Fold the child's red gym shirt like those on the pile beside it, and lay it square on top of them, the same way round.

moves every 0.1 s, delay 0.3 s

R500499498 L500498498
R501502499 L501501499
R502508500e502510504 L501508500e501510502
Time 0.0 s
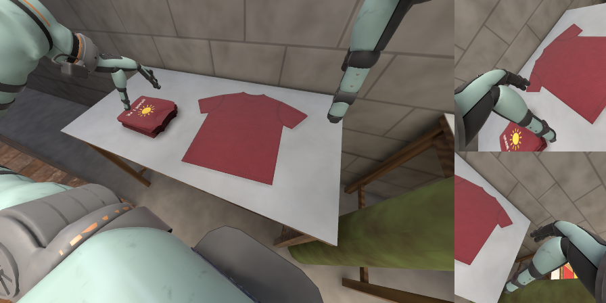C555 R528527288500600500553500585081t513490603i518589604m503590605e578479226 L437556335500600500447500415081t513510603i518411604m503410605e371546278 E532547

R502517500e504520507 L501517500e503520503
R502524501499500501500e505525508 L502523500499500501500e503526502
R501526501e504525509 L502525500e503528501
R501524500e504525509 L500523499e503528500
R503524502499500501500e506526511 L499519498e503527501
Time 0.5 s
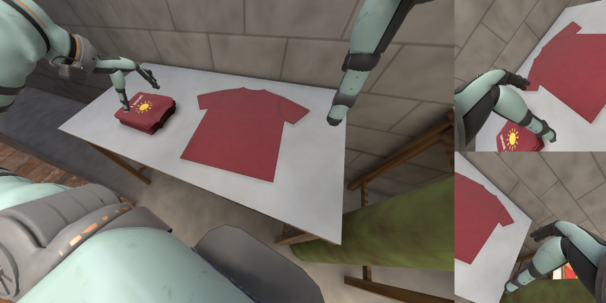C556 R526527286500600499553501585081t513490603i518589604m503590605e578477225 L435556333500600499447499415081t513510603i518411604m503410605e370545275 E532547

R505526505498500501500e508527514 L500516497e503525502
R506527507497500501500e508528515 L500515498e503523501
R506528508497500502500e508529515 L500515498e503523501
R501498499500500500500 L502499500e500498501
hold
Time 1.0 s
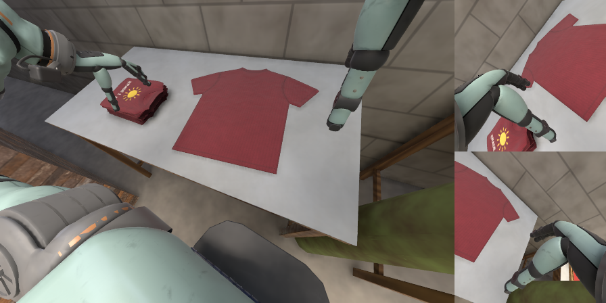C559 R523528281498600496552504585081t513490603i518589604m503590605e577478225 L430553324500600499448499415081t513510603i518411604m503410605e367546267 E532547

hold
hold
hold
L506499500500503500500
L512500500500506500500
L519500500501508500500
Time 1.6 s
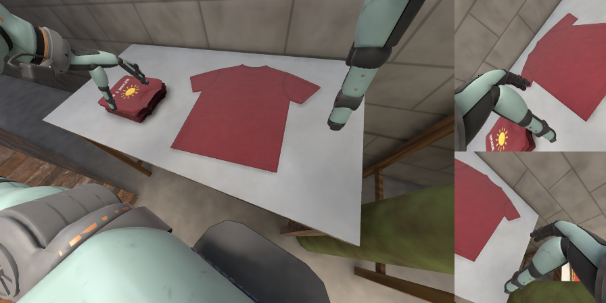C559 R523528281498600496552504585081t513490603i518589604m503590605e577478225 L430553325499600499448499415081t513510603i518411604m503410605e367545267 E532547

L524500501501511500500
L529500502500514500500
L532501502500515499500
L532501501500515499500
L532500501500515500500
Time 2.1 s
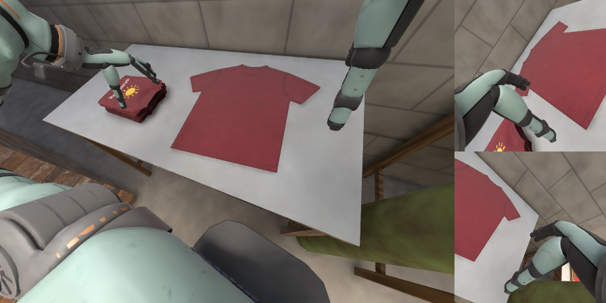C559 R523528281498600496552504585081t513490603i518589604m503590605e577478225 L438554325499600499438499422081t513510603i518411604m503410605e369544273 E532547

L533500502501515500500
L533501502501515499500
L532501501500515499500
L532500502500515499500
L533500502501515499500
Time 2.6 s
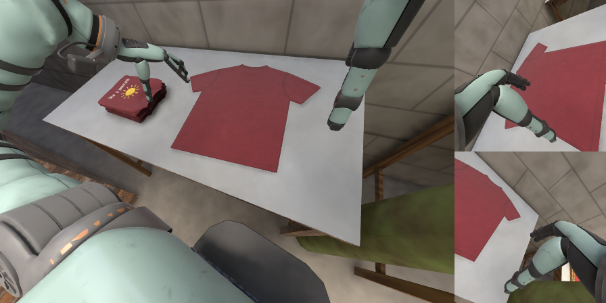C559 R523528281498600496552504585081t513490603i518589604m503590605e577478225 L457555327499600500416499445081t513510603i518411604m503410605e376535288 E532547

L532501502501515499500
L530501501500514499500
L527500501500512499500
L521500501500509500500
L515500500501507500500
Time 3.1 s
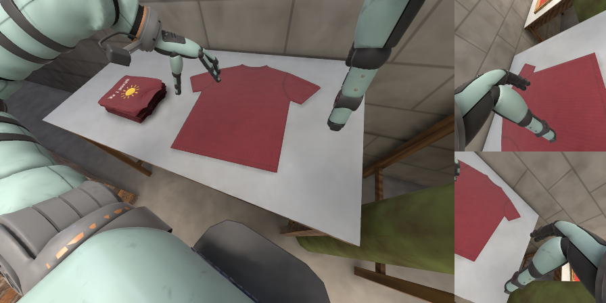C559 R523528281498600496552504585081t513490603i518589604m503590605e577478225 L473556329499600500405499469081t513510603i518411604m503410605e385525296 E532547

L508499500
hold
hold
hold
hold
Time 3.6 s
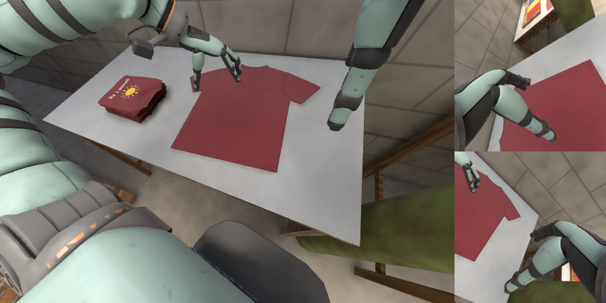C559 R523528281498600496552504585081t513490603i518589604m503590605e577478225 L483556329499600501401500485081t513510603i518411604m503410605e393518301 E532547

L501498498
L501497498
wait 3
B499504500
B498516500
L499499499 B496530500
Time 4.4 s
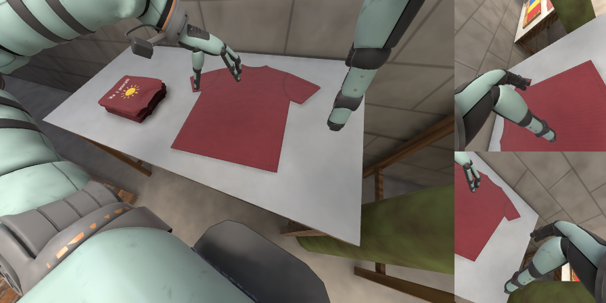C559 R523528281498600496552504585081t513490603i518589604m503590605e577478225 L483556329500600501401500485081t513510603i518411604m503410605e393518301 E532547

B495535500
B496530500
L499498498 B498516500
B500505505
B501502516
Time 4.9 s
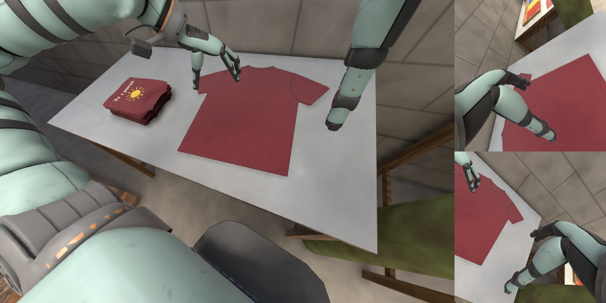C560 R523528281498600496552505585081t513490603i518589604m503590605e575478225 L482556329500600500401500484081t513510603i518411604m503410605e391518300 E532547

B502505529
B503509542
B504512552
B504515561
B505516567
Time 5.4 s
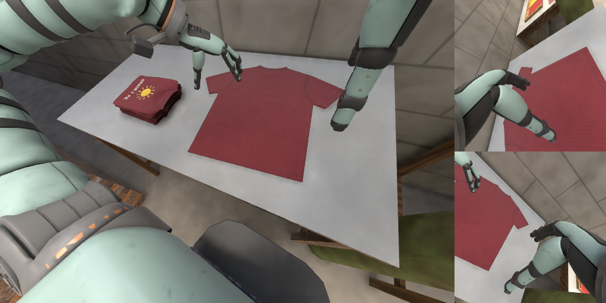C559 R523528281497600496552505585081t513490603i518589604m503590605e573478228 L482555329499600501401499485081t513510603i518411604m503410605e387518300 E532547

B505516571
B505516573
B505516572
B504516569
B504515563
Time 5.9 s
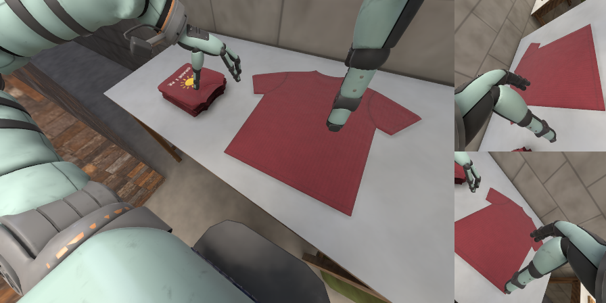C559 R523528281498600496552505585081t513490603i518589604m503590605e575478228 L483556329500600501401500485081t513510603i518411604m503410605e388518298 E532547

B504512554
B503510544
B502508533
B501505520
B501501508
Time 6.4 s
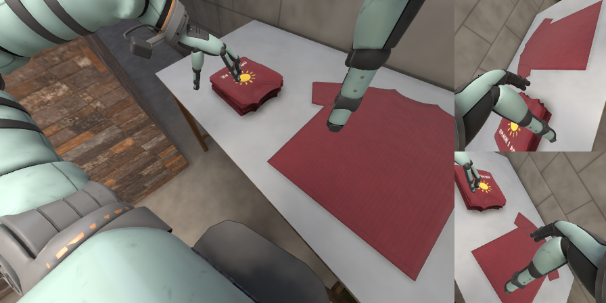C560 R523528281498600496552504585081t513490603i518589604m503590605e577478224 L483556329500600500401500485081t513510603i518411604m503410605e393518300 E532547

hold
hold
hold
hold
hold
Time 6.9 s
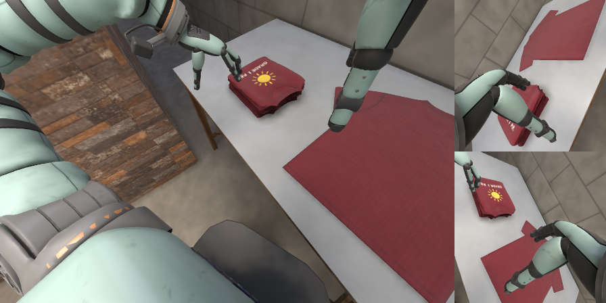C560 R523528281498600496552504585081t513490603i518589604m503590605e577478224 L483556329500600501401500485081t513510603i518411604m503410605e393518300 E532547

hold
hold
hold
R501498499500501501500
R502496502501505504500
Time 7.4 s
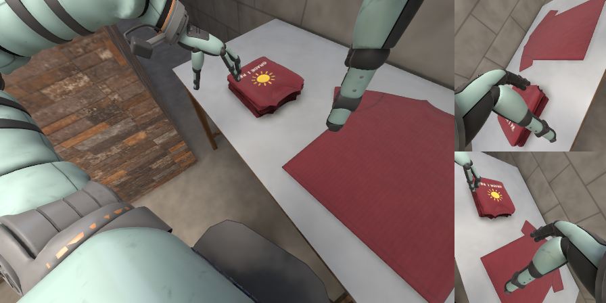C559 R523528281498600496552504585081t513490603i518589604m503590605e577478225 L483556329500600501401500485081t513510603i518411604m503410605e392518300 E532547

R504493508502512510500
R509490514504519517500
R516487521504527523500e520516508
R524484526504536529500e523521509
R535484531504544533500e526524507
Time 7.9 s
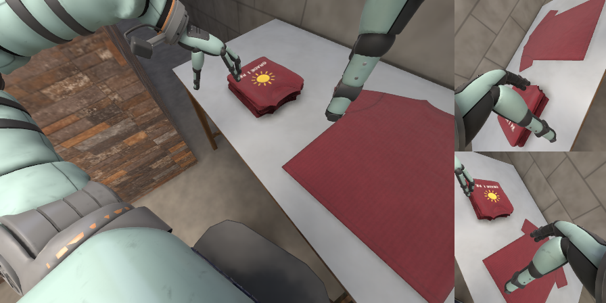C559 R524526283490599498559508580081t513490603i518589604m503590605e578479225 L483556329500600501401500485081t513510603i518411604m503410605e392518300 E532547

R547486533502552537500e529528505
R561489534500559540500e530531503
R577496531497565541500e531535501
R590505524493570541500e530536497
R600516514489574542500e529538494
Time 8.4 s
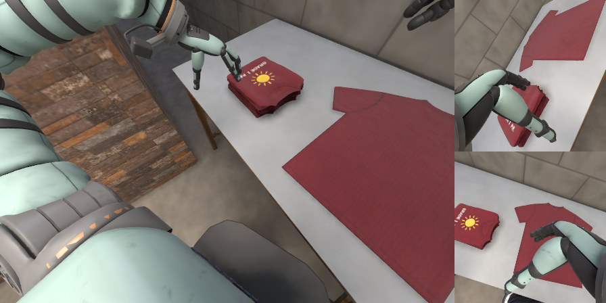C559 R538518300446578530584549523081t513490603i518589604m503590605e591490228 L483556329500600501401500485081t513510603i518411604m503410605e392518300 E532547

R606527501486576542500e528540490
R607537487483576541500e525537487
R603544473480575539500e522535482
R594547460479573537500e519533482
R582547451478570535500e515531479
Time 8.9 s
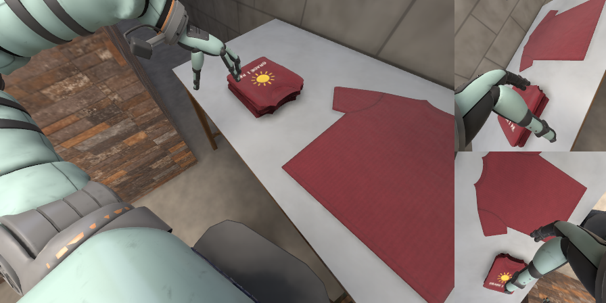C560 R597526312488554583475579445081t513490603i518589604m503590605e610515223 L483556329500600501401500484081t513510603i518411604m503410605e391518300 E532547

R570544446478565533500e512526481
R558539445480558529500
R546534447482551526500
R535526453485544522500
R525520460488535518500
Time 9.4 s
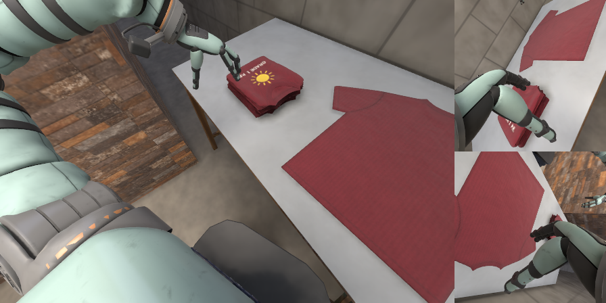C559 R645553286525590535404518521081t513490603i518589604m503590605e618530210 L482556329500600501401500485081t513510603i518411604m503410605e391518300 E532547

R517513469491526513500
R510507480494517508500
R503503490497508504500
hold
hold
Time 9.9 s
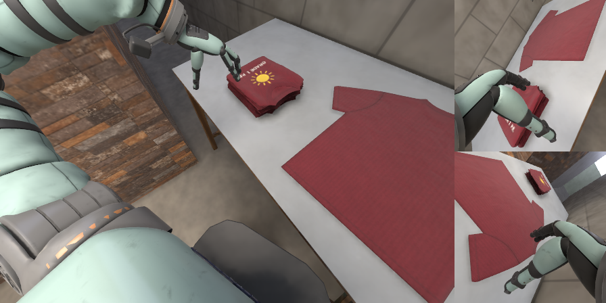C559 R660566263502600502437500578081t513490603i518589604m503590605e620534202 L483556329500600501401500485081t513510603i518411604m503410605e391518300 E532547

hold
hold
R498497499
R497497499
R497497499
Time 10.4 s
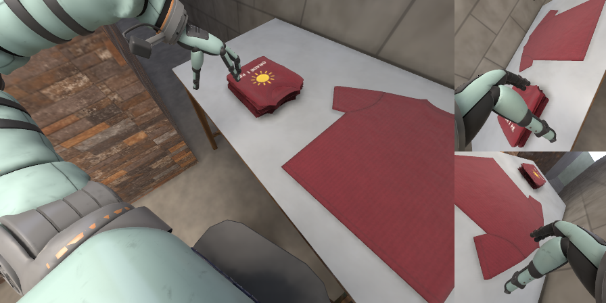C559 R661566262500600500440500580081t513490603i518589604m503590605e620535202 L483556329500600501401500485081t513510603i518411604m503410605e391518300 E532547

hold
hold
hold
R499503499e502509505 L499503500
R499513500499500500500e503516504 L500511501e503510504
R500522501e504520501 L500520501499500501500e503521507
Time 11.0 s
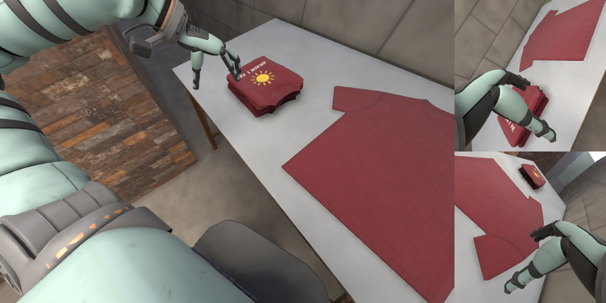C559 R660566262500600500440500580081t513490603i518589604m503590605e620534201 L483556329500600501401500485081t513510603i518411604m503410605e391518300 E532547

R500523501e506523498 L500523501e502529508
R499520500e506524496 L500521500e500534508
R498513498e505522495 L498514498501500499500e499537509
R497503496501500500500e504517497 L497505497e500534509
R497496496 L498497496e501521510
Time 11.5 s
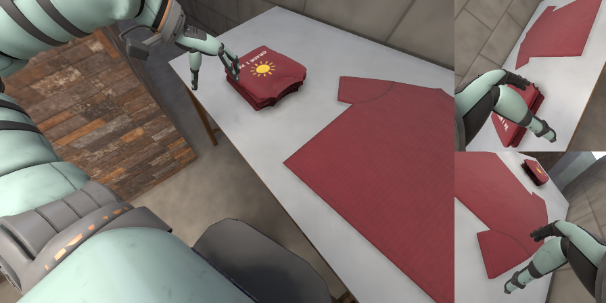C561 R659567260500600499440501580081t513490603i518589604m503590605e620535198 L480557326499600500401498484081t513510603i518411604m503410605e389518298 E532547

R498495498
hold
hold
hold
R499500500 E494499
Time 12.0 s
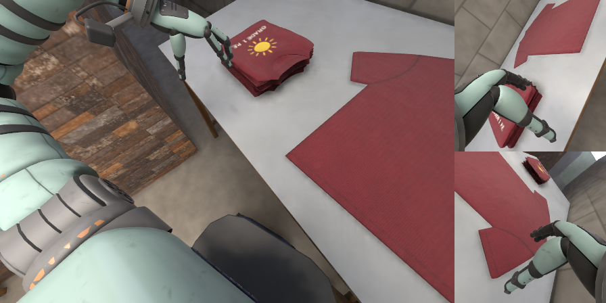C563 R655559255500600500439500579081t513490603i518589604m503590605e619530190 L476550319499600500401500483081t513510603i518411604m503410605e385523296 E532547

E474494
E443486
E410478
E383471
E367468
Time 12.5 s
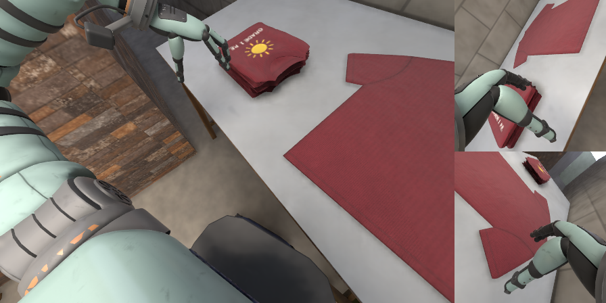C563 R654560260500600500437500577081t513490603i518589604m503590605e620531195 L473550319499600500402499480081t513510603i518411604m503410605e383523292 E530547

L499499499 E366467
E378470
E402476
E437485
hold
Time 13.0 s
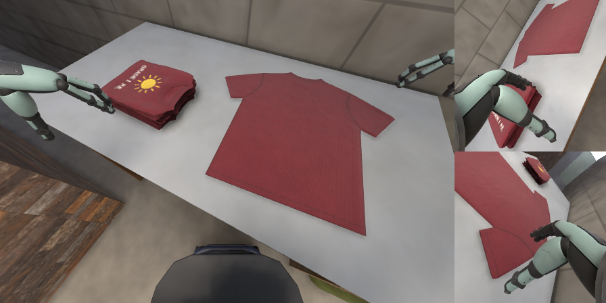C559 R612562338500600500405500531081t513490603i518589604m503590605e619533264 L428552289499600500429499430081t513510603i518411604m503410605e366525218 E496538

hold
hold
hold
hold
hold
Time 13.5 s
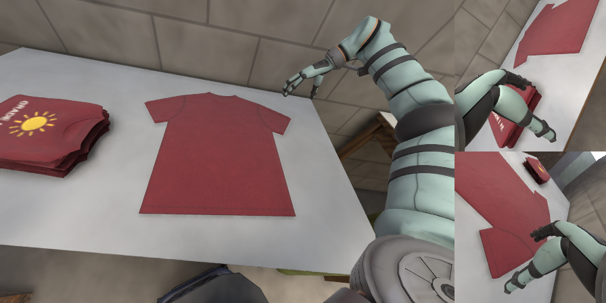C551 R569565368500600500400500498081t513490603i518589604m503590605e600536301 L412555262499600500455499411081t513510603i518411604m503410605e377528174 E475533

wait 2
Le498504503
hold
Le495510505
Le493516508
Le493519510
Rt500503501i500497501m500497500 L501499499t500497501i500503501m500503500e494518512
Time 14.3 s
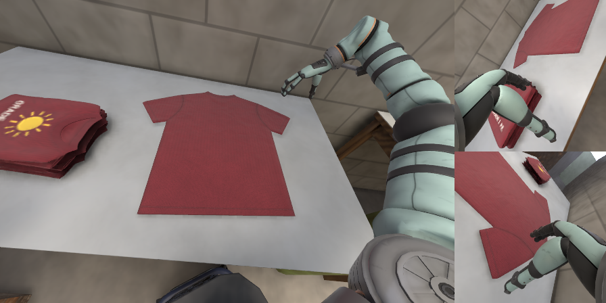C551 R569565368500600500400500497081t513490603i518589604m503590605e600536301 L412555261499600500456499410081t513510603i518411604m503410605e375531175 E475533

Rt500509501i500491501m500491500 L506499504500502500500t500492501i500509501m500509500e497503511
R500500499t500512501i500489501m500488500 L513499510501505500500t500488501i500511501m500512500e499491514
R500501498t500512500i500488500m500488500 L520499516501507500500t500488500i500512500m500512500e496499529
R500502498t500511500i500490500m500488500 L526499521500508500500t500489500i500511500m500512500
R500502499t500511500i500489500m500488500 L531499525500510500500t500489500i500511500m500512500
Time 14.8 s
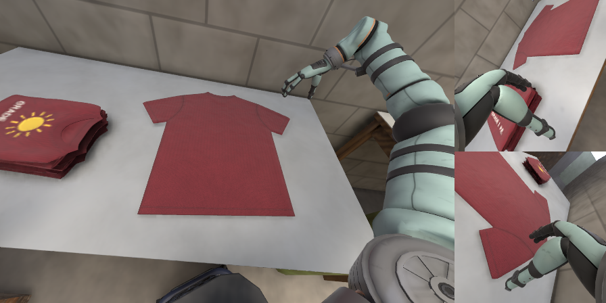C551 R569565368500600500400500497071t513497605i518580606m503582605e600536301 L415555264499600500452500412072t513503605i518420606m504418605e373535182 E475533

R500503499t500503500i500499500m500499500 L535500527501512500500t500487500i500511500m500512500
R500503499t501514498i500492499m500497499 L538500527501512499500t500493500i500502500m500501500
R500502498t500502500i500497500m500497500 L539500525501512499500t501479496i500511498m500505498
R500501498t500503500i500495500m500495500 L540500522501512499500t500499500i500503500m500504500
R500502498t499500500i500499500m500498500 L540501520501512500500t500494499i500507499m500505500
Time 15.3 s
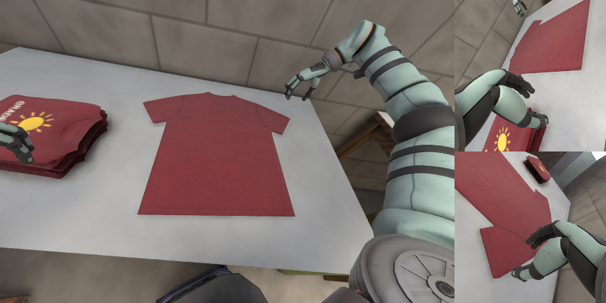C551 R569567368500600499400500497049t513509605i518570606m503570605e600536300 L430555276499600500438499422041t513487605i518434606m504434605e372541205 E475533

R499502498t501516497i500490498m500496499 L541502518501512499500t501483495i500514497m500509499
R499502498t500501500i500499500m500498500 L543502515501512499500t500504500i500499500m500501500
R499502498t500508499i500495499m500496499 L543502511501512499500t500508501e527510539
R500502498t499492501i500505501m500500501 L544502506501512499500m500496501e528511535
R500502498 L544503502501512499500
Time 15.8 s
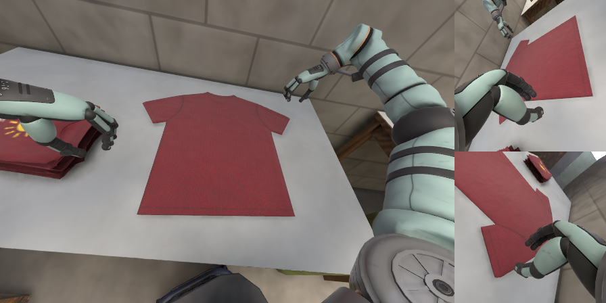C552 R569569368500600500400500497028t513522603i518560604m504565605e601537300 L455557289499600500420499440014t513470602i518447604m504442604e384545237 E475533

R499502498501500500500 L545504498501511499500
R499502498i500501500 L545505495500510499500
R500502498 L545505494500510499500
R499502499 L544506494501509499500
R499502499 L544506494501508499500
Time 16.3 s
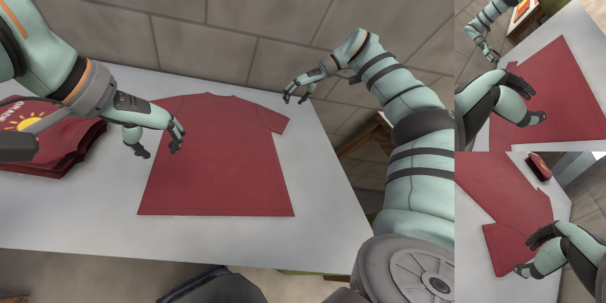C552 R569571368500600500400500497038t512514604i518565605m504565606e601538300 L481560291499600500409499459033t513483604i518439605m504438605e400547254 E475533

R499502498 L544507493500508499500e536509518
R499502498 L544508492500508499500e537510516
R499502498 L544508492500507499500e537508514
R499502498 L543508492500507500500e537507511
R500502498 L543509492501507500500
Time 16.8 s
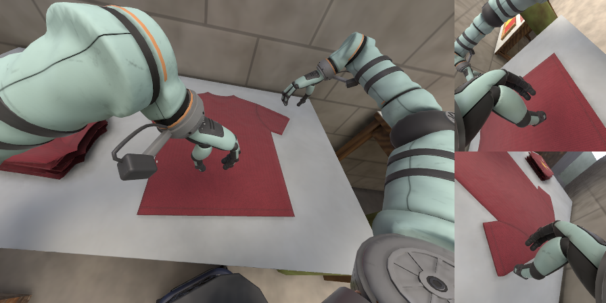C551 R568574368500600500400500497038t512514604i518564605m504565606e601539300 L506565288500600500403500475033t513484604i518438605m504438605e419550265 E475533

R500501498 L543509492501507499500
R499502498 L543509491501506499500
R499502498 L542509491501506499500
R499502498 L539508492500506499500
R499501498 L534507492500505499500
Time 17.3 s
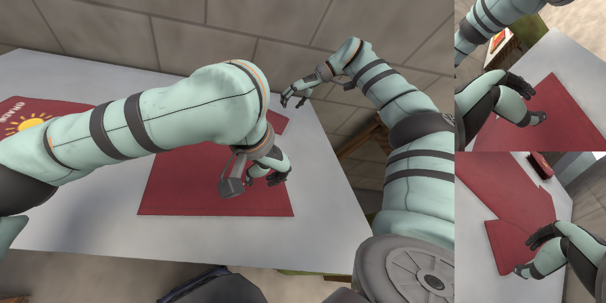C551 R568576368500600500400500497038t512514604i518564605m504565606e601540300 L530571284499600500401499488033t513484604i518438605m504438605e441552270 E475533

R499500498 L526505493501504499500e522500499
R499499498 L517503495e513495500
L508501498500501499500e506496500
L501499499
hold
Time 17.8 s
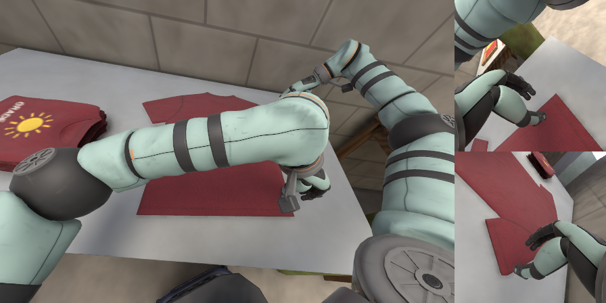C552 R568577368500600500400500497038t512514604i518564605m504565606e601540300 L547575280499600501400499497033t513484604i518438605m504438605e455551270 E475533

hold
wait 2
L498498498
hold
L498498498
hold
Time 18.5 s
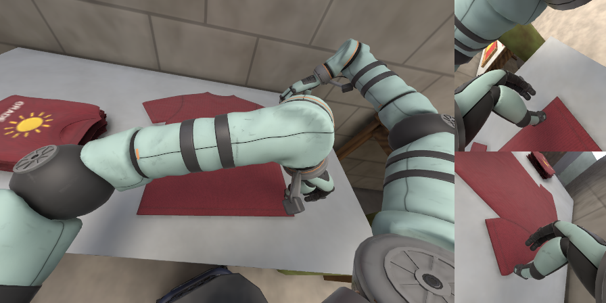C552 R568577368500600500400500497038t512514604i518564605m504565606e601540300 L548575280500600500400500498033t513484604i518438605m504438605e455551270 E475533

hold
R499502498 L499503499
R499505498500501501500 L499507498e497502500
R499509498 L498512498500500499500e494501500
R498512497500500501500 L497515498e493507500
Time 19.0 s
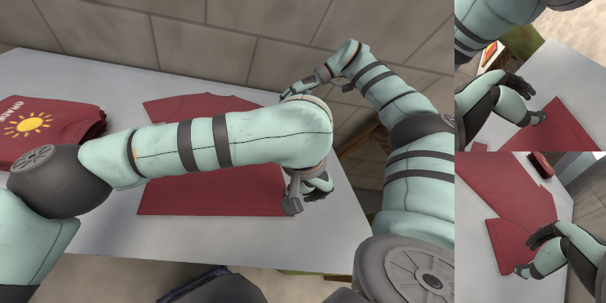C552 R568577368500600500400500497038t512514604i518564605m504565606e601540300 L547575280500600500400500498033t513484604i518438605m504438605e455551270 E475533

R497513497500500502500 L497517498500500499500e494514499
R498513498 L497517498500500499500
R498509498500500501500 L498513498500500499500
R498506497 L498508498501500499500
R499502497 L498503498
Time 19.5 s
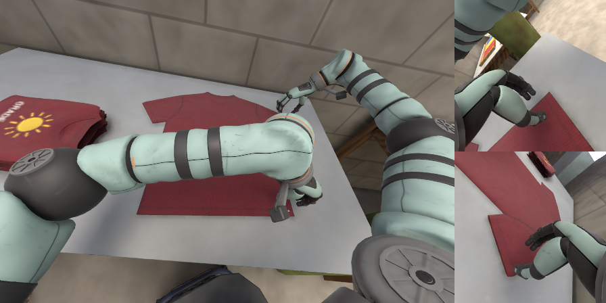C552 R567584368497600500400497498038t512514604i518564605m504565606e602544299 L546584280502600500400502498033t513484604i518438605m504438605e452555269 E475533

L499500498
hold
hold
hold
R499500498 L500499499
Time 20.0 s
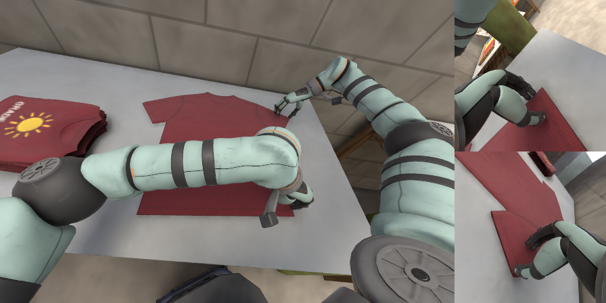C551 R567587368497600500400497498038t512514604i518564605m504565606e602545299 L546587279503600501400503498033t513484604i518438605m504438605e451558269 E475533

R499501498 L500500499
R500501498
R500501498
R499501498 L499500499
R499501498
R499501498
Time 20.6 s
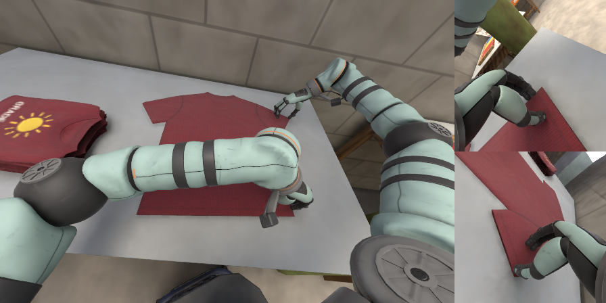C552 R567588368497600500400497498038t512514604i518564605m504565606e602545299 L546588279503600501400503498033t513484604i518438605m504438605e451558269 E475533

R499502498 L500499498
L500500498
R500502499 L500501499
Rt501501501
Rt501501501
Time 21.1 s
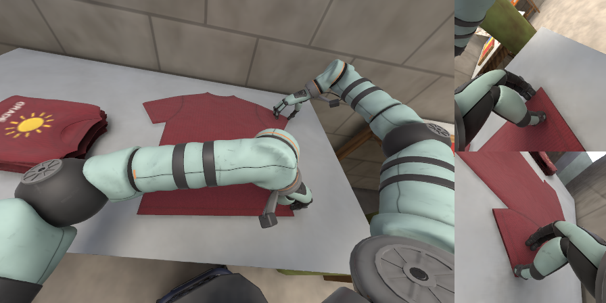C551 R567589368497600500400497498039t512513604i518564605m504564606e602546299 L546589280503600501400503498033t513484604i518438605m504438605e451559269 E475533

hold
R499502498500500501500
hold
R500502499
hold
Rt501501500
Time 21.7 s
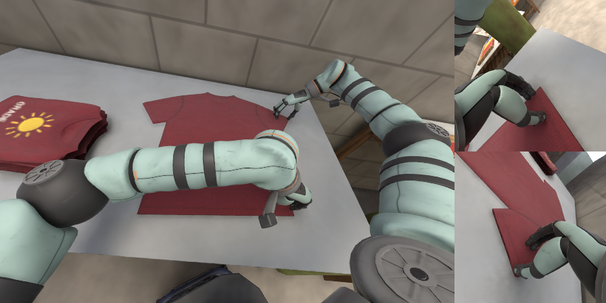C551 R567589368497600500400497498038t512514605i518564605m504564606e602546299 L546589280503600501400503498033t513484604i518438605m504438605e451559269 E475533

Rt501501500
hold
L499500499
L499501499
L500501500
L500501500
L500502499
hold
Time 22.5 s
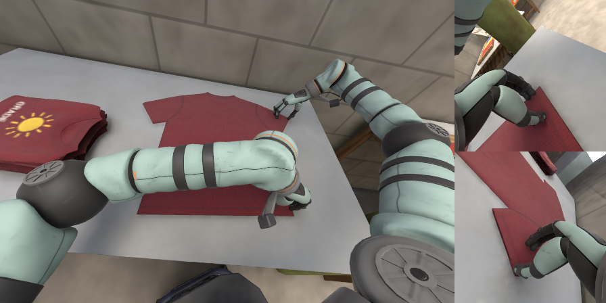C551 R567589368497600500400497498038t513514605i518564605m504565606e602546300 L546589280503600501400503498033t513484604i518438605m504438605e451559269 E475533

Lt499499501
Rt501501499 L499501500
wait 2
Rt502501500
hold
R499502498500500499500 L500501500500500500500
R499502498500500498500 L500501500500500502500
R499501499500500498500t502501501 L500501499500500503500t499500500
R499501499500500497500 L500501499500500503500
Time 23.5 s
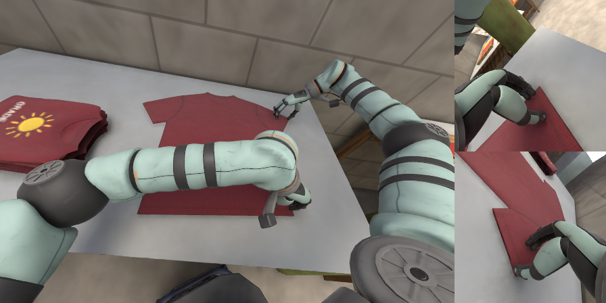C551 R567589368497600500400497498038t513514604i518564605m504564606e602546300 L546589280502600501400502498032t513483605i518438605m504438605e451559269 E475533

Rm500501500 L500501500
R500501499500500499500
R500502499t500500501i500501500 Lt500501499
hold
Rt499500500 L500502499i500499501
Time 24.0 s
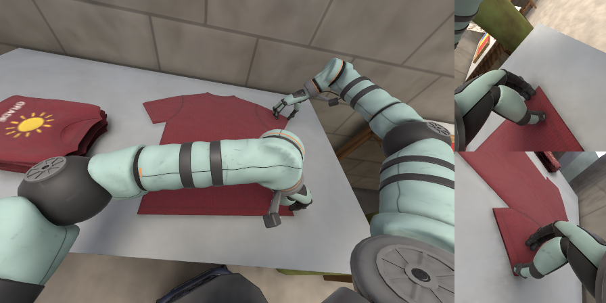C551 R567589368501600500400501498037t514514605i518564605m504564605e602545300 L546590280498600501400498497032t512483605i518439605m504438605e453557270 E475533

Lt500501500
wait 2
Rt499504499i500497500m500497500 L499502500t500498500i500503500m500503500
R498501499t499506499i500496500m500496500 L498501500t500496500i500505500m500505500
R497501499t499505500m500496500 L497501500500500501500i500506500
R497501499t500504500i500496500m500496500 L497502499t500496500i500506500m500505500
R497501498t500503500i500496500m500496500 L497501499t500496500i500506500m500505500
R497501498t500504500i500496500m500496500 L497501500i500506500
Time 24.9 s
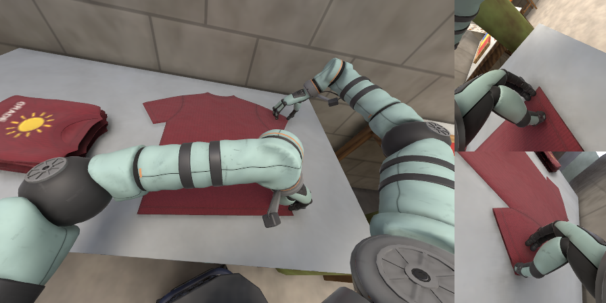C551 R567590368501600500400501498033t513517604i518563605m504563605e602545300 L546590280499600500400499497030t512483604i518441606m504440605e453557270 E475533

R497502499i500496500m500496500 L497502500t500496500i500506500m500505500
R497502499t500504500i500496500m500496500 L496501499t500496500i500506500m500505500
R497501499t500504500i500496500m500496500 L496501499t500496500i500506500
R497501499t500504500i500496500m500496500 L497501500t500496500i500506500m500505500
R497502499t500504500i500496500m500496500 L497502499t500496500i500506499m500505500
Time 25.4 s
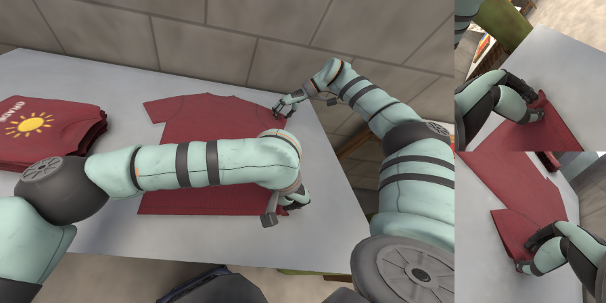C551 R565590368501600500400501498023t513522604i518557605m504557605e602545300 L545590280498600500400498498017t513478604i517450606m504447605e452557270 E475533

R497502499t500505500i500496500m500496500 L497501499t500496500i500506498m500505500
Ri500496501m500496501 L497501499t500495500i500505498m500505500
R499501499t500505500i500496501m500496501 Lt501495500m500505500
Rt500505500i500495500m500496500 L499501500t501494500m500505500
Rt500505500i500493500m500494500 Lt501499500m500506500
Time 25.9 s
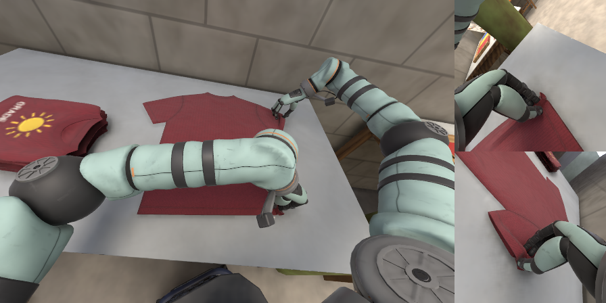C551 R564590368502600500400502498013t512526605i518551605m504551605e601546300 L544590280498600500400498497004t512473604i518458605m504455605e450557270 E475533

R500502499t500506500i500494500m500494500
Rt500506500i500493499m500495500 Lm500501499
Rt500505499i500493498m500494499 Lt501486496i499504498m500504497
R500502499i500496499 L499501500t504470488i498514493m501509494
Rt502522491i498485494m500492496 Lt506458476i498523486m502514491
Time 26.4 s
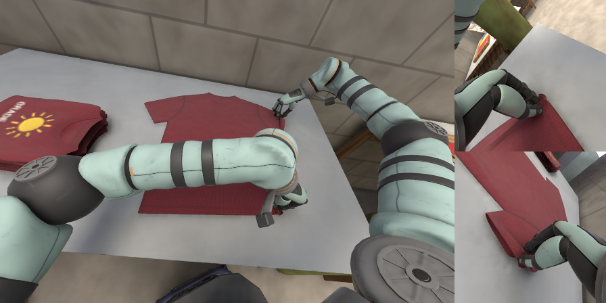C551 R563589368501600500400501498002t512531605i518545606m504545606e601546300 L543590280498600501400498498001t512473605i518459605m503460606e450557270 E475533

Rt505537480i496476487m501488492 Lt507457473i497525484m502516490
Rt507545470i496470481m501485490
Lt507458473i497526484
hold
Rm501486491
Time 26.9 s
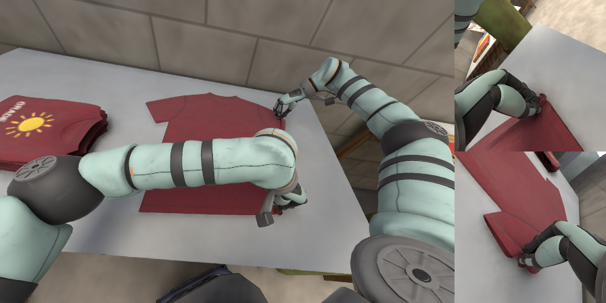C551 R563589368502600500400502498000t512531605i518542605m503541605e602546300 L543590280498600501400498498000t512470605i518459605m503461605e450557270 E475533

Rt507543471 Li497526483m502516490
R499497498 L499499499500500498500t507457472
R499492499 L498497499499500497500
R498486499500499499500 L498496499499500496500
R496481498500499498500 L498494498500500496500
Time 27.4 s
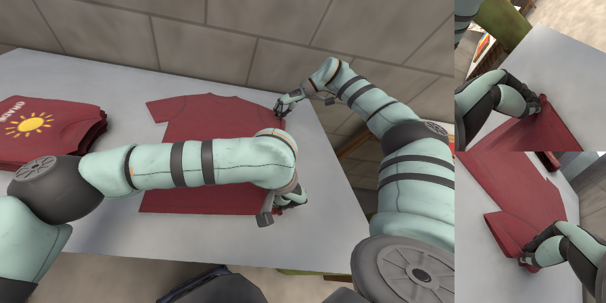C551 R563589368502600500400502498000t512532605i518542605m503542605e601546300 L543590280498600501400498498000t513470605i518460605m503461605e450557270 E475533

R493478497500500497500 L497492498500500497500
R491477498500500497500 L497492498500500497500
R487477498500500497500 L496493499500500496500
R483477498500500496500 L494492499500500496500
R481477498500500496500 L493492499500500496500
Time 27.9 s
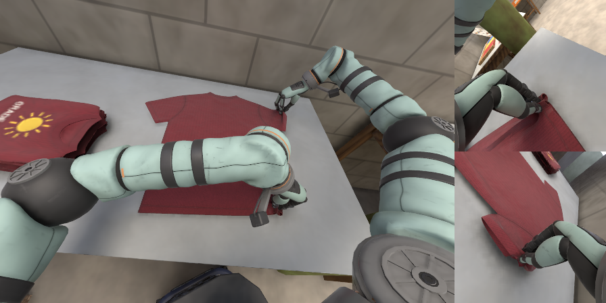C552 R562582368504600500400504497000t512532605i518542605m503541605e600542300 L542587279504600500400504498000t513470605i518459605m503461605e447558269 E475533

R478478498500500496500 L493492498500500496500
R475480498500500496500 L492493498500500496500
R474482498500500496500 L491493499500500496500
R472485499501500496500 L490494499500500496500i497527483
R470487499501500497500 L490494498501500496500
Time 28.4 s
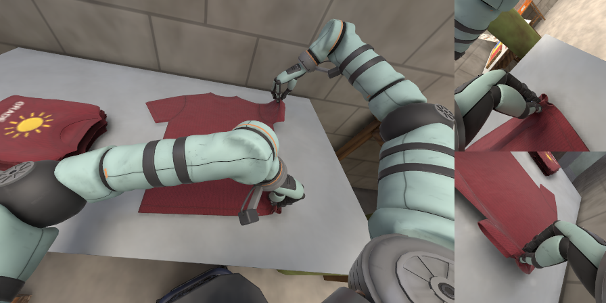C552 R551569367512599500401512497000t512532605i518542605m503541605e593537305 L539583279512599500401512498000t513470605i518459605m503461605e441561268 E475533

R471490498500500497500 L490495499500500497500
R472492498500500497500 L491496499500500497500t507457472
R475495498501500497500 L493497499500500497500
R480497498501500497500 L494498498500500497500
R488498498 L496498498
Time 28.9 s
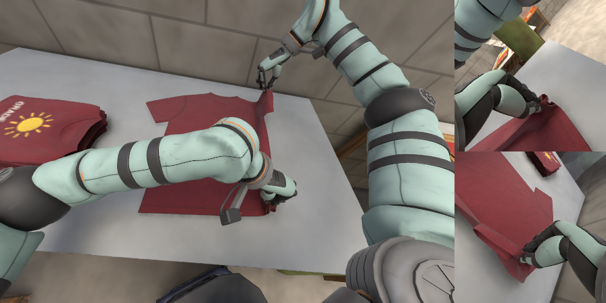C551 R538563368519598500402519497000t512532605i518542605m503541605e585534309 L535581279519598500402519498000t513470605i518460605m503462605e436563267 E475533

hold
hold
hold
hold
hold
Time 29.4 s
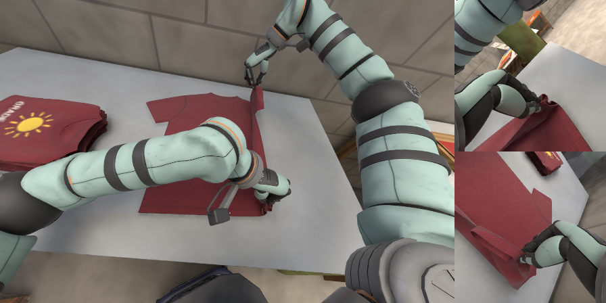C551 R529562367523597501403523498000t512532605i518542605m503541605e579533311 L533580279523597500403523497000t513470605i518460605m503462605e433565266 E475533

R499498498
hold
Le497493501
Le491475504
Le489461505
Le491457503
Le495457501
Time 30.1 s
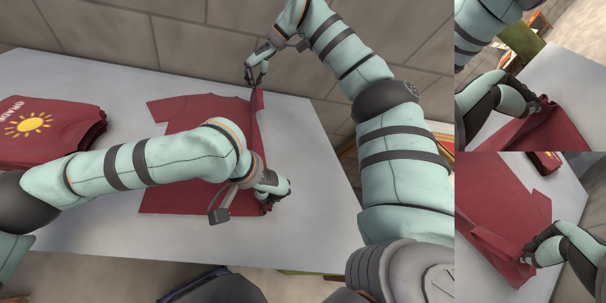C552 R529562367522597501403522498000t512532605i518542605m503541605e579533311 L533580279523597500403523497000t513470605i518460605m503462605e432564266 E475533

Le498463500
hold
hold
hold
hold
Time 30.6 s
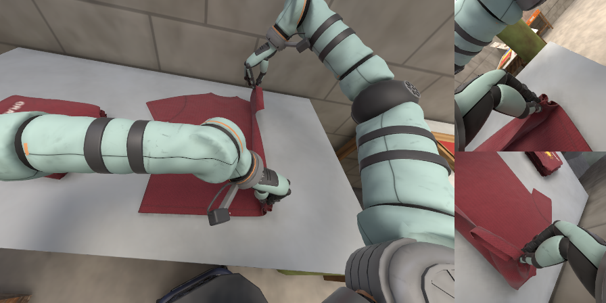C552 R529561367522597501403522498000t512532605i518542605m503541605e579533311 L533580279523597500403523497000t513470605i518460605m503462605e429539268 E475533

R492497498500500499500 L497497498
R483497498500500498500 L494496499500501501500
R477499498500500497500 L492497499500501500500
R474502498500500496500 L492498498500500498500
R472505498500500496500 L491499498501500497500
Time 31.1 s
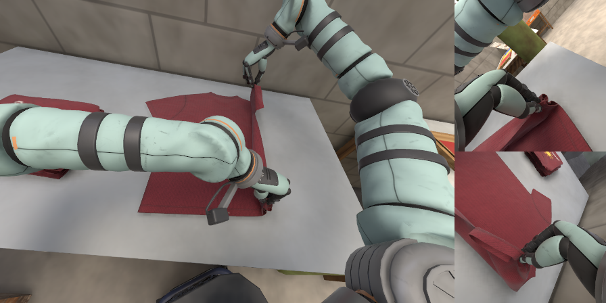C552 R527561367523597500403523497000t512532605i518542605m503541605e578533311 L532579279522597500403522498000t513470605i518460605m503462605e428539268 E475533

R472508498501500496500 L491500499501500497500e487507496
R473511498501500496500 L491502499500500497500
R475513498501500497500 L492502498500500496500
R477515498500500497500 L493503498500500496500
R480517498500500496500 L493503499500500497500
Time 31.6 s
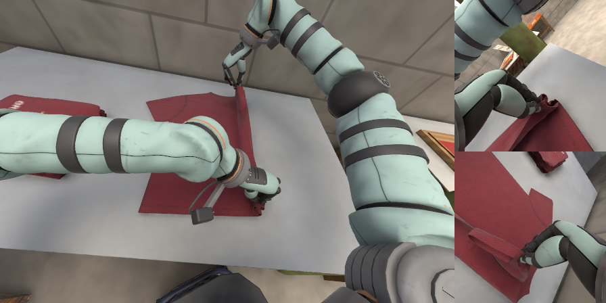C552 R513565367531595500405531498000t512532605i518542605m503541605e567533314 L528580279526597501404526498000t513470605i518460605m503462605e423541266 E475533

R484518498501500496500 L494503498500500497500
R488516498501500497500 L496503498500500497500
R493509498 L498502498
hold
hold
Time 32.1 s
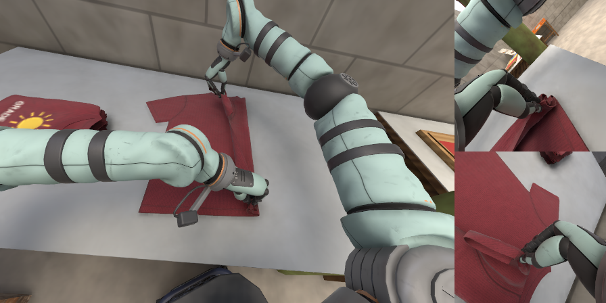C552 R502575367537593501407537498000t512532605i518542605m503541605e556537316 L524582279533595500406533498000t513470605i518460605m503462605e418547264 E475533

hold
hold
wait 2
R499505497500500498500 L500501499501500498500
R498511497500500496500 L500503499501499497500
R497513498500500496500 L499504498500499497500
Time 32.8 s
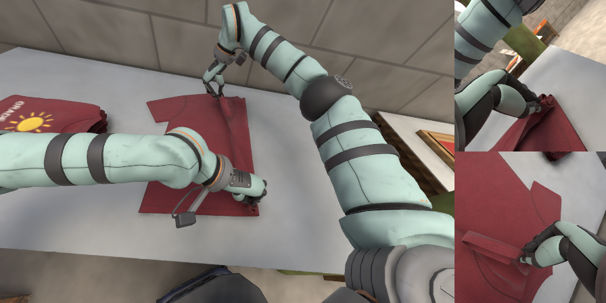C552 R501577367538593501407538498000t512532605i518542605m503541605e554538316 L524583279533594500406533498000t513470605i518460605m503462605e417548264 E475533

R497513498 L498504498500500497500
R498510498501500499500 L499503498
R499507498
hold
hold
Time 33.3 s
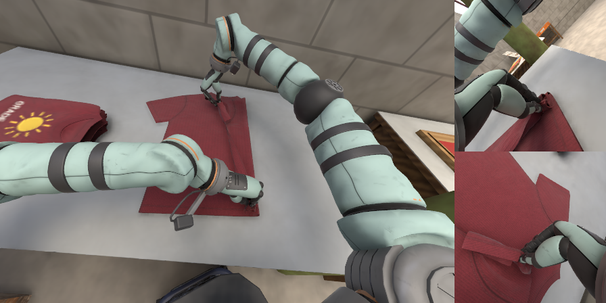C552 R500583367542591500409542498000t512532605i518542605m503541605e552540316 L524585279538593501408538497000t513470605i518460605m503462605e415552263 E475533

L500499499
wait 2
R499498498t507542473i496472482m501487492 L499498498t506458475i497526484m502514491
R498498498t504527486i498485492m501497496 L498498498t503472486i499512493m501503496
R498498498t501501497i500506499m500512499 L498498498t501498498i500491501m500486501
R498498498t500485500i500519500m500515500 L498498498t500514500i500484500m500478500
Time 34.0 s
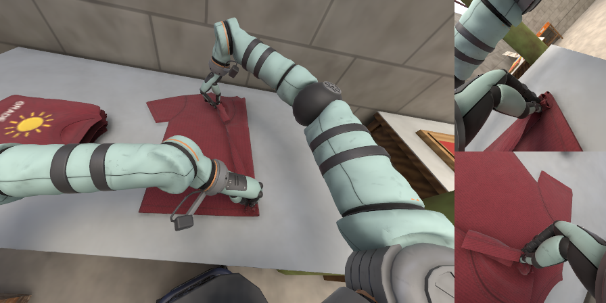C552 R500585367542591501409542498000t512532605i518542605m503541605e552542316 L524586279538593501407538498000t513470605i518460605m503462605e415553263 E475533

R498497498t501481500i499520499m500518501 L498498498t500517500i501479499m500479500
Rt501482501i499517500m500514501 L498498498t500517500i501483499m500485499
R499498498t500492500i500506500m500507501 L498498498t500507500i500492500m500494500
R498498498t500499500m500502500 L498498499m500499500
R498498498 L498498499500500501500t500499500
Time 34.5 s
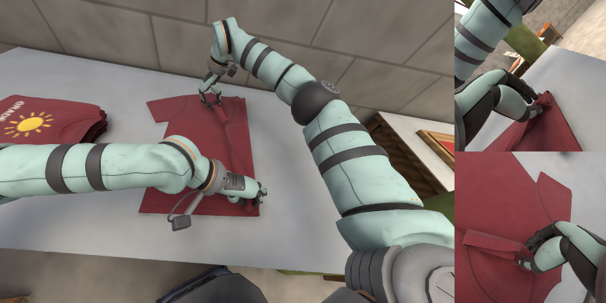C552 R499585367542591501409542498020t512523604i518556605m504556605e551541316 L523585279538593501407538498020t513477605i517446605m503443605e414553262 E475533

R498498498i500499500 L498498498t500499500i500501500
R498497498 L498498498
R498497498 L498498499
R498498498 L498498499
R498498498 L498498498
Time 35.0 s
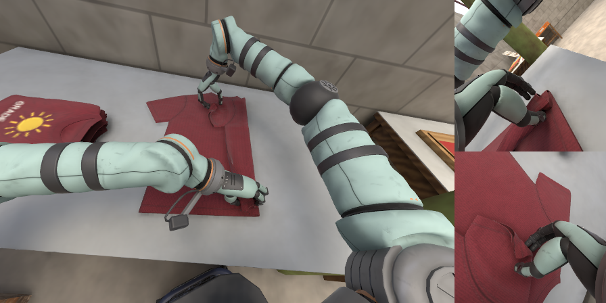C552 R498584367542591501409542498034t513516604i518562605m504562605e550541316 L522585279537593501407537498034t513484604i517437605m503437605e414552262 E475533

hold
hold
hold
hold
hold
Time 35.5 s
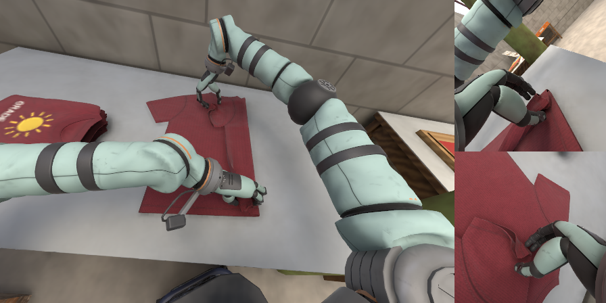C552 R497584367542591501409542498033t513517604i518562605m504562605e549541316 L521585279537593501407537498033t513484604i518438605m503437605e413552262 E475533

L500499498
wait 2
R498499498500500502500 L499499498500500503500
R496499498499500505500 L498499498500500506500
R494499498499500508500 L496499498500500509500
R491500498500500510500 L493499498500500512500
R488500498500500511500 L489499498500501514500
R485500498500501512500 L484499498500501515500
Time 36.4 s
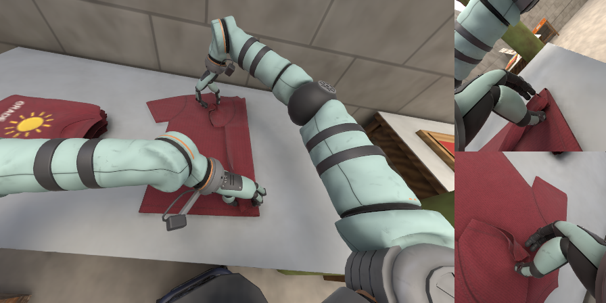C552 R495584367536593500407536498033t513517604i518562605m504562605e550543316 L520585279529596501404529498033t513484604i518438605m503437605e414548263 E475533

R482499498500501511500 L480499498500500512500
R482499498500502510500 L478499498499500508500
R482498498500503510500 L476499499499500506500
R482497497500504510500 L477498500500499505500
R485494495501506510500 L478495501500498504500
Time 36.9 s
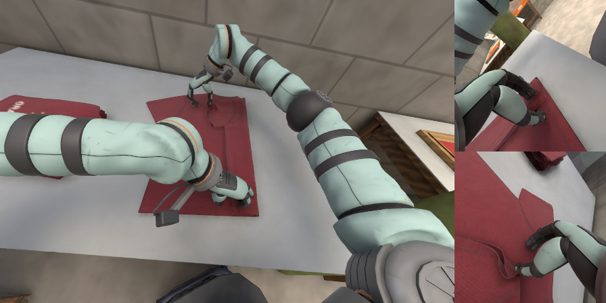C552 R486585367516599499401516500033t513517604i518562605m504562605e550548316 L510586278507600500400507498033t513484604i518438605m503438605e413537262 E475533

R488490493501507509500 L478492502500497503500
R493485491501507507500 L479489503500496503500
R497482490500507504500 L481486505500495502500
R499481491500507501500 L484484507500496501500
R499481491500506499500 L486482508500496500500e492491492
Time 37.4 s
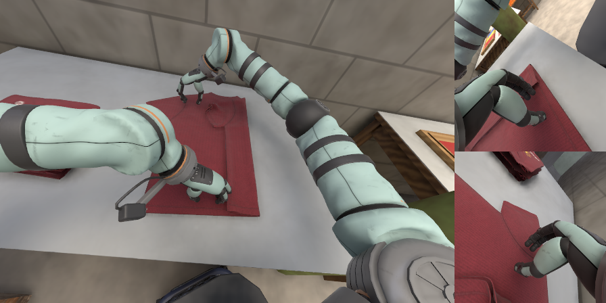C552 R478582365500600499400500509033t513517604i518562605m504562605e553552316 L498584280500600500400500494033t513484604i518438605m503438605e407534258 E475533

R499480492500505499500 L489480509500496500500e494490493
R498480492500504499500 L492479509500496500500e496492495
R499481493500503499500 L494480508500497499500e499494497
R500484494500503499500 L495482507500498499500
R500487495 L497485505501498500500
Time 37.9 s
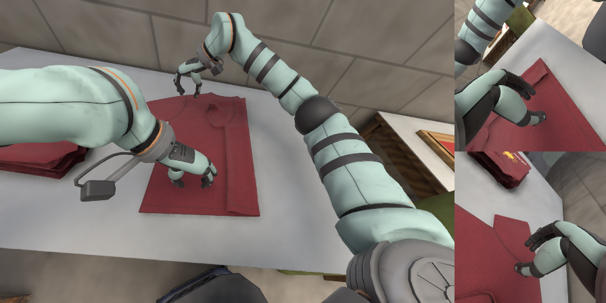C551 R477572361499600500402499521033t513517604i518562605m504562605e557549316 L490575284499600500401499486033t513483604i518438605m503438605e402528253 E475533

R499491496500501500500 L499490503
R499494497 L500494502500499500500
R500497498
hold
hold
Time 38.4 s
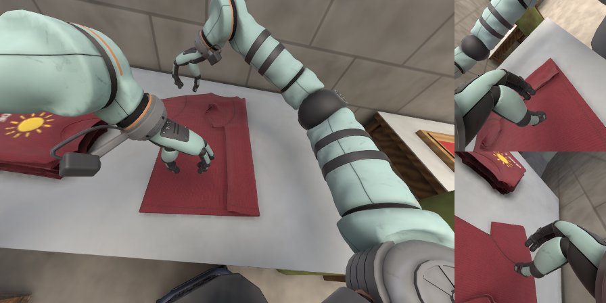C551 R476566359500600500403500525033t513517604i518562605m504562605e557545317 L488567288500600500402500483033t513483604i518438605m503438605e401524251 E475533

R498498491500498500500 L493497500500499500500t500502500i500498500m500498500
R496498483500496500500 L484495502500498500500
R493498475500493500500 L475492503500496500500t500502500
R491498468500490500500 L468490504500495500500
R490498462500488500500 L462490504500494500500
R489499459499487500500 L458489505500494501500
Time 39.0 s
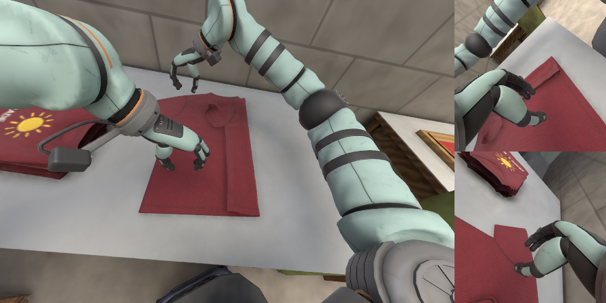C551 R476566356500600500402500522033t513517604i518562605m504562605e558545316 L485566289500600500402500481036t513485604i518436605m503436605e399524249 E475533

R488499458499487500500 L458489505500493501500
R488498458499487500500 L457490504500493500500
R488498457500487500500 L457490503500493500500e485498476
R487498458500488500500 L457491503500493501500
R488498458499488500500e485507500 L457492502500493501500
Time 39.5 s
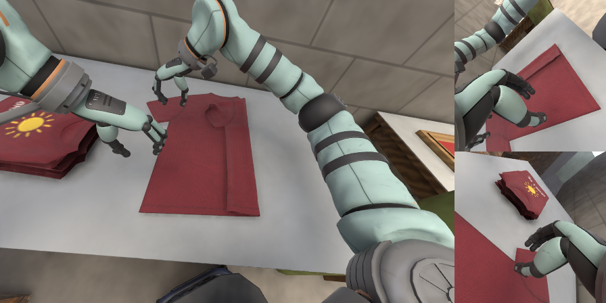C551 R469566334500600500400500497033t513517604i518562605m504562605e558547317 L462561293500600500405500468037t513485604i518436605m503436605e386524235 E475533

R488499458499488500500 L456495502500493501500
R487499459500489500500 L456496502500494501500
R488499459500489500500 L457497501500493500500
R488499458499490500500 L457498500500493500500
R488500458499490500500 L457498498500493501500
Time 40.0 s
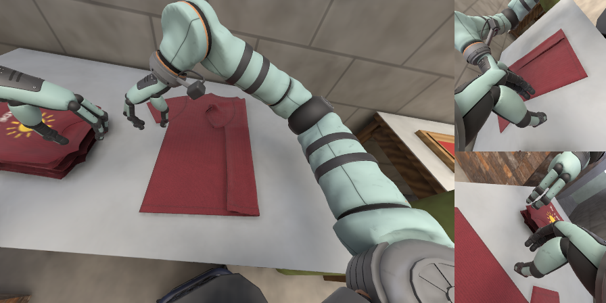C551 R463566313500600500403500476033t513517604i518562605m504562605e552549317 L439558295500600500410500457037t513485604i518436605m503436605e381524224 E475533

R487501459500490500500 L457498496500493501500
R487501459500490501500 L457499495500493501500
R488501459499491501500 L458499493500494501500e498500487
R488501460499491500500 L458499491500494501500e497500487
R487502460500491500500 L458499490500493500500e498500487
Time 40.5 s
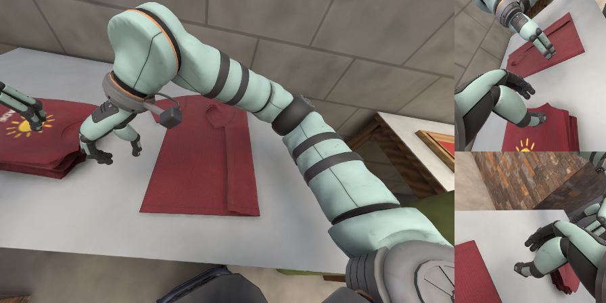C551 R455567290501600501409501458033t513517604i518562605m504562605e541550316 L414557294500600500416500445037t513485604i518436605m503436605e377526214 E475533

R487503459500492500500 L459499489500493500500e498501489
R487503459499492501500 L459500488500494501500
R487502460499491501500 L459500487500494501500
R487503460500491500500 L460500485500494501500
R487503460500492500500 L461500484500494501500
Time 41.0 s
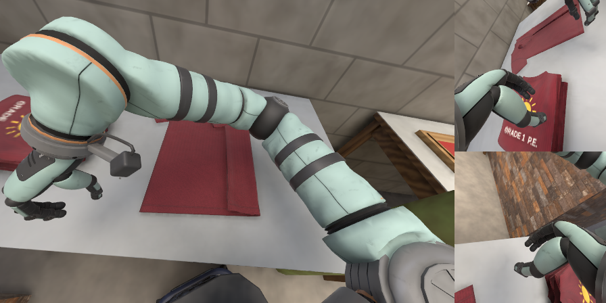C551 R447568265501600500419501442033t513517604i518562605m504562605e523551310 L388558289501600500425501434037t513485604i518436605m503436605e375526203 E475533

R488503464499493501500 L464500485500494501500
R489502468499493501500 L469501487500495501500
R492502475500495500500 L476501490500496501500
R495501483500497500500 L484500492
R499499491500498501500 L492498496500499500500
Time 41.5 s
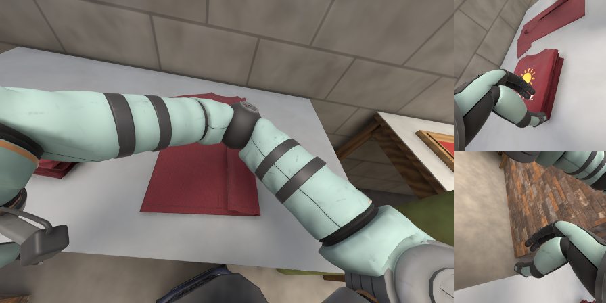C551 R439571244500600500429500430033t513517604i518562605m504562605e508551301 L366559281500600500433500426037t513485604i518436605m503436605e374527199 E475533

R501498497 L499498499
hold
hold
hold
hold
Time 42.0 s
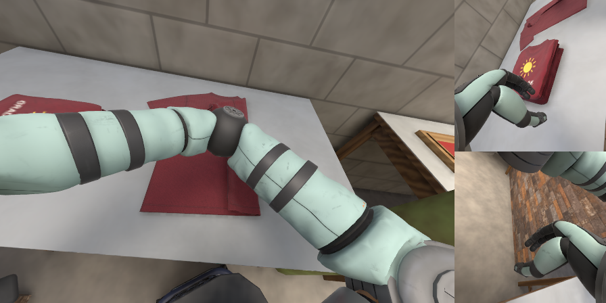C551 R437572238500600500432500426033t513517604i518562605m504562605e505551299 L359560279501600500435501424037t513485604i518436605m503436605e374528199 E475533

R502499500 L502498500
R503499501 L503497500
hold
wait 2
B500501498
B500502491
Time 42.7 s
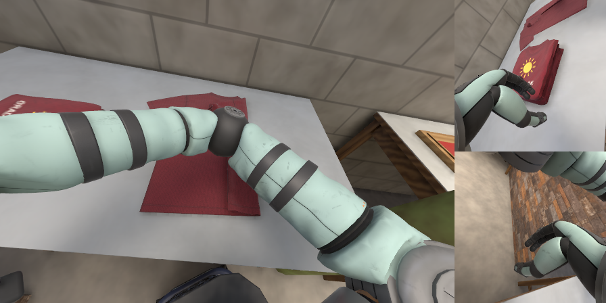C551 R437572238500600500432500426033t513517604i518562605m504562605e506551299 L359559279500600500435500424037t513485604i518436605m503436605e374528198 E475533

B500505481
B501508470
B501510460
L501499500 B501512450
B501514442
B501516436
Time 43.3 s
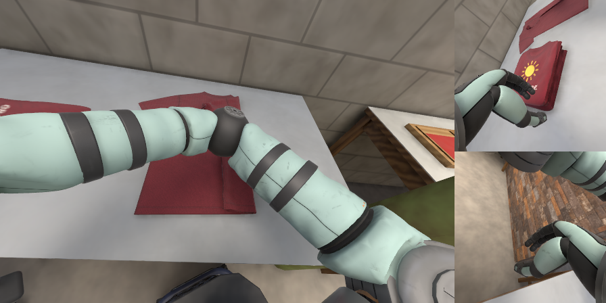C551 R437572238500600500432500426033t513517604i518562605m504562605e505551299 L359559279500600500435501424037t513485604i518436605m503436605e374528199 E475533

B502517431
B502518426
B502519424
B502519423
B502519424
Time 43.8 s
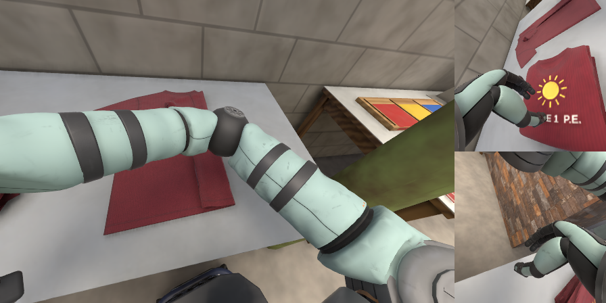C551 R437572238500600500432500426033t513517604i518562605m504562605e508551299 L359559279500600500435501424037t513485604i518436605m503436605e374528203 E475533

B502518426
B502517430
B502516435
B502515441
B501512449
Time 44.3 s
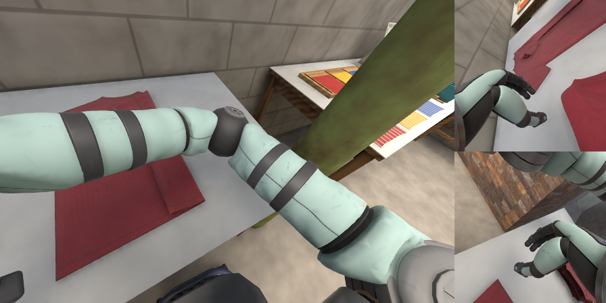C551 R437572238500600500432500426033t513517604i518562605m504562605e506551299 L359560279500600500435500424037t513485604i518436605m503436605e374528199 E475533

B500510459
B500508468
B501505478
B501503489
hold
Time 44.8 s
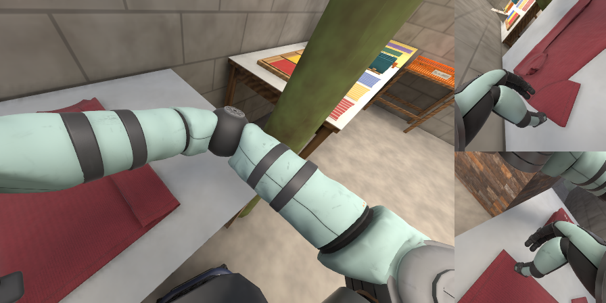C551 R437572238500600500432500426033t513517604i518562605m504562605e506551299 L359560279500600500435500424037t513485604i518436605m503436605e375528198 E475533

hold
hold
hold
hold
hold
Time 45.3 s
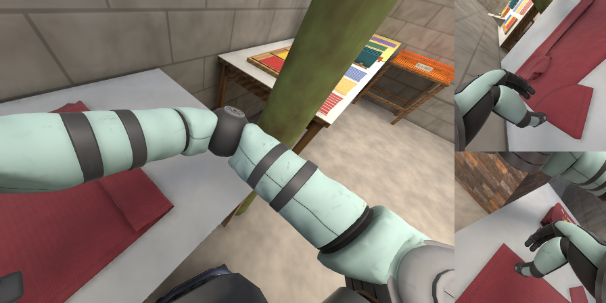C551 R437572238500600500432500426033t513517604i518562605m504562605e506551299 L359559279500600500435500424037t513485604i518436605m503436605e374528198 E475533

E509500
E533500
E566500
E598500
E619500
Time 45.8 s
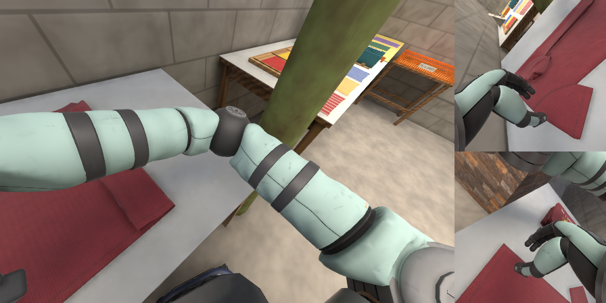C552 R437572239500600500431500428033t513517604i518562605m504562605e507551299 L360559282500600500433500425037t513485604i518436605m503436605e374528201 E476533

E624500
E613500
E586500
E551500
hold
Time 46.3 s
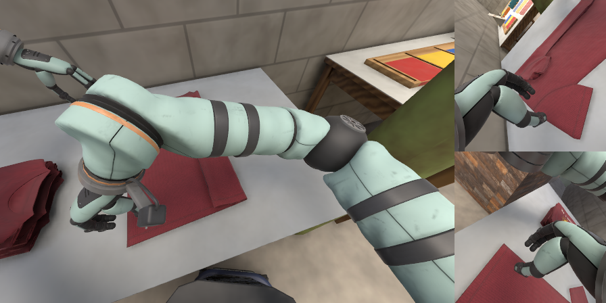C554 R452571267500600500404500472033t513517604i518562605m504562605e542550284 L407558343500600500405500469037t513485604i518436605m503436605e378527266 E508533

hold
hold
hold
hold
hold
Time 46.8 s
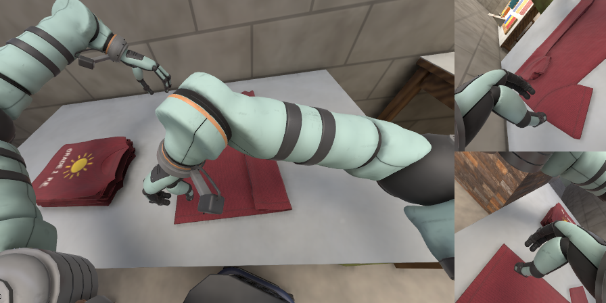C552 R463571276500600500400500494033t513517604i518562605m504562605e554550272 L435558360500600500400500491037t513485604i518436605m503436605e390527292 E522533

R500501497 L499503497t500497500i500503500m500503500
R499504496 L497508497t501492499i500504499
R498508495500499500500 L495514496t500498500i500501500m500502500
R497511495 L494519495t500493499i500504499m500502499
R497513495500499501500 L494524495500501500500t501485496i500510498m500506498
R498515495 L495527496t500502500i500500501m500501500
R499516497500499500500 L497527497m500499501
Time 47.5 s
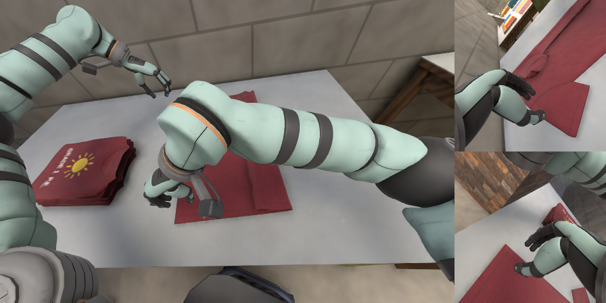C552 R462574275500600500400500493033t513517604i518562605m504562605e554552272 L433564359500600500400500491030t513481604i518439605m503438605e388528290 E522533

R499515498 L498527497t499510502
R500514498 L499525498i500498500
R500513498 L500522499
R500510499 L501517499
R501506499 L501511498
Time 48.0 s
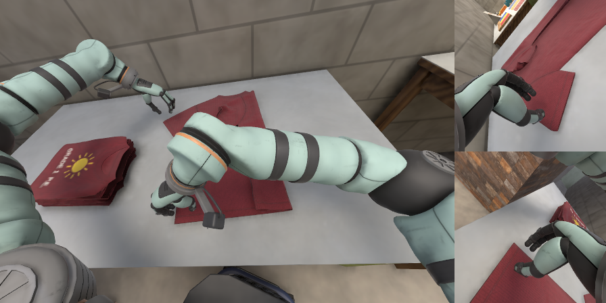C552 R461582274499600500400499492033t513517604i518562605m504562605e554557272 L431578358501600500400501492029t513481604i518439606m503439605e386531289 E522533

R501502499 L500504498
L500500498
hold
hold
hold
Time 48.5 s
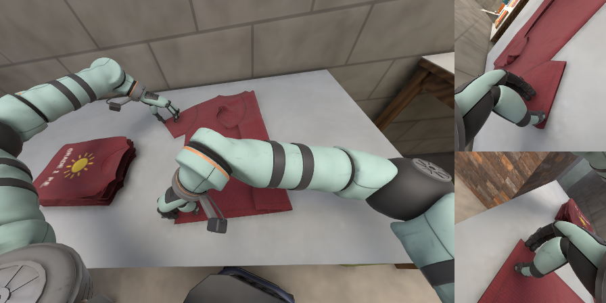C552 R461588274499600500400499492033t513517604i518562605m504562605e554561271 L431587358501600500400501492031t513483604i518439605m503439605e386534289 E522533

Re504484503
Re507467505
Re506461504
R500499498e503460502
Re501463500
R501498499
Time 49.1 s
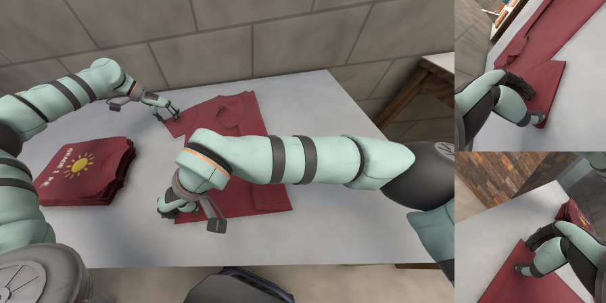C552 R461588274500600500400500492033t513517604i518562605m504562605e556553272 L431587358501600500400501492031t513483604i518439605m503439605e386534289 E522533

hold
L501498499
hold
hold
R500499498
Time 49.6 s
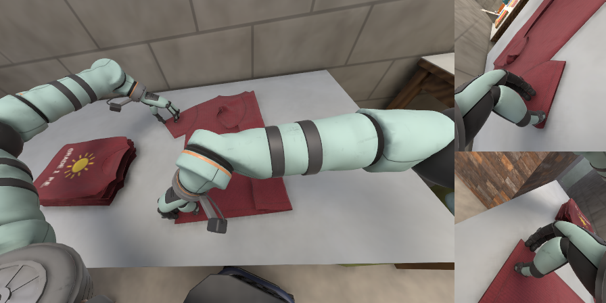C552 R461588274499600500400499492033t513517604i518562605m504562605e556539272 L431588358501600500400501492031t513483604i518439605m503439605e386534289 E522533

R500501499501500499500 L501500498500500501500
R501502499501500498500 L501501499500500502500
R501502498500500498500 L501500499500500502500
R500502498 L500499499500500502500
R500502499500500499500 L500500499
hold
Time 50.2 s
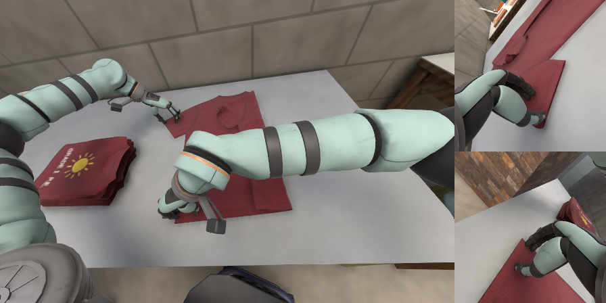C552 R461589274501600500400501492033t513517604i518562605m504562605e556539273 L431588358499600500400499492031t513483604i518439605m503439605e386534290 E522533

R501501499 L501500499
hold
R501502499 L500500498
Rt500499500m499500501 L500501498m500499500
hold
hold
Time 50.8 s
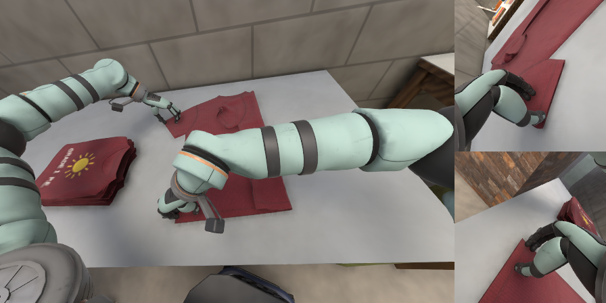C552 R461589274502600500400502492033t513517604i518562605m504562605e555539273 L431589358498600500400498492031t513483604i518439605m503439605e386535290 E522533

Rt500504500i500496500m500496500 L501500499t500495500i500504500m500504500
R502502499m500495500 L502500499
R503502499t500505500i500496500 L503501499i500504500
R504501499t500504500i500496500m500496500 L504501499t500496500i500504500m500504500
R504501499t500504500i500496500m500496500 L504500500i500504500m500504500
R503502500t500504500i500496500m500496500 L503500500t500496500i500503500
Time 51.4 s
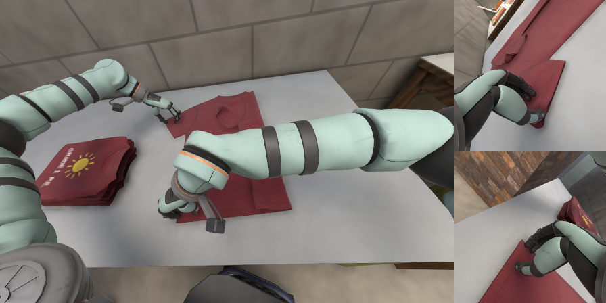C552 R461589274502600500400502492026t513520604i518559605m503558605e556539273 L432589358498600500400498492023t513479604i517443605m503443605e386535291 E522533

R503501500t500504500i500496500m500496500 L503501499i500503500m500504500
R504501499t500504500i500496500m500496500 L504501499t500496500i500503501m500504501
R503501499t500504500i500496500m500496500 L504500499t500496500i500503501
R503501500t500504500i500496500m500496500 L504500499t500496500i500503501m500504501
R503501500t500504500i500497500m500496500 L503501499t500496500i501504500m500504500
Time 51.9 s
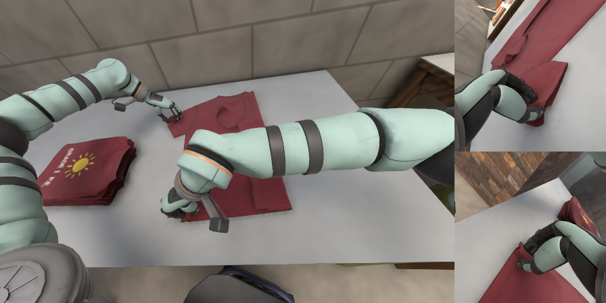C552 R463589275502600500400502492015t512525604i517553605m503552605e557539273 L434589359498600500400498492013t513475604i517449605m503449605e387535291 E522533

R503501499t500504500i500496500m500496500 L503501499t500495500i501504500m500505500
R503501499t500504500i500496500m500496500 L503501499t500495500i500505500m500505500
Rt500505500i500496500m500495500 Lt500495500i500504500m500505500
Rt500505500i500496500m500495500 L501500499t500494500i500505499m500505500
Rt500506500i500495500m500495500 Lt500493500i500505499m500505500
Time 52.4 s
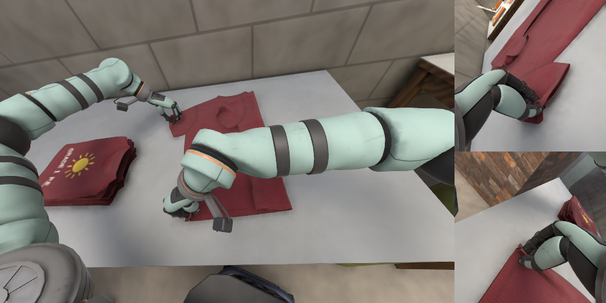C552 R464589275502600500400502492006t512530604i517548605m503547605e558539273 L435589359498600500400498492003t513471605i518455605m503455605e387535292 E522533

Rt500502500i500495500m500494500 L500501499t500494498i500503499m500501499
Rt500502499i500493498m501499499 Lt501487496i499508497m500504498
Rt501507498i500496499m501497499 Lt501480492i498513494m501507496
Rt501515496i499493498m501496498 Lt502477492i498513494m501508497
Rt502522493i499491496m500493497 Li498513494
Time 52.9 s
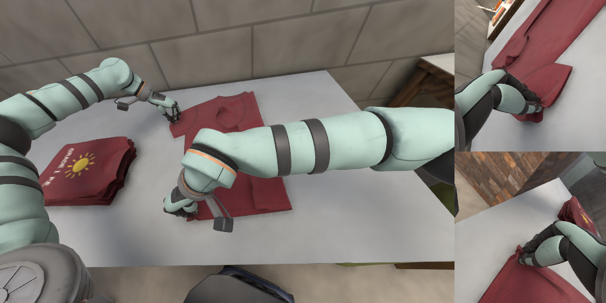C552 R464588275502600500400502492001t512529606i518543606m503543606e558538273 L435589359497600500400497492000t513469606i518458605m503459605e387535292 E522533

Rt502524491i499488495m500492496
hold
hold
hold
Rt502524491m502491496
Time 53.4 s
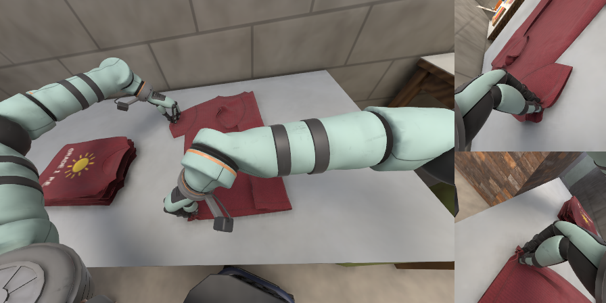C552 R464588275502600500400502492000t512531606i519544606m502543606e558538273 L435589359497600500400497492000t513469606i518459605m504460606e387535292 E522533

Lt502477491
hold
R501501499i496487494 L500499500
R501500499500499501500 L500494501500500501500
R501499499500499502500 L501488501500500502500
R502497499500500502500 L503483499500500502500
R502495498499500503500 L506480498500500503500
R503493498499500503500 L508478499500500503500
R504493499500500503500 L511477500500500503500
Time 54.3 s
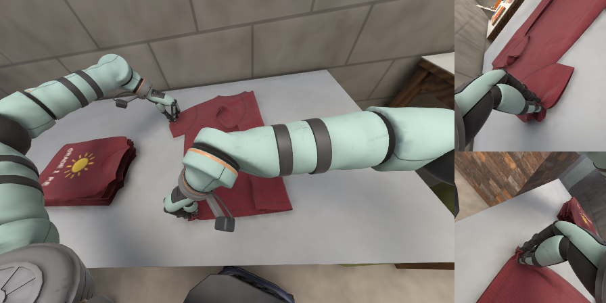C552 R464588274501600500400501491000t512531606i520543606m502543607e559539272 L435586359496600500400496492000t513469606i518459605m504460606e388534292 E522533

R504493499500500504500 L514477500500500504500
R505492499500500504500 L518477500499500504500
R506492499500500504500 L521477500499500503500
R506494499499500504500 L523479500500500503500
R507494500499500504500 L525481500500500504500
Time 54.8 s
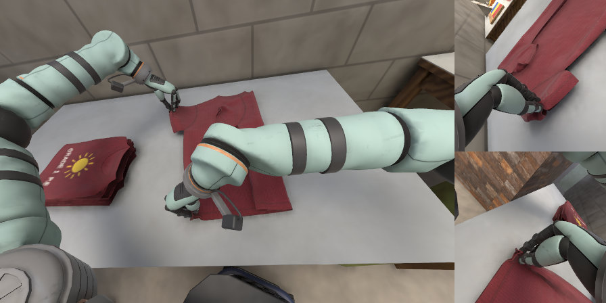C552 R465585274495600500401495491000t512531606i520543606m502544607e563540272 L440575359490599500401490492000t513469606i518459605m504460606e391531294 E522533

R507494499500500503500 L527483501500500504500
R508495499500500503500 L529485501500500504500
R508495499500500504500 L529488500500500503500
R508496499500500504500 L528491501500500503500
R507497499499500503500 L526493501500500503500e524494510
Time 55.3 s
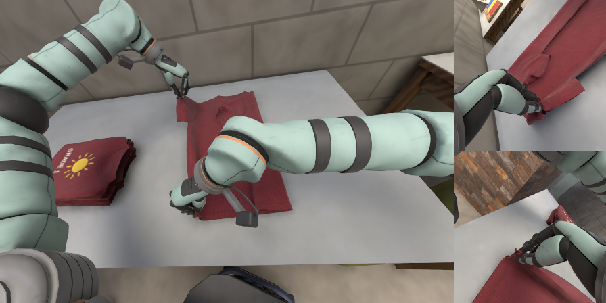C552 R468582275488599499401488491000t512531606i520543606m502544607e568542270 L453564360483599498402483492000t513469606i518459605m504460606e400528300 E522533

R505497500499500502500 L522495500501500503500e521496509
R504498499500500502500 L515497499e516499508
L506498499
L502498498500500500500
hold
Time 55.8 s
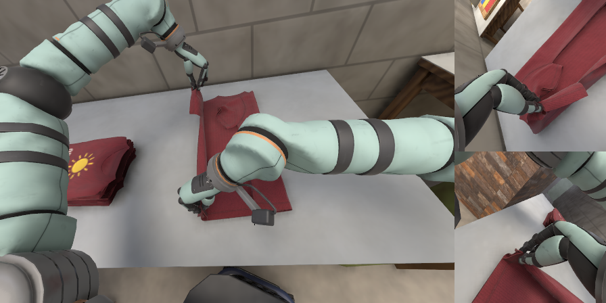C552 R472580275482598498402482491000t512531606i520543606m502544607e574545269 L468560361476597498403476492000t513469606i518459605m504460606e412525306 E522533

hold
L500498499
hold
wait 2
R502497499 L508497499500500501500
R504495499 L517497500499500502500
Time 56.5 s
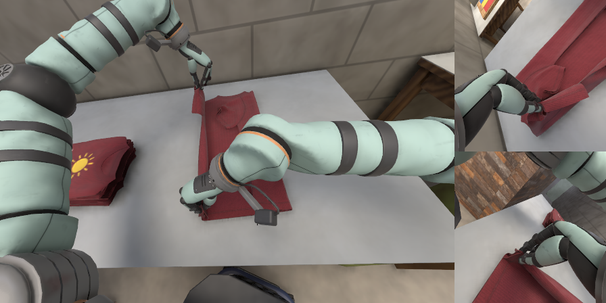C552 R472580275481598498402481491000t512531606i520543606m502544607e574545268 L468560361476597498403476492000t513469606i518459605m504460606e412525306 E522533

R507496499500501500500 L523498500500500503500
R507498499 L526501500500500503500
R507499499 L527504500500500503500
R507500499 L527507501500500503500
R506501499 L526510501500500504500
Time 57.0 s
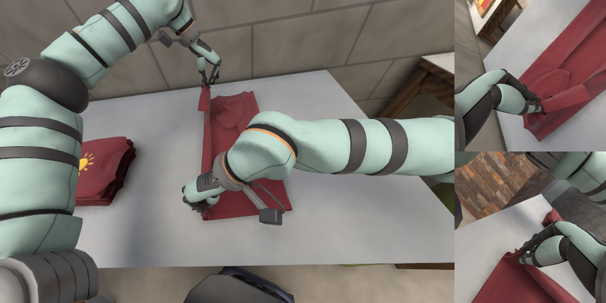C552 R474580275481598498402481492000t512531606i520543606m502544607e576545268 L477560362473596497404473492000t513469606i518459605m504460606e421525309 E522533

R506502499 L525512500500500504500
R506502499 L522514499501500503500
R505502499 L520516499501500503500
R504503499 L516516500500500504500
R503503499 L513516499500500503500
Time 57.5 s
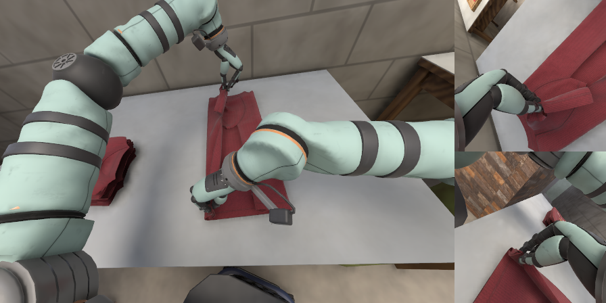C552 R477581275481598498402481492000t512531606i520543606m502544607e579546267 L490566363467594497406467492000t513469606i518459605m504460606e433527311 E522533

R502503499 L509516499500500503500
R502503499 L506515499
R501502499 L504512498501500502500
R500502498 L503509498
L501504498500500501500
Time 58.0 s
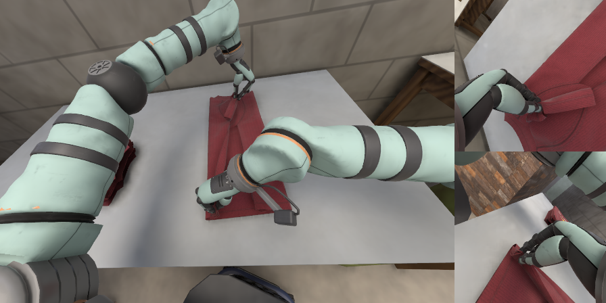C552 R479583275481598498402481492000t512531606i520543606m502544607e581547266 L497576364461592496408461493000t513469606i518459605m504460606e442531313 E522533

L500500498
hold
hold
R501498499
R503499499501500499500 L500500498
R505500499 L500502498
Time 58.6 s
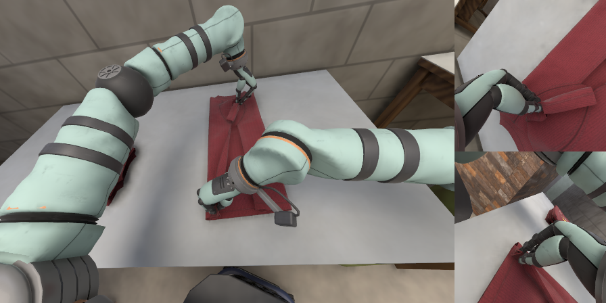C552 R479584275481598498402481492000t512531606i520543606m502544607e581548266 L498580364459591496409459492000t513469606i518459605m504460606e444533313 E522533

R505499499500500498500 L499502498500500501500
R505499499500500498500 L499502499
R505499499501500498500 L500501498
R505500498501499498500 L500501498
R503499498 L500500498
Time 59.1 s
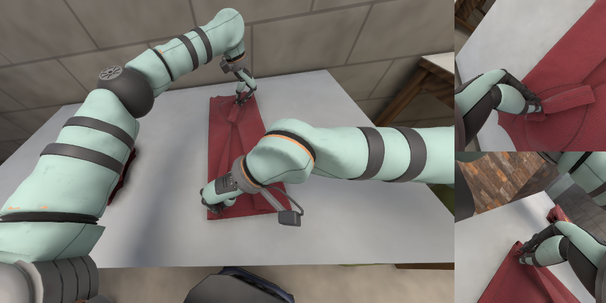C552 R481584276484599499402484492000t512531606i520543606m502544607e582547265 L498581364458591496409458492000t513469606i518459605m504460606e444534313 E522533

hold
hold
hold
R501499499500500499500t502521493i497490496m502493496 L501498498t502481493i498510496m500504497
R502499499t501507497i498501499m501503498 L502498498t501496497i500496500m499492499
R502498499500501499500t500491498i498513500m501513498 L503497498t500512499i500482501m499477502
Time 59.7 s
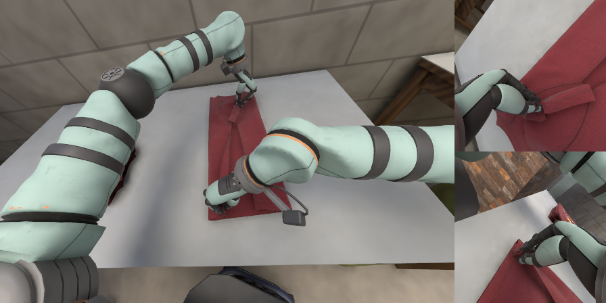C552 R483585276486599499401486491000t512531606i520543606m502544607e583546265 L498582364458591496409458492000t513469606i518459605m504460606e444534313 E522533

R502498499500501498500t500485499i499519500m500517499 L503497498t501518499i501477501m500475501
R502499499500500498500t500483499i499519499m500516499 L503498499t500519499i501479499m501483499
R502499499t500490500i499510500m500509500 L503498499t500511499i500488498m501492498
R502498499500500499500m500503500 L503498498i500496499
R502498498500500498500 L503497498t500501500
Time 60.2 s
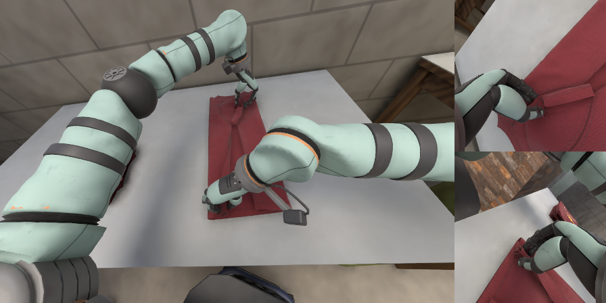C552 R484585276488599499401488492022t512523605i519556606m503557605e583545265 L499582364458591496410458493027t513480605i517442607m503439607e446534313 E522533

R502499498i500499500 L503497498
R502499499500500499500t500501500 L503498498500500501500
R502499499500500499500 L502498498
R502498499500500498500 L502498498
R502498499 L503498498
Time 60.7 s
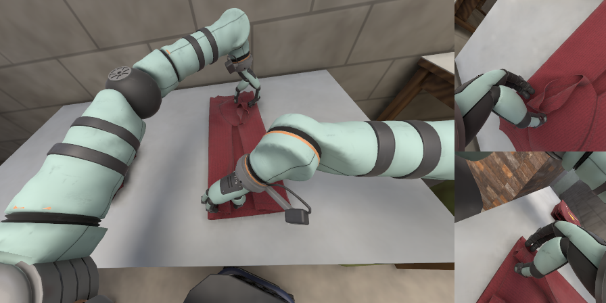C552 R485585276491600499401491492034t512516605i518562606m503562605e583543265 L501582364458591496410458493040t512487604i518435605m504434605e449534313 E522533

R502498499501500499500 L502497498
L501498498
hold
R500499499 L500498498
hold
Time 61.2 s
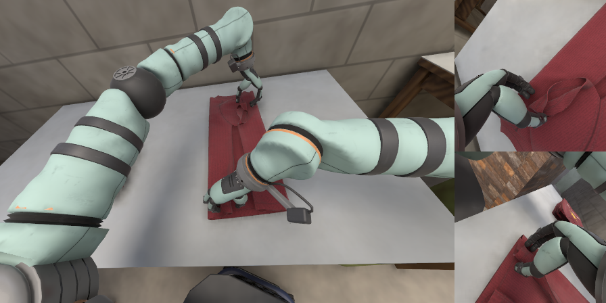C552 R486584276493600500401493492033t513517605i518562606m503562605e583542265 L502581364457590496410457493040t512487604i518435605m504434605e450534312 E522533

hold
R501499499500500499500 L498497498501500498500
R501499499500500498500 L497496497501500495500e490499501
R502499498500500497500 L495496496501501492500e483499502
R503500498500500497500 L493496496501500490500
R504500499500500496500 L493496495501500489500
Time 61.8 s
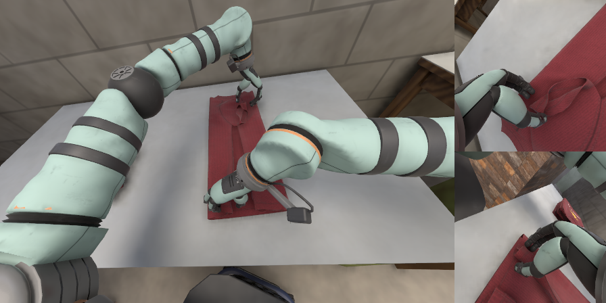C552 R486585276494600499400494492033t513517605i518562606m503562605e583541265 L502581364461592497408461492040t513487604i518435605m504434605e447534313 E522533

R505499500501500495500 L493497495501500488500
R506499499501500496500 L493497495501500487500
R507499499500500496500 L493498495501500487500
R508498499500500496500 L492499494501500487500
R508498499500500496500 L492501494500500487500
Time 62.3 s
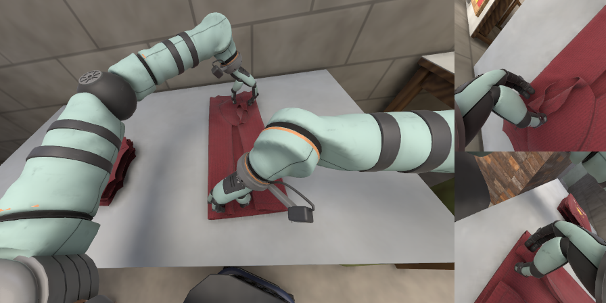C552 R489585276501600500400501492033t512517605i518562606m503562605e582539265 L499580362479598499403479492040t513487604i518435605m504434605e434534313 E522533

R508499499501500496500 L492503494500500487500
R508499500501500496500 L493504494501500487500
R508498500500500496500 L497505495501500489500
R508498499500500496500 L502506496501500491500
R509498499500500496500 L512505498500500494500
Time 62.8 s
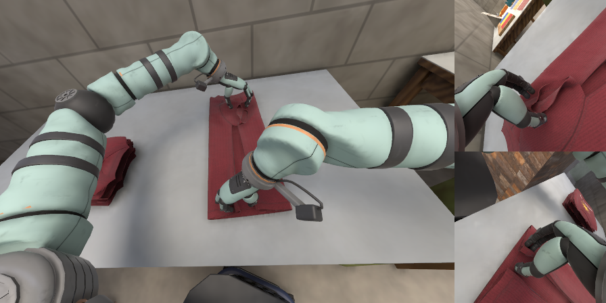C552 R493585276509600501401509492033t512517605i518562606m503562605e583536264 L496581360504600501400504492040t513487604i518435605m504434605e419540311 E522533

R508497500501500497500 L520503500
R506495500501500498500 L524500502500500499500
R504493500500501498500 L524498503501499500500
R503491500 L523498502
R502490500500501500500 L522498501500498500500e523499505
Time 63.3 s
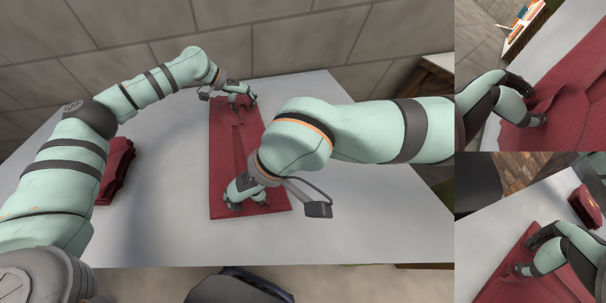C552 R498584277515599501402515492033t513517605i518562606m503562605e584532263 L502585360516599501402516492040t512487604i518435605m504434605e417545310 E522533

R501490500500502501500 L522495500500497500500e522496504
R501491500 L520491499501497500500
R501491499500501501500 L512485496501496500500
R501490499500502501500 L504479492500495501500
R500490500 L500477490500494501500
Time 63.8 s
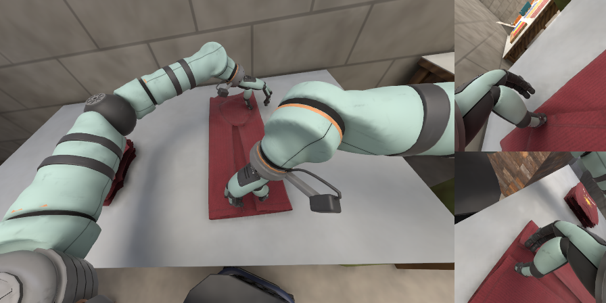C552 R499580277516599500401516495033t512517605i518562606m503562605e585530262 L514584361515599502402516489040t513487604i518435605m504434605e428545313 E522533

R499491500500501501500 L499477489500492501500
R499491500500501502500 L496479487499490501500
R500491500500502502500 L493481485499489502500
R500491500 L489484485499488502500
R499491500500501501500 L486487486499488502500
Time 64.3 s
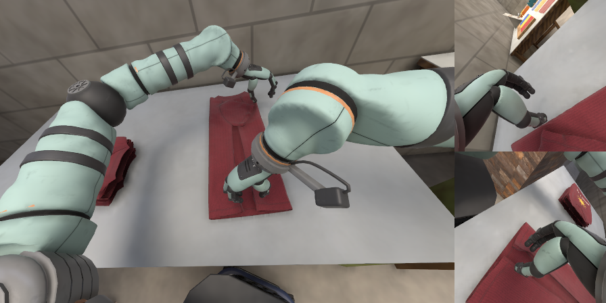C552 R499575278514599500401514497033t512517605i518562606m503562605e586528262 L516572357513599504404514474040t513487604i518435605m504434605e425535312 E522533

R498491500500501501500 L485490487499489502500
R498492499501501501500 L486493488499491502500e490487494
R499494499501501501500 L489496490499494501500
R500495499500501501500 L492497493500496501500
L496498496
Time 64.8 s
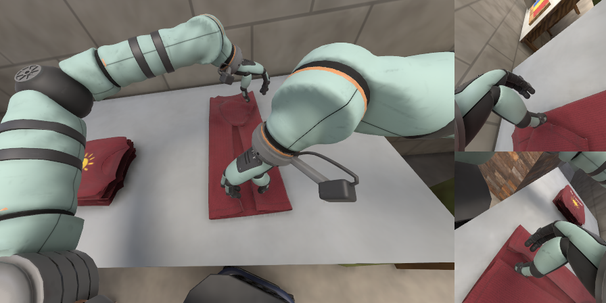C552 R498571279512599500401512500033t512517605i518562606m503562605e586526261 L508567350509599505412510454040t513487604i518435605m504434605e416526307 E522533

hold
R500499499
hold
B500500501
B496499509
B489497524
B482495541
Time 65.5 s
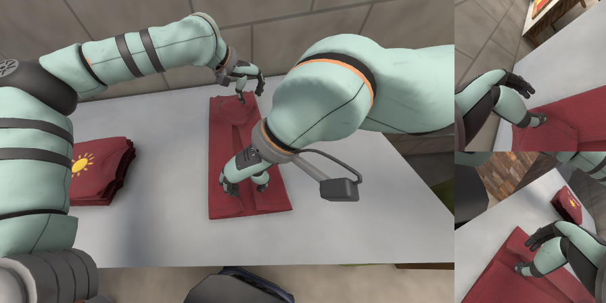C552 R498570279511599500401511500033t512517605i518562606m503562605e586526261 L506566348508600505413509451040t513487604i518435605m504434605e414524306 E522533

B477493554
B474492561
B473492563
B474492561
B477493554
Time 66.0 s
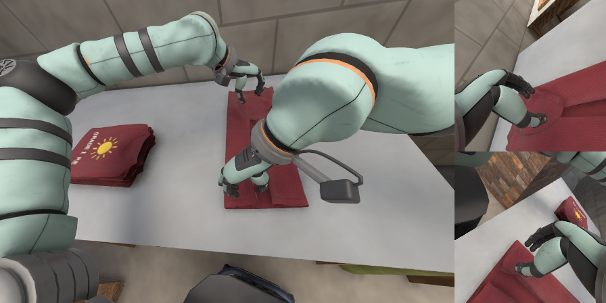C552 R497570278511599500401511500033t512517605i518562606m503562605e586526260 L505566348508600505413509451040t513487604i518435605m504434605e413524305 E522533

B482495541
B489497525
hold
hold
hold
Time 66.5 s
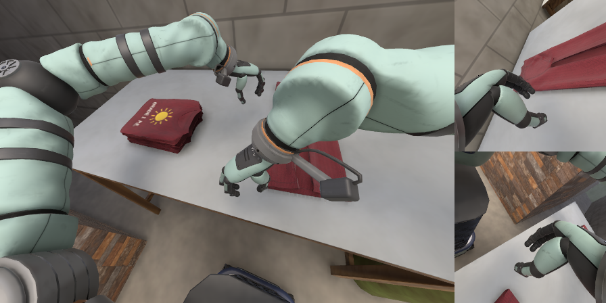C552 R498570279511599500401511501033t512517605i518562606m503562605e586527262 L506566349508600505413510451040t513487604i518435605m504434605e414525306 E522533

hold
hold
L499497497
hold
hold
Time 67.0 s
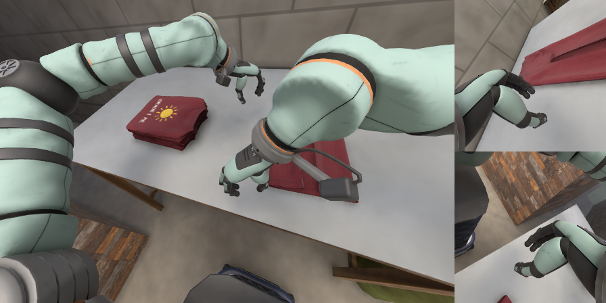C552 R498570279511599499401511500033t512517605i518562606m503562605e586526261 L506566348508600505413509451040t513487604i518435605m504434605e414524306 E522533

hold
hold
hold
R500498497500499501500
R499497495499498503500e501500499
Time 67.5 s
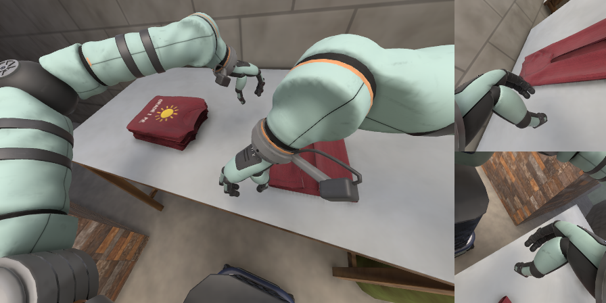C552 R498570279511599499401511500033t512517605i518562606m503562605e586526261 L506566348508600505413509451040t513487604i518435605m504434605e414524306 E522533

R497495492498497505500e503496497
R495492489496496508500e504495496
R493489487495496511500e507494494
R492486486495497514500e509493492
R491482486495498517500e510491490
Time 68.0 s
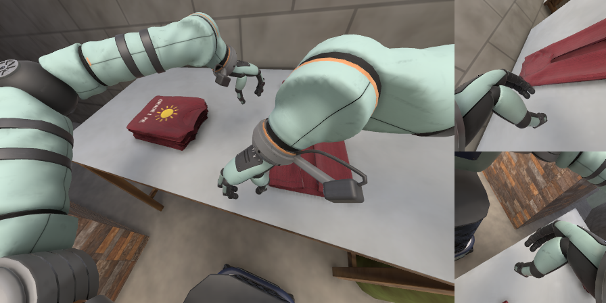C552 R496569276505600497400505497033t512517605i518562606m503562605e587524260 L506566348508600505413509451040t513487604i518435605m504434605e414524306 E522533

R490478489495501519500e511491489
R490474494495505521500e512489487
R491471500496509522500e512489486
R494468509496515522500e514491485
R499469517497520521500e514491483 Le503499501
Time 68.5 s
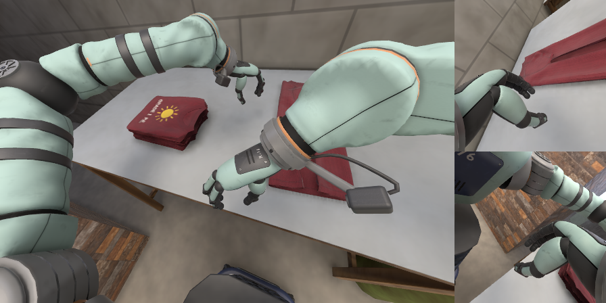C552 R491561270479597489403478494033t512517605i518562606m503562605e591519255 L506566348508600505413509451040t513487604i518435605m504434605e414524306 E522533

R507472526498525518500e514491481
R516478534498530514500e514492480
R526485539498534510500e513490478
R536494539497536504500e512492479
R545502535495537499500e512494479
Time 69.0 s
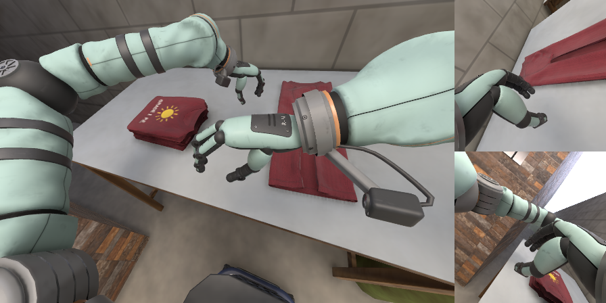C552 R489543281439579501425441529033t512517605i518562606m503562605e599510243 L506566348508600505413509451040t513487604i518435605m504434605e414524306 E522533

R554514529492538493500e511495479
R558520519489534490500e510495479
R558524507487530488500e508494479
R556527496485526486500e507495481
R551527486483522485500e506497484
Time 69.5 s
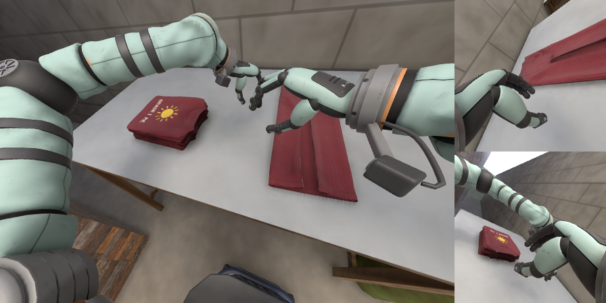C552 R510544300448579532458444571033t512517605i518562606m503562605e605507233 L506566348508600505413509451040t513487604i518435605m504434605e414524306 E522533

R544525479482517486500e505498486
R537522476483513488500e503498488
R530518476484510489500e502498491
R522513478486507491500
R515509482489504494500
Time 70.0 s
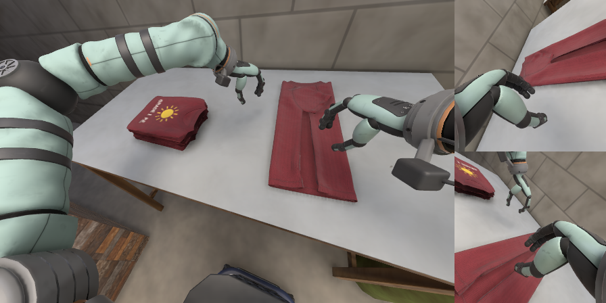C552 R541560297484596522487476596033t512517605i518562606m503562605e610505221 L506566348508600505413509451040t513487604i518435605m504434605e414524306 E522533

R509505488493503496500
R504501493
hold
hold
hold
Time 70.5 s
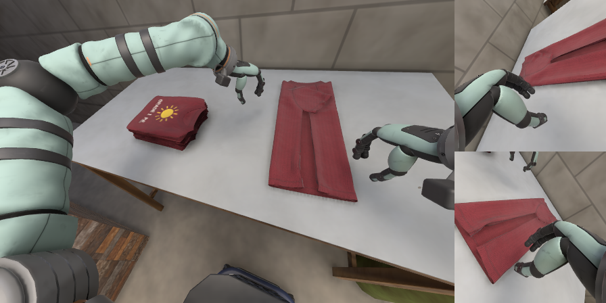C552 R553567286500600501497499600033t512517605i518562606m503562605e611504216 L506566348508600505413509451040t513487604i518435605m504434605e414524306 E522533

hold
hold
R498499499
hold
hold
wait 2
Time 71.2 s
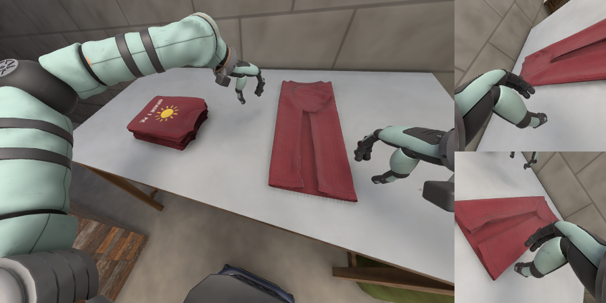C552 R553567285500600500497500600033t512517605i518562606m503562605e611504216 L506566348508600505413509451040t513487604i518435605m504434605e414524306 E522533

L500498500502501500500
L502497502507503500500
L504495504511506501500
L505492506516509501500e504498501
L507490507521511502500e504498501
L510486506525514502500e504498501
L513484506530518503500e504499501
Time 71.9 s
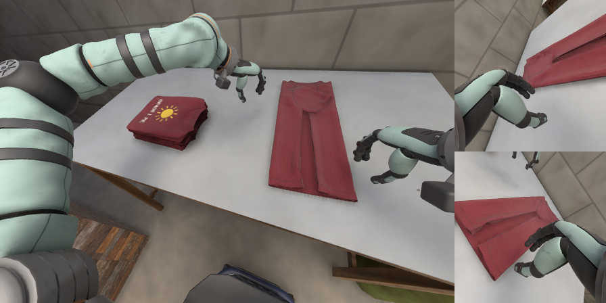C552 R553567285500600500497500600033t512517605i518562606m503562605e611504216 L507565350508598517410514459040t512487604i518435605m504434605e414524306 E522533

L516479504535521504500e504499501
L519475499538523505500e505497501
L522473492542526505500e504497500
L525471484546529506500e505498500
L527470474549531507500e504495500
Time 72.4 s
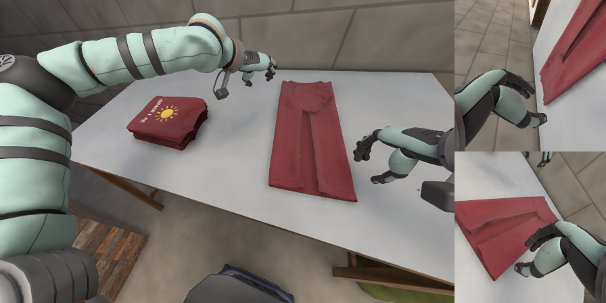C552 R553568285500600500497500600033t512517605i518562606m503562605e611504216 L513557356514579559402521496040t512487604i518435605m504434605e415523306 E522533

L527473463552533508500e505494500
L525476452555536508500
L522482443557538508500
L516491437558539508500
L508500433559540508500
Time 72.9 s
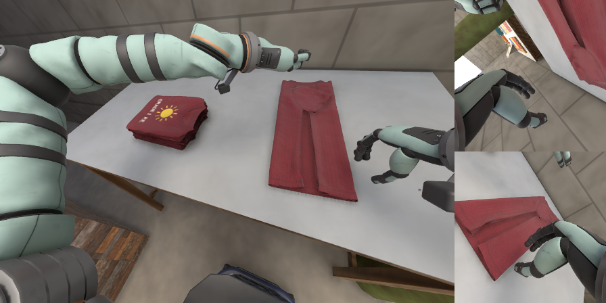C552 R553567285500600500497500600033t512517605i518562606m503562605e611504216 L529540345553513584418483554040t512487604i518435605m504434605e416519305 E522533

L499507434559540508500e500494498
L490515440559539507500e499496498
L482523449558539507500e498497498
L477526460557538507500e497495497
L473530473556536508500e498495497
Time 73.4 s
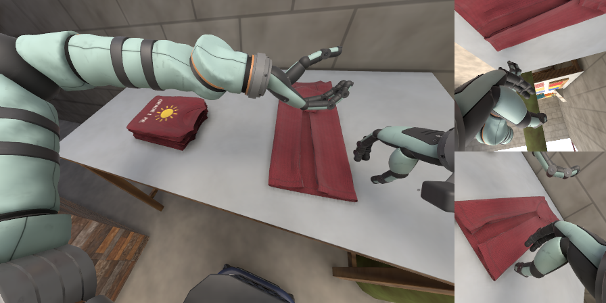C552 R553567285500600500497500600033t512517605i518562606m503562605e611504216 L537536308594467505467412536040t512487604i518435605m504434605e416515304 E522533

L471531485553534509500e497495497
L470530497550532510500e498496497
L470527507548530511500e498497497
R500498500 L472522515545527512500e498496497
L475515520541523512500e499495497
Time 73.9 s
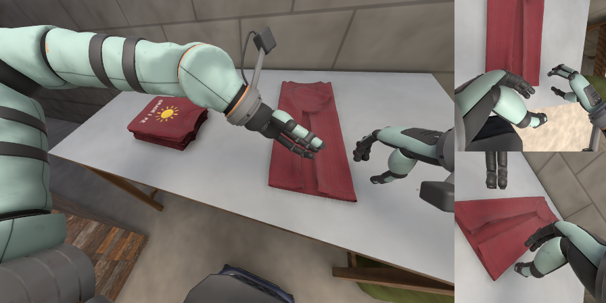C552 R553568286500600501497499600033t512517605i518562606m503562605e611504217 L523554287569521431476416451040t512487604i518435605m504434605e414512302 E522533

L478509523537520512500e499495497
L481504524534517512500e499496498
L484499523530514511500e499498499
L487495521525511509500e499497498
L489495518521509507500e499498498
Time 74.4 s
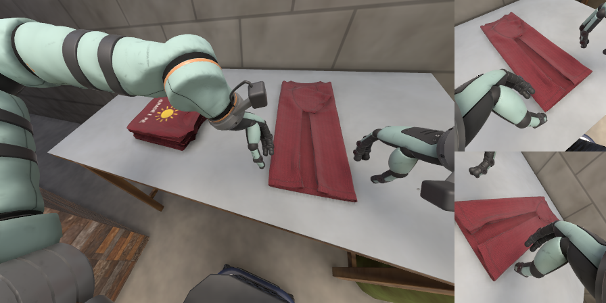C552 R553567286500600500497500600033t512517605i518562606m503562605e611504217 L507567296525584452455466417040t512487604i518435605m504434605e411509300 E522533

L492494514517506506500e501500500
L494494510513504505500
L496496506508503503500
hold
L500498500501500501500
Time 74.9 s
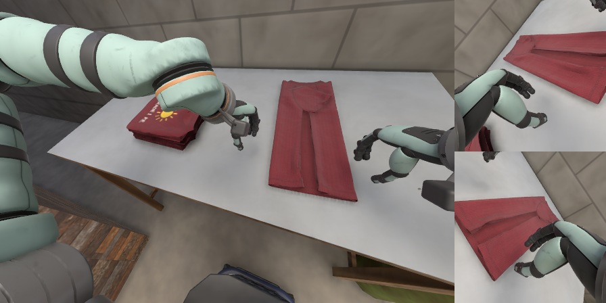C552 R553567285500600500497500600033t512517605i518562606m503562605e611504217 L499567310502600495441497419040t512487604i518435605m504434605e410508298 E522533

L500498499
hold
hold
hold
hold
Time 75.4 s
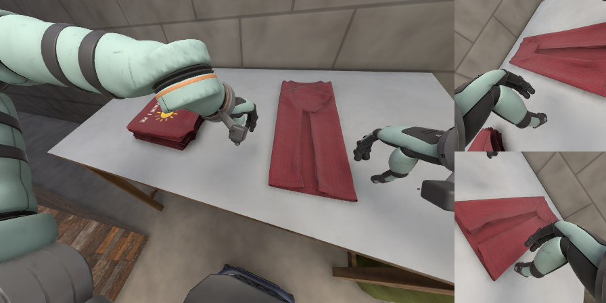C552 R553567286500600500497500600033t512517605i518562606m503562605e611504217 L498566311499600500439500421040t512487604i518435605m504434605e410507298 E522533

L499499499
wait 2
R499501499t500498500i500502500m500501500 L504499496t500498500i500502500m500502500
R499505499499500500500 L509499492t500495500i500503500
R499508500 L515500489500499499500t500499500i500501500
R498511500m500501500 L520501486500498499500
R498513500 L523504483500497500500
R499514500 L524506481500497500500
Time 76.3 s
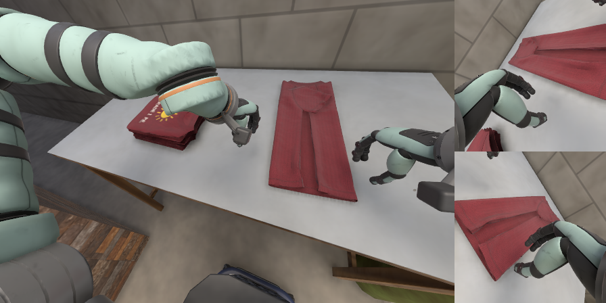C552 R553569286500600500497500600035t512516605i518563606m503563605e611504217 L500566310500600500439500420037t513485604i518436605m504435605e413507299 E522533

R499515500 L524510482501498499500
R499515499 L522514483501497499500
R499514499 L517519485500497500500
R499514499 L511524488499498500500
R499513499499500500500 L505525493
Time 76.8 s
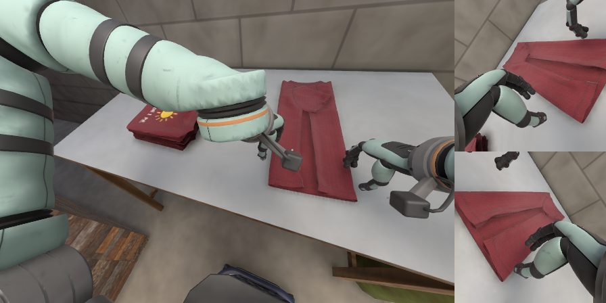C552 R552577286500600499497501600037t512515605i518564606m503564605e611507222 L512570301500600501443501418037t512485604i518436605m504436605e430504303 E522533

R499512499 L500524497499500500500
R499509499 L499519498
R499505499 L499513498
R499502499
L499500499
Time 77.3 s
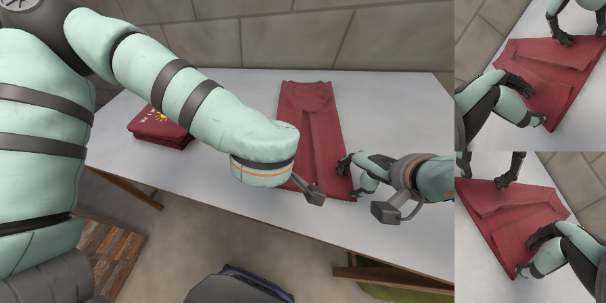C552 R552586286500600498497502600037t512515605i518564606m503564605e611512226 L518584296500600499446499416037t512485604i518436605m504436605e444511306 E522533

hold
hold
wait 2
R499500499 L499500499
R499502499 L499502499
Rt501499500 L499502500
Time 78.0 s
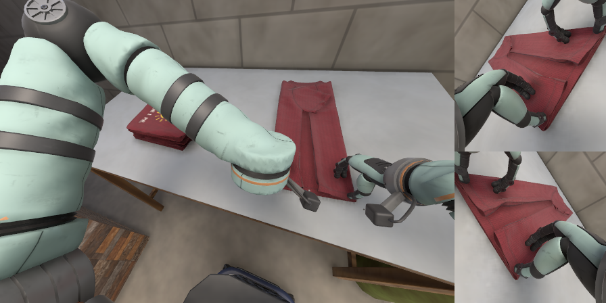C552 R552587286500600498497502600037t512515605i518564606m503564605e611512227 L518587296500600499446499416037t512485604i518436605m504436605e445512307 E522533

L499501500
hold
R499501500
R499502499i500499500 L499501499
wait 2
Lt500500501i500501500
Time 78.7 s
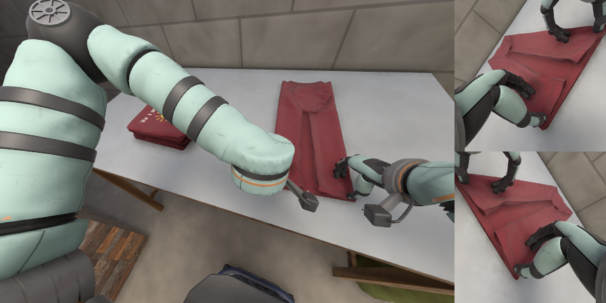C552 R552588286500600499497501600037t513514604i518564605m503564605e611513228 L518588296500600499446499416037t513485604i518436605m504436605e445512308 E522533

R500502499
Lm499500501
hold
Rt500501500
Rt500503500i500497500m500498501 Lt500496500i500503500m500503500
R499502499500500500500t500505500i500495500m500495500 L499501500t500494500i500505500m500506500
Lt500493500i500505500
R500502499500500500500t500505500i500494500m500495500 Lt500494500i500505500m500506500
R500502499t500504500i500495500m500495500 Lt500493500i500505500m500506500
Rt500504500i500494500m500495500 Lt500493499i500505500m500506500
Rt500505500i500494500m500495500 Lt500493499i500505500m500506500
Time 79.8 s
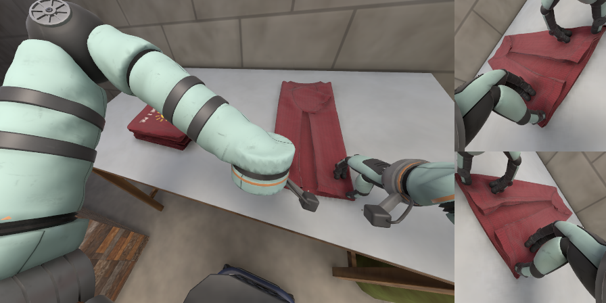C552 R552588286500600500497500600031t513517604i518560605m503560605e611513228 L518588296500600499446499416029t512481605i517440605m503440606e445513308 E522533

Rt500505500i500494500m500495500 Lt500493500i500506500m500506500
Rt500505500i500494500m500495500 Lt500495500i500506500m500506500
Rt500506500i500493500m500495500 Lt500494500i500506500m500506500
Rt500506500i500493500m500495500 Lt501492499i500506499m500507499
R500502499t500506500i500493500m500495500 Li500506499m500507499
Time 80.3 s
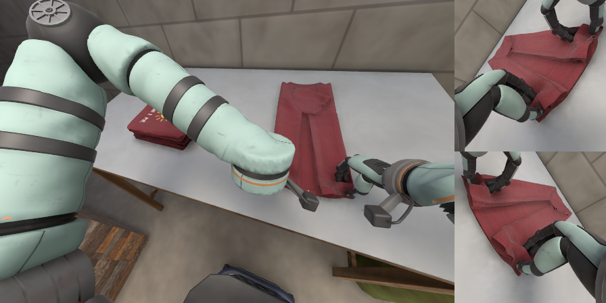C552 R552588286500600500497500600020t512521605i518553606m503553605e611513228 L518588296500600499446499416014t512474605i517447606m503448606e445513308 E522533

Rt500507500i500492499m500495500 Lt500497499i500506500m501507499
Rt501508499i500492498m500494500 Lm501507499
Rt501504499i500493498m500494500 Li500507499m500501499
Rm500493499 Lt500495499i500504499m500502499
R500502499t501509498m500498499 Lt501487497i499508497m500504498
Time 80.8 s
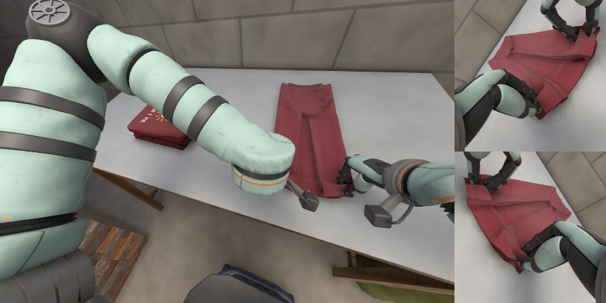C552 R552588286500600500497500600009t512525606i518546606m503547606e611513228 L518588296500600499446499416005t512471606i518453606m503454606e445512308 E522533

Rt501518495i498491496m501496497 Lt502480493i499512495m501507497
Rt502524492i497487494m501494496 Lt502476491i499515494m501508496
Rt502525491i497485493
Lm500508496
hold
Rt502524491m500492496 Li502514494m500508496
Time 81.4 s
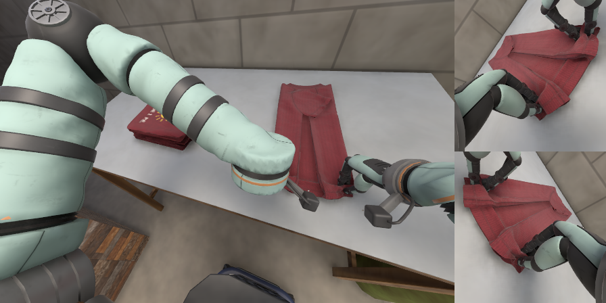C552 R552588286500600500497500600004t513527605i519542606m504544606e611513227 L518588296500600499446499416002t512471605i517456606m504456606e445512308 E522533

hold
R500498500 L499498500
R500494500 L499493500t502475490i497514493m500509496
R500487500t502524491 L499487500i495513494
R500479500m502492496 L499480500
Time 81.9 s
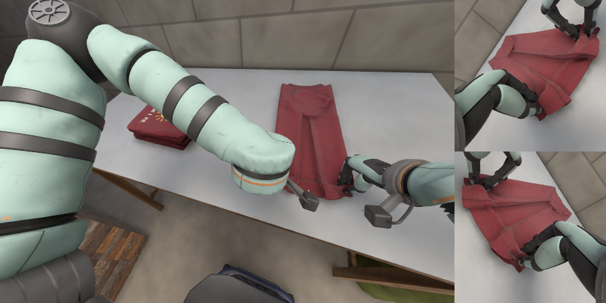C552 R552587286500600499497501600003t513528605i519542606m502544606e611513227 L518587296500600499446499416001t513471606i521458605m504457606e445512307 E522533

R500474500 L499474500
R500472501t502524491 L499472501501499500500
R500471501 L500471502
R501471502 L500471502
R501471503501500500500 L499471502
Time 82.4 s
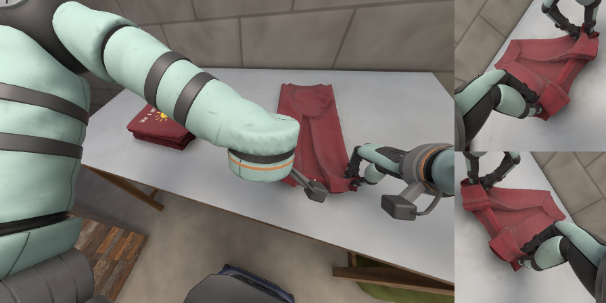C552 R553578287500600500497500600003t513528605i519542606m503544606e611509223 L518578296500600499446500416001t512471605i519458606m503457606e442508305 E522533

R500471502 L499471503
R500470502500500500500 L500470503
R501471503e496490495 L500471503
R501472503e495491496 L500471504
R501471503e496493497 L500471504
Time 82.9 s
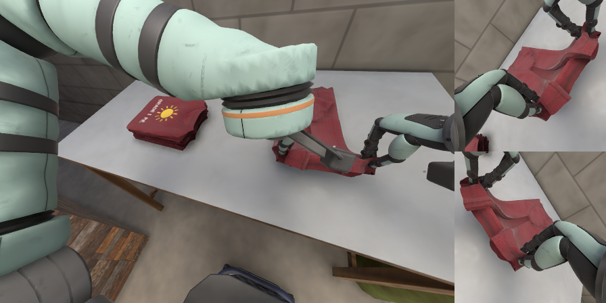C552 R553562288500600500497500600003t513528605i519542606m504544606e610504217 L518562298500600500447500415001t512471605i519458606m503457606e437500301 E522533

R501471504 L500472504
R501471505e498498502 L501471505
R501473505e499500505 L501473505
R502476505 L501475505
R501480504 L500479504
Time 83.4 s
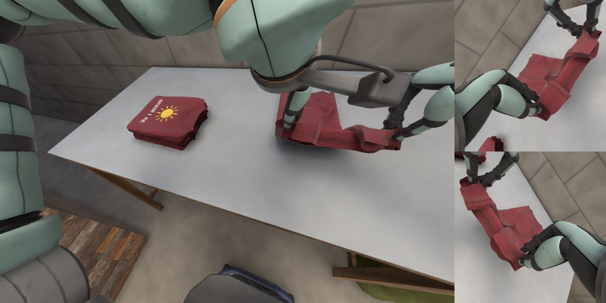C552 R554545291500600500497500600003t513528605i519542606m504544606e608499214 L519545301500600500447500415001t512471605i519458606m503457606e433494296 E522533

R500485503 L500485503
R500491502 L500491502
R500496501
L499498499
hold
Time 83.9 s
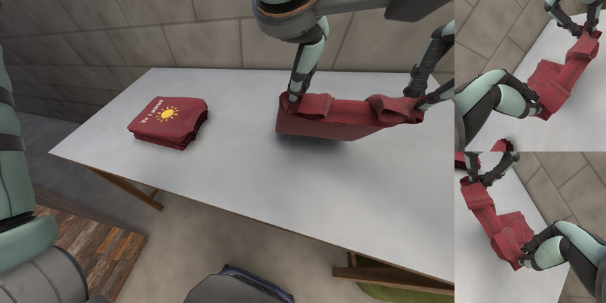C552 R555536294500600500497500600003t513528605i519542606m504544606e607498215 L520536304500600500447500415001t512471605i519458606m503457606e433492294 E522533

hold
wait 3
B502500500
B511501500
B524503500
B534503500
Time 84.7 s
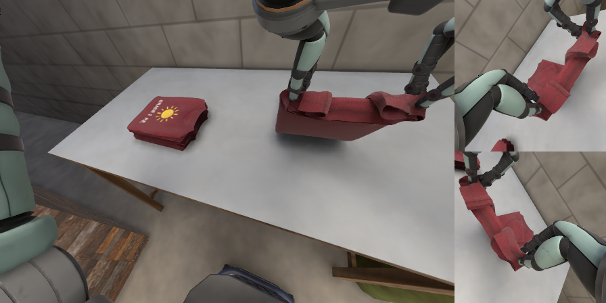C552 R555536294500600500497500600003t513528605i519542606m504544606e607498216 L520536303500600500447500415001t512471605i519458606m503457606e433492294 E522533

R500502505 B534503500
B525503500
hold
hold
hold
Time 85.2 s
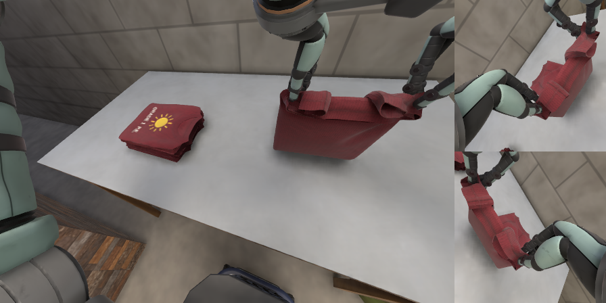C552 R555537294499600499497501600003t513528605i519542606m504544606e606497215 L520537304499600499447499415001t512471605i519458606m503457606e432491293 E522533

R500499499
hold
L501502506499500500500
hold
hold
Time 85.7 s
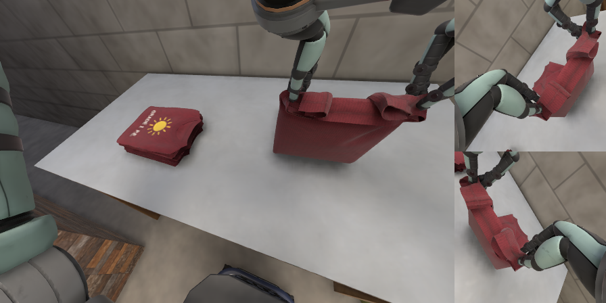C552 R555536294500600501497499600003t513528605i519542606m504545606e607498217 L520536304500600501447500415001t512471605i519458606m503457606e433492296 E522533

L498497496
hold
hold
hold
R499498499
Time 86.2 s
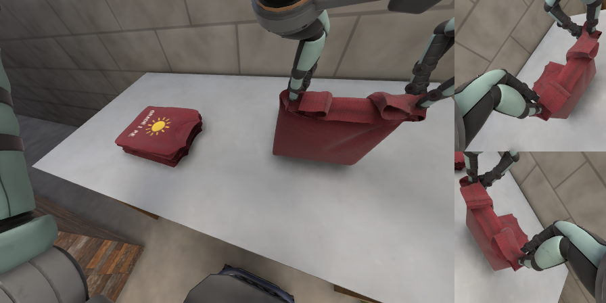C552 R555536294500600500497500600003t513528605i519542606m504545606e607498216 L520536303500600500447500415001t512471605i519458606m503457606e432492294 E522533

hold
hold
hold
hold
hold
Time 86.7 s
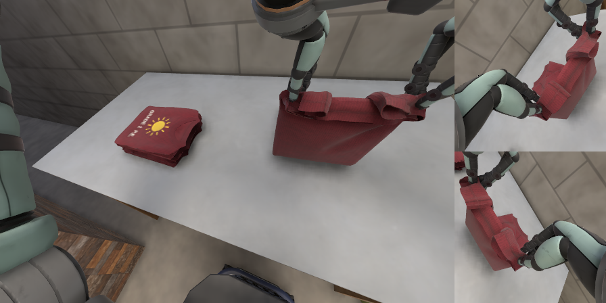C552 R555536294500600500497500600003t513528605i519542606m504545606e607498215 L520536303500600500447500415001t512471605i519458606m503457606e432492294 E522533

L499498499
R500499500 L500498501
R501500505 L501500505
R503502511 L502503510
R504505516 L504505516
R505507519 L505507520
R506508522 L506508522
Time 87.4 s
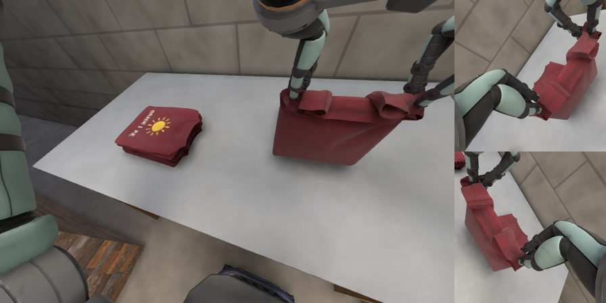C552 R556536296500600500497500600003t513528605i519542606m504545606e607498217 L520536305500600500447500415001t512471605i519458606m503457606e433493295 E522533

R506509523 L507510524
R507511523 L507512524
R506513523 L506513522
R506515522500500500500 L505515521500500500500
R505516520499500500500 L505516521
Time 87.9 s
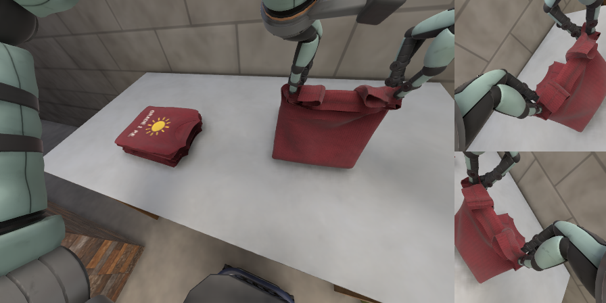C552 R559541306500600500497500600003t513528605i519542606m504545606e605500224 L524541316500600499447499415001t512471605i519458606m503457606e436496298 E522533

R505518519499500500500 L505517520499501500500
R505519519499500500500 L504519519498500500500
R504519518499500500500 L504520518498500500500
R504520517498500500500e493510518 L504520517
R505520516498500501500 L504520517499500500500
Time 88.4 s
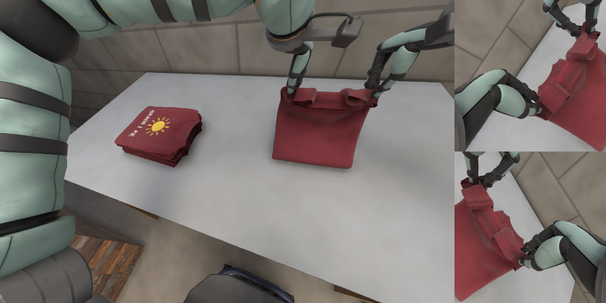C552 R563552320499600497497503600003t513528605i519542606m504544606e603507235 L527552330499600497446497416001t512471605i519458606m503457606e441505304 E522533

R504520516499500501500 L504520517498500501500
R504521516499500500500 L503521516498500501500
R504522515498500500500 L504522515498500500500
R504522515498500501500 L503522515498500500500
R504521514498500501500 L503521514498500500500
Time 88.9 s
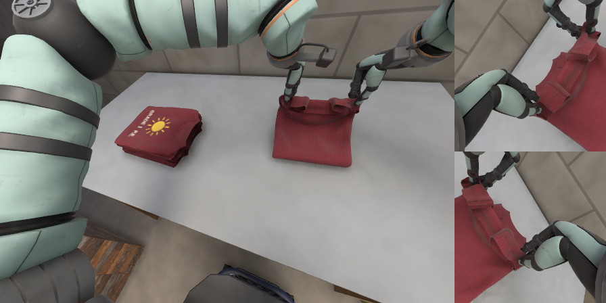C552 R565564330498600493497507600003t513528605i519542606m504544606e600513244 L530564340498600493446493416001t512471605i519458606m503457606e445513307 E522533

R503520511498500500500 L503520512498500500500
R502517509498500500500 L502518509498500501500
R501513506498500500500 L501513506498500501500
R501508503 L500508503498500500500
R500502500500500500500
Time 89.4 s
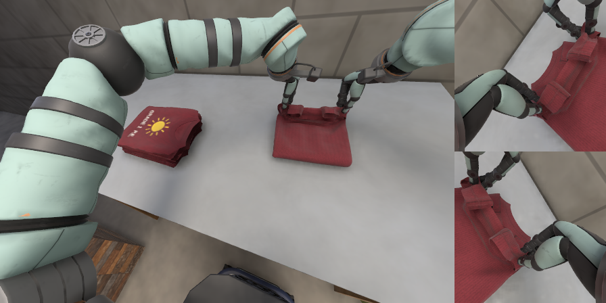C552 R568577338497599488497512599003t513528605i519542606m504544606e597521251 L532577348497599489446489416001t512471605i519458606m503457606e450521310 E522533

R499499499
hold
hold
hold
hold
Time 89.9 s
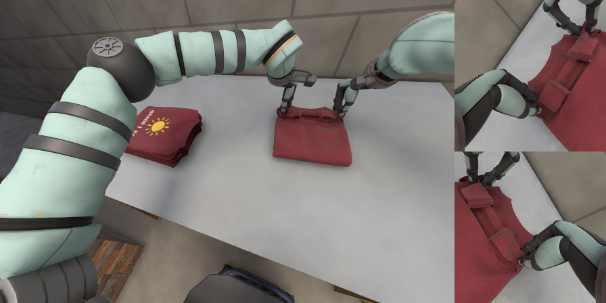C552 R568580339497599487497513599003t513528605i519542606m504544606e596523253 L533580349496599486447486417001t512471605i519458606m503457606e451523310 E522533

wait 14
R500500499499500501500 L500500499
R500501500498500501500 L501502500499500500500
R500502500 L501502501
R500502500499500500500 L500502500499500501500
R499502500498500500500 L500502500499500501500
R499501500 L500501500499500500500
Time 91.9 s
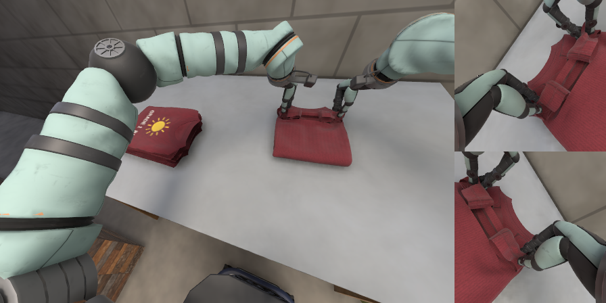C552 R568581340496599485497515599003t513528605i519542606m504544606e596524253 L533581349496599486447486417001t512471605i519458606m503457606e452524310 E522533

R499500500
L499499499
L499499499
hold
hold
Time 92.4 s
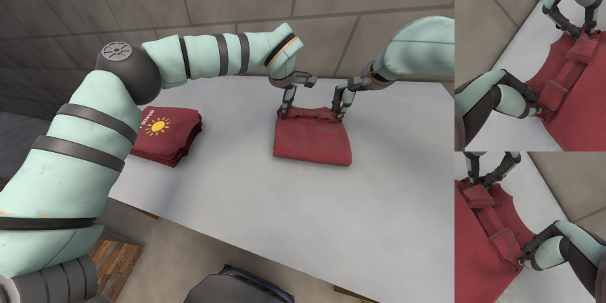C552 R568582340496598483497517599003t513528605i519542605m504544606e595525254 L533582350496599484447484417001t512471605i519458606m503457606e453525310 E522533

R500499500t502523491i497486494m500492496 L500499500t503477491i497513494m501507496
R500498501501500500500t501511496i498498499m500502499 L500499501501500500500t502489496i498501499m501497499
R500498501t500492499i500519502m500517500 L500498501t501509500i500483501m501486500
R500498501501500500500t500481500i500525501m501522500 L500498501501500500500t501520499i501478500m500476500
R499498501502500500500t500478499i500526499m500518499 L501498501502500500500t501524499i500477498m501479499
R499498502t500485499i500519497m500513499 L501498501t500516499i500484498m500485499
R500498501501500499500t500494499i500508498 L500498501501500499500t500506500i500492500
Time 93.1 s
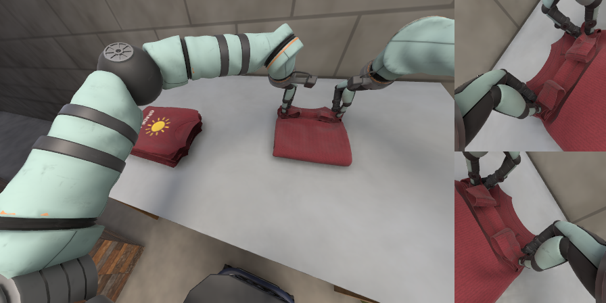C552 R568582341496599484497516599006t512528605i518544606m503549606e594525255 L534583351496599484447484417004t512470605i517453606m503453606e454525310 E522533

R500499501501500499500 L500498501501500499500m500497500
R499498501502500500500m500501500 L500498501
R499498501 L501498501501500500500i500501500
R500498501501500499500 L501498501502500500500
R500498502502500499500 L500498501502500499500
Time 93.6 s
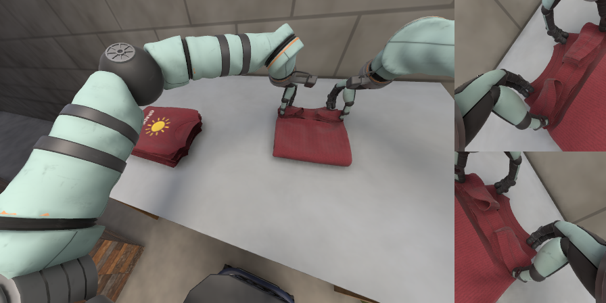C552 R568582343496599486497514599049t512508604i518570605m503570605e594526255 L534582352496599487447487416049t513491605i518430606m503431605e454526310 E522533

R499498502 L500498501
R499498501 L500498501501500500500
R499499501501500500500 L500499501501500500500
R500499501502500499500 L500498501501500499500
R500498501 L500498501502500499500
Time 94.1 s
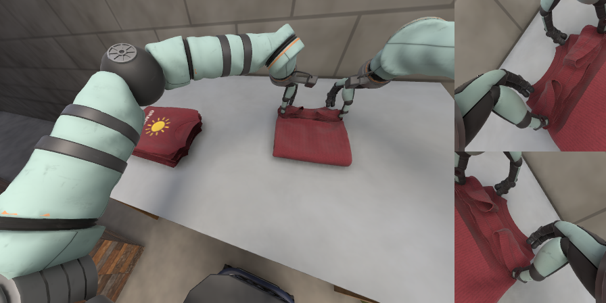C552 R568582344497599489497511599049t512508604i518570605m503570605e594526255 L535582354497599489447489416048t513491605i518431606m503430605e455526310 E522533

R499497501501500500500 L500498501
R499498500
hold
hold
hold
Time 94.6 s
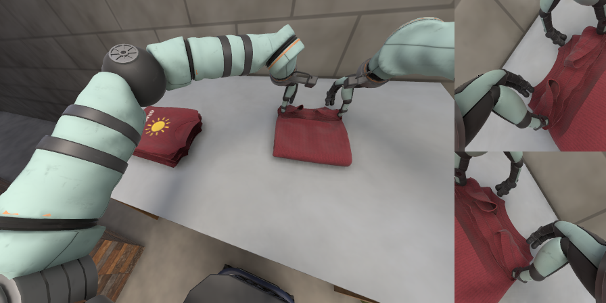C552 R568582346497600491497509600049t512508604i518570605m503570605e593526256 L536582355498600491447491416048t513491605i518431606m503430605e455526310 E522533

R499498498502501499500 L500499498502500500500
R499499499504500499500e499497500 L500499498504500499500
R499500500506500498500e500498499 L500499500506500498500
R498499501508500498500 L501500501507500498500
R498499503508500498500 L502500503508500498500
R500500506508500498500 L503500505508500498500
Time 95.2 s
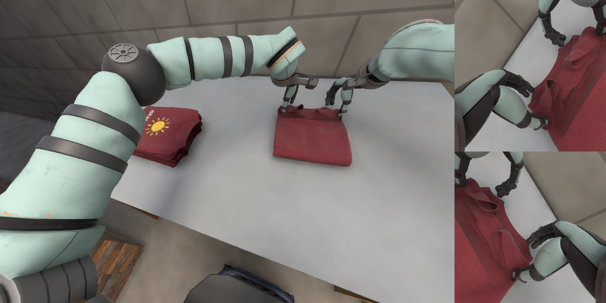C552 R569582346498600495497505600049t512508604i518570605m503570605e594525255 L536582355499600495446495416048t513491605i518431606m503430605e454526310 E522533

R500500510506500498500 L504499509506500498500
R501499512504500499500 L504500511504500499500
R502498512503500499500 L504499512503500499500
R502499512 L504498512
R503499512 L504498512
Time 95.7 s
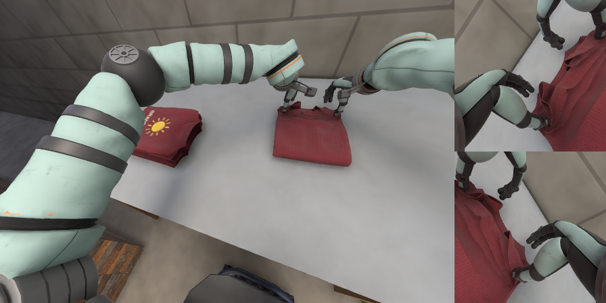C552 R569583350502600508497492600049t512508604i518570605m503570605e594526255 L538583359502600507447507416048t513491605i518431606m503430605e455526310 E522533

R502499512501500500500 L503499512501500500500
R503498512 L503499511
R503498511 L502499511
R503496511499500500500 L502496512499500500500
R503493509498500500500 L501492510498500500500
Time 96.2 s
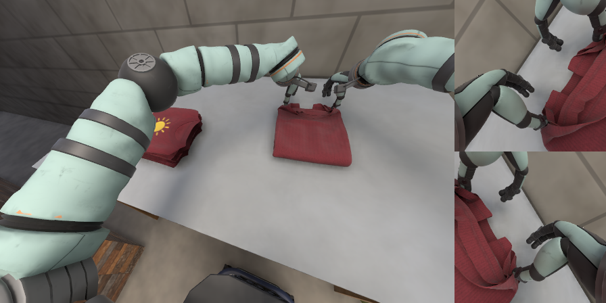C552 R570583358503599510497490599049t512508604i518570605m503570605e590530259 L540583366502599510447510416048t513491605i518431606m503430605e460530310 E522533

R502489503497500501500 L499489504497500501500
R501487497496501501500 L497487498496500501500
R499488492497500501500 L496488493496500501500
R499490490498500501500 L495491491
R499493491498500500500 L495493492499500500500
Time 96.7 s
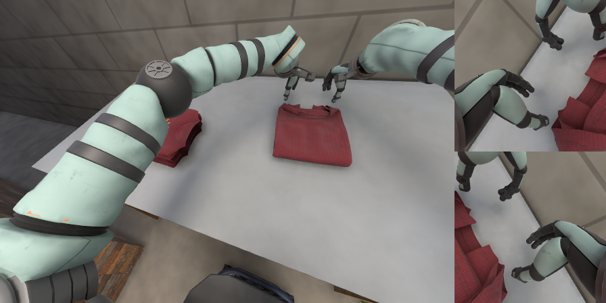C552 R572580363501600506498494600049t512508604i518570605m503570605e583533264 L541581372501600506446505416048t513491605i518431606m503430605e466531308 E522533

R499495493 L496495494499500500500
R499497495 L498497496
hold
hold
hold
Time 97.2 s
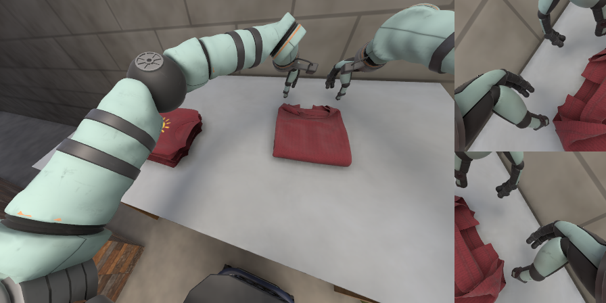C552 R572577360501600502497498600049t512508604i518570605m503570605e585531262 L540577369500600502446502416048t513491605i518431606m503430605e463529309 E522533

hold
hold
L498498498
R499498497
hold
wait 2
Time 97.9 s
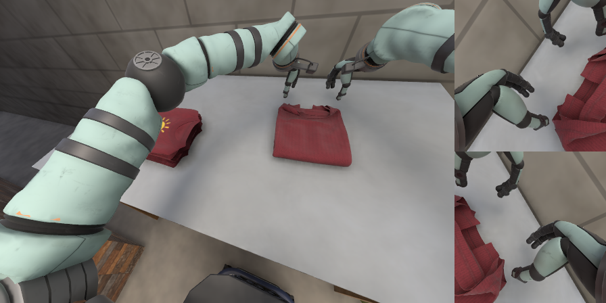C552 R572577360501600502497498600049t512508604i518570605m503570605e585530262 L540577369500600502446502416048t513491605i518431606m503430605e463529309 E522533

R497497496499500501500 L496498497
R495496493 L493497497
R492495490498500500500 L488496497499500500500
R491495488497500500500 L484495495
R489495486496500501500e499493499 L482495493499500500500
R488495485496500501500 L480495492499500501500
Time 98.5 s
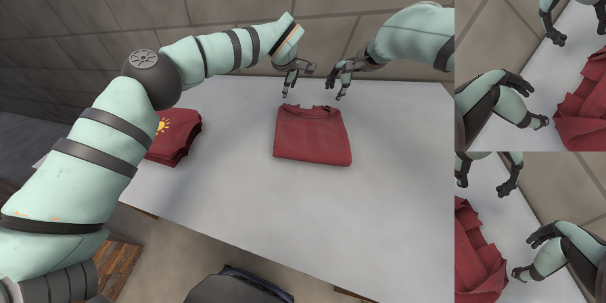C552 R571577358500600501497499600049t512508604i518570605m503570605e586530261 L538577368500600502446502416048t513491605i518431606m503430605e461528309 E522533

R488496484496500501500 L480496490
R488497484496500501500 L481497489499500500500
R488497484496500502500 L482498489
R489497484496500502500 L485498489
R489498484496500501500 L489498491
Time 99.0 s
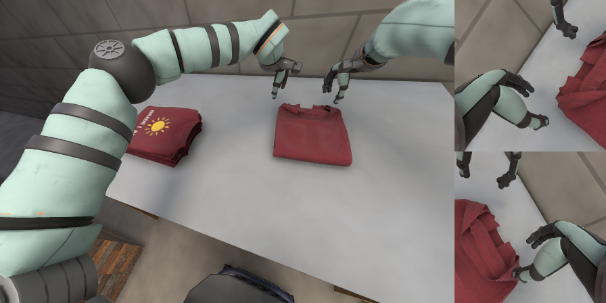C552 R565575351499600494497505600049t512508604i518570605m503570605e588524259 L529575365500600501446501416048t513491605i518431606m503430605e450524310 E522533

R489499484496500501500 L493498494
R489499484496500501500 L497499496
R489499484496500501500 L499499498
R489501484496500501500
R489501484497500501500
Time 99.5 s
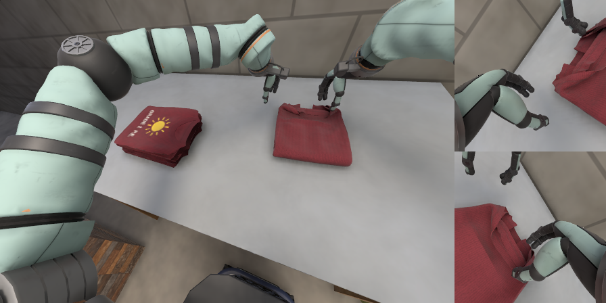C552 R559574343496599487497513599049t512508604i518570605m503570605e590521256 L522575361500600500446500416048t513491605i518431606m503430605e441522310 E522533

R489502484498500501500
R490504484498499501500
R492508487e500500500
R495511491499500500500
R499511498
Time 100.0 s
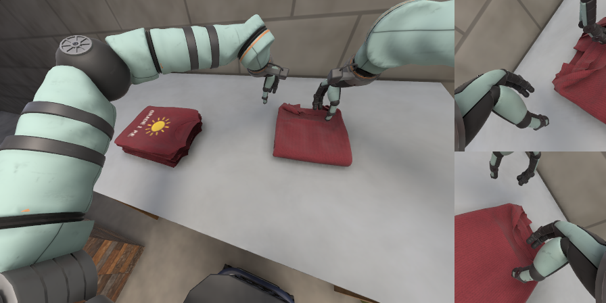C552 R553576334495598482497518598049t512508604i518570605m503570605e592518254 L522575360500600500446500416048t513491605i518431606m503430605e441522310 E522533

R502510506
R504505512
R504501515
R505500517
R504500517
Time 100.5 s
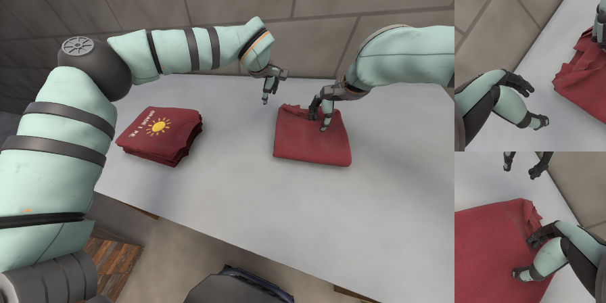C552 R552582333494598480497520598049t512508604i518570605m503570605e592520255 L522575361500600500446500416048t513491605i518431606m503430605e441522311 E522533

R504500516
R505499517
R505500517500500500500
R504501517
R504500517
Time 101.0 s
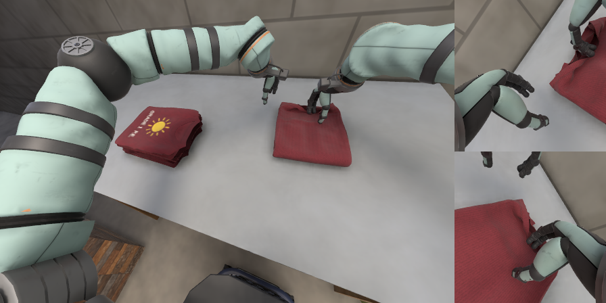C552 R554583343494598479497520598049t512508604i518570605m503570605e585527261 L522575361500600500446500416048t513491605i518431606m503430605e441522311 E522533

R505500515
R506497513502500499500
R508493510504500499500
R509488503506501498500
R509485495507501498500
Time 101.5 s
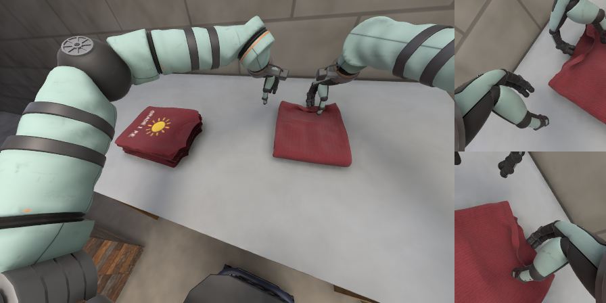C552 R557584353494598479497521598049t512508604i518570605m503570605e575533267 L522575361500600500446500416048t513491605i518431606m503430605e441522310 E522533

R509485491507500498500
R508488489506499499500
R507492491504500499500e512492492
R505494493
R502496495501500500500
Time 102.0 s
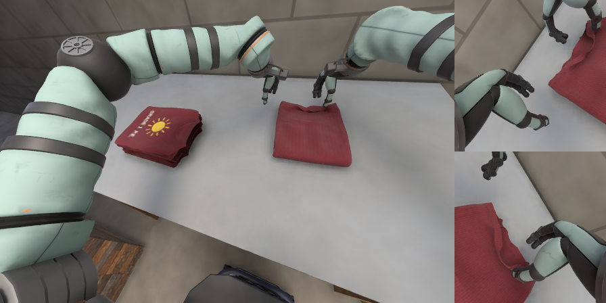C552 R562578354497599490497510599049t512508604i518570605m503570605e584528262 L522575361500600500446500416048t513491605i518431606m503430605e441522311 E522533

hold
hold
hold
hold
hold
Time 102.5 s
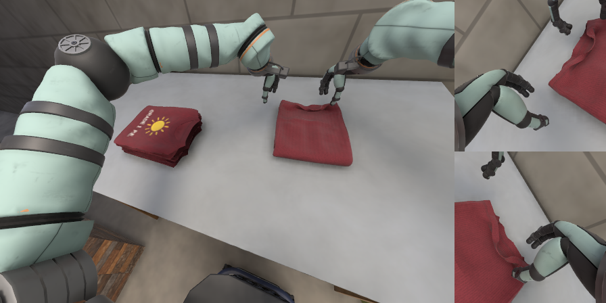C552 R564576352498600493497506600049t512508604i518570605m503570605e587525260 L522575360500600500446500416048t513491605i518431606m503430605e440521310 E522533

R500498499
R501498499 L500499499
hold
R500499499 L500498499
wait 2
R500498496t500502500i500499500 L502498497
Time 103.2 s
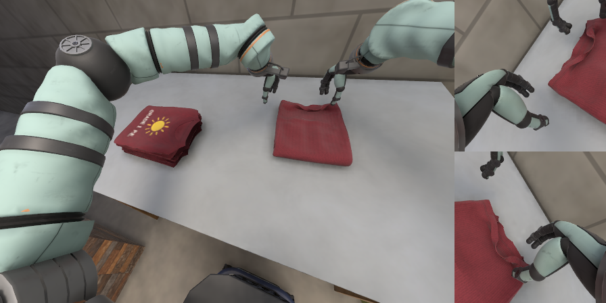C552 R564576352498600493497507600049t512508604i518570605m503570605e586525260 L522575360500600500446500416048t513491605i518431606m503430605e441521310 E522533

R502498494t501507500i500496500m500498500 L505499496500499500500t500495500i500503500m500502500
R504498493501501499500t500503500i500498500 L508499495t500499500i500502500
R504499492502502499500t500505500i500497500m500498500 L510499495500499500500t500497500i500502500
R505499490503502499500t500511499i500493499m500495499 L512499494500498500500t500489498i500507499m500505499
R505500489503502499500t500499500i500499500m500499500 L513500493t500497500i500503500m500501500
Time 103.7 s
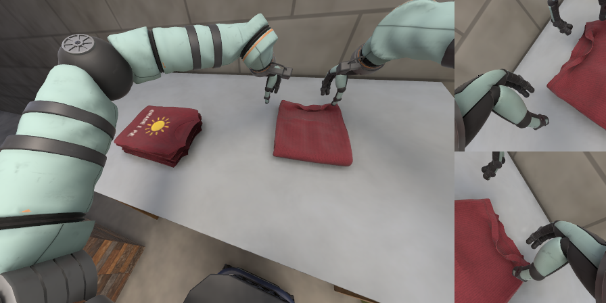C552 R565576351498600494498506600043t513512604i518568605m503569605e588524259 L524575359500600500447500415044t513489605i518432606m503432605e443521310 E522533

R505502489503502499500 L514501492501498500500t500502500i500499500
R505503491502502499500 L513502493
R503506493 L512504494500499500500
R500508496 L510507494500499500500
R499509498 L507510495
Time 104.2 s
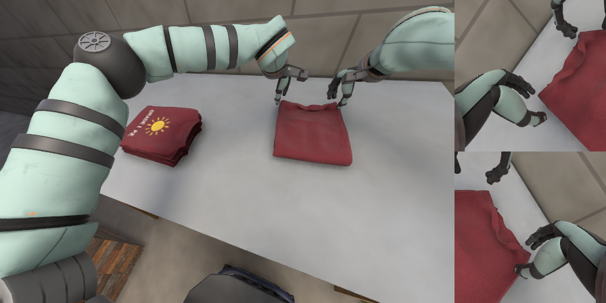C552 R568577347500600499501501600040t513514604i518566605m503567605e593522254 L531576357500600500450500413039t513486605i518435605m503433605e448521310 E522533

R499509498 L503512497
R499508498501500500500 L501512498
R499507499 L499511499
R499505499 L499508499
R500504499 L499505498
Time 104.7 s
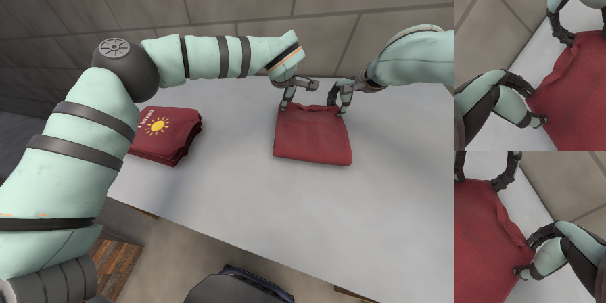C552 R568583345500600500502500600042t513512604i518566605m503567605e595524254 L535582355500600500451500413043t513488605i518433605m503433605e453525310 E522533

L499502499
hold
hold
hold
R499500498 L499500498
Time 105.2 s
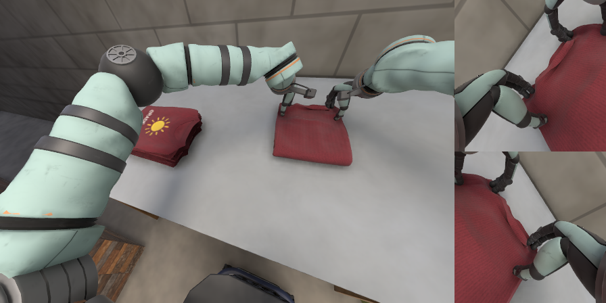C552 R569586346500600500502500600043t513512604i518566605m503567605e595525254 L535586355500600500451500413043t513488605i518433605m503433605e453526310 E522533

R499501498 L499501498
R499501499 L499502499
L500502499
R499500499 L500501499
R500501499 L499501499
R500501499t500500501 L499501499
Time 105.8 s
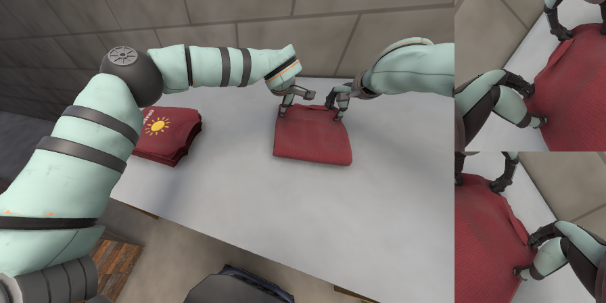C552 R569586346500600500502500600043t513512604i518566605m503567605e595525254 L535587355500600500451500413043t513488605i518433605m503433605e454527311 E522533

R499501499 L499502499
hold
R500502499
Ri500501500 L500502500m500500501
Rm500500501
Rt501499500
hold
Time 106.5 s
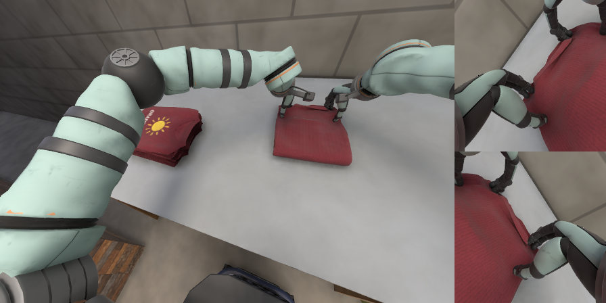C552 R569587346500600500502500600042t512512605i518567605m503567605e595526255 L535587355500600500451500413042t513488604i518433605m503433605e454527311 E522533

Lm500499500
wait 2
Rt501499500
R500503499499500500500m501500500 L500502500498500501500
Rt501499499
L499502499499500501500
Ri500499500 L499502499t501500500
Lm500499501
hold
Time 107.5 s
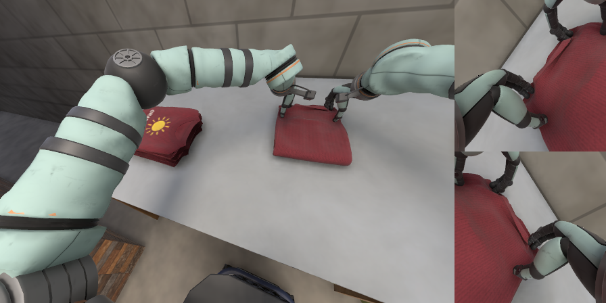C552 R569587346500600499502501600043t513512604i518567605m504567605e595526255 L535587355499600498451498413042t512488604i518433605m503434605e455528311 E522533

hold
Rt500503501i500497500m500497500 Lt500497500i500504500m500503500
Rt500505501i500495500m500495500 Lt500495500i500505500m500505500
R499503498i500495500 L499502499i500505500m500505500
Rt500505500i500495500m500495500 L499502498t500495500i500505500m500505500
R500502498t501505500i500495500m500495500 Li500505500m500505500
Ri500495500 L499502499t501496500i500505500m500505500
R500503498t501505500i500494500m500495500 L499502498t501495500i500506500m500505500
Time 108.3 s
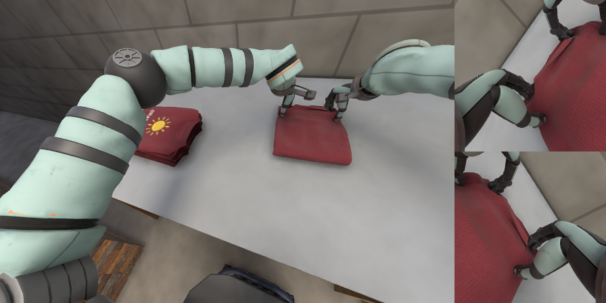C552 R569587346500600499502501600037t512514605i518563605m504563605e595526255 L535587355498600498451498413037t512486604i518437605m503437605e455528311 E522533

Rt501505500i500494500m500495500 Li500506500m500505500
R499503498t501506500i500494500 L499502498t501495500i500506500m500505500
R499503498t501506500i500493500m500495500 L499502498t500494500i500506500m500505500
R500502498t501506499i500493499m500495500 L499502498i500507500m500505500
R500503498t501507499i500492499 L499503498t500493500i500507500m500505500
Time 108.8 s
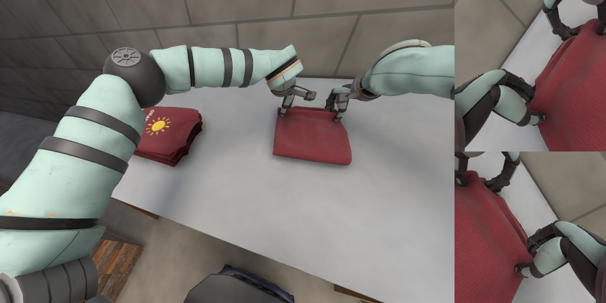C552 R568587345500600499502501600028t512516605i518556606m504557605e595526255 L535587354498600498451498413027t512483605i518443606m503444605e454527311 E522533

R500503498t501507500i500492499m500495500 Lt501492499i500508499m500506500
R500502497t501501500m500495500 L498502498t501497500i500510499m500506500
Ri499493500m500495500 Lt501498499m500507499
Ri499493499m500494499 Li500503498m500507499
Ri499492498m500494499 Lm500507499
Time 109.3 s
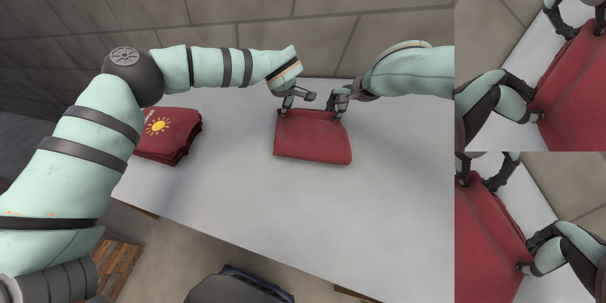C552 R568587344500600499502501600019t512520605i518550606m504553605e596526254 L535587354498600498451498413019t512480605i518449607m503448606e454527311 E522533

R500503498i500492498m500494500 Lm500507499
R500504498m500495500 Lt500492499i499506499m501503499
Rm500494500 Lt500483496i499512497m501505497
Rt500510499m500497499 Lt501474492i498517493m501507495
Rt501520496i498491496m500495497 Lt502474491i498517492m501508495
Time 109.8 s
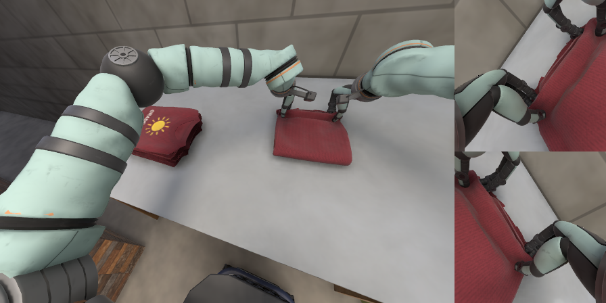C552 R568587344500600499502501600015t513518605i518543606m504547606e596525254 L535587354498600498451498413015t513481605i518452605m503455606e454527311 E522533

Rt502529491i497485493m500492495
Rt502529490i498484492m500491495 L500502499i495514494m500507497
Lt502475491i496515493
Rt502527490i497484491m501493497 Li497516493m500508497
Ri498483491m501493497 Lt502474490i498517492
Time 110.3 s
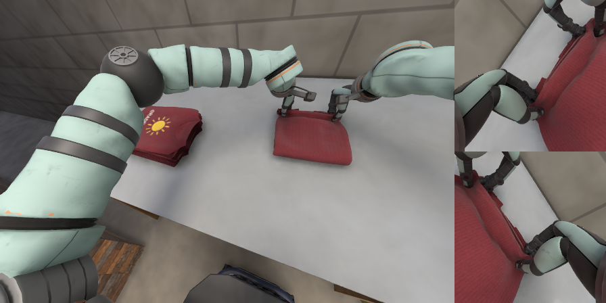C552 R568587344500600499502501600006t513523605i518540605m504542604e596525254 L535587354498600498451498413006t514476604i520458605m504457604e454527311 E522533

Lm501508496
Li499518491m500508496
Rt502527490
R500503499m500493497 Lm501508496
R500501499 L499500500t503473490
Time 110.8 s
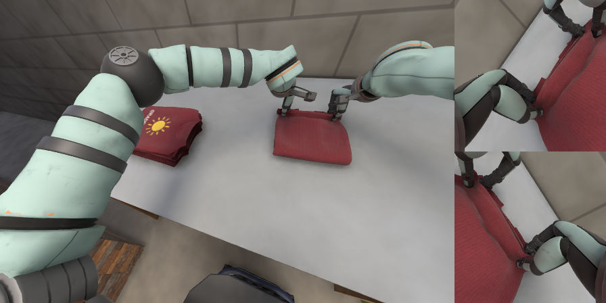C552 R568587344500600499502501600005t514523605i518540605m504541604e596526254 L535587353498600498451498413005t513476604i517458605m503459604e454527311 E522533

R501498499t502528490 L498496500m502508496
R501493499m502493497 L498492499500500499500
R501489498 L499489498501499499500
R500486498m502492496 L498485498
R500484498501501500500 L498483497501500499500
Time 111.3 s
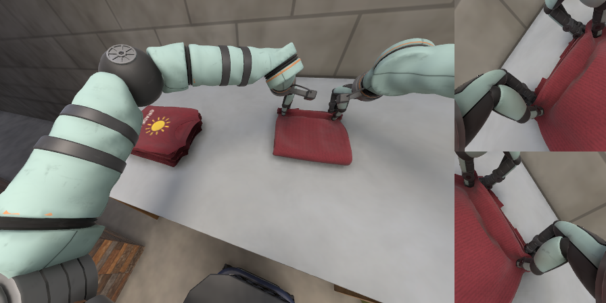C552 R568586344500600499502501600004t514524605i518540605m502540604e596525254 L534586353498600498451497413004t513476605i517458605m505459605e453526311 E522533

R500483497 L498484497
R500484497t502527489 L498485497501500500500
R499485497 L498484497501500500500
R499485497501500499500 L498484497501500499500
R499484496502500499500 L498485496501500499500
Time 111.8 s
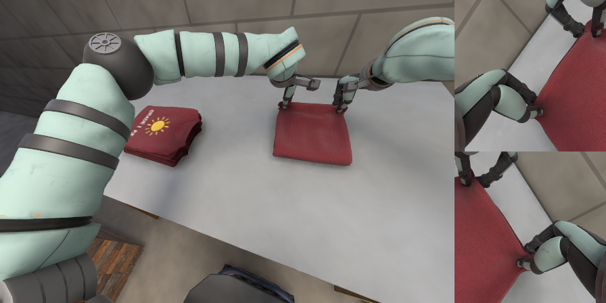C552 R568578343500600500503500600003t514525605i518541605m503540605e596522252 L534578352500600499451500413004t513475605i517458605m505459605e451522310 E522533

R499485495 L498485495501500500500
R499486495501500500500 L498486495501500500500
R498488495 L498488496501500500500
R499491496 L499491497501500500500
R499493497501500500500 L499493497
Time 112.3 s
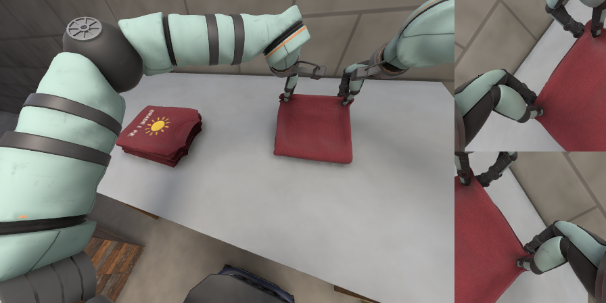C552 R568570341501600502503498600003t514525605i518541605m503540605e597517249 L533570350501600502451502413004t514475605i517458605m505459605e449517308 E522533

hold
hold
hold
hold
hold
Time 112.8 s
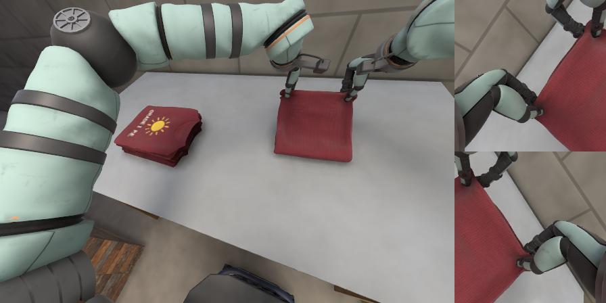C552 R567567340501600503503497600003t514525605i518541605m503539605e598516248 L533567350501600503451503413004t513475605i517458605m505459605e449515308 E522533

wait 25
R499495497 L498495498
R499492496e499497500 L498492496501500500500
R498489494501500499500e498494498 L498489494
R498487492 L497487492501500500500
R498485490 L497486490
R497484489501500500500 L497484490502500499500
R496484489502499500500 L496484489
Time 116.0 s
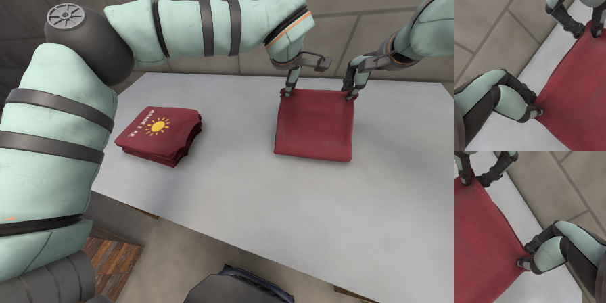C552 R567565339502600504503496600003t514525605i518541605m503539605e598513246 L533564348501600504451504413004t514475605i517458605m505459605e448513307 E522533

R496484488 L495485488501501500500
R496485487501500499500 L496486487501501500500
R496486486 L496486486501500500500
R496487485501500500500 L495487485501500500500
R496488485501500500500 L495488485501500500500
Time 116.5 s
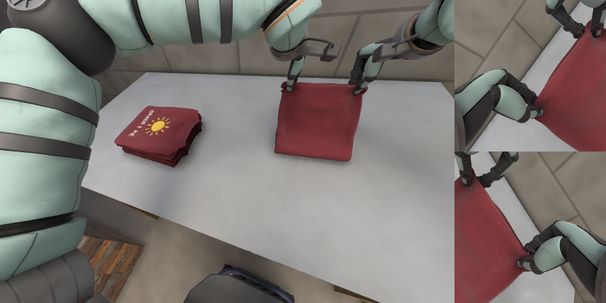C552 R565557333502600506502494600003t514525605i518541605m503539605e600509241 L531557343502600506451507413004t514475605i517458605m505459605e444507305 E522533

R495489485 L495489485
R495489484501500499500 L495490485501500500500
R495490483 L495490484
R495490483501500500500 L495491483501500499500
R495491483502500500500 L495491483502500499500
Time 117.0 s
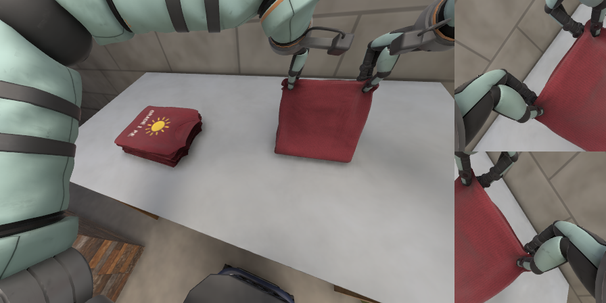C552 R563551326502600508502492600003t514525605i518541605m503539605e602506236 L529551336502600508451508413004t514475605i517458605m505459605e442504303 E522533

R496491483 L494492483502500500500
R496492484501500499500e501494491 L495493484502500500500
R496494486502500499500 L496494486
R496496489i497481490 L496495489501500500500i498518491
R497496492501500500500 L497496492
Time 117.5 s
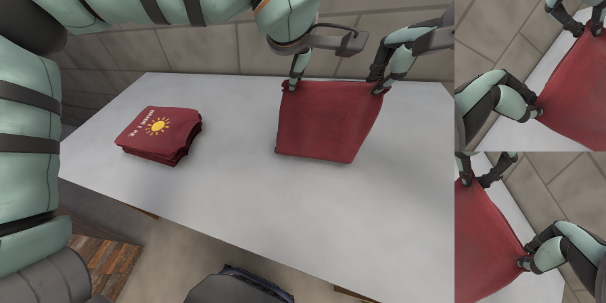C552 R561547318503599511502489599003t514525605i518541605m503539605e604503229 L527547327503599512451512414004t514475605i517458605m505459605e438499300 E522533

R498497495
hold
L499499499
hold
hold
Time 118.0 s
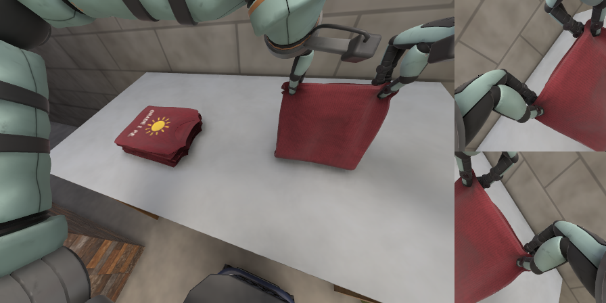C552 R560545313504599513502486599003t514525605i518541605m503539605e605501226 L526545322503599513451513414004t514475605i518458605m505459605e437497299 E522533

hold
hold
hold
hold
R499495498 L499495498
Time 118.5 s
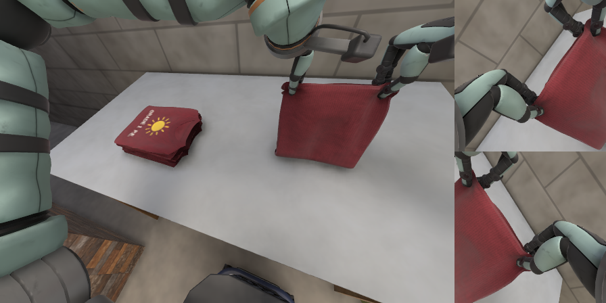C552 R560545313504599513502487599003t514525605i518541605m503539605e605501226 L525545322503599513451513414004t514475605i518458605m505459605e437497299 E522533

R499491497 L498491497501500499500
R499487497501500500500 L498487496502500499500
R499484497502500500500 L498484496
R499482497503500499500 L499481497502500499500m499509496
R499480498 L499480498
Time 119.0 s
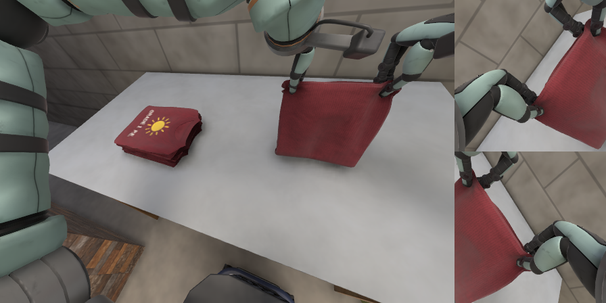C552 R560543312504599513502486599003t514525605i518541605m503539605e605500225 L525543322504599514451514414004t514475605i518458605m505459605e437496298 E522533

R499479499502500500500 L499479499502500499500
R499480500502500500500 L499480500502500499500t502473489
R500481500502500499500 L499481500502500500500
R500483500 L499483501502500500500
R500486501501500500500 L500486501
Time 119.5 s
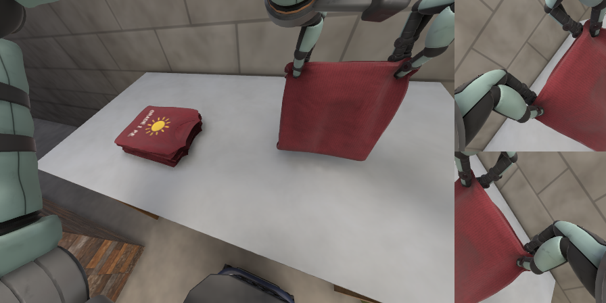C552 R559534312505598517502483598003t514525605i518541605m503540605e604498223 L525534321505598517451518414004t514475605i518458605m506459605e436493296 E522533

R500490501501500500500 L500490501
L499495500501500500500
hold
R499498499 L499498499
hold
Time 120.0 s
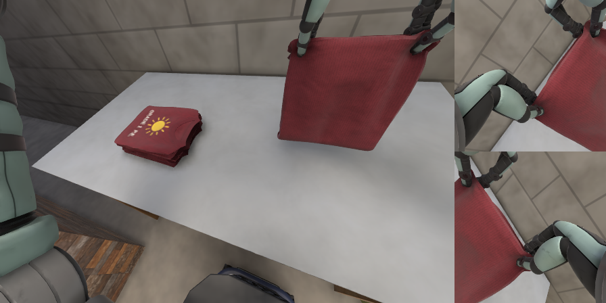C552 R560526313505598519502481598003t514525605i518541605m503540605e603497223 L525526322506598520451520415004t514475605i518458605m506459606e436491293 E522533

hold
hold
hold
hold
hold
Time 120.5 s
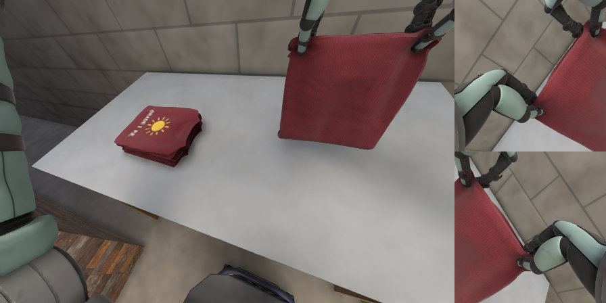C552 R560526313505598519502480598003t514525605i518541605m503540605e603497223 L525526322506598520451520415004t514475605i518458605m506459606e436491293 E522533

hold
hold
hold
hold
R497498501501498499500 L496498499500498500500
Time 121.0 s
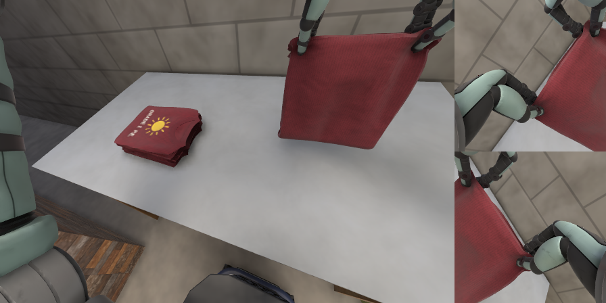C552 R560526313505598519502480598003t514525605i518541605m503540605e603497223 L525526322506598520451520415004t514475605i518458605m506459606e436491293 E522533

R494497503502496499500 L493497499501495499500
R491496505502494500500 L489496499502493499500
R489495507502492500500 L487495498502492500500
R487494509502490499500 L485494498502491500500
R487494511503489500500 L484494498502490500500
R485494511503489500500e496503512 L484495498502489500500e498497497
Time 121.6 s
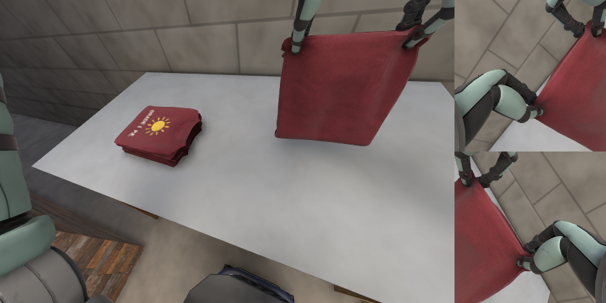C552 R557526315504597522495478597003t514525605i518541605m503539605e603497224 L522526322505597522458522412004t514475605i518458605m506459606e435490292 E522533

R485495511503489500500e495502513 L485494498502489500500e499500500
R485494511503489500500 L484494498502489500500e500498498
R485494511503490500500 L485495498502489500500e500496496
R484496511502490501500 L485495497503489501500e501498498
R484496511503489501500 L485496497503489501500e502499500
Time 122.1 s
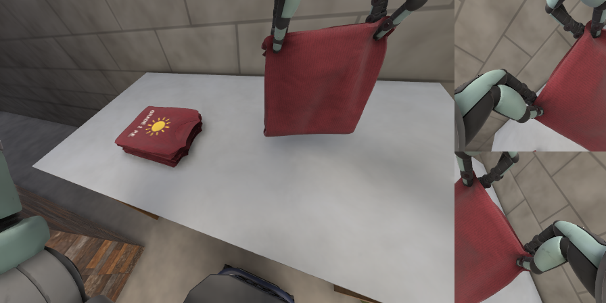C552 R549523323500596527473474592003t515525605i518541605m503539605e600499231 L513523322500596527479526406004t513475605i518459605m506459606e432487289 E522533

R484498511503489500500 L486497498502489501500e502498498
R484498510503489500500 L487498498502489501500
R484498510502489501500 L487499498502489501500
R483498511502489501500 L487498498502489501500
R483499511503489501500 L487498498502489501500
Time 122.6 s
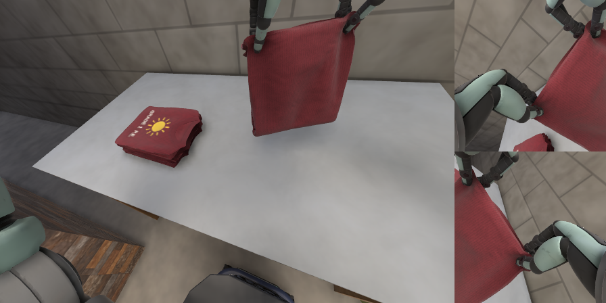C552 R540522329493595531454470584002t515525605i518541605m503539605e597503239 L505522321493595530499530405004t512475605i518459605m506459606e432484287 E522533

R483499510503489501500 L487499498502490501500
R483499510503490501500 L488499498503490501500
R482498511502490502500 L488498499502489501500
R482498511502489502500 L488498499502489501500
R482499510503489501500 L488499499502489502500
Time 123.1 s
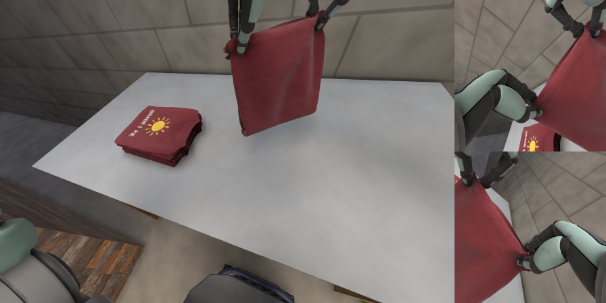C552 R530522336485593532439466571002t516526604i518541605m503539605e593508248 L498522321485593532517535408004t512475605i518459605m506459606e433481283 E522533

R482499510503489501500 L489498499502489502500
R481498509502489502500 L489498499502489502500
R481498510502490502500 L489499499502489502500
R481498510502490501500 L490499499502489501500
R481499509502489501500 L490498500502489501500e508500501
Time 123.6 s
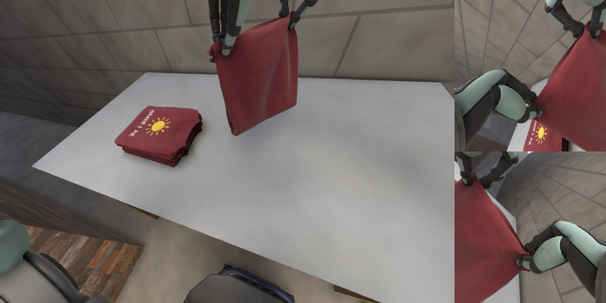C552 R519522342476592531426462555002t516526604i518541605m503539605e584515258 L491522321476592531535539415004t511475605i518459605m506459606e436478279 E522533

R481499509503489502500 L490498500501490502500e507502503
R482498508502491502500 L491499500501490502500e507502503
R484498507502492502500 L492499500502491502500e508502502
R488498505502493501500 L494498499501493501500e506501502
R491499502501495500500e474504506 L496498499501495501500e505501503
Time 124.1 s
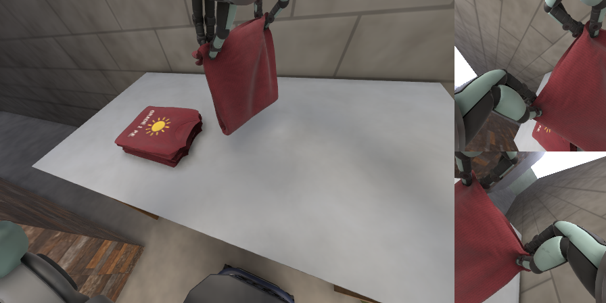C552 R509522348467590528418458538002t516526604i518541605m503538605e569520266 L486522321467590528551542425004t510475604i518459605m506458606e440477278 E522533

hold
hold
R501499498
hold
hold
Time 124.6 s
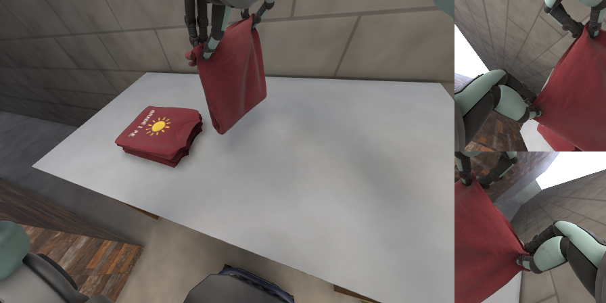C552 R505522350464589527416456531002t516526604i518541605m503538605e560521269 L484522322464589527556544430004t510475604i518459605m506458606e441477278 E522533

hold
hold
hold
R501499496
hold
hold
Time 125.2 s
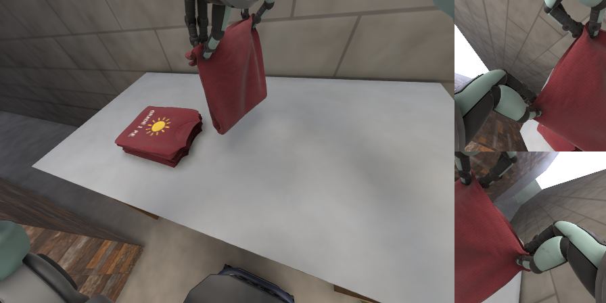C552 R505522351464589527416456531002t516526604i518541605m503538604e559521269 L484522322464589527556544430004t510475604i518459605m506458606e441477278 E522533

hold
hold
hold
R500498497
hold
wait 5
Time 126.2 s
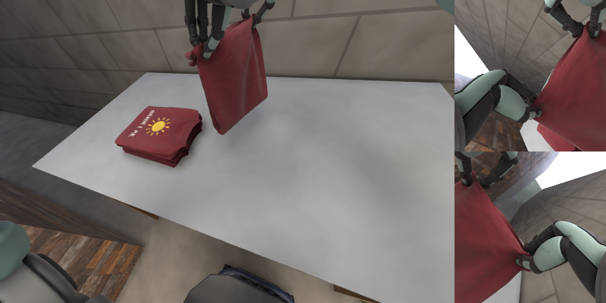C552 R505522350464589527416456531002t516526604i518541605m503538604e560521269 L484522322464589527556544430004t510475604i518459605m506458606e441477278 E522533

hold
B501504505
B504515517
R497500499500500500500 B506529532
L491501503499500499500 B508542545
L490501503 B510551554
B510556559
R501497497 B510555560
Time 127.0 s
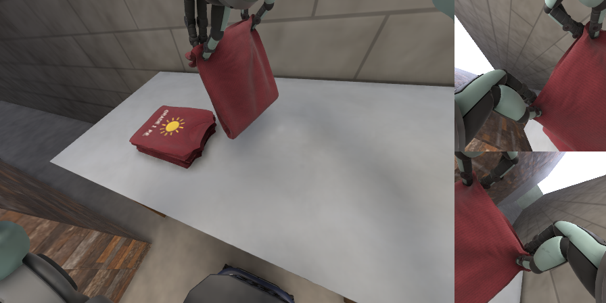C552 R504522351463589527416455531002t516526604i518541605m503538604e561521267 L483522322463589527555545430004t510475604i518460605m506458606e442477278 E522533

B509551556
B508543547
B506531534
B503516519
hold
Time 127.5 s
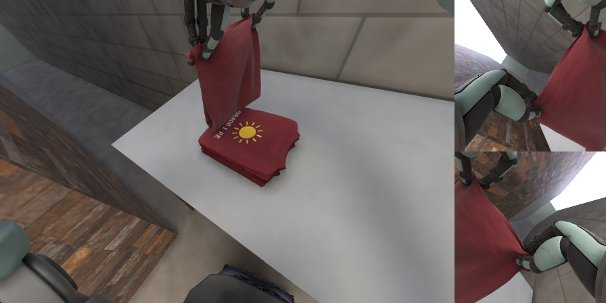C552 R505522350464589527416457531001t516526604i518541605m503538604e565521265 L484523321464589526556543429003t509475604i518460605m506458606e445477276 E522533

hold
hold
hold
hold
hold
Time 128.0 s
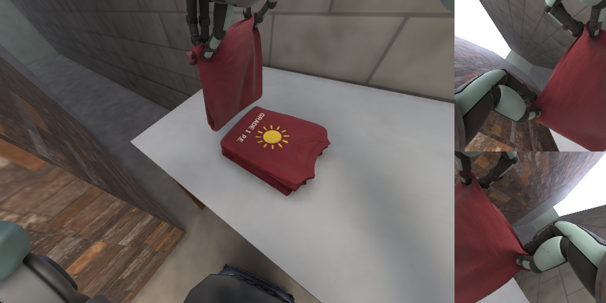C552 R505522350463589527416456531001t516526604i518541605m503538604e561521269 L484522321463589527555544429003t509475604i518460605m506458606e441477278 E522533

hold
hold
hold
hold
hold
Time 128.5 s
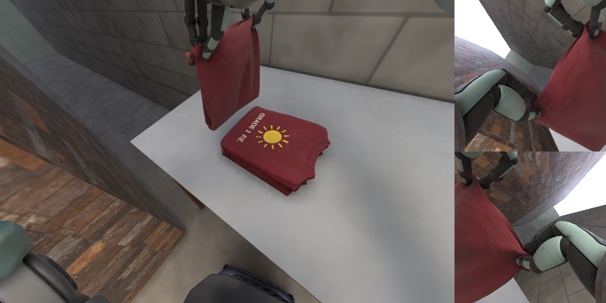C552 R505522350464589527416456531001t516526604i518541605m503538604e560521269 L484522322464589527556544429003t509475604i518460605m506458606e441477278 E522533

hold
hold
hold
hold
hold
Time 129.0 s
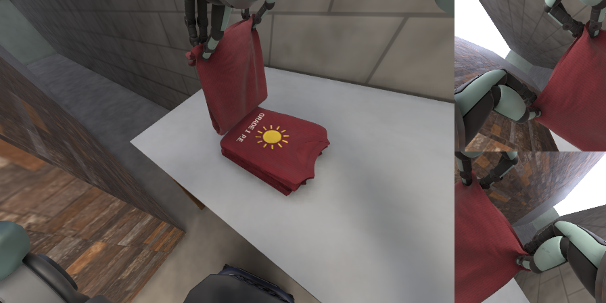C552 R505522350464589527416456531001t516526604i518541605m503538604e560521269 L484522322464589527556544429003t509475604i518460605m506458606e441477278 E522533

hold
hold
hold
hold
hold
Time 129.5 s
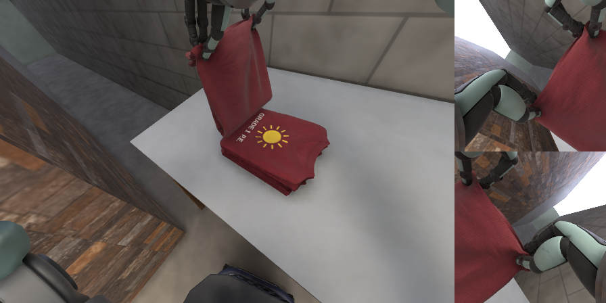C552 R505522350464589527416456531001t516526604i518541605m503538604e560521269 L484522322464589527556544429003t509475604i518460605m506458606e441477278 E522533

hold
hold
hold
hold
hold
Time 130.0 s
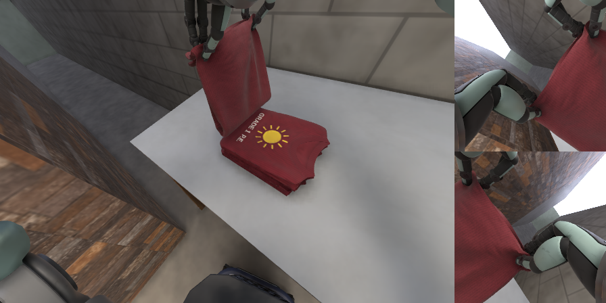C552 R505522350464589527416456531001t516526604i518541605m503538604e560521269 L484522322464589527556544429003t509475604i518460605m506458606e441477278 E522533

hold
hold
hold
hold
hold
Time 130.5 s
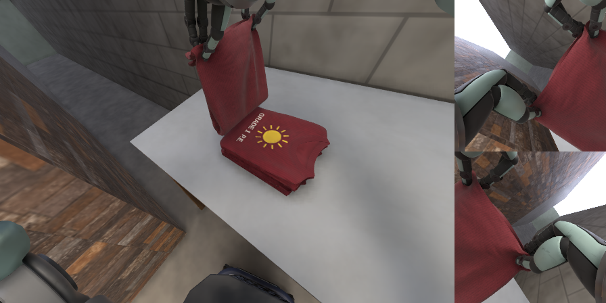C552 R505522350464589527416456531001t516526604i518541605m503538604e560521269 L484522322464589527556544429003t509475604i518460605m506458606e441477278 E522533

hold
hold
hold
hold
hold
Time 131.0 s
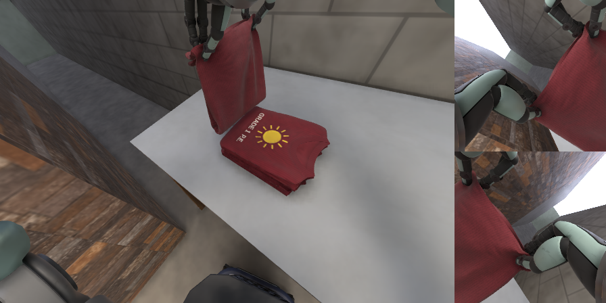C552 R505522350464589527416456531001t516526604i518541605m503538604e560521269 L484522322464589527556544429003t509475604i518460605m506458606e441477278 E522533

hold
hold
hold
hold
hold
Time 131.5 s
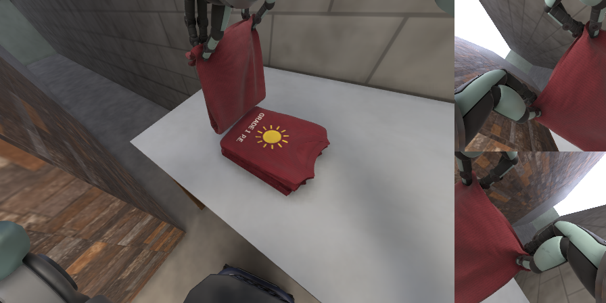C552 R505522350464589527416456531001t516526604i518541605m503538604e560521269 L484522322464589527556544429003t509475604i518460605m506458606e441477278 E522533

hold
hold
hold
hold
R498501499 L499501499
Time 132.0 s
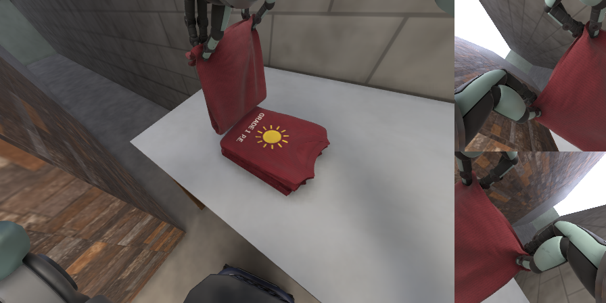C552 R505522350464589527416456531001t516526604i518541605m503538604e560521269 L484522322464589527556544429003t509475604i518460605m506458606e441477278 E522533

R496503500 L498505500
R494506502 L497508500500501500500
R494510502500501500500 L498511499e501504505
R496514500 L500513498
R501515498500501500500 L504513496
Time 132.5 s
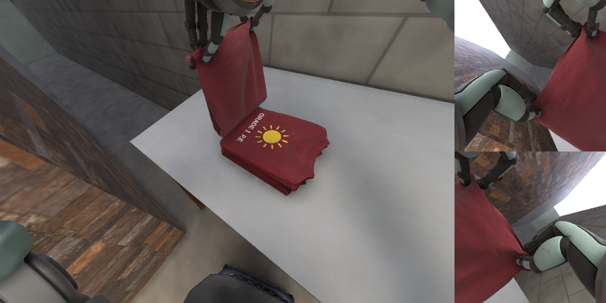C552 R504524351464589527416456531001t516526604i518541605m503538604e559521269 L483524322464589527555544429003t509475604i518460605m506458606e441478279 E522533

R506512494e514517501 L508510493
R511509489e521517499 L511507490
R514506487e523513497 L513505489
R515503486e522509495 L514503488
R515503487e520508495 L514502488
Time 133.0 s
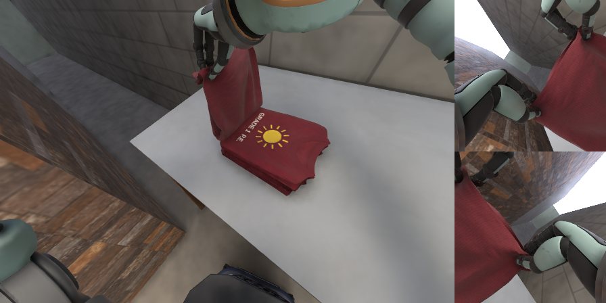C552 R504532350464589527416456533001t516526604i518541605m503538604e566529269 L486532320464589527555544429003t509475604i518460605m506458606e444479281 E522533

R515502487e519507494 L513501488
R515502487 L513502488e517500495
R515502488 L513503489e517499495
R515503488 L513504489e516503499
R514504488 L512505489
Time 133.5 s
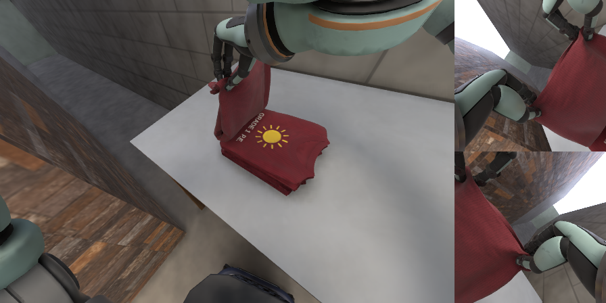C552 R512534344464589528416456533001t516526604i518541605m503538604e579533266 L493534314464589527555544429003t509475604i518460605m506458606e453479279 E522533

R514506488 L511506490
R513506488 L511506490
R512508489 L511507490
R512508489499500499500 L511508490499501499500
R512508490 L510509490
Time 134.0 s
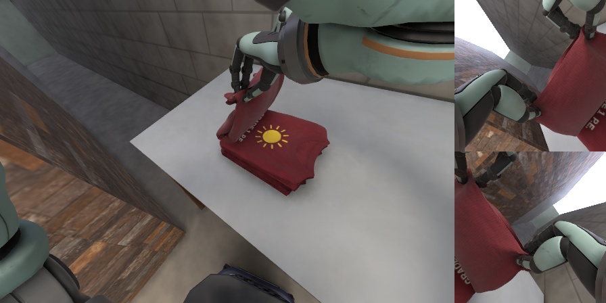C552 R520538338464589528416456533001t516526604i518541605m503538604e588537261 L500538309464589527555544429003t509475604i518460605m506458606e460480277 E522533

R511509490499500499500 L509510491499500499500
R511510490499499499500 L510510491
R511511491499499499500 L509510492499500498500
R510511491499500499500 L508511492
R509512492499500499500 L507512493e512508502
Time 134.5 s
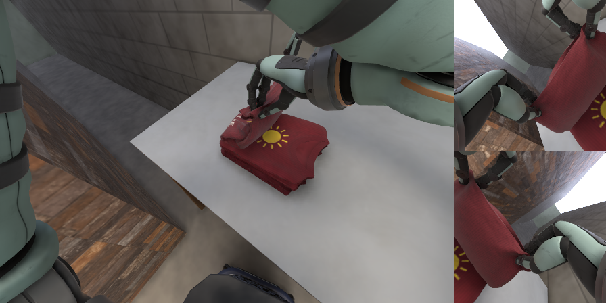C552 R527544333465590526416458533001t516526604i518541605m503538604e596541257 L507544304465590526555542428003t509475604i518460605m506458606e467483278 E522533

R507511493499500499500 L507511493499500499500
R506510494499500499500 L506510494
R504507495 L503508496
R503505496500500499500 L501505497500500499500
hold
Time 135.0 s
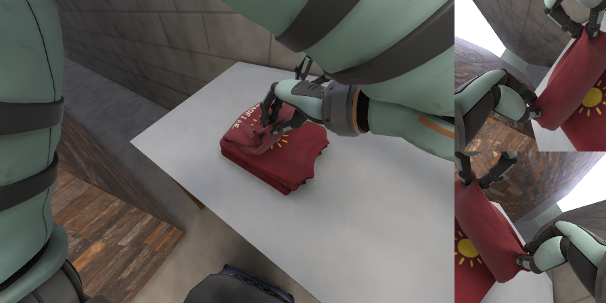C552 R532550329467591525415459534001t516526604i518541605m503538604e600544253 L511550301467591525556540427003t509475604i518460605m506458606e472487279 E522533

hold
R499499499 L499499499
hold
hold
L499498499
R498498500
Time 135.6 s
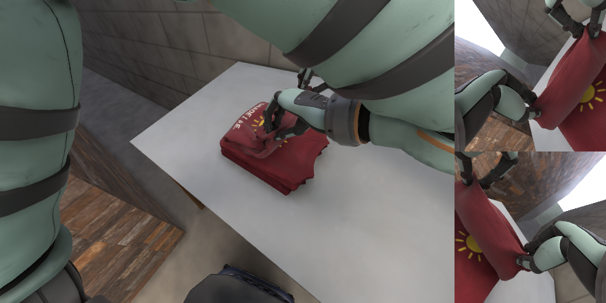C552 R534553328467591525415460534001t516526604i518541605m503538604e602546251 L512553300467591525556540427003t509475604i518460605m506458606e474489280 E522533

R497498501 L498498499
hold
hold
hold
hold
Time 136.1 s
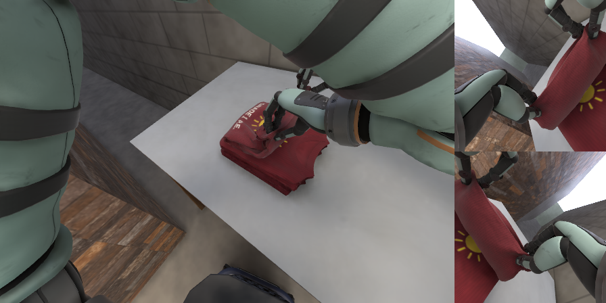C552 R533553329467591525415460534001t516526604i518541605m503538604e601546252 L512553300467591525556540427003t509475604i518460605m506458606e474488280 E522533

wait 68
R497494500 L497495500
R496490502 L495491502
R494486503 L493487503
R491483504500500501500e491490507 L492484504
R489481506501500501500e489489509 L490482506501499501500
R488480507501500501500e487491511 L488481507
R487481508501500501500e485492512 L487482507501500501500
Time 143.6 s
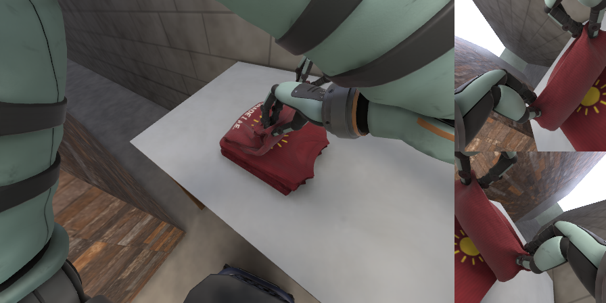C552 R532549330467591525415460534001t516526604i518541605m503538604e600544253 L511550301467591525556540427003t509475604i518460605m506458606e471486279 E522533

R486481509502500501500e484492511 L487482508
R485482509502500502500e484492511 L486483508501500501500
R484484510 L485484508501500502500
R483485511501500501500 L485485509501500502500
R483485510501500501500 L484485510
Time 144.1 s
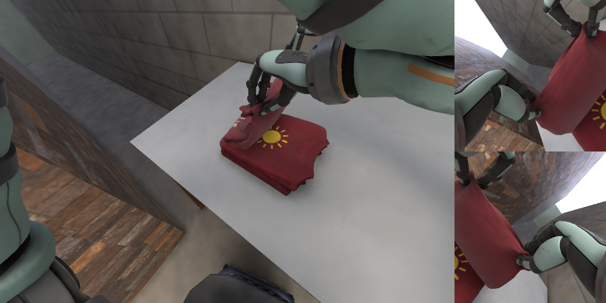C552 R525539335465590527416457533001t516526604i518541605m503538604e592537259 L504540306466590526556542428003t509475604i518460605m506458606e463480276 E522533

R483487510502500501500 L484486510501500501500
R482487511502501501500 L484487509
R482487511501501501500 L484487509501500502500e486500505
R483488510501500501500 L483487510502500502500e485502508
R482489511502500502500 L483489510e485502508
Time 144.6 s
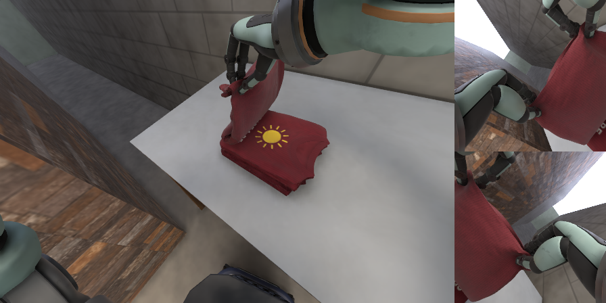C552 R517532341463589528416455532001t516526604i518541605m503538604e583533264 L497533311464589527555544429003t509475604i518460605m506458606e456477274 E522533

R481490511 L483490510501500501500e485502507
R481494511502501501500 L482493510501500502500e486503507
R481497512502501502500 L482497510502500502500e487504507
R483499511 L483499510
R485501509501500501500 L486501509501500501500
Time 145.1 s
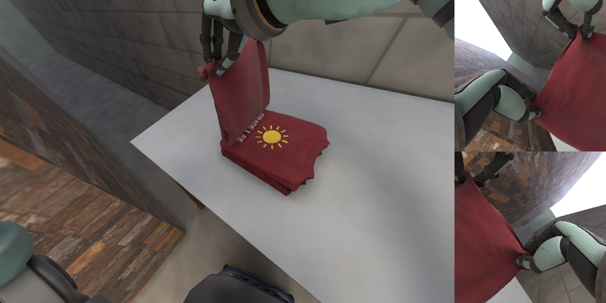C552 R506526348461587529418452531001t516526604i518541605m503538604e567528269 L487527318461588529554547430003t509475604i518460605m506458606e445477277 E522533

R490504505 L491503505
R496505501 L496505501
L500503499
hold
R501499497
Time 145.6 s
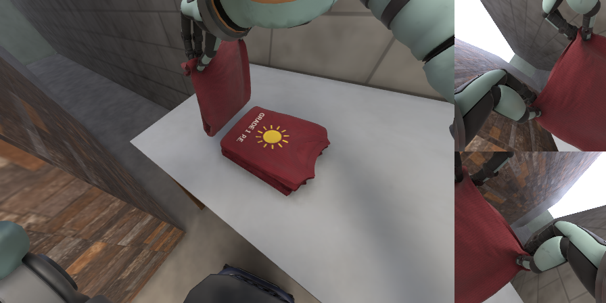C552 R498528354459586530419450531001t516526604i518541605m503538604e557527271 L480528323460586531552549431003t509475604i518460605m506458606e440477278 E522533

hold
hold
hold
hold
hold
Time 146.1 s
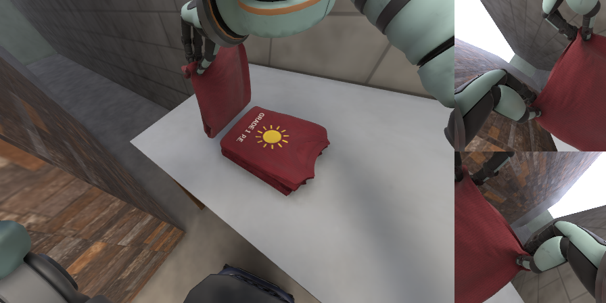C552 R498529354459586531419450531001t516526604i518541605m503538604e557528271 L479529323460586531552549431003t509475604i518460605m506458606e440478279 E522533

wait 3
R503500497 L502501497
R505503495 L504503496500500501500
R508506493 L507505495
R511507491 L509506493
R513506489 L512505490
R514504487 L513504488
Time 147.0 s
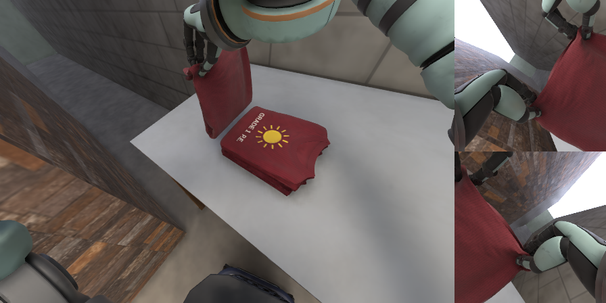C552 R499530354459586531419450531001t516526604i518541605m503538604e560529271 L480530323459586531552550431003t509475604i518460605m506458606e441478279 E522533

R515503486500500499500 L514503488
R515503487499500499500 L514503488499500499500
R515503487e518504494 L513504488
R514504487499500499500e517503494 L512505489499500499500
R514505488e515505495 L512505489499500499500
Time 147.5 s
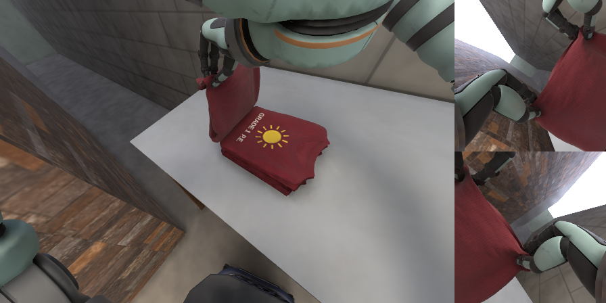C552 R506533348460586531419450531001t516526604i518541605m503538604e572534269 L486533318459586531552550431003t509475604i518460605m506458606e448479279 E522533

R514507488499499499500 L513506489
R514507488 L512507490500500498500
R513507488499500499500 L512508489499500498500
R512508489 L511509489e515504499
R513508489499500499500 L510509490499500499500e516503497
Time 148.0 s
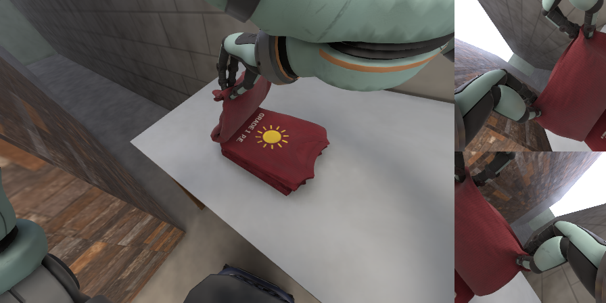C552 R514537343461587530418452531001t516526604i518541605m503538604e583537265 L494537313460587529553548430003t509475604i518460605m506458606e456480279 E522533

R512508489 L511509491
R511510489499499499500 L511509491499500499500
R512511490 L510510491
R511511491499500499500 L509511492499500499500
R510511491499500498500 L509512492499500498500
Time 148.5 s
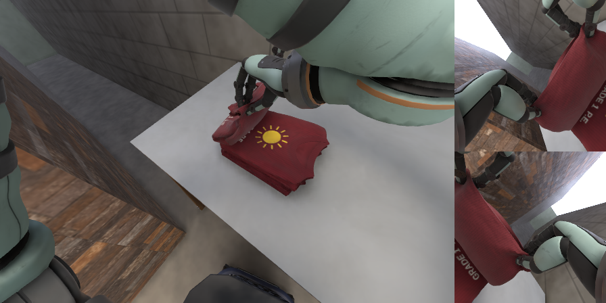C552 R521543337462588529417454532001t516526604i518541605m503538604e591541260 L501543308462588528554546429003t509475604i518460605m506458606e464482278 E522533

R510511491 L508512492
R510512491499500499500 L508512492
R510512492499500499500 L508512492499500499500
R509512492499500499500 L508512492
R508512492499500499500 L508512493499500499500
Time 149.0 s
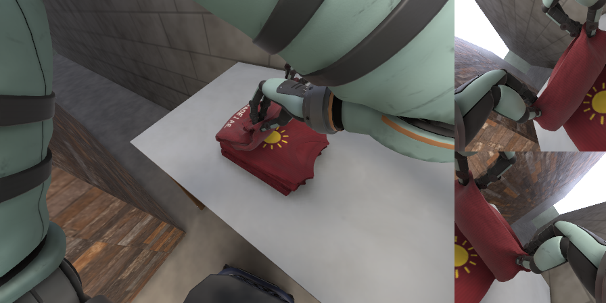C552 R528550332464589528416456533001t516526604i518541605m503538604e598545255 L507550304464589527555544429003t509475604i518460605m506458606e470486280 E522533

R508513492 L507513493e512510502
R508514493499500499500 L507513493500500499500e512511502
R507512494 L506512493e510511503
R505511494 L505511494499500499500
R504508495 L504508496
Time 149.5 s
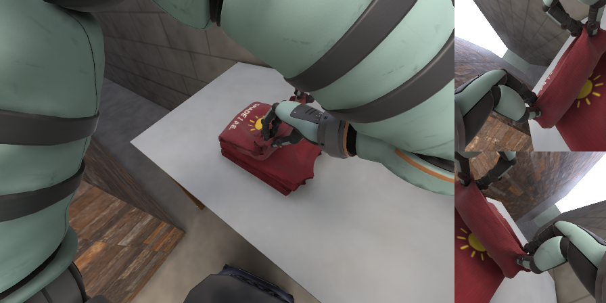C552 R533558328465590527416457533001t516526604i518541605m503538604e603550250 L512558300464590526555542428003t509475604i518460605m506458606e477491281 E522533

R503506496 L502505497
hold
hold
hold
L499499499
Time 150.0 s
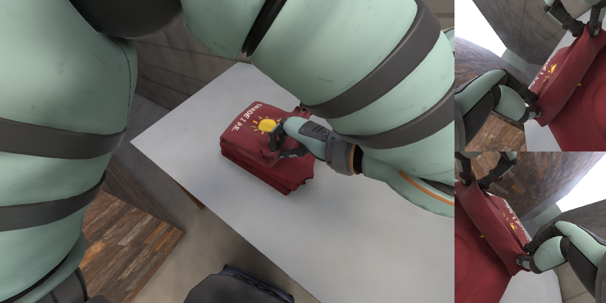C552 R537564325466590526416458534001t516526604i518541605m503538604e605553247 L515564297465590525555542428003t509475604i518460605m506458606e481496281 E522533

R499499500500500499500
Re498497503
hold
hold
R499498499
hold
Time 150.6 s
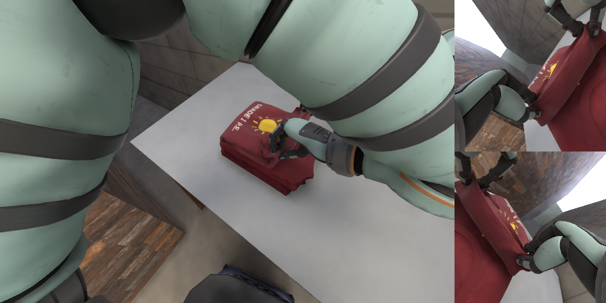C552 R537564326466591526415459534001t516526604i518541605m503538604e605552247 L515564297465590525555541428003t509475604i518460605m506458606e482496281 E522533

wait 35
R499499498 L499499498500500499500
R500501498 L500501497
R502502497500499500500 L502502497
R503503496499499499500 L503502496
R503504496 L503503495
R503504496 L503504495500500499500
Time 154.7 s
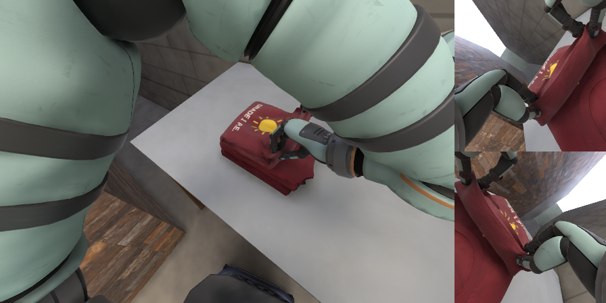C552 R537565325466590526415459534001t516526604i518541605m503538604e606553246 L516565297466591525556541428003t509475604i518460605m506458606e482496281 E522533

R504503495 L504504495
R504503495 L504504495
R503503495 L504504495
R503503496 L503503495
R503502497 L502502496
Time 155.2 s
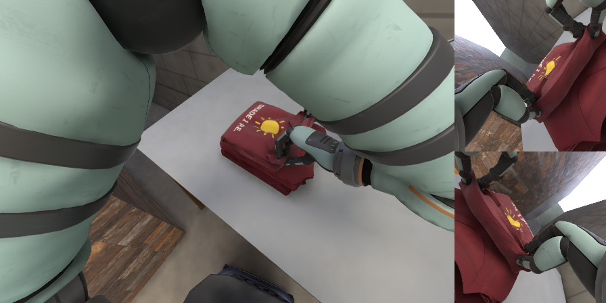C552 R539567323467591525415460533001t516526604i518541605m503538604e608554244 L518567295467591525556541428003t509475604i518460605m506458606e485498281 E522533

R502501497 L501501497t506472489
hold
hold
hold
Lm499510494
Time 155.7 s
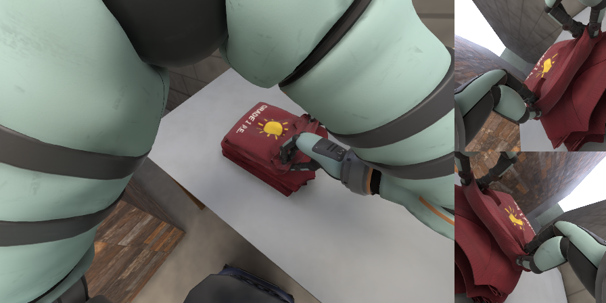C552 R541569322467591525415460533001t516526605i518541605m503538604e609555242 L520569293466591525556541428004t510475605i518460605m506458606e487500280 E522533

R499500499499499499500t499525490i497483491m501495497 Lt505473490
R500499499498499498500t498515495i499494497m500504500 L500499499499500498500t504484495i499504498m499499498
R500498499498500497500t497496499i500515501m499516501 L500498499498500497500t503502500i500484502m500484501
R500498499498500497500t496484500i500524501m499531502 L500497498497500497500t503514500i500474501m501472501
R500497498498500497500t497481500i499526499m499528500 L500497498497500497500t502519500i500471499m501478500
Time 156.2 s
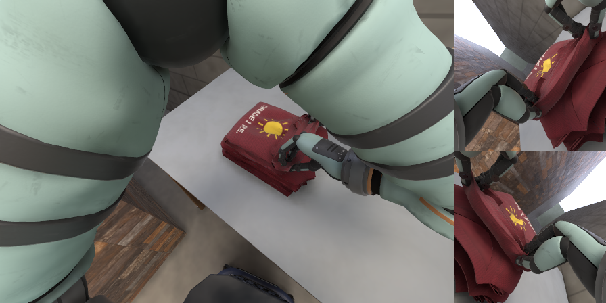C552 R542569321467592523414461533002t516526605i518541605m505539604e609555243 L520569293468591525556540428004t510476605i518459605m502459605e487500280 E522533

R500497498498500497500i498524497m500520499 L499497499498500497500i500476497m502483499
R499497499498500497500t500494500i499511498m500507499 L499498499498500497500t500507499i500484496m501493499
R499496499498500497500i500502500m500501500 L500498499498500497500t500501500i500494498
R500496498498500497500 L500497499498500497500i500503501
R500497498498500497500 L500497498498500497500i500506502
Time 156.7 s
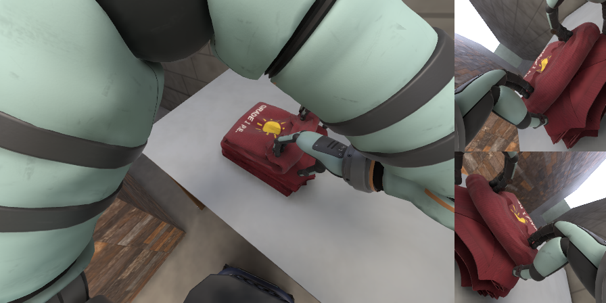C552 R542569321472594520412466535049t513509604i517571604m503570605e609552243 L521569292472594521558534426049t513491605i518428605m503432605e485500282 E522533

R500497498498500496500 L500497498498500497500
R500497498498500496500 L500497499497500497500i500503501
R500497498498500497500 L500497499497500496500
R500497498497500497500 L500498499498500496500
R500497499497500497500 L500498499498500497500
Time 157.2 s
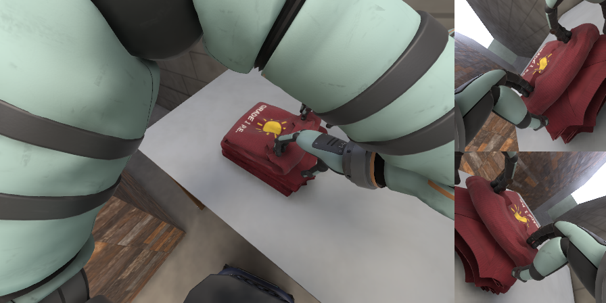C552 R543568320478596516411473536049t513509605i518570605m503570605e608549244 L522568291477596517560528425049t513491605i518429605m503430605e483500284 E522533

R500497499498500497500 L500497498498500497500
R500497498498500497500 L500497498498500497500
R500497498498500497500 L500497499498500497500
R499497498498500497500 L500498499498500497500
R499498499 L499498499
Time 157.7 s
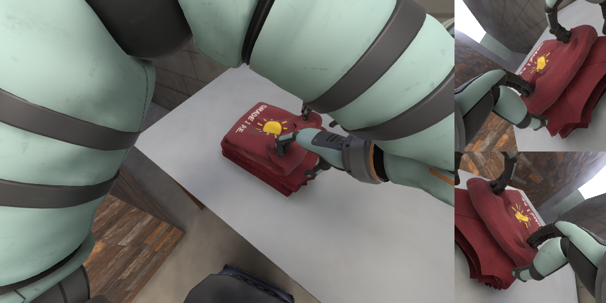C552 R544567319483598512409480537049t513509605i518570605m503570605e607546245 L523567291484598513561520424048t513491605i518430605m503430605e480501287 E522533

hold
hold
hold
hold
hold
hold
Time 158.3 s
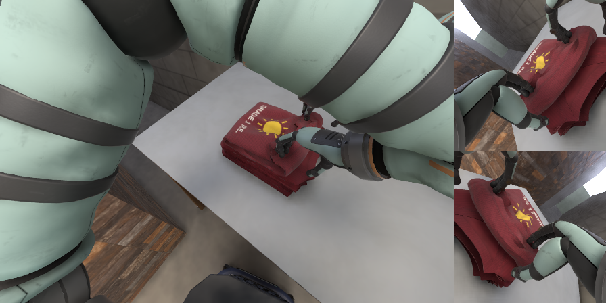C552 R545567319486599510409484537049t513509605i518570605m503570605e607544246 L523567291486599511562517423048t513491605i518430605m503430605e478501289 E522533

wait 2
R498496499500500499500 L499496499499500499500
R498493499499501498500 L499493499
R498489499499501498500 L498490500498500498500
R498487499498500497500 L497488500497500497500
R498485500497500496500 L497486501497500496500
R496484500497501495500 L497485502496500495500e486500509
R493485502496501494500 L495485504496500494500
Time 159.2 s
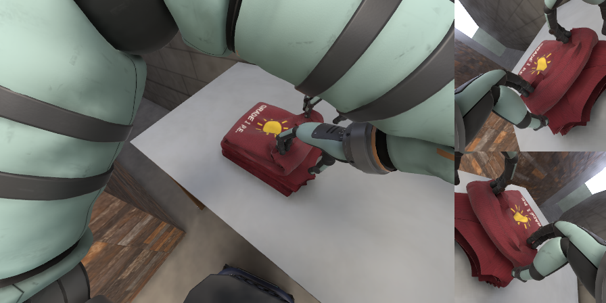C552 R544564319489599508409486538049t513509605i518570605m503570605e606542247 L523564291489599508562513423048t513491605i518430605m503430605e477500289 E522533

R491487504496500494500 L492488507496500494500
R489490504497500495500 L491491508496500495500
R489492504497500496500 L492493507497500496500
R491494503498500497500 L494494506
R493496502499500498500 L495496504499500499500
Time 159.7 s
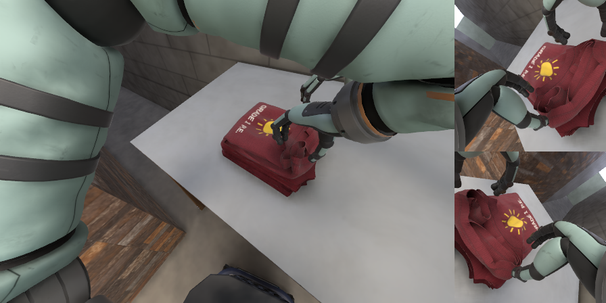C552 R541557320499600501408499539049t513509605i518570605m503570605e599533253 L521557293500600500563500422048t513491605i518430605m503430605e466498294 E522533

L497497501499500499500
hold
hold
R499498499
L499499500
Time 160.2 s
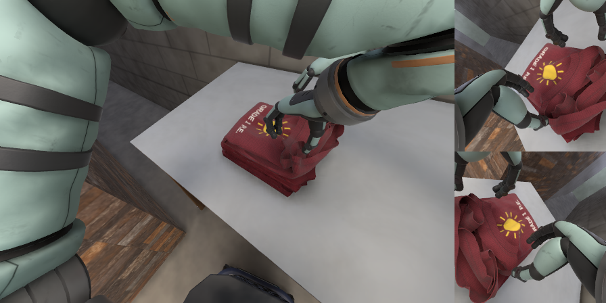C552 R539556322503600498408503539049t513509605i518570605m503570605e596530255 L519556295502600497563496422048t513491605i518430605m503430605e462498295 E522533

hold
L499499499
hold
hold
hold
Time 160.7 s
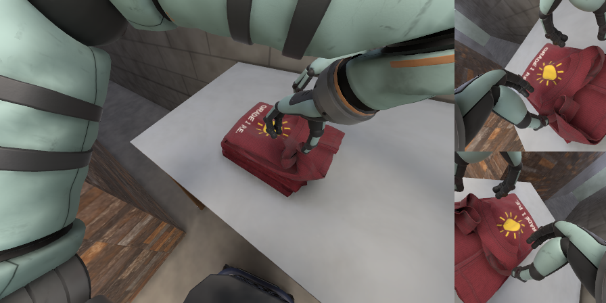C552 R539556322502600498408503539049t513509605i518570605m503570605e596530255 L519556296502600497563497422048t513491605i518430605m503430605e462498296 E522533

hold
hold
hold
hold
hold
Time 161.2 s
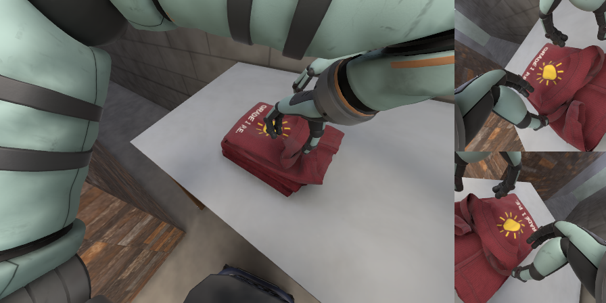C552 R539556322502600498408503539049t513509605i518570605m503570605e596530255 L519556296502600497563497422048t513491605i518430605m503430605e462498296 E522533

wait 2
R497498499499499499500t500495500i500505500m500505500 L498498500500501499500t500506500i500494500m500494500
R495498499499498499500t500489500i500511500m500511500 L497498501500503499500t500512500i500489500m500489500
R492498499499496498500t500484499i500515500m500516500 L497498501500505499500t500516499i500484499m500484500
R491499499498495497500t500485499m500515500 L496498501500507498500t500515498m500485500
R491503501i500508499 L495499503499507498500i500491499
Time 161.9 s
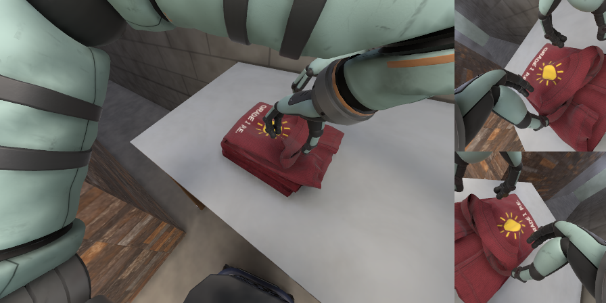C552 R538555322503600497408504538054t513506605i518573605m503572605e595530256 L519556296503600497562496421054t512494605i518427606m503427605e462499296 E522533

R494507502i500504499 L494500504499507498500
R496510501500499500500 L494504503500505499500
R497510501 L495508502500502499500
R498510501 L496510501
R498510500500501500500 L497510501
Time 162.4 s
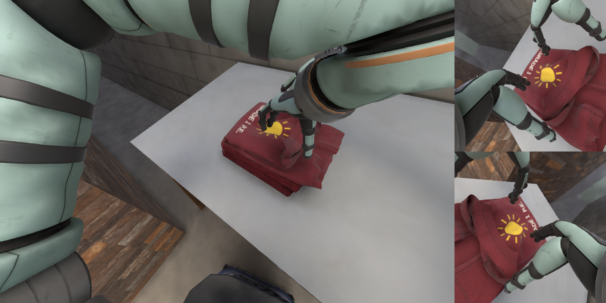C552 R535559323506600495406507533081t513490603i518589604m503589605e591531259 L517557298506600496551494414081t512510603i518411604m503410605e456500299 E522533

R499510498 L498510501
R502509497e504505498 L498511500500499501500
R504507495 L500511498
R506506494 L503510496
R508503493 L506507494
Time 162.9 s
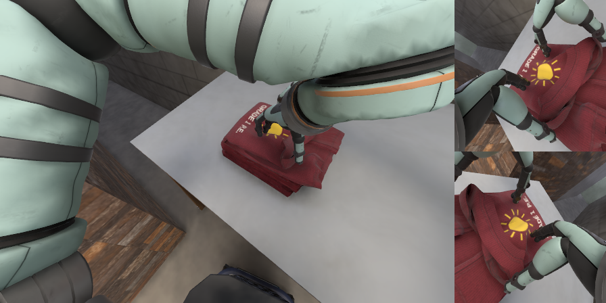C552 R534564323506600495406507534081t513490603i518589604m503589605e592534259 L515562299506600496551493414081t512511603i518411604m503410605e455503301 E522533

R509501492 L507505493
R509500491 L508502492
R509499492 L509500492
R509499492 L510499492
R509499492 L510499492
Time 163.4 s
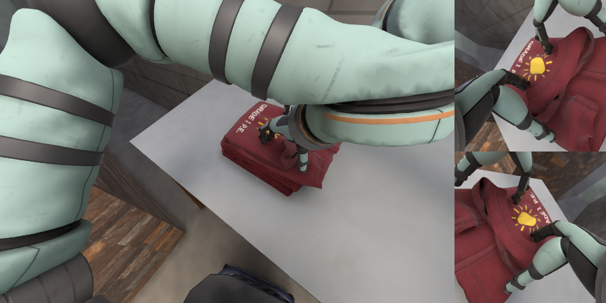C552 R538567319506600496406507534081t513490603i518589604m503589605e596535256 L518567296505600496551494414081t512511603i518411604m503410605e459506301 E522533

R509499492 L509499491
R509499492 L509499492e511506499
R508499492 L509500492
R508500492 L509500492
R509500492 L509500492
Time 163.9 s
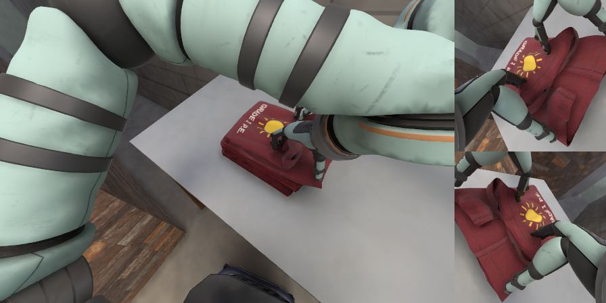C552 R544567315506600496406507534081t513490603i518589604m503589605e601536251 L524567292505600496551494414081t512511603i518411604m503410605e466506299 E522533

R509499492 L509500492
R508500492 L509500492
R508500492 L508500492
R508500492500500500500 L508500492
R508500492 L509500491
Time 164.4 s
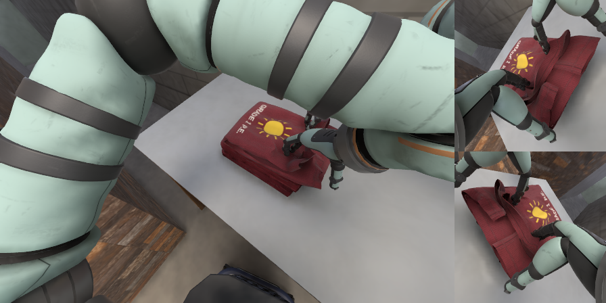C552 R549568312506600496406507534081t513490603i518589604m503589605e605536247 L529568288505600496551494414081t512511603i518411604m503410605e472508297 E522533

R508500492 L509500492
R509501492 L508501492
R508501492 L508501492
R508500493 L509500492
R508500493 L509500492
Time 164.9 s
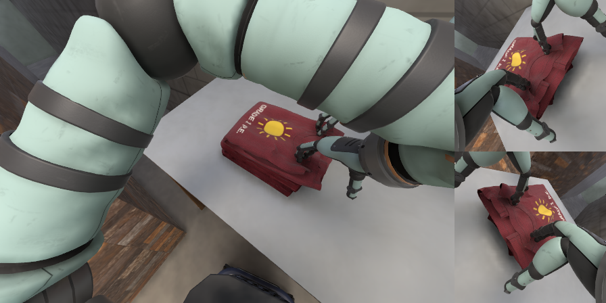C552 R554569307506600496406507534081t513490603i518589604m503590605e609537242 L535569284505600496552494415081t512511603i518411604m503410605e478508294 E522533

R508500492 L508500492
R506496493 L507498493
R505491495 L507494494
R503489496 L504490495
R502487497 L502488496
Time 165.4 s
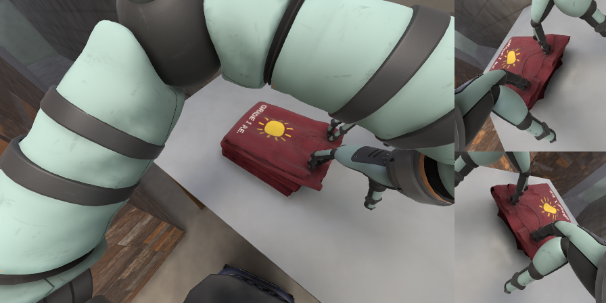C552 R560570303506600496406507534081t513490603i518589604m503590605e613537236 L541570279505600496552494415081t512511603i518411604m503410605e484509290 E522533

R500486499 L500487498
R499487500 L499486499
R499487500 L498486500e498497500
R499486501 L498486499
R498486501 L497486499
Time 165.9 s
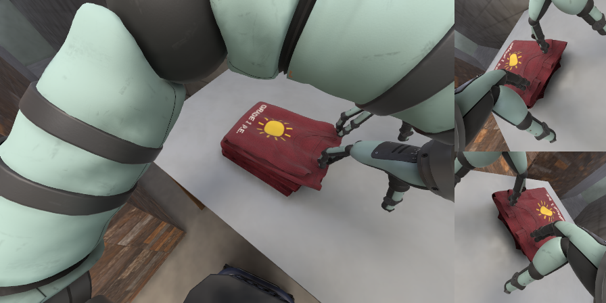C552 R561564303506600496406507534081t513490603i518589604m503590605e613534236 L542564278505600496551494414081t512511603i518411604m503410605e485505286 E522533

R498487501 L496487499
R498488501 L496487500
R497489502 L496489500
R497491501 L496491500
R498494500 L497493500
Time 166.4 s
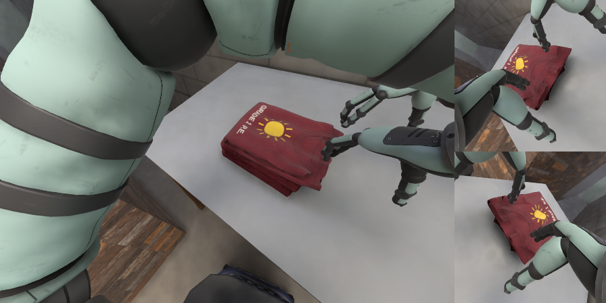C552 R561558304506600496406507534081t513490603i518589604m503590605e612532237 L542558278505600496551493414081t512511603i518411604m503410605e484503286 E522533

hold
R499498500
hold
hold
hold
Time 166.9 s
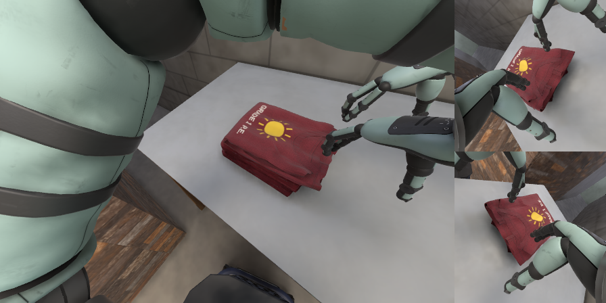C552 R561555304506600496406507534081t513490603i518589604m503590605e611530238 L541555278505600496551494414081t512511603i518411604m503410605e482500285 E522533

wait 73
L493498505499499499500t500489501i500509501m500506500
L487497512498497498500t500483501i500514501m500512500
L481496520497496497500t500484501i500514501m500512500
L476496525497495496500t500486500i500512500m500512500
L472497530496494495500t500494500i500511500m500512500
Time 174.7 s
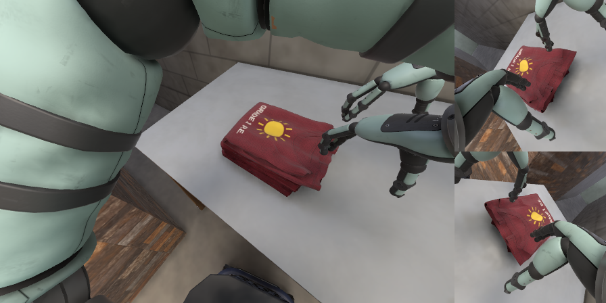C552 R561555304506600496406507534081t513490603i518589604m503590605e611530238 L539555280506600495552492415079t512506604i518416605m503413605e481500286 E522533

L470497533495493495500t500495500i500504500m500511500e462511525
L470497534494492495500t500496500i500504500m500505500
L470498535494492495500t500499500i500501500m500499500
L471499536493491494500t501493500i500506500m500501500
L472500536492490494500t500499500i500501500m500502500
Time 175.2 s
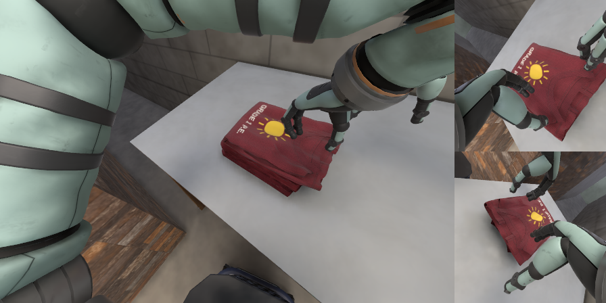C552 R561555304506600496406507534081t513490603i518589604m503590605e611530238 L526554296516598488560480423046t512490604i518432605m503432605e463502298 E522533

L473502536492491494500t500493500i500505500m500503500
L473503537492492495500t500502500i500499500
L473505536492493495500t500502500
L474507534493495495500
L477513527496497495500
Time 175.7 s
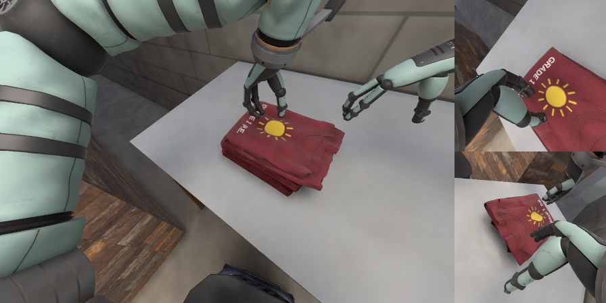C552 R561555304506600496406507534081t513490603i518589604m503590605e611530238 L511554316530592477569462438037t513484604i518436605m503433605e442509306 E522533

Re498501503 L481519520498498496500e483521506
L487519512e490519505
L492515507500500499500
L497508502
L499501500500500500500
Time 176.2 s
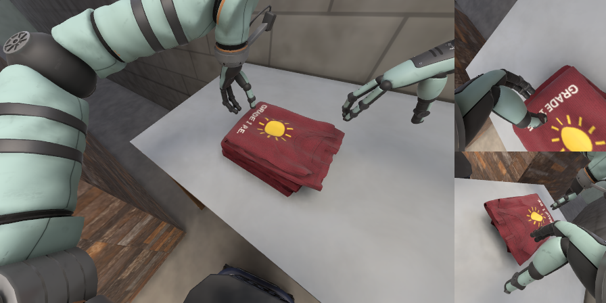C552 R561555304506600496406507534081t513490603i518589604m503590605e611530238 L499562331540587470569450448040t513487604i518435605m503434605e428518308 E522533

hold
hold
L501503498
L502509497
L502511497
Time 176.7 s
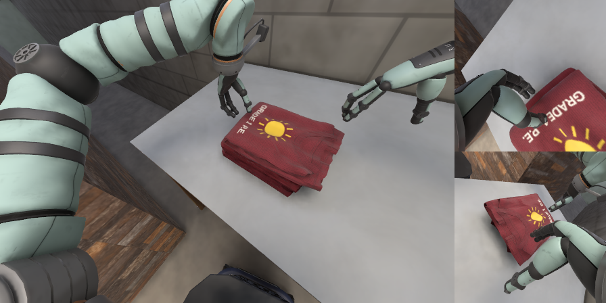C552 R561555304506600496406507534081t513490603i518589604m503590605e611530238 L498566333540586470569450448040t513487604i518435605m503434605e426521309 E522533

L502509497
L501505498
hold
hold
hold
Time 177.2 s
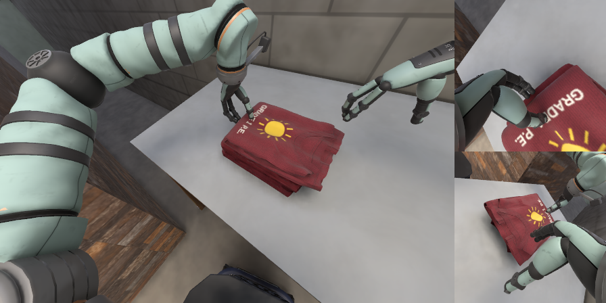C552 R561555304506600496406507534081t513490603i518589604m503590605e611530238 L499571332540587470569450448040t513487604i518435605m503434605e426524310 E522533

L500499499t500495500i500505500m500505500
L500500499
L500500498i500505500m500505500
L501500498500500501500t500496500i500506500m500505500
L501500498t500497500i500506500m500505500
L501500498t500496500i500506500m500505500
L501500498t500496500i500506500m500505500
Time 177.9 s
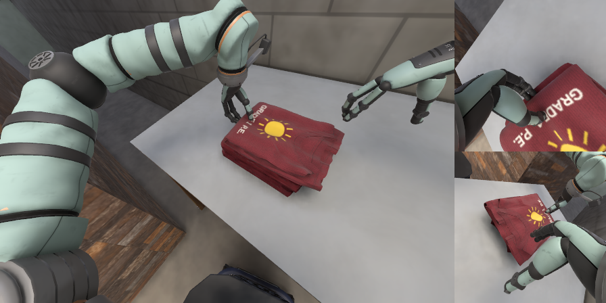C552 R561555304506600496406507534081t513490603i518589604m503590605e611530238 L499572332540587470569450448031t513483604i518440605m503439605e427524310 E522533

L500500498t500496500i500506500m500505500
L500501498t500496500i500506500m500505500
L501501498t500496500i500506500m500505500
Lt500496500i500506500m500505500
L501500498t500495500i500507499m500505500
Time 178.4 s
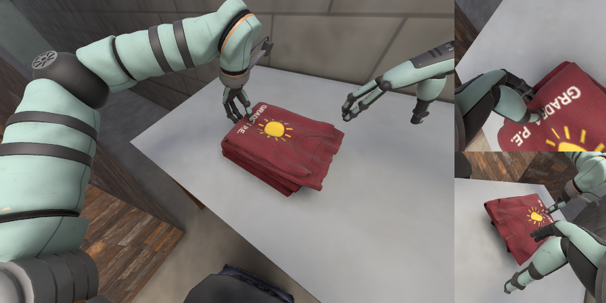C552 R561555304506600496406507534081t513490603i518589604m503590605e611530238 L500572331540587470570450448018t513478604i518449606m503447605e427525310 E522533

Lt500495500i500507499m500505500
L500500498t500494500i500507499m500506500
Lt500493500m500506500
Lt500492499i500505498m500506499
Lt500495499i499501500
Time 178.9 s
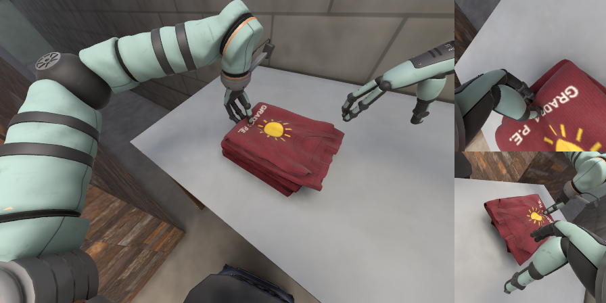C552 R561555304506600496406507534081t513490603i518589604m503590605e611530238 L501573331540587470570450448007t513474605i518456606m503453606e428525311 E522533

Lt501489496i499505498
Lt501482494i498510496m501504497
Lt502479493i498513495m501505497
L500499499t502480493
hold
Li502512495
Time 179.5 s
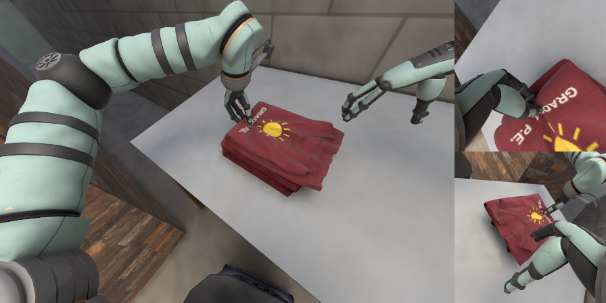C552 R561555304506600496406507534081t513490603i518589604m503590605e611530238 L501573331540587470570450448000t512471605i517458605m504459605e428525311 E522533

hold
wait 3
L499498500
L497497501
L496496502
R499498499 L495495503
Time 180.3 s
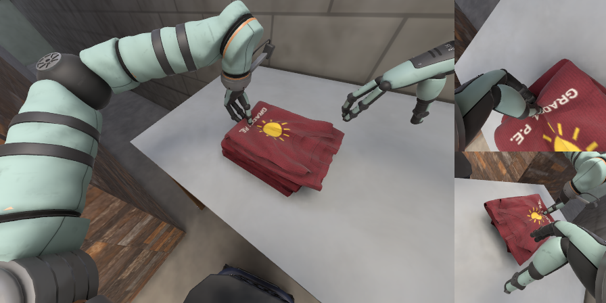C552 R561555304506600496406507534081t513490603i518589604m503590605e611530238 L501573331540587470570450448000t512472605i517459605m504460605e428525311 E522533

L494494503
L494494502500501499500
L496495502
L497496501500500500500
L498497500
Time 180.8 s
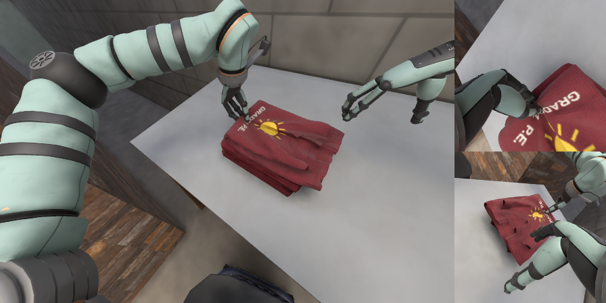C552 R561555304506600496406507534081t513490603i518589604m503590605e611530238 L498572333540587470569450448000t512472605i517459605m504460605e426524310 E522533

hold
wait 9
L499498500
L498498500
L496499501
L495499502
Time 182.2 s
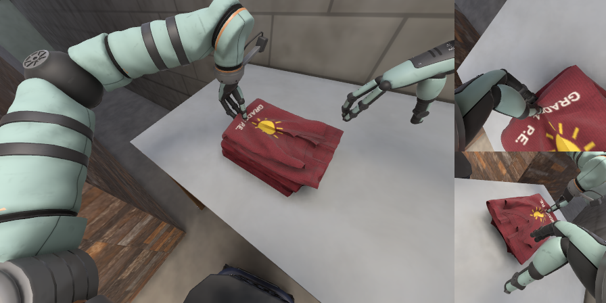C552 R561555304506600496406507534081t513490603i518589604m503590605e611530238 L497571333540587470569450448000t512472605i517459605m504460605e425524310 E522533

L496499502
L496499501
L496499501
hold
L498498500
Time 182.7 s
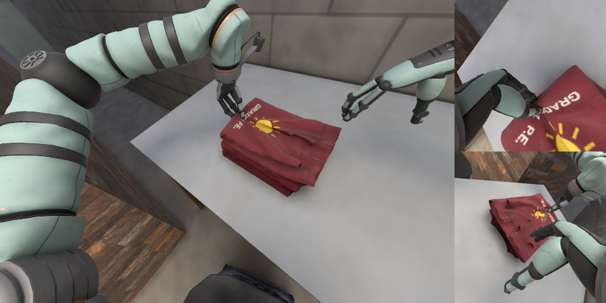C552 R561555304506600496406507534081t513490603i518589604m503590605e611530238 L496571335540587470569450448000t512472605i517459605m504460605e424524310 E522533

hold
hold
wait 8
L500499499500499500500
Lt501487497i500503499m499497501
Lt500511502i501479504m499475504
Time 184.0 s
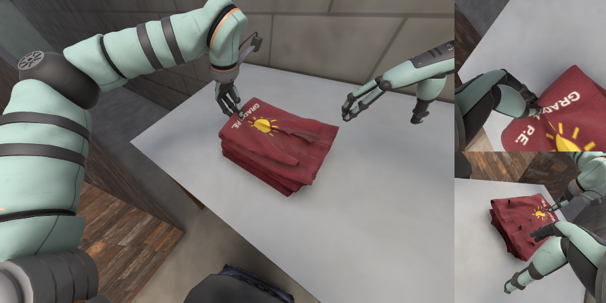C552 R561555304506600496406507534081t513490603i518589604m503590605e611530238 L495571335540587470569450448000t512472605i517459605m504460605e424524309 E522533

Lt500534500i501457501m499461503
L499498499t501540498i500455498m500461500
L499497499
L499497499t501514497m500485497
L499497500m500492498
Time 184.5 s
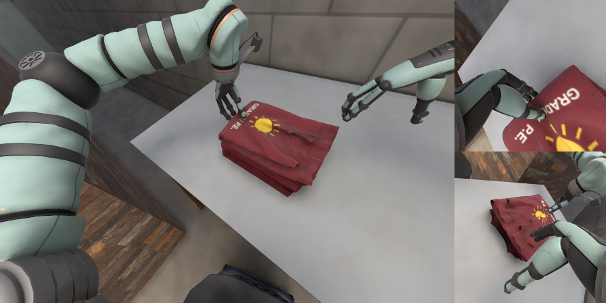C552 R561555304506600496406507534081t513490603i518589604m503590605e611530238 L495571335540587470569450448060t512497607i518424608m503426609e424524309 E522533

L498497500
L498497500
L498495500
L498494500
L498493500501500501500
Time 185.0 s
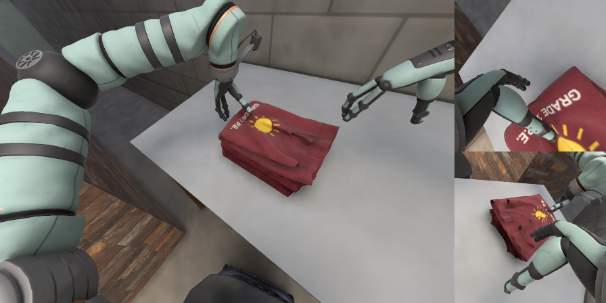C552 R561555304506600496406507534081t513490603i518589604m503590605e611530238 L494570336540587470569450448081t513510603i518411604m503411606e423523309 E522533

L498491500501500502500
L499489499502500503500
L500486498503500503500
L500484497504501504500
L501483495505502505500
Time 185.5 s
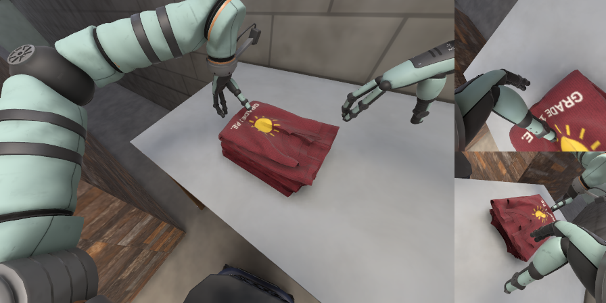C552 R561555304506600496406507534081t513490603i518589604m503590605e611530238 L494567336538588471571452448081t513511603i518411604m503410605e424521309 E522533

L503483492505503505500
L504484490505504504500
L505487488505504504500
L504489489505504504500
L502493493503503503500
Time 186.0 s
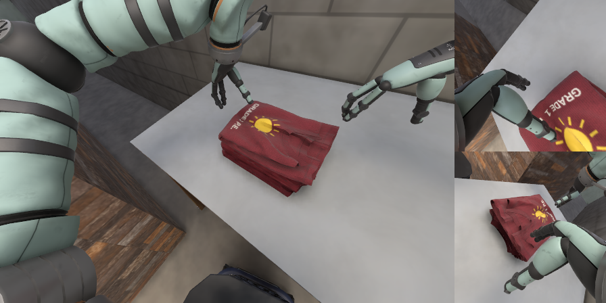C552 R561555304506600496406507534081t513490603i518589604m503590605e611530238 L494559334530593477572462442081t513511603i518411604m503410605e427514307 E522533

L500497497501501501500
hold
hold
R497498500 L503497495501501500500
R494498502 L506494489502502501500
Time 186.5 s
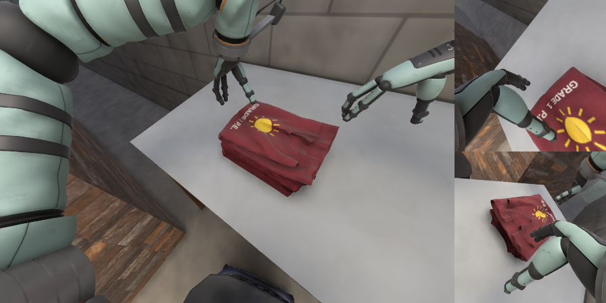C552 R561555304506600496406507534081t513490603i518589604m503590605e611530238 L496556331524595482571470436081t513511603i518411604m503410605e429510305 E522533

R492499504 L509492483502503502500
R490499505 L512492478503504502500
R488499506e492499511 L516492475504505503500
R487500507e492499510 L518493472504505503500
R487500508 L519495471504506503500
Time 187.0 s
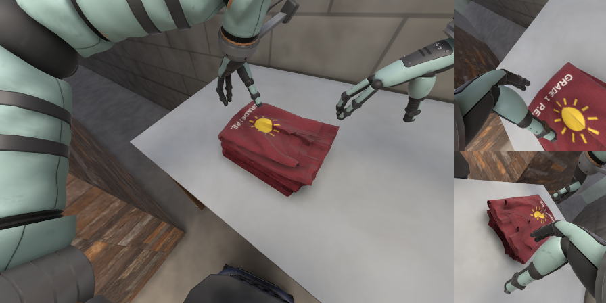C552 R558555306506600496406507534081t513490603i518589604m503590605e610530240 L499554326522596484569473433081t513511603i518411604m503410605e431508305 E522533

R486500508 L519496472504506503500
R486502507 L519498472503506503500
R487502507 L520499472503506503500
R488504507501501500500 L521502473503506503500e529500496
R489506507 L521503474503506503500e529502496
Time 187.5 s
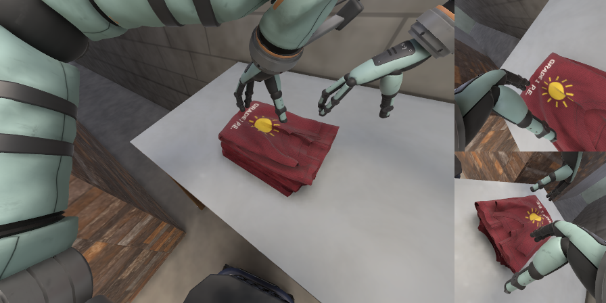C552 R550556311506600495406507534081t513490603i518589604m503590605e605530246 L510551309514599490562484423081t513511603i518411604m503410605e445502302 E522533

R493509505 L521506475503505502500
R495512502 L520508475502505502500
R497514500 L517514478501504502500
R498514500 L513519482501503501500
R498513500 L508523489
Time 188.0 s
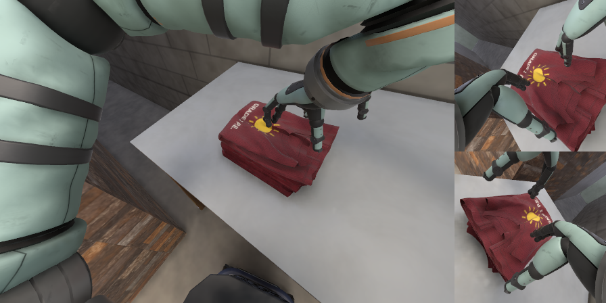C552 R546560314506600496406507534081t513490603i518589604m503590605e602531250 L521554297508600495555491417081t513511603i518411604m503410605e458501299 E522533

R498511500 L503523496
R499508500 L500519498
R499505499 L499513499
L499506499
R499499499
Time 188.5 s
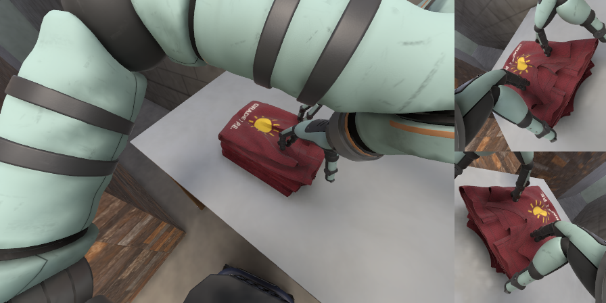C552 R545568315506600496406507534081t513490603i518589604m503590605e602536250 L527566290506600496551493415081t513511603i518411604m503410605e469507298 E522533

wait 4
L499499500
hold
hold
R500499499 L499499499
R501500499 L499500498
R502501499500499501500 L499501497
R503501500 L500501496501500501500
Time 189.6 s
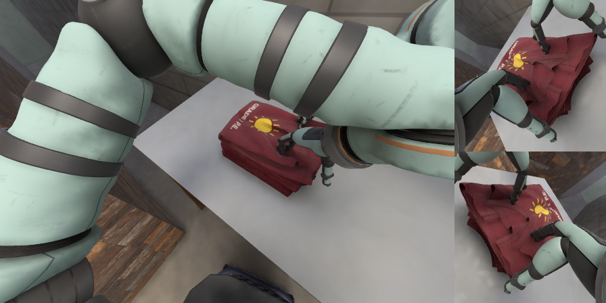C552 R545569315506600496406507534081t513490603i518589604m503590605e603537250 L527569290506600495551493415081t513511603i518411604m503410605e469509299 E522533

R504501500 L501501495
R505500499 L501500495
R506499499 L501499495
R506499500 L502499495
R505499500 L502499495
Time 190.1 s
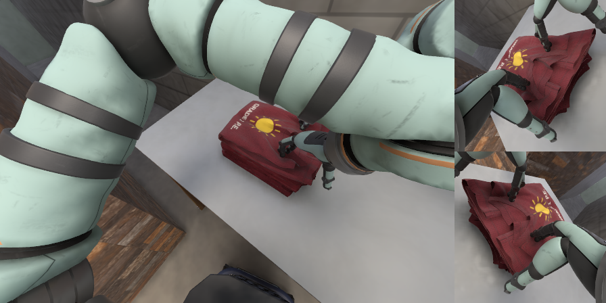C552 R547571315505600496406506534081t513490603i518589604m503590605e603538249 L527570289505600496552494414081t513511603i518411604m503410605e471510299 E522533

R504499500m500498501 L502499495
R503499499
R502499499 L501498498m501501500
L500498498
Rm500497500
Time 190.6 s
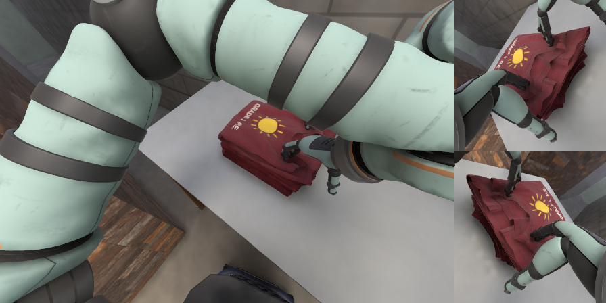C552 R551571316505600496406506533081t513490603i518589604m503591605e604539248 L528571287505600496552494415081t513511603i518411604m503410605e473510298 E522533

hold
hold
R500496499 L499497500
R500493499500501499500 L499494500m499501500
R499491499 L499491499500500499500m499500500e499501501
R498488498500500499500 L500489499499500499500
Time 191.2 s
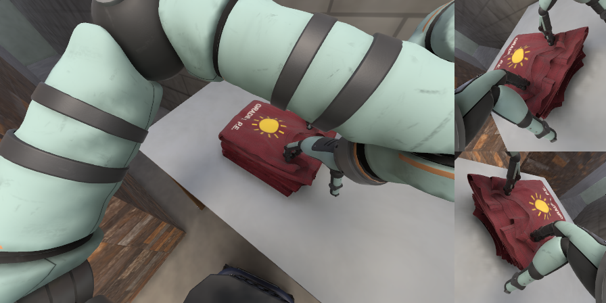C552 R551571316505600496406506534081t513490603i518589604m503590605e605539248 L529570286505600496552494415081t513511603i518411604m504410605e474510297 E522533

R498487496499498499500m500501500 L501489500499502499500
R498488493499495498500 L503488500500503499500
R498492489499493498500 L506491501500505498500
R498496487498492499500 L509495501499507498500
R498500487498493500500 L510500501499508498500
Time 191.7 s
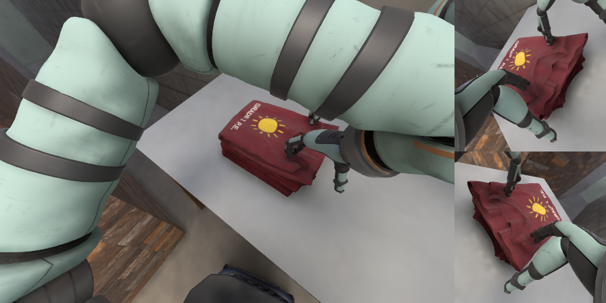C552 R551566315506600495406507533081t513490603i518589604m503588605e604536248 L529566286506600495550493414081t513511603i518411604m503411605e472508297 E522533

R498502487499495500500 L509504501500507498500
R499506490499496499500 L505507500
R499509494 L502509499500501499500
R499510497 L500509499
R499509498 L499509499500500500500
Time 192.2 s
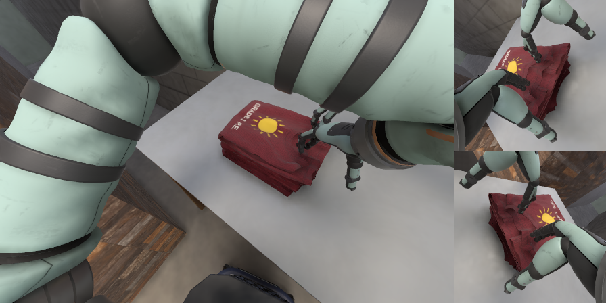C552 R551566308509599494403510520081t513490603i518589604m503589605e605536247 L535566287509599493539491408081t513511603i518411604m503410605e474509297 E522533

R499507499 L499507499
R499504499 L499504500
L499501500
R499500499
hold
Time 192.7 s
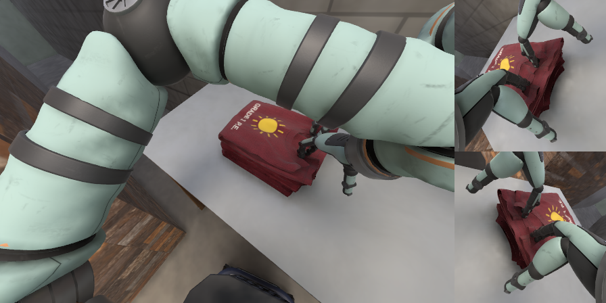C552 R551571307509599494402510519081t513490603i518589604m503589605e606538246 L535571287509599493539490408081t513511603i518411604m503410605e475512298 E522533

hold
Lm501500500
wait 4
Rm501501501 Lm500499500
hold
R499500500 L499499499
R500501500 L499500498
R501502499 L500500498
R502502499499499500500 L501500497
R503502499m500499500 L502499496500500500500m500501500
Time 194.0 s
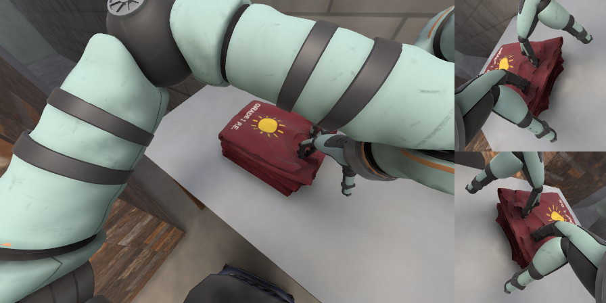C552 R551571307508599494402509519081t513490603i518589604m504590606e606539246 L536571287509599493539491408081t513511603i518411604m504410605e475512298 E522533

R504501499 L502499496m500502500
R505501498 L502499496m500503500
R505501497m500495501 L503499496
R505500497m500493501 L503499496m500503501
R504500498e501497498 L502499496m500503501
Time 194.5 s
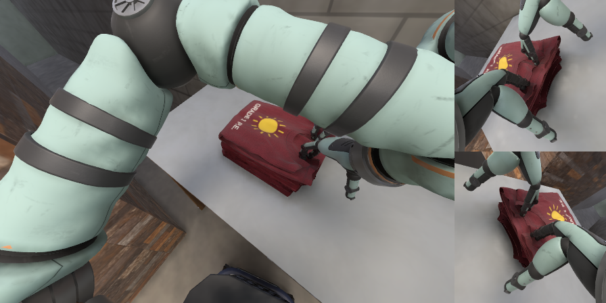C552 R553572307507600494402508518081t513490603i518589604m504594604e608539245 L537572285508599494539491408081t513511603i518411604m504408605e477512297 E522533

R503500498m500492502 L502499497
R503500498m500492502 L501499498m500504501
Rm500491502 L500499498
Lm500504501
Rm500491502
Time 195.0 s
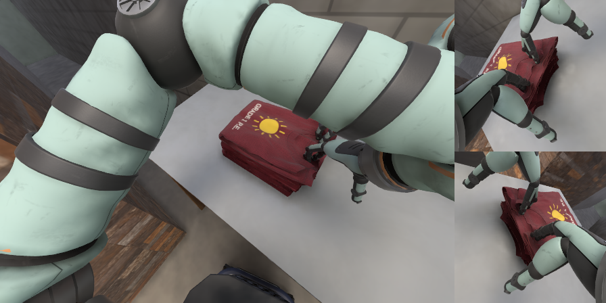C552 R555572306507600494402508518081t513489603i518589604m504593604e608538244 L538571284508599494539491408081t513511603i518411604m503409605e479512296 E522533

Rm500491502
Rm500491502
hold
Rm500491501
hold
hold
hold
Rm500493502
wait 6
Rm499494501
hold
R501500499 L500498499m500502500
R501497499500501498500 L500493499
R500492500 L500486500
R500487499 L499478500m501500500
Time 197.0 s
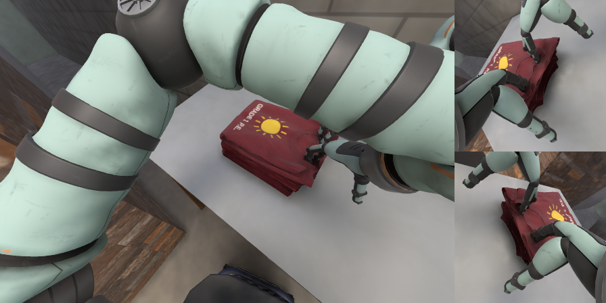C552 R555571306507600494402508518081t513490603i518589604m503589606e609538244 L538571284508599494539491408081t513511603i518411604m503411605e479512296 E522533

R499483499500500499500m500501500 L498473499m500499500e495489497
R499479499m501505499 L495469499m500498500
R500478499500500499500m501506499 L491468501
R501478499 L486470503500499500500
R501478498 L482473506500498500500
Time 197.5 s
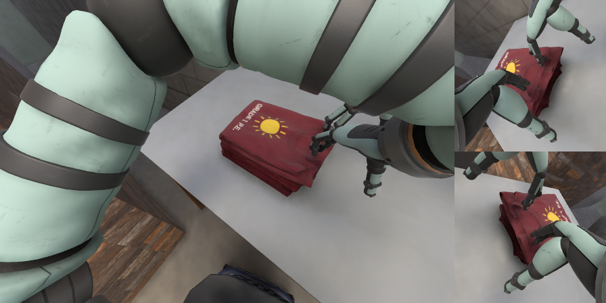C552 R556565306509599494402510519081t513490603i518589604m503585606e607534244 L538559283509599493539491408081t513511603i518411604m504411605e476505294 E522533

R502479498 L478478510499497500500
R503479497500501500500 L475483514499496500500
R504481494500503500500 L473487516499496500500
R506483491501506500500 L472488517499496500500
R508485487501508500500 L473490517499495500500
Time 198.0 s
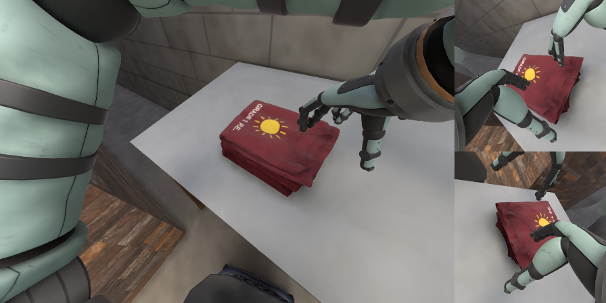C552 R558553305509599494402510519081t513490603i518589604m504589606e607528243 L528546288509599493543490410081t513511603i518411604m504410605e464497294 E522533

R510488485501509499500 L473492517499494500500e474503508
R511490485501510500500 L472494518499494499500
R511491486501510500500 L473495519498495499500
R511491486501510500500 L473495518498495500500
R511492484501510500500 L472495518499495500500
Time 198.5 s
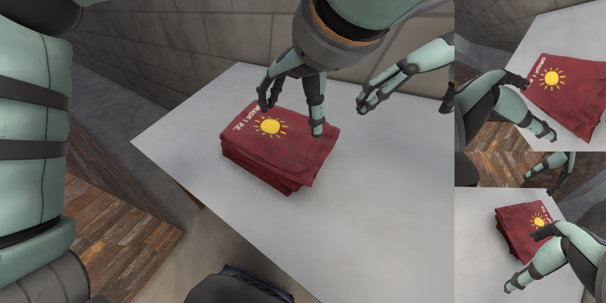C552 R562546299509599494406510533081t513490603i518589604m504589606e611524236 L514542297511599492550487414081t513511603i518411604m504410605e451495296 E522533

R511492484501509500500 L472495518499495499500
R512493485501507500500 L473496519498495499500
R512494485500507500500 L473497520498496499500
R512494485500507500500 L474497519499496499500
R511494486501505500500 L476498517499496500500
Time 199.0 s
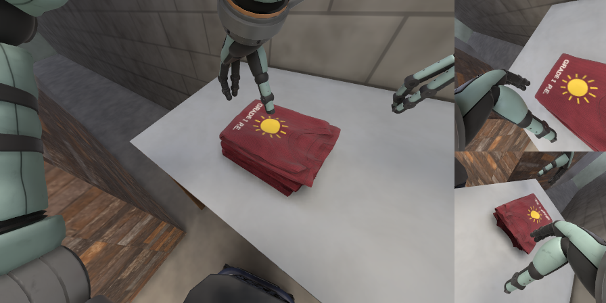C552 R569542291508600496414509550081t513490603i518589604m504589606e616522224 L500540308514598489558483420081t513511603i518411604m504410605e434496298 E522533

R510496487500504500500 L479498514499496500500
R508497490500504500500 L484498511
R505498493500503500500 L489498508500498500500
L494499504
L498499500500500500500
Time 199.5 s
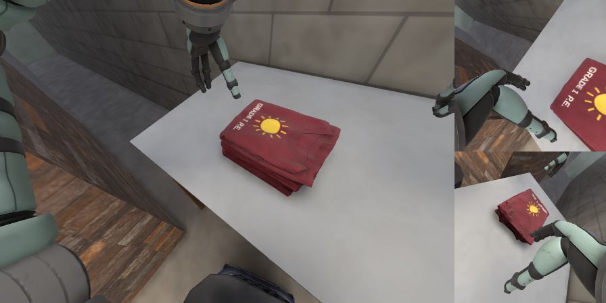C552 R576540284507600496420508559081t513490603i518589604m504589606e620521211 L486539318516598488563480425081t513511603i518411604m504410605e420498296 E522533

hold
hold
hold
hold
hold
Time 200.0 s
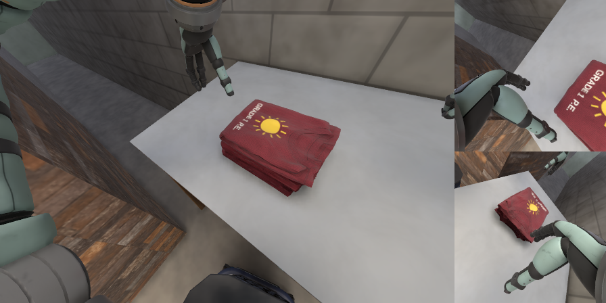C552 R577540283507600496421508560081t513490603i518589604m504589606e620521210 L485539319516598487564480426081t513511603i518411604m504410605e419499296 E522533

L500498499
hold
hold
L499499499
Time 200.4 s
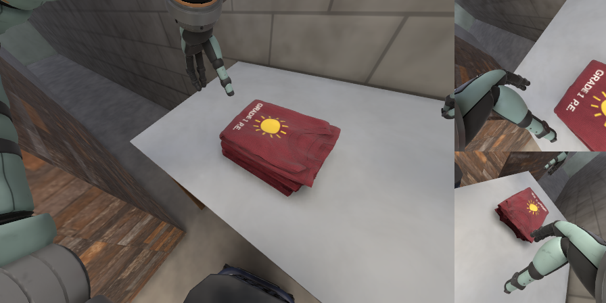C552 R577540283507600496421508560081t513490603i518589604m504589606e620521210 L485539319516598487564480426081t513511603i518411604m504410605e420498296 E522533

done
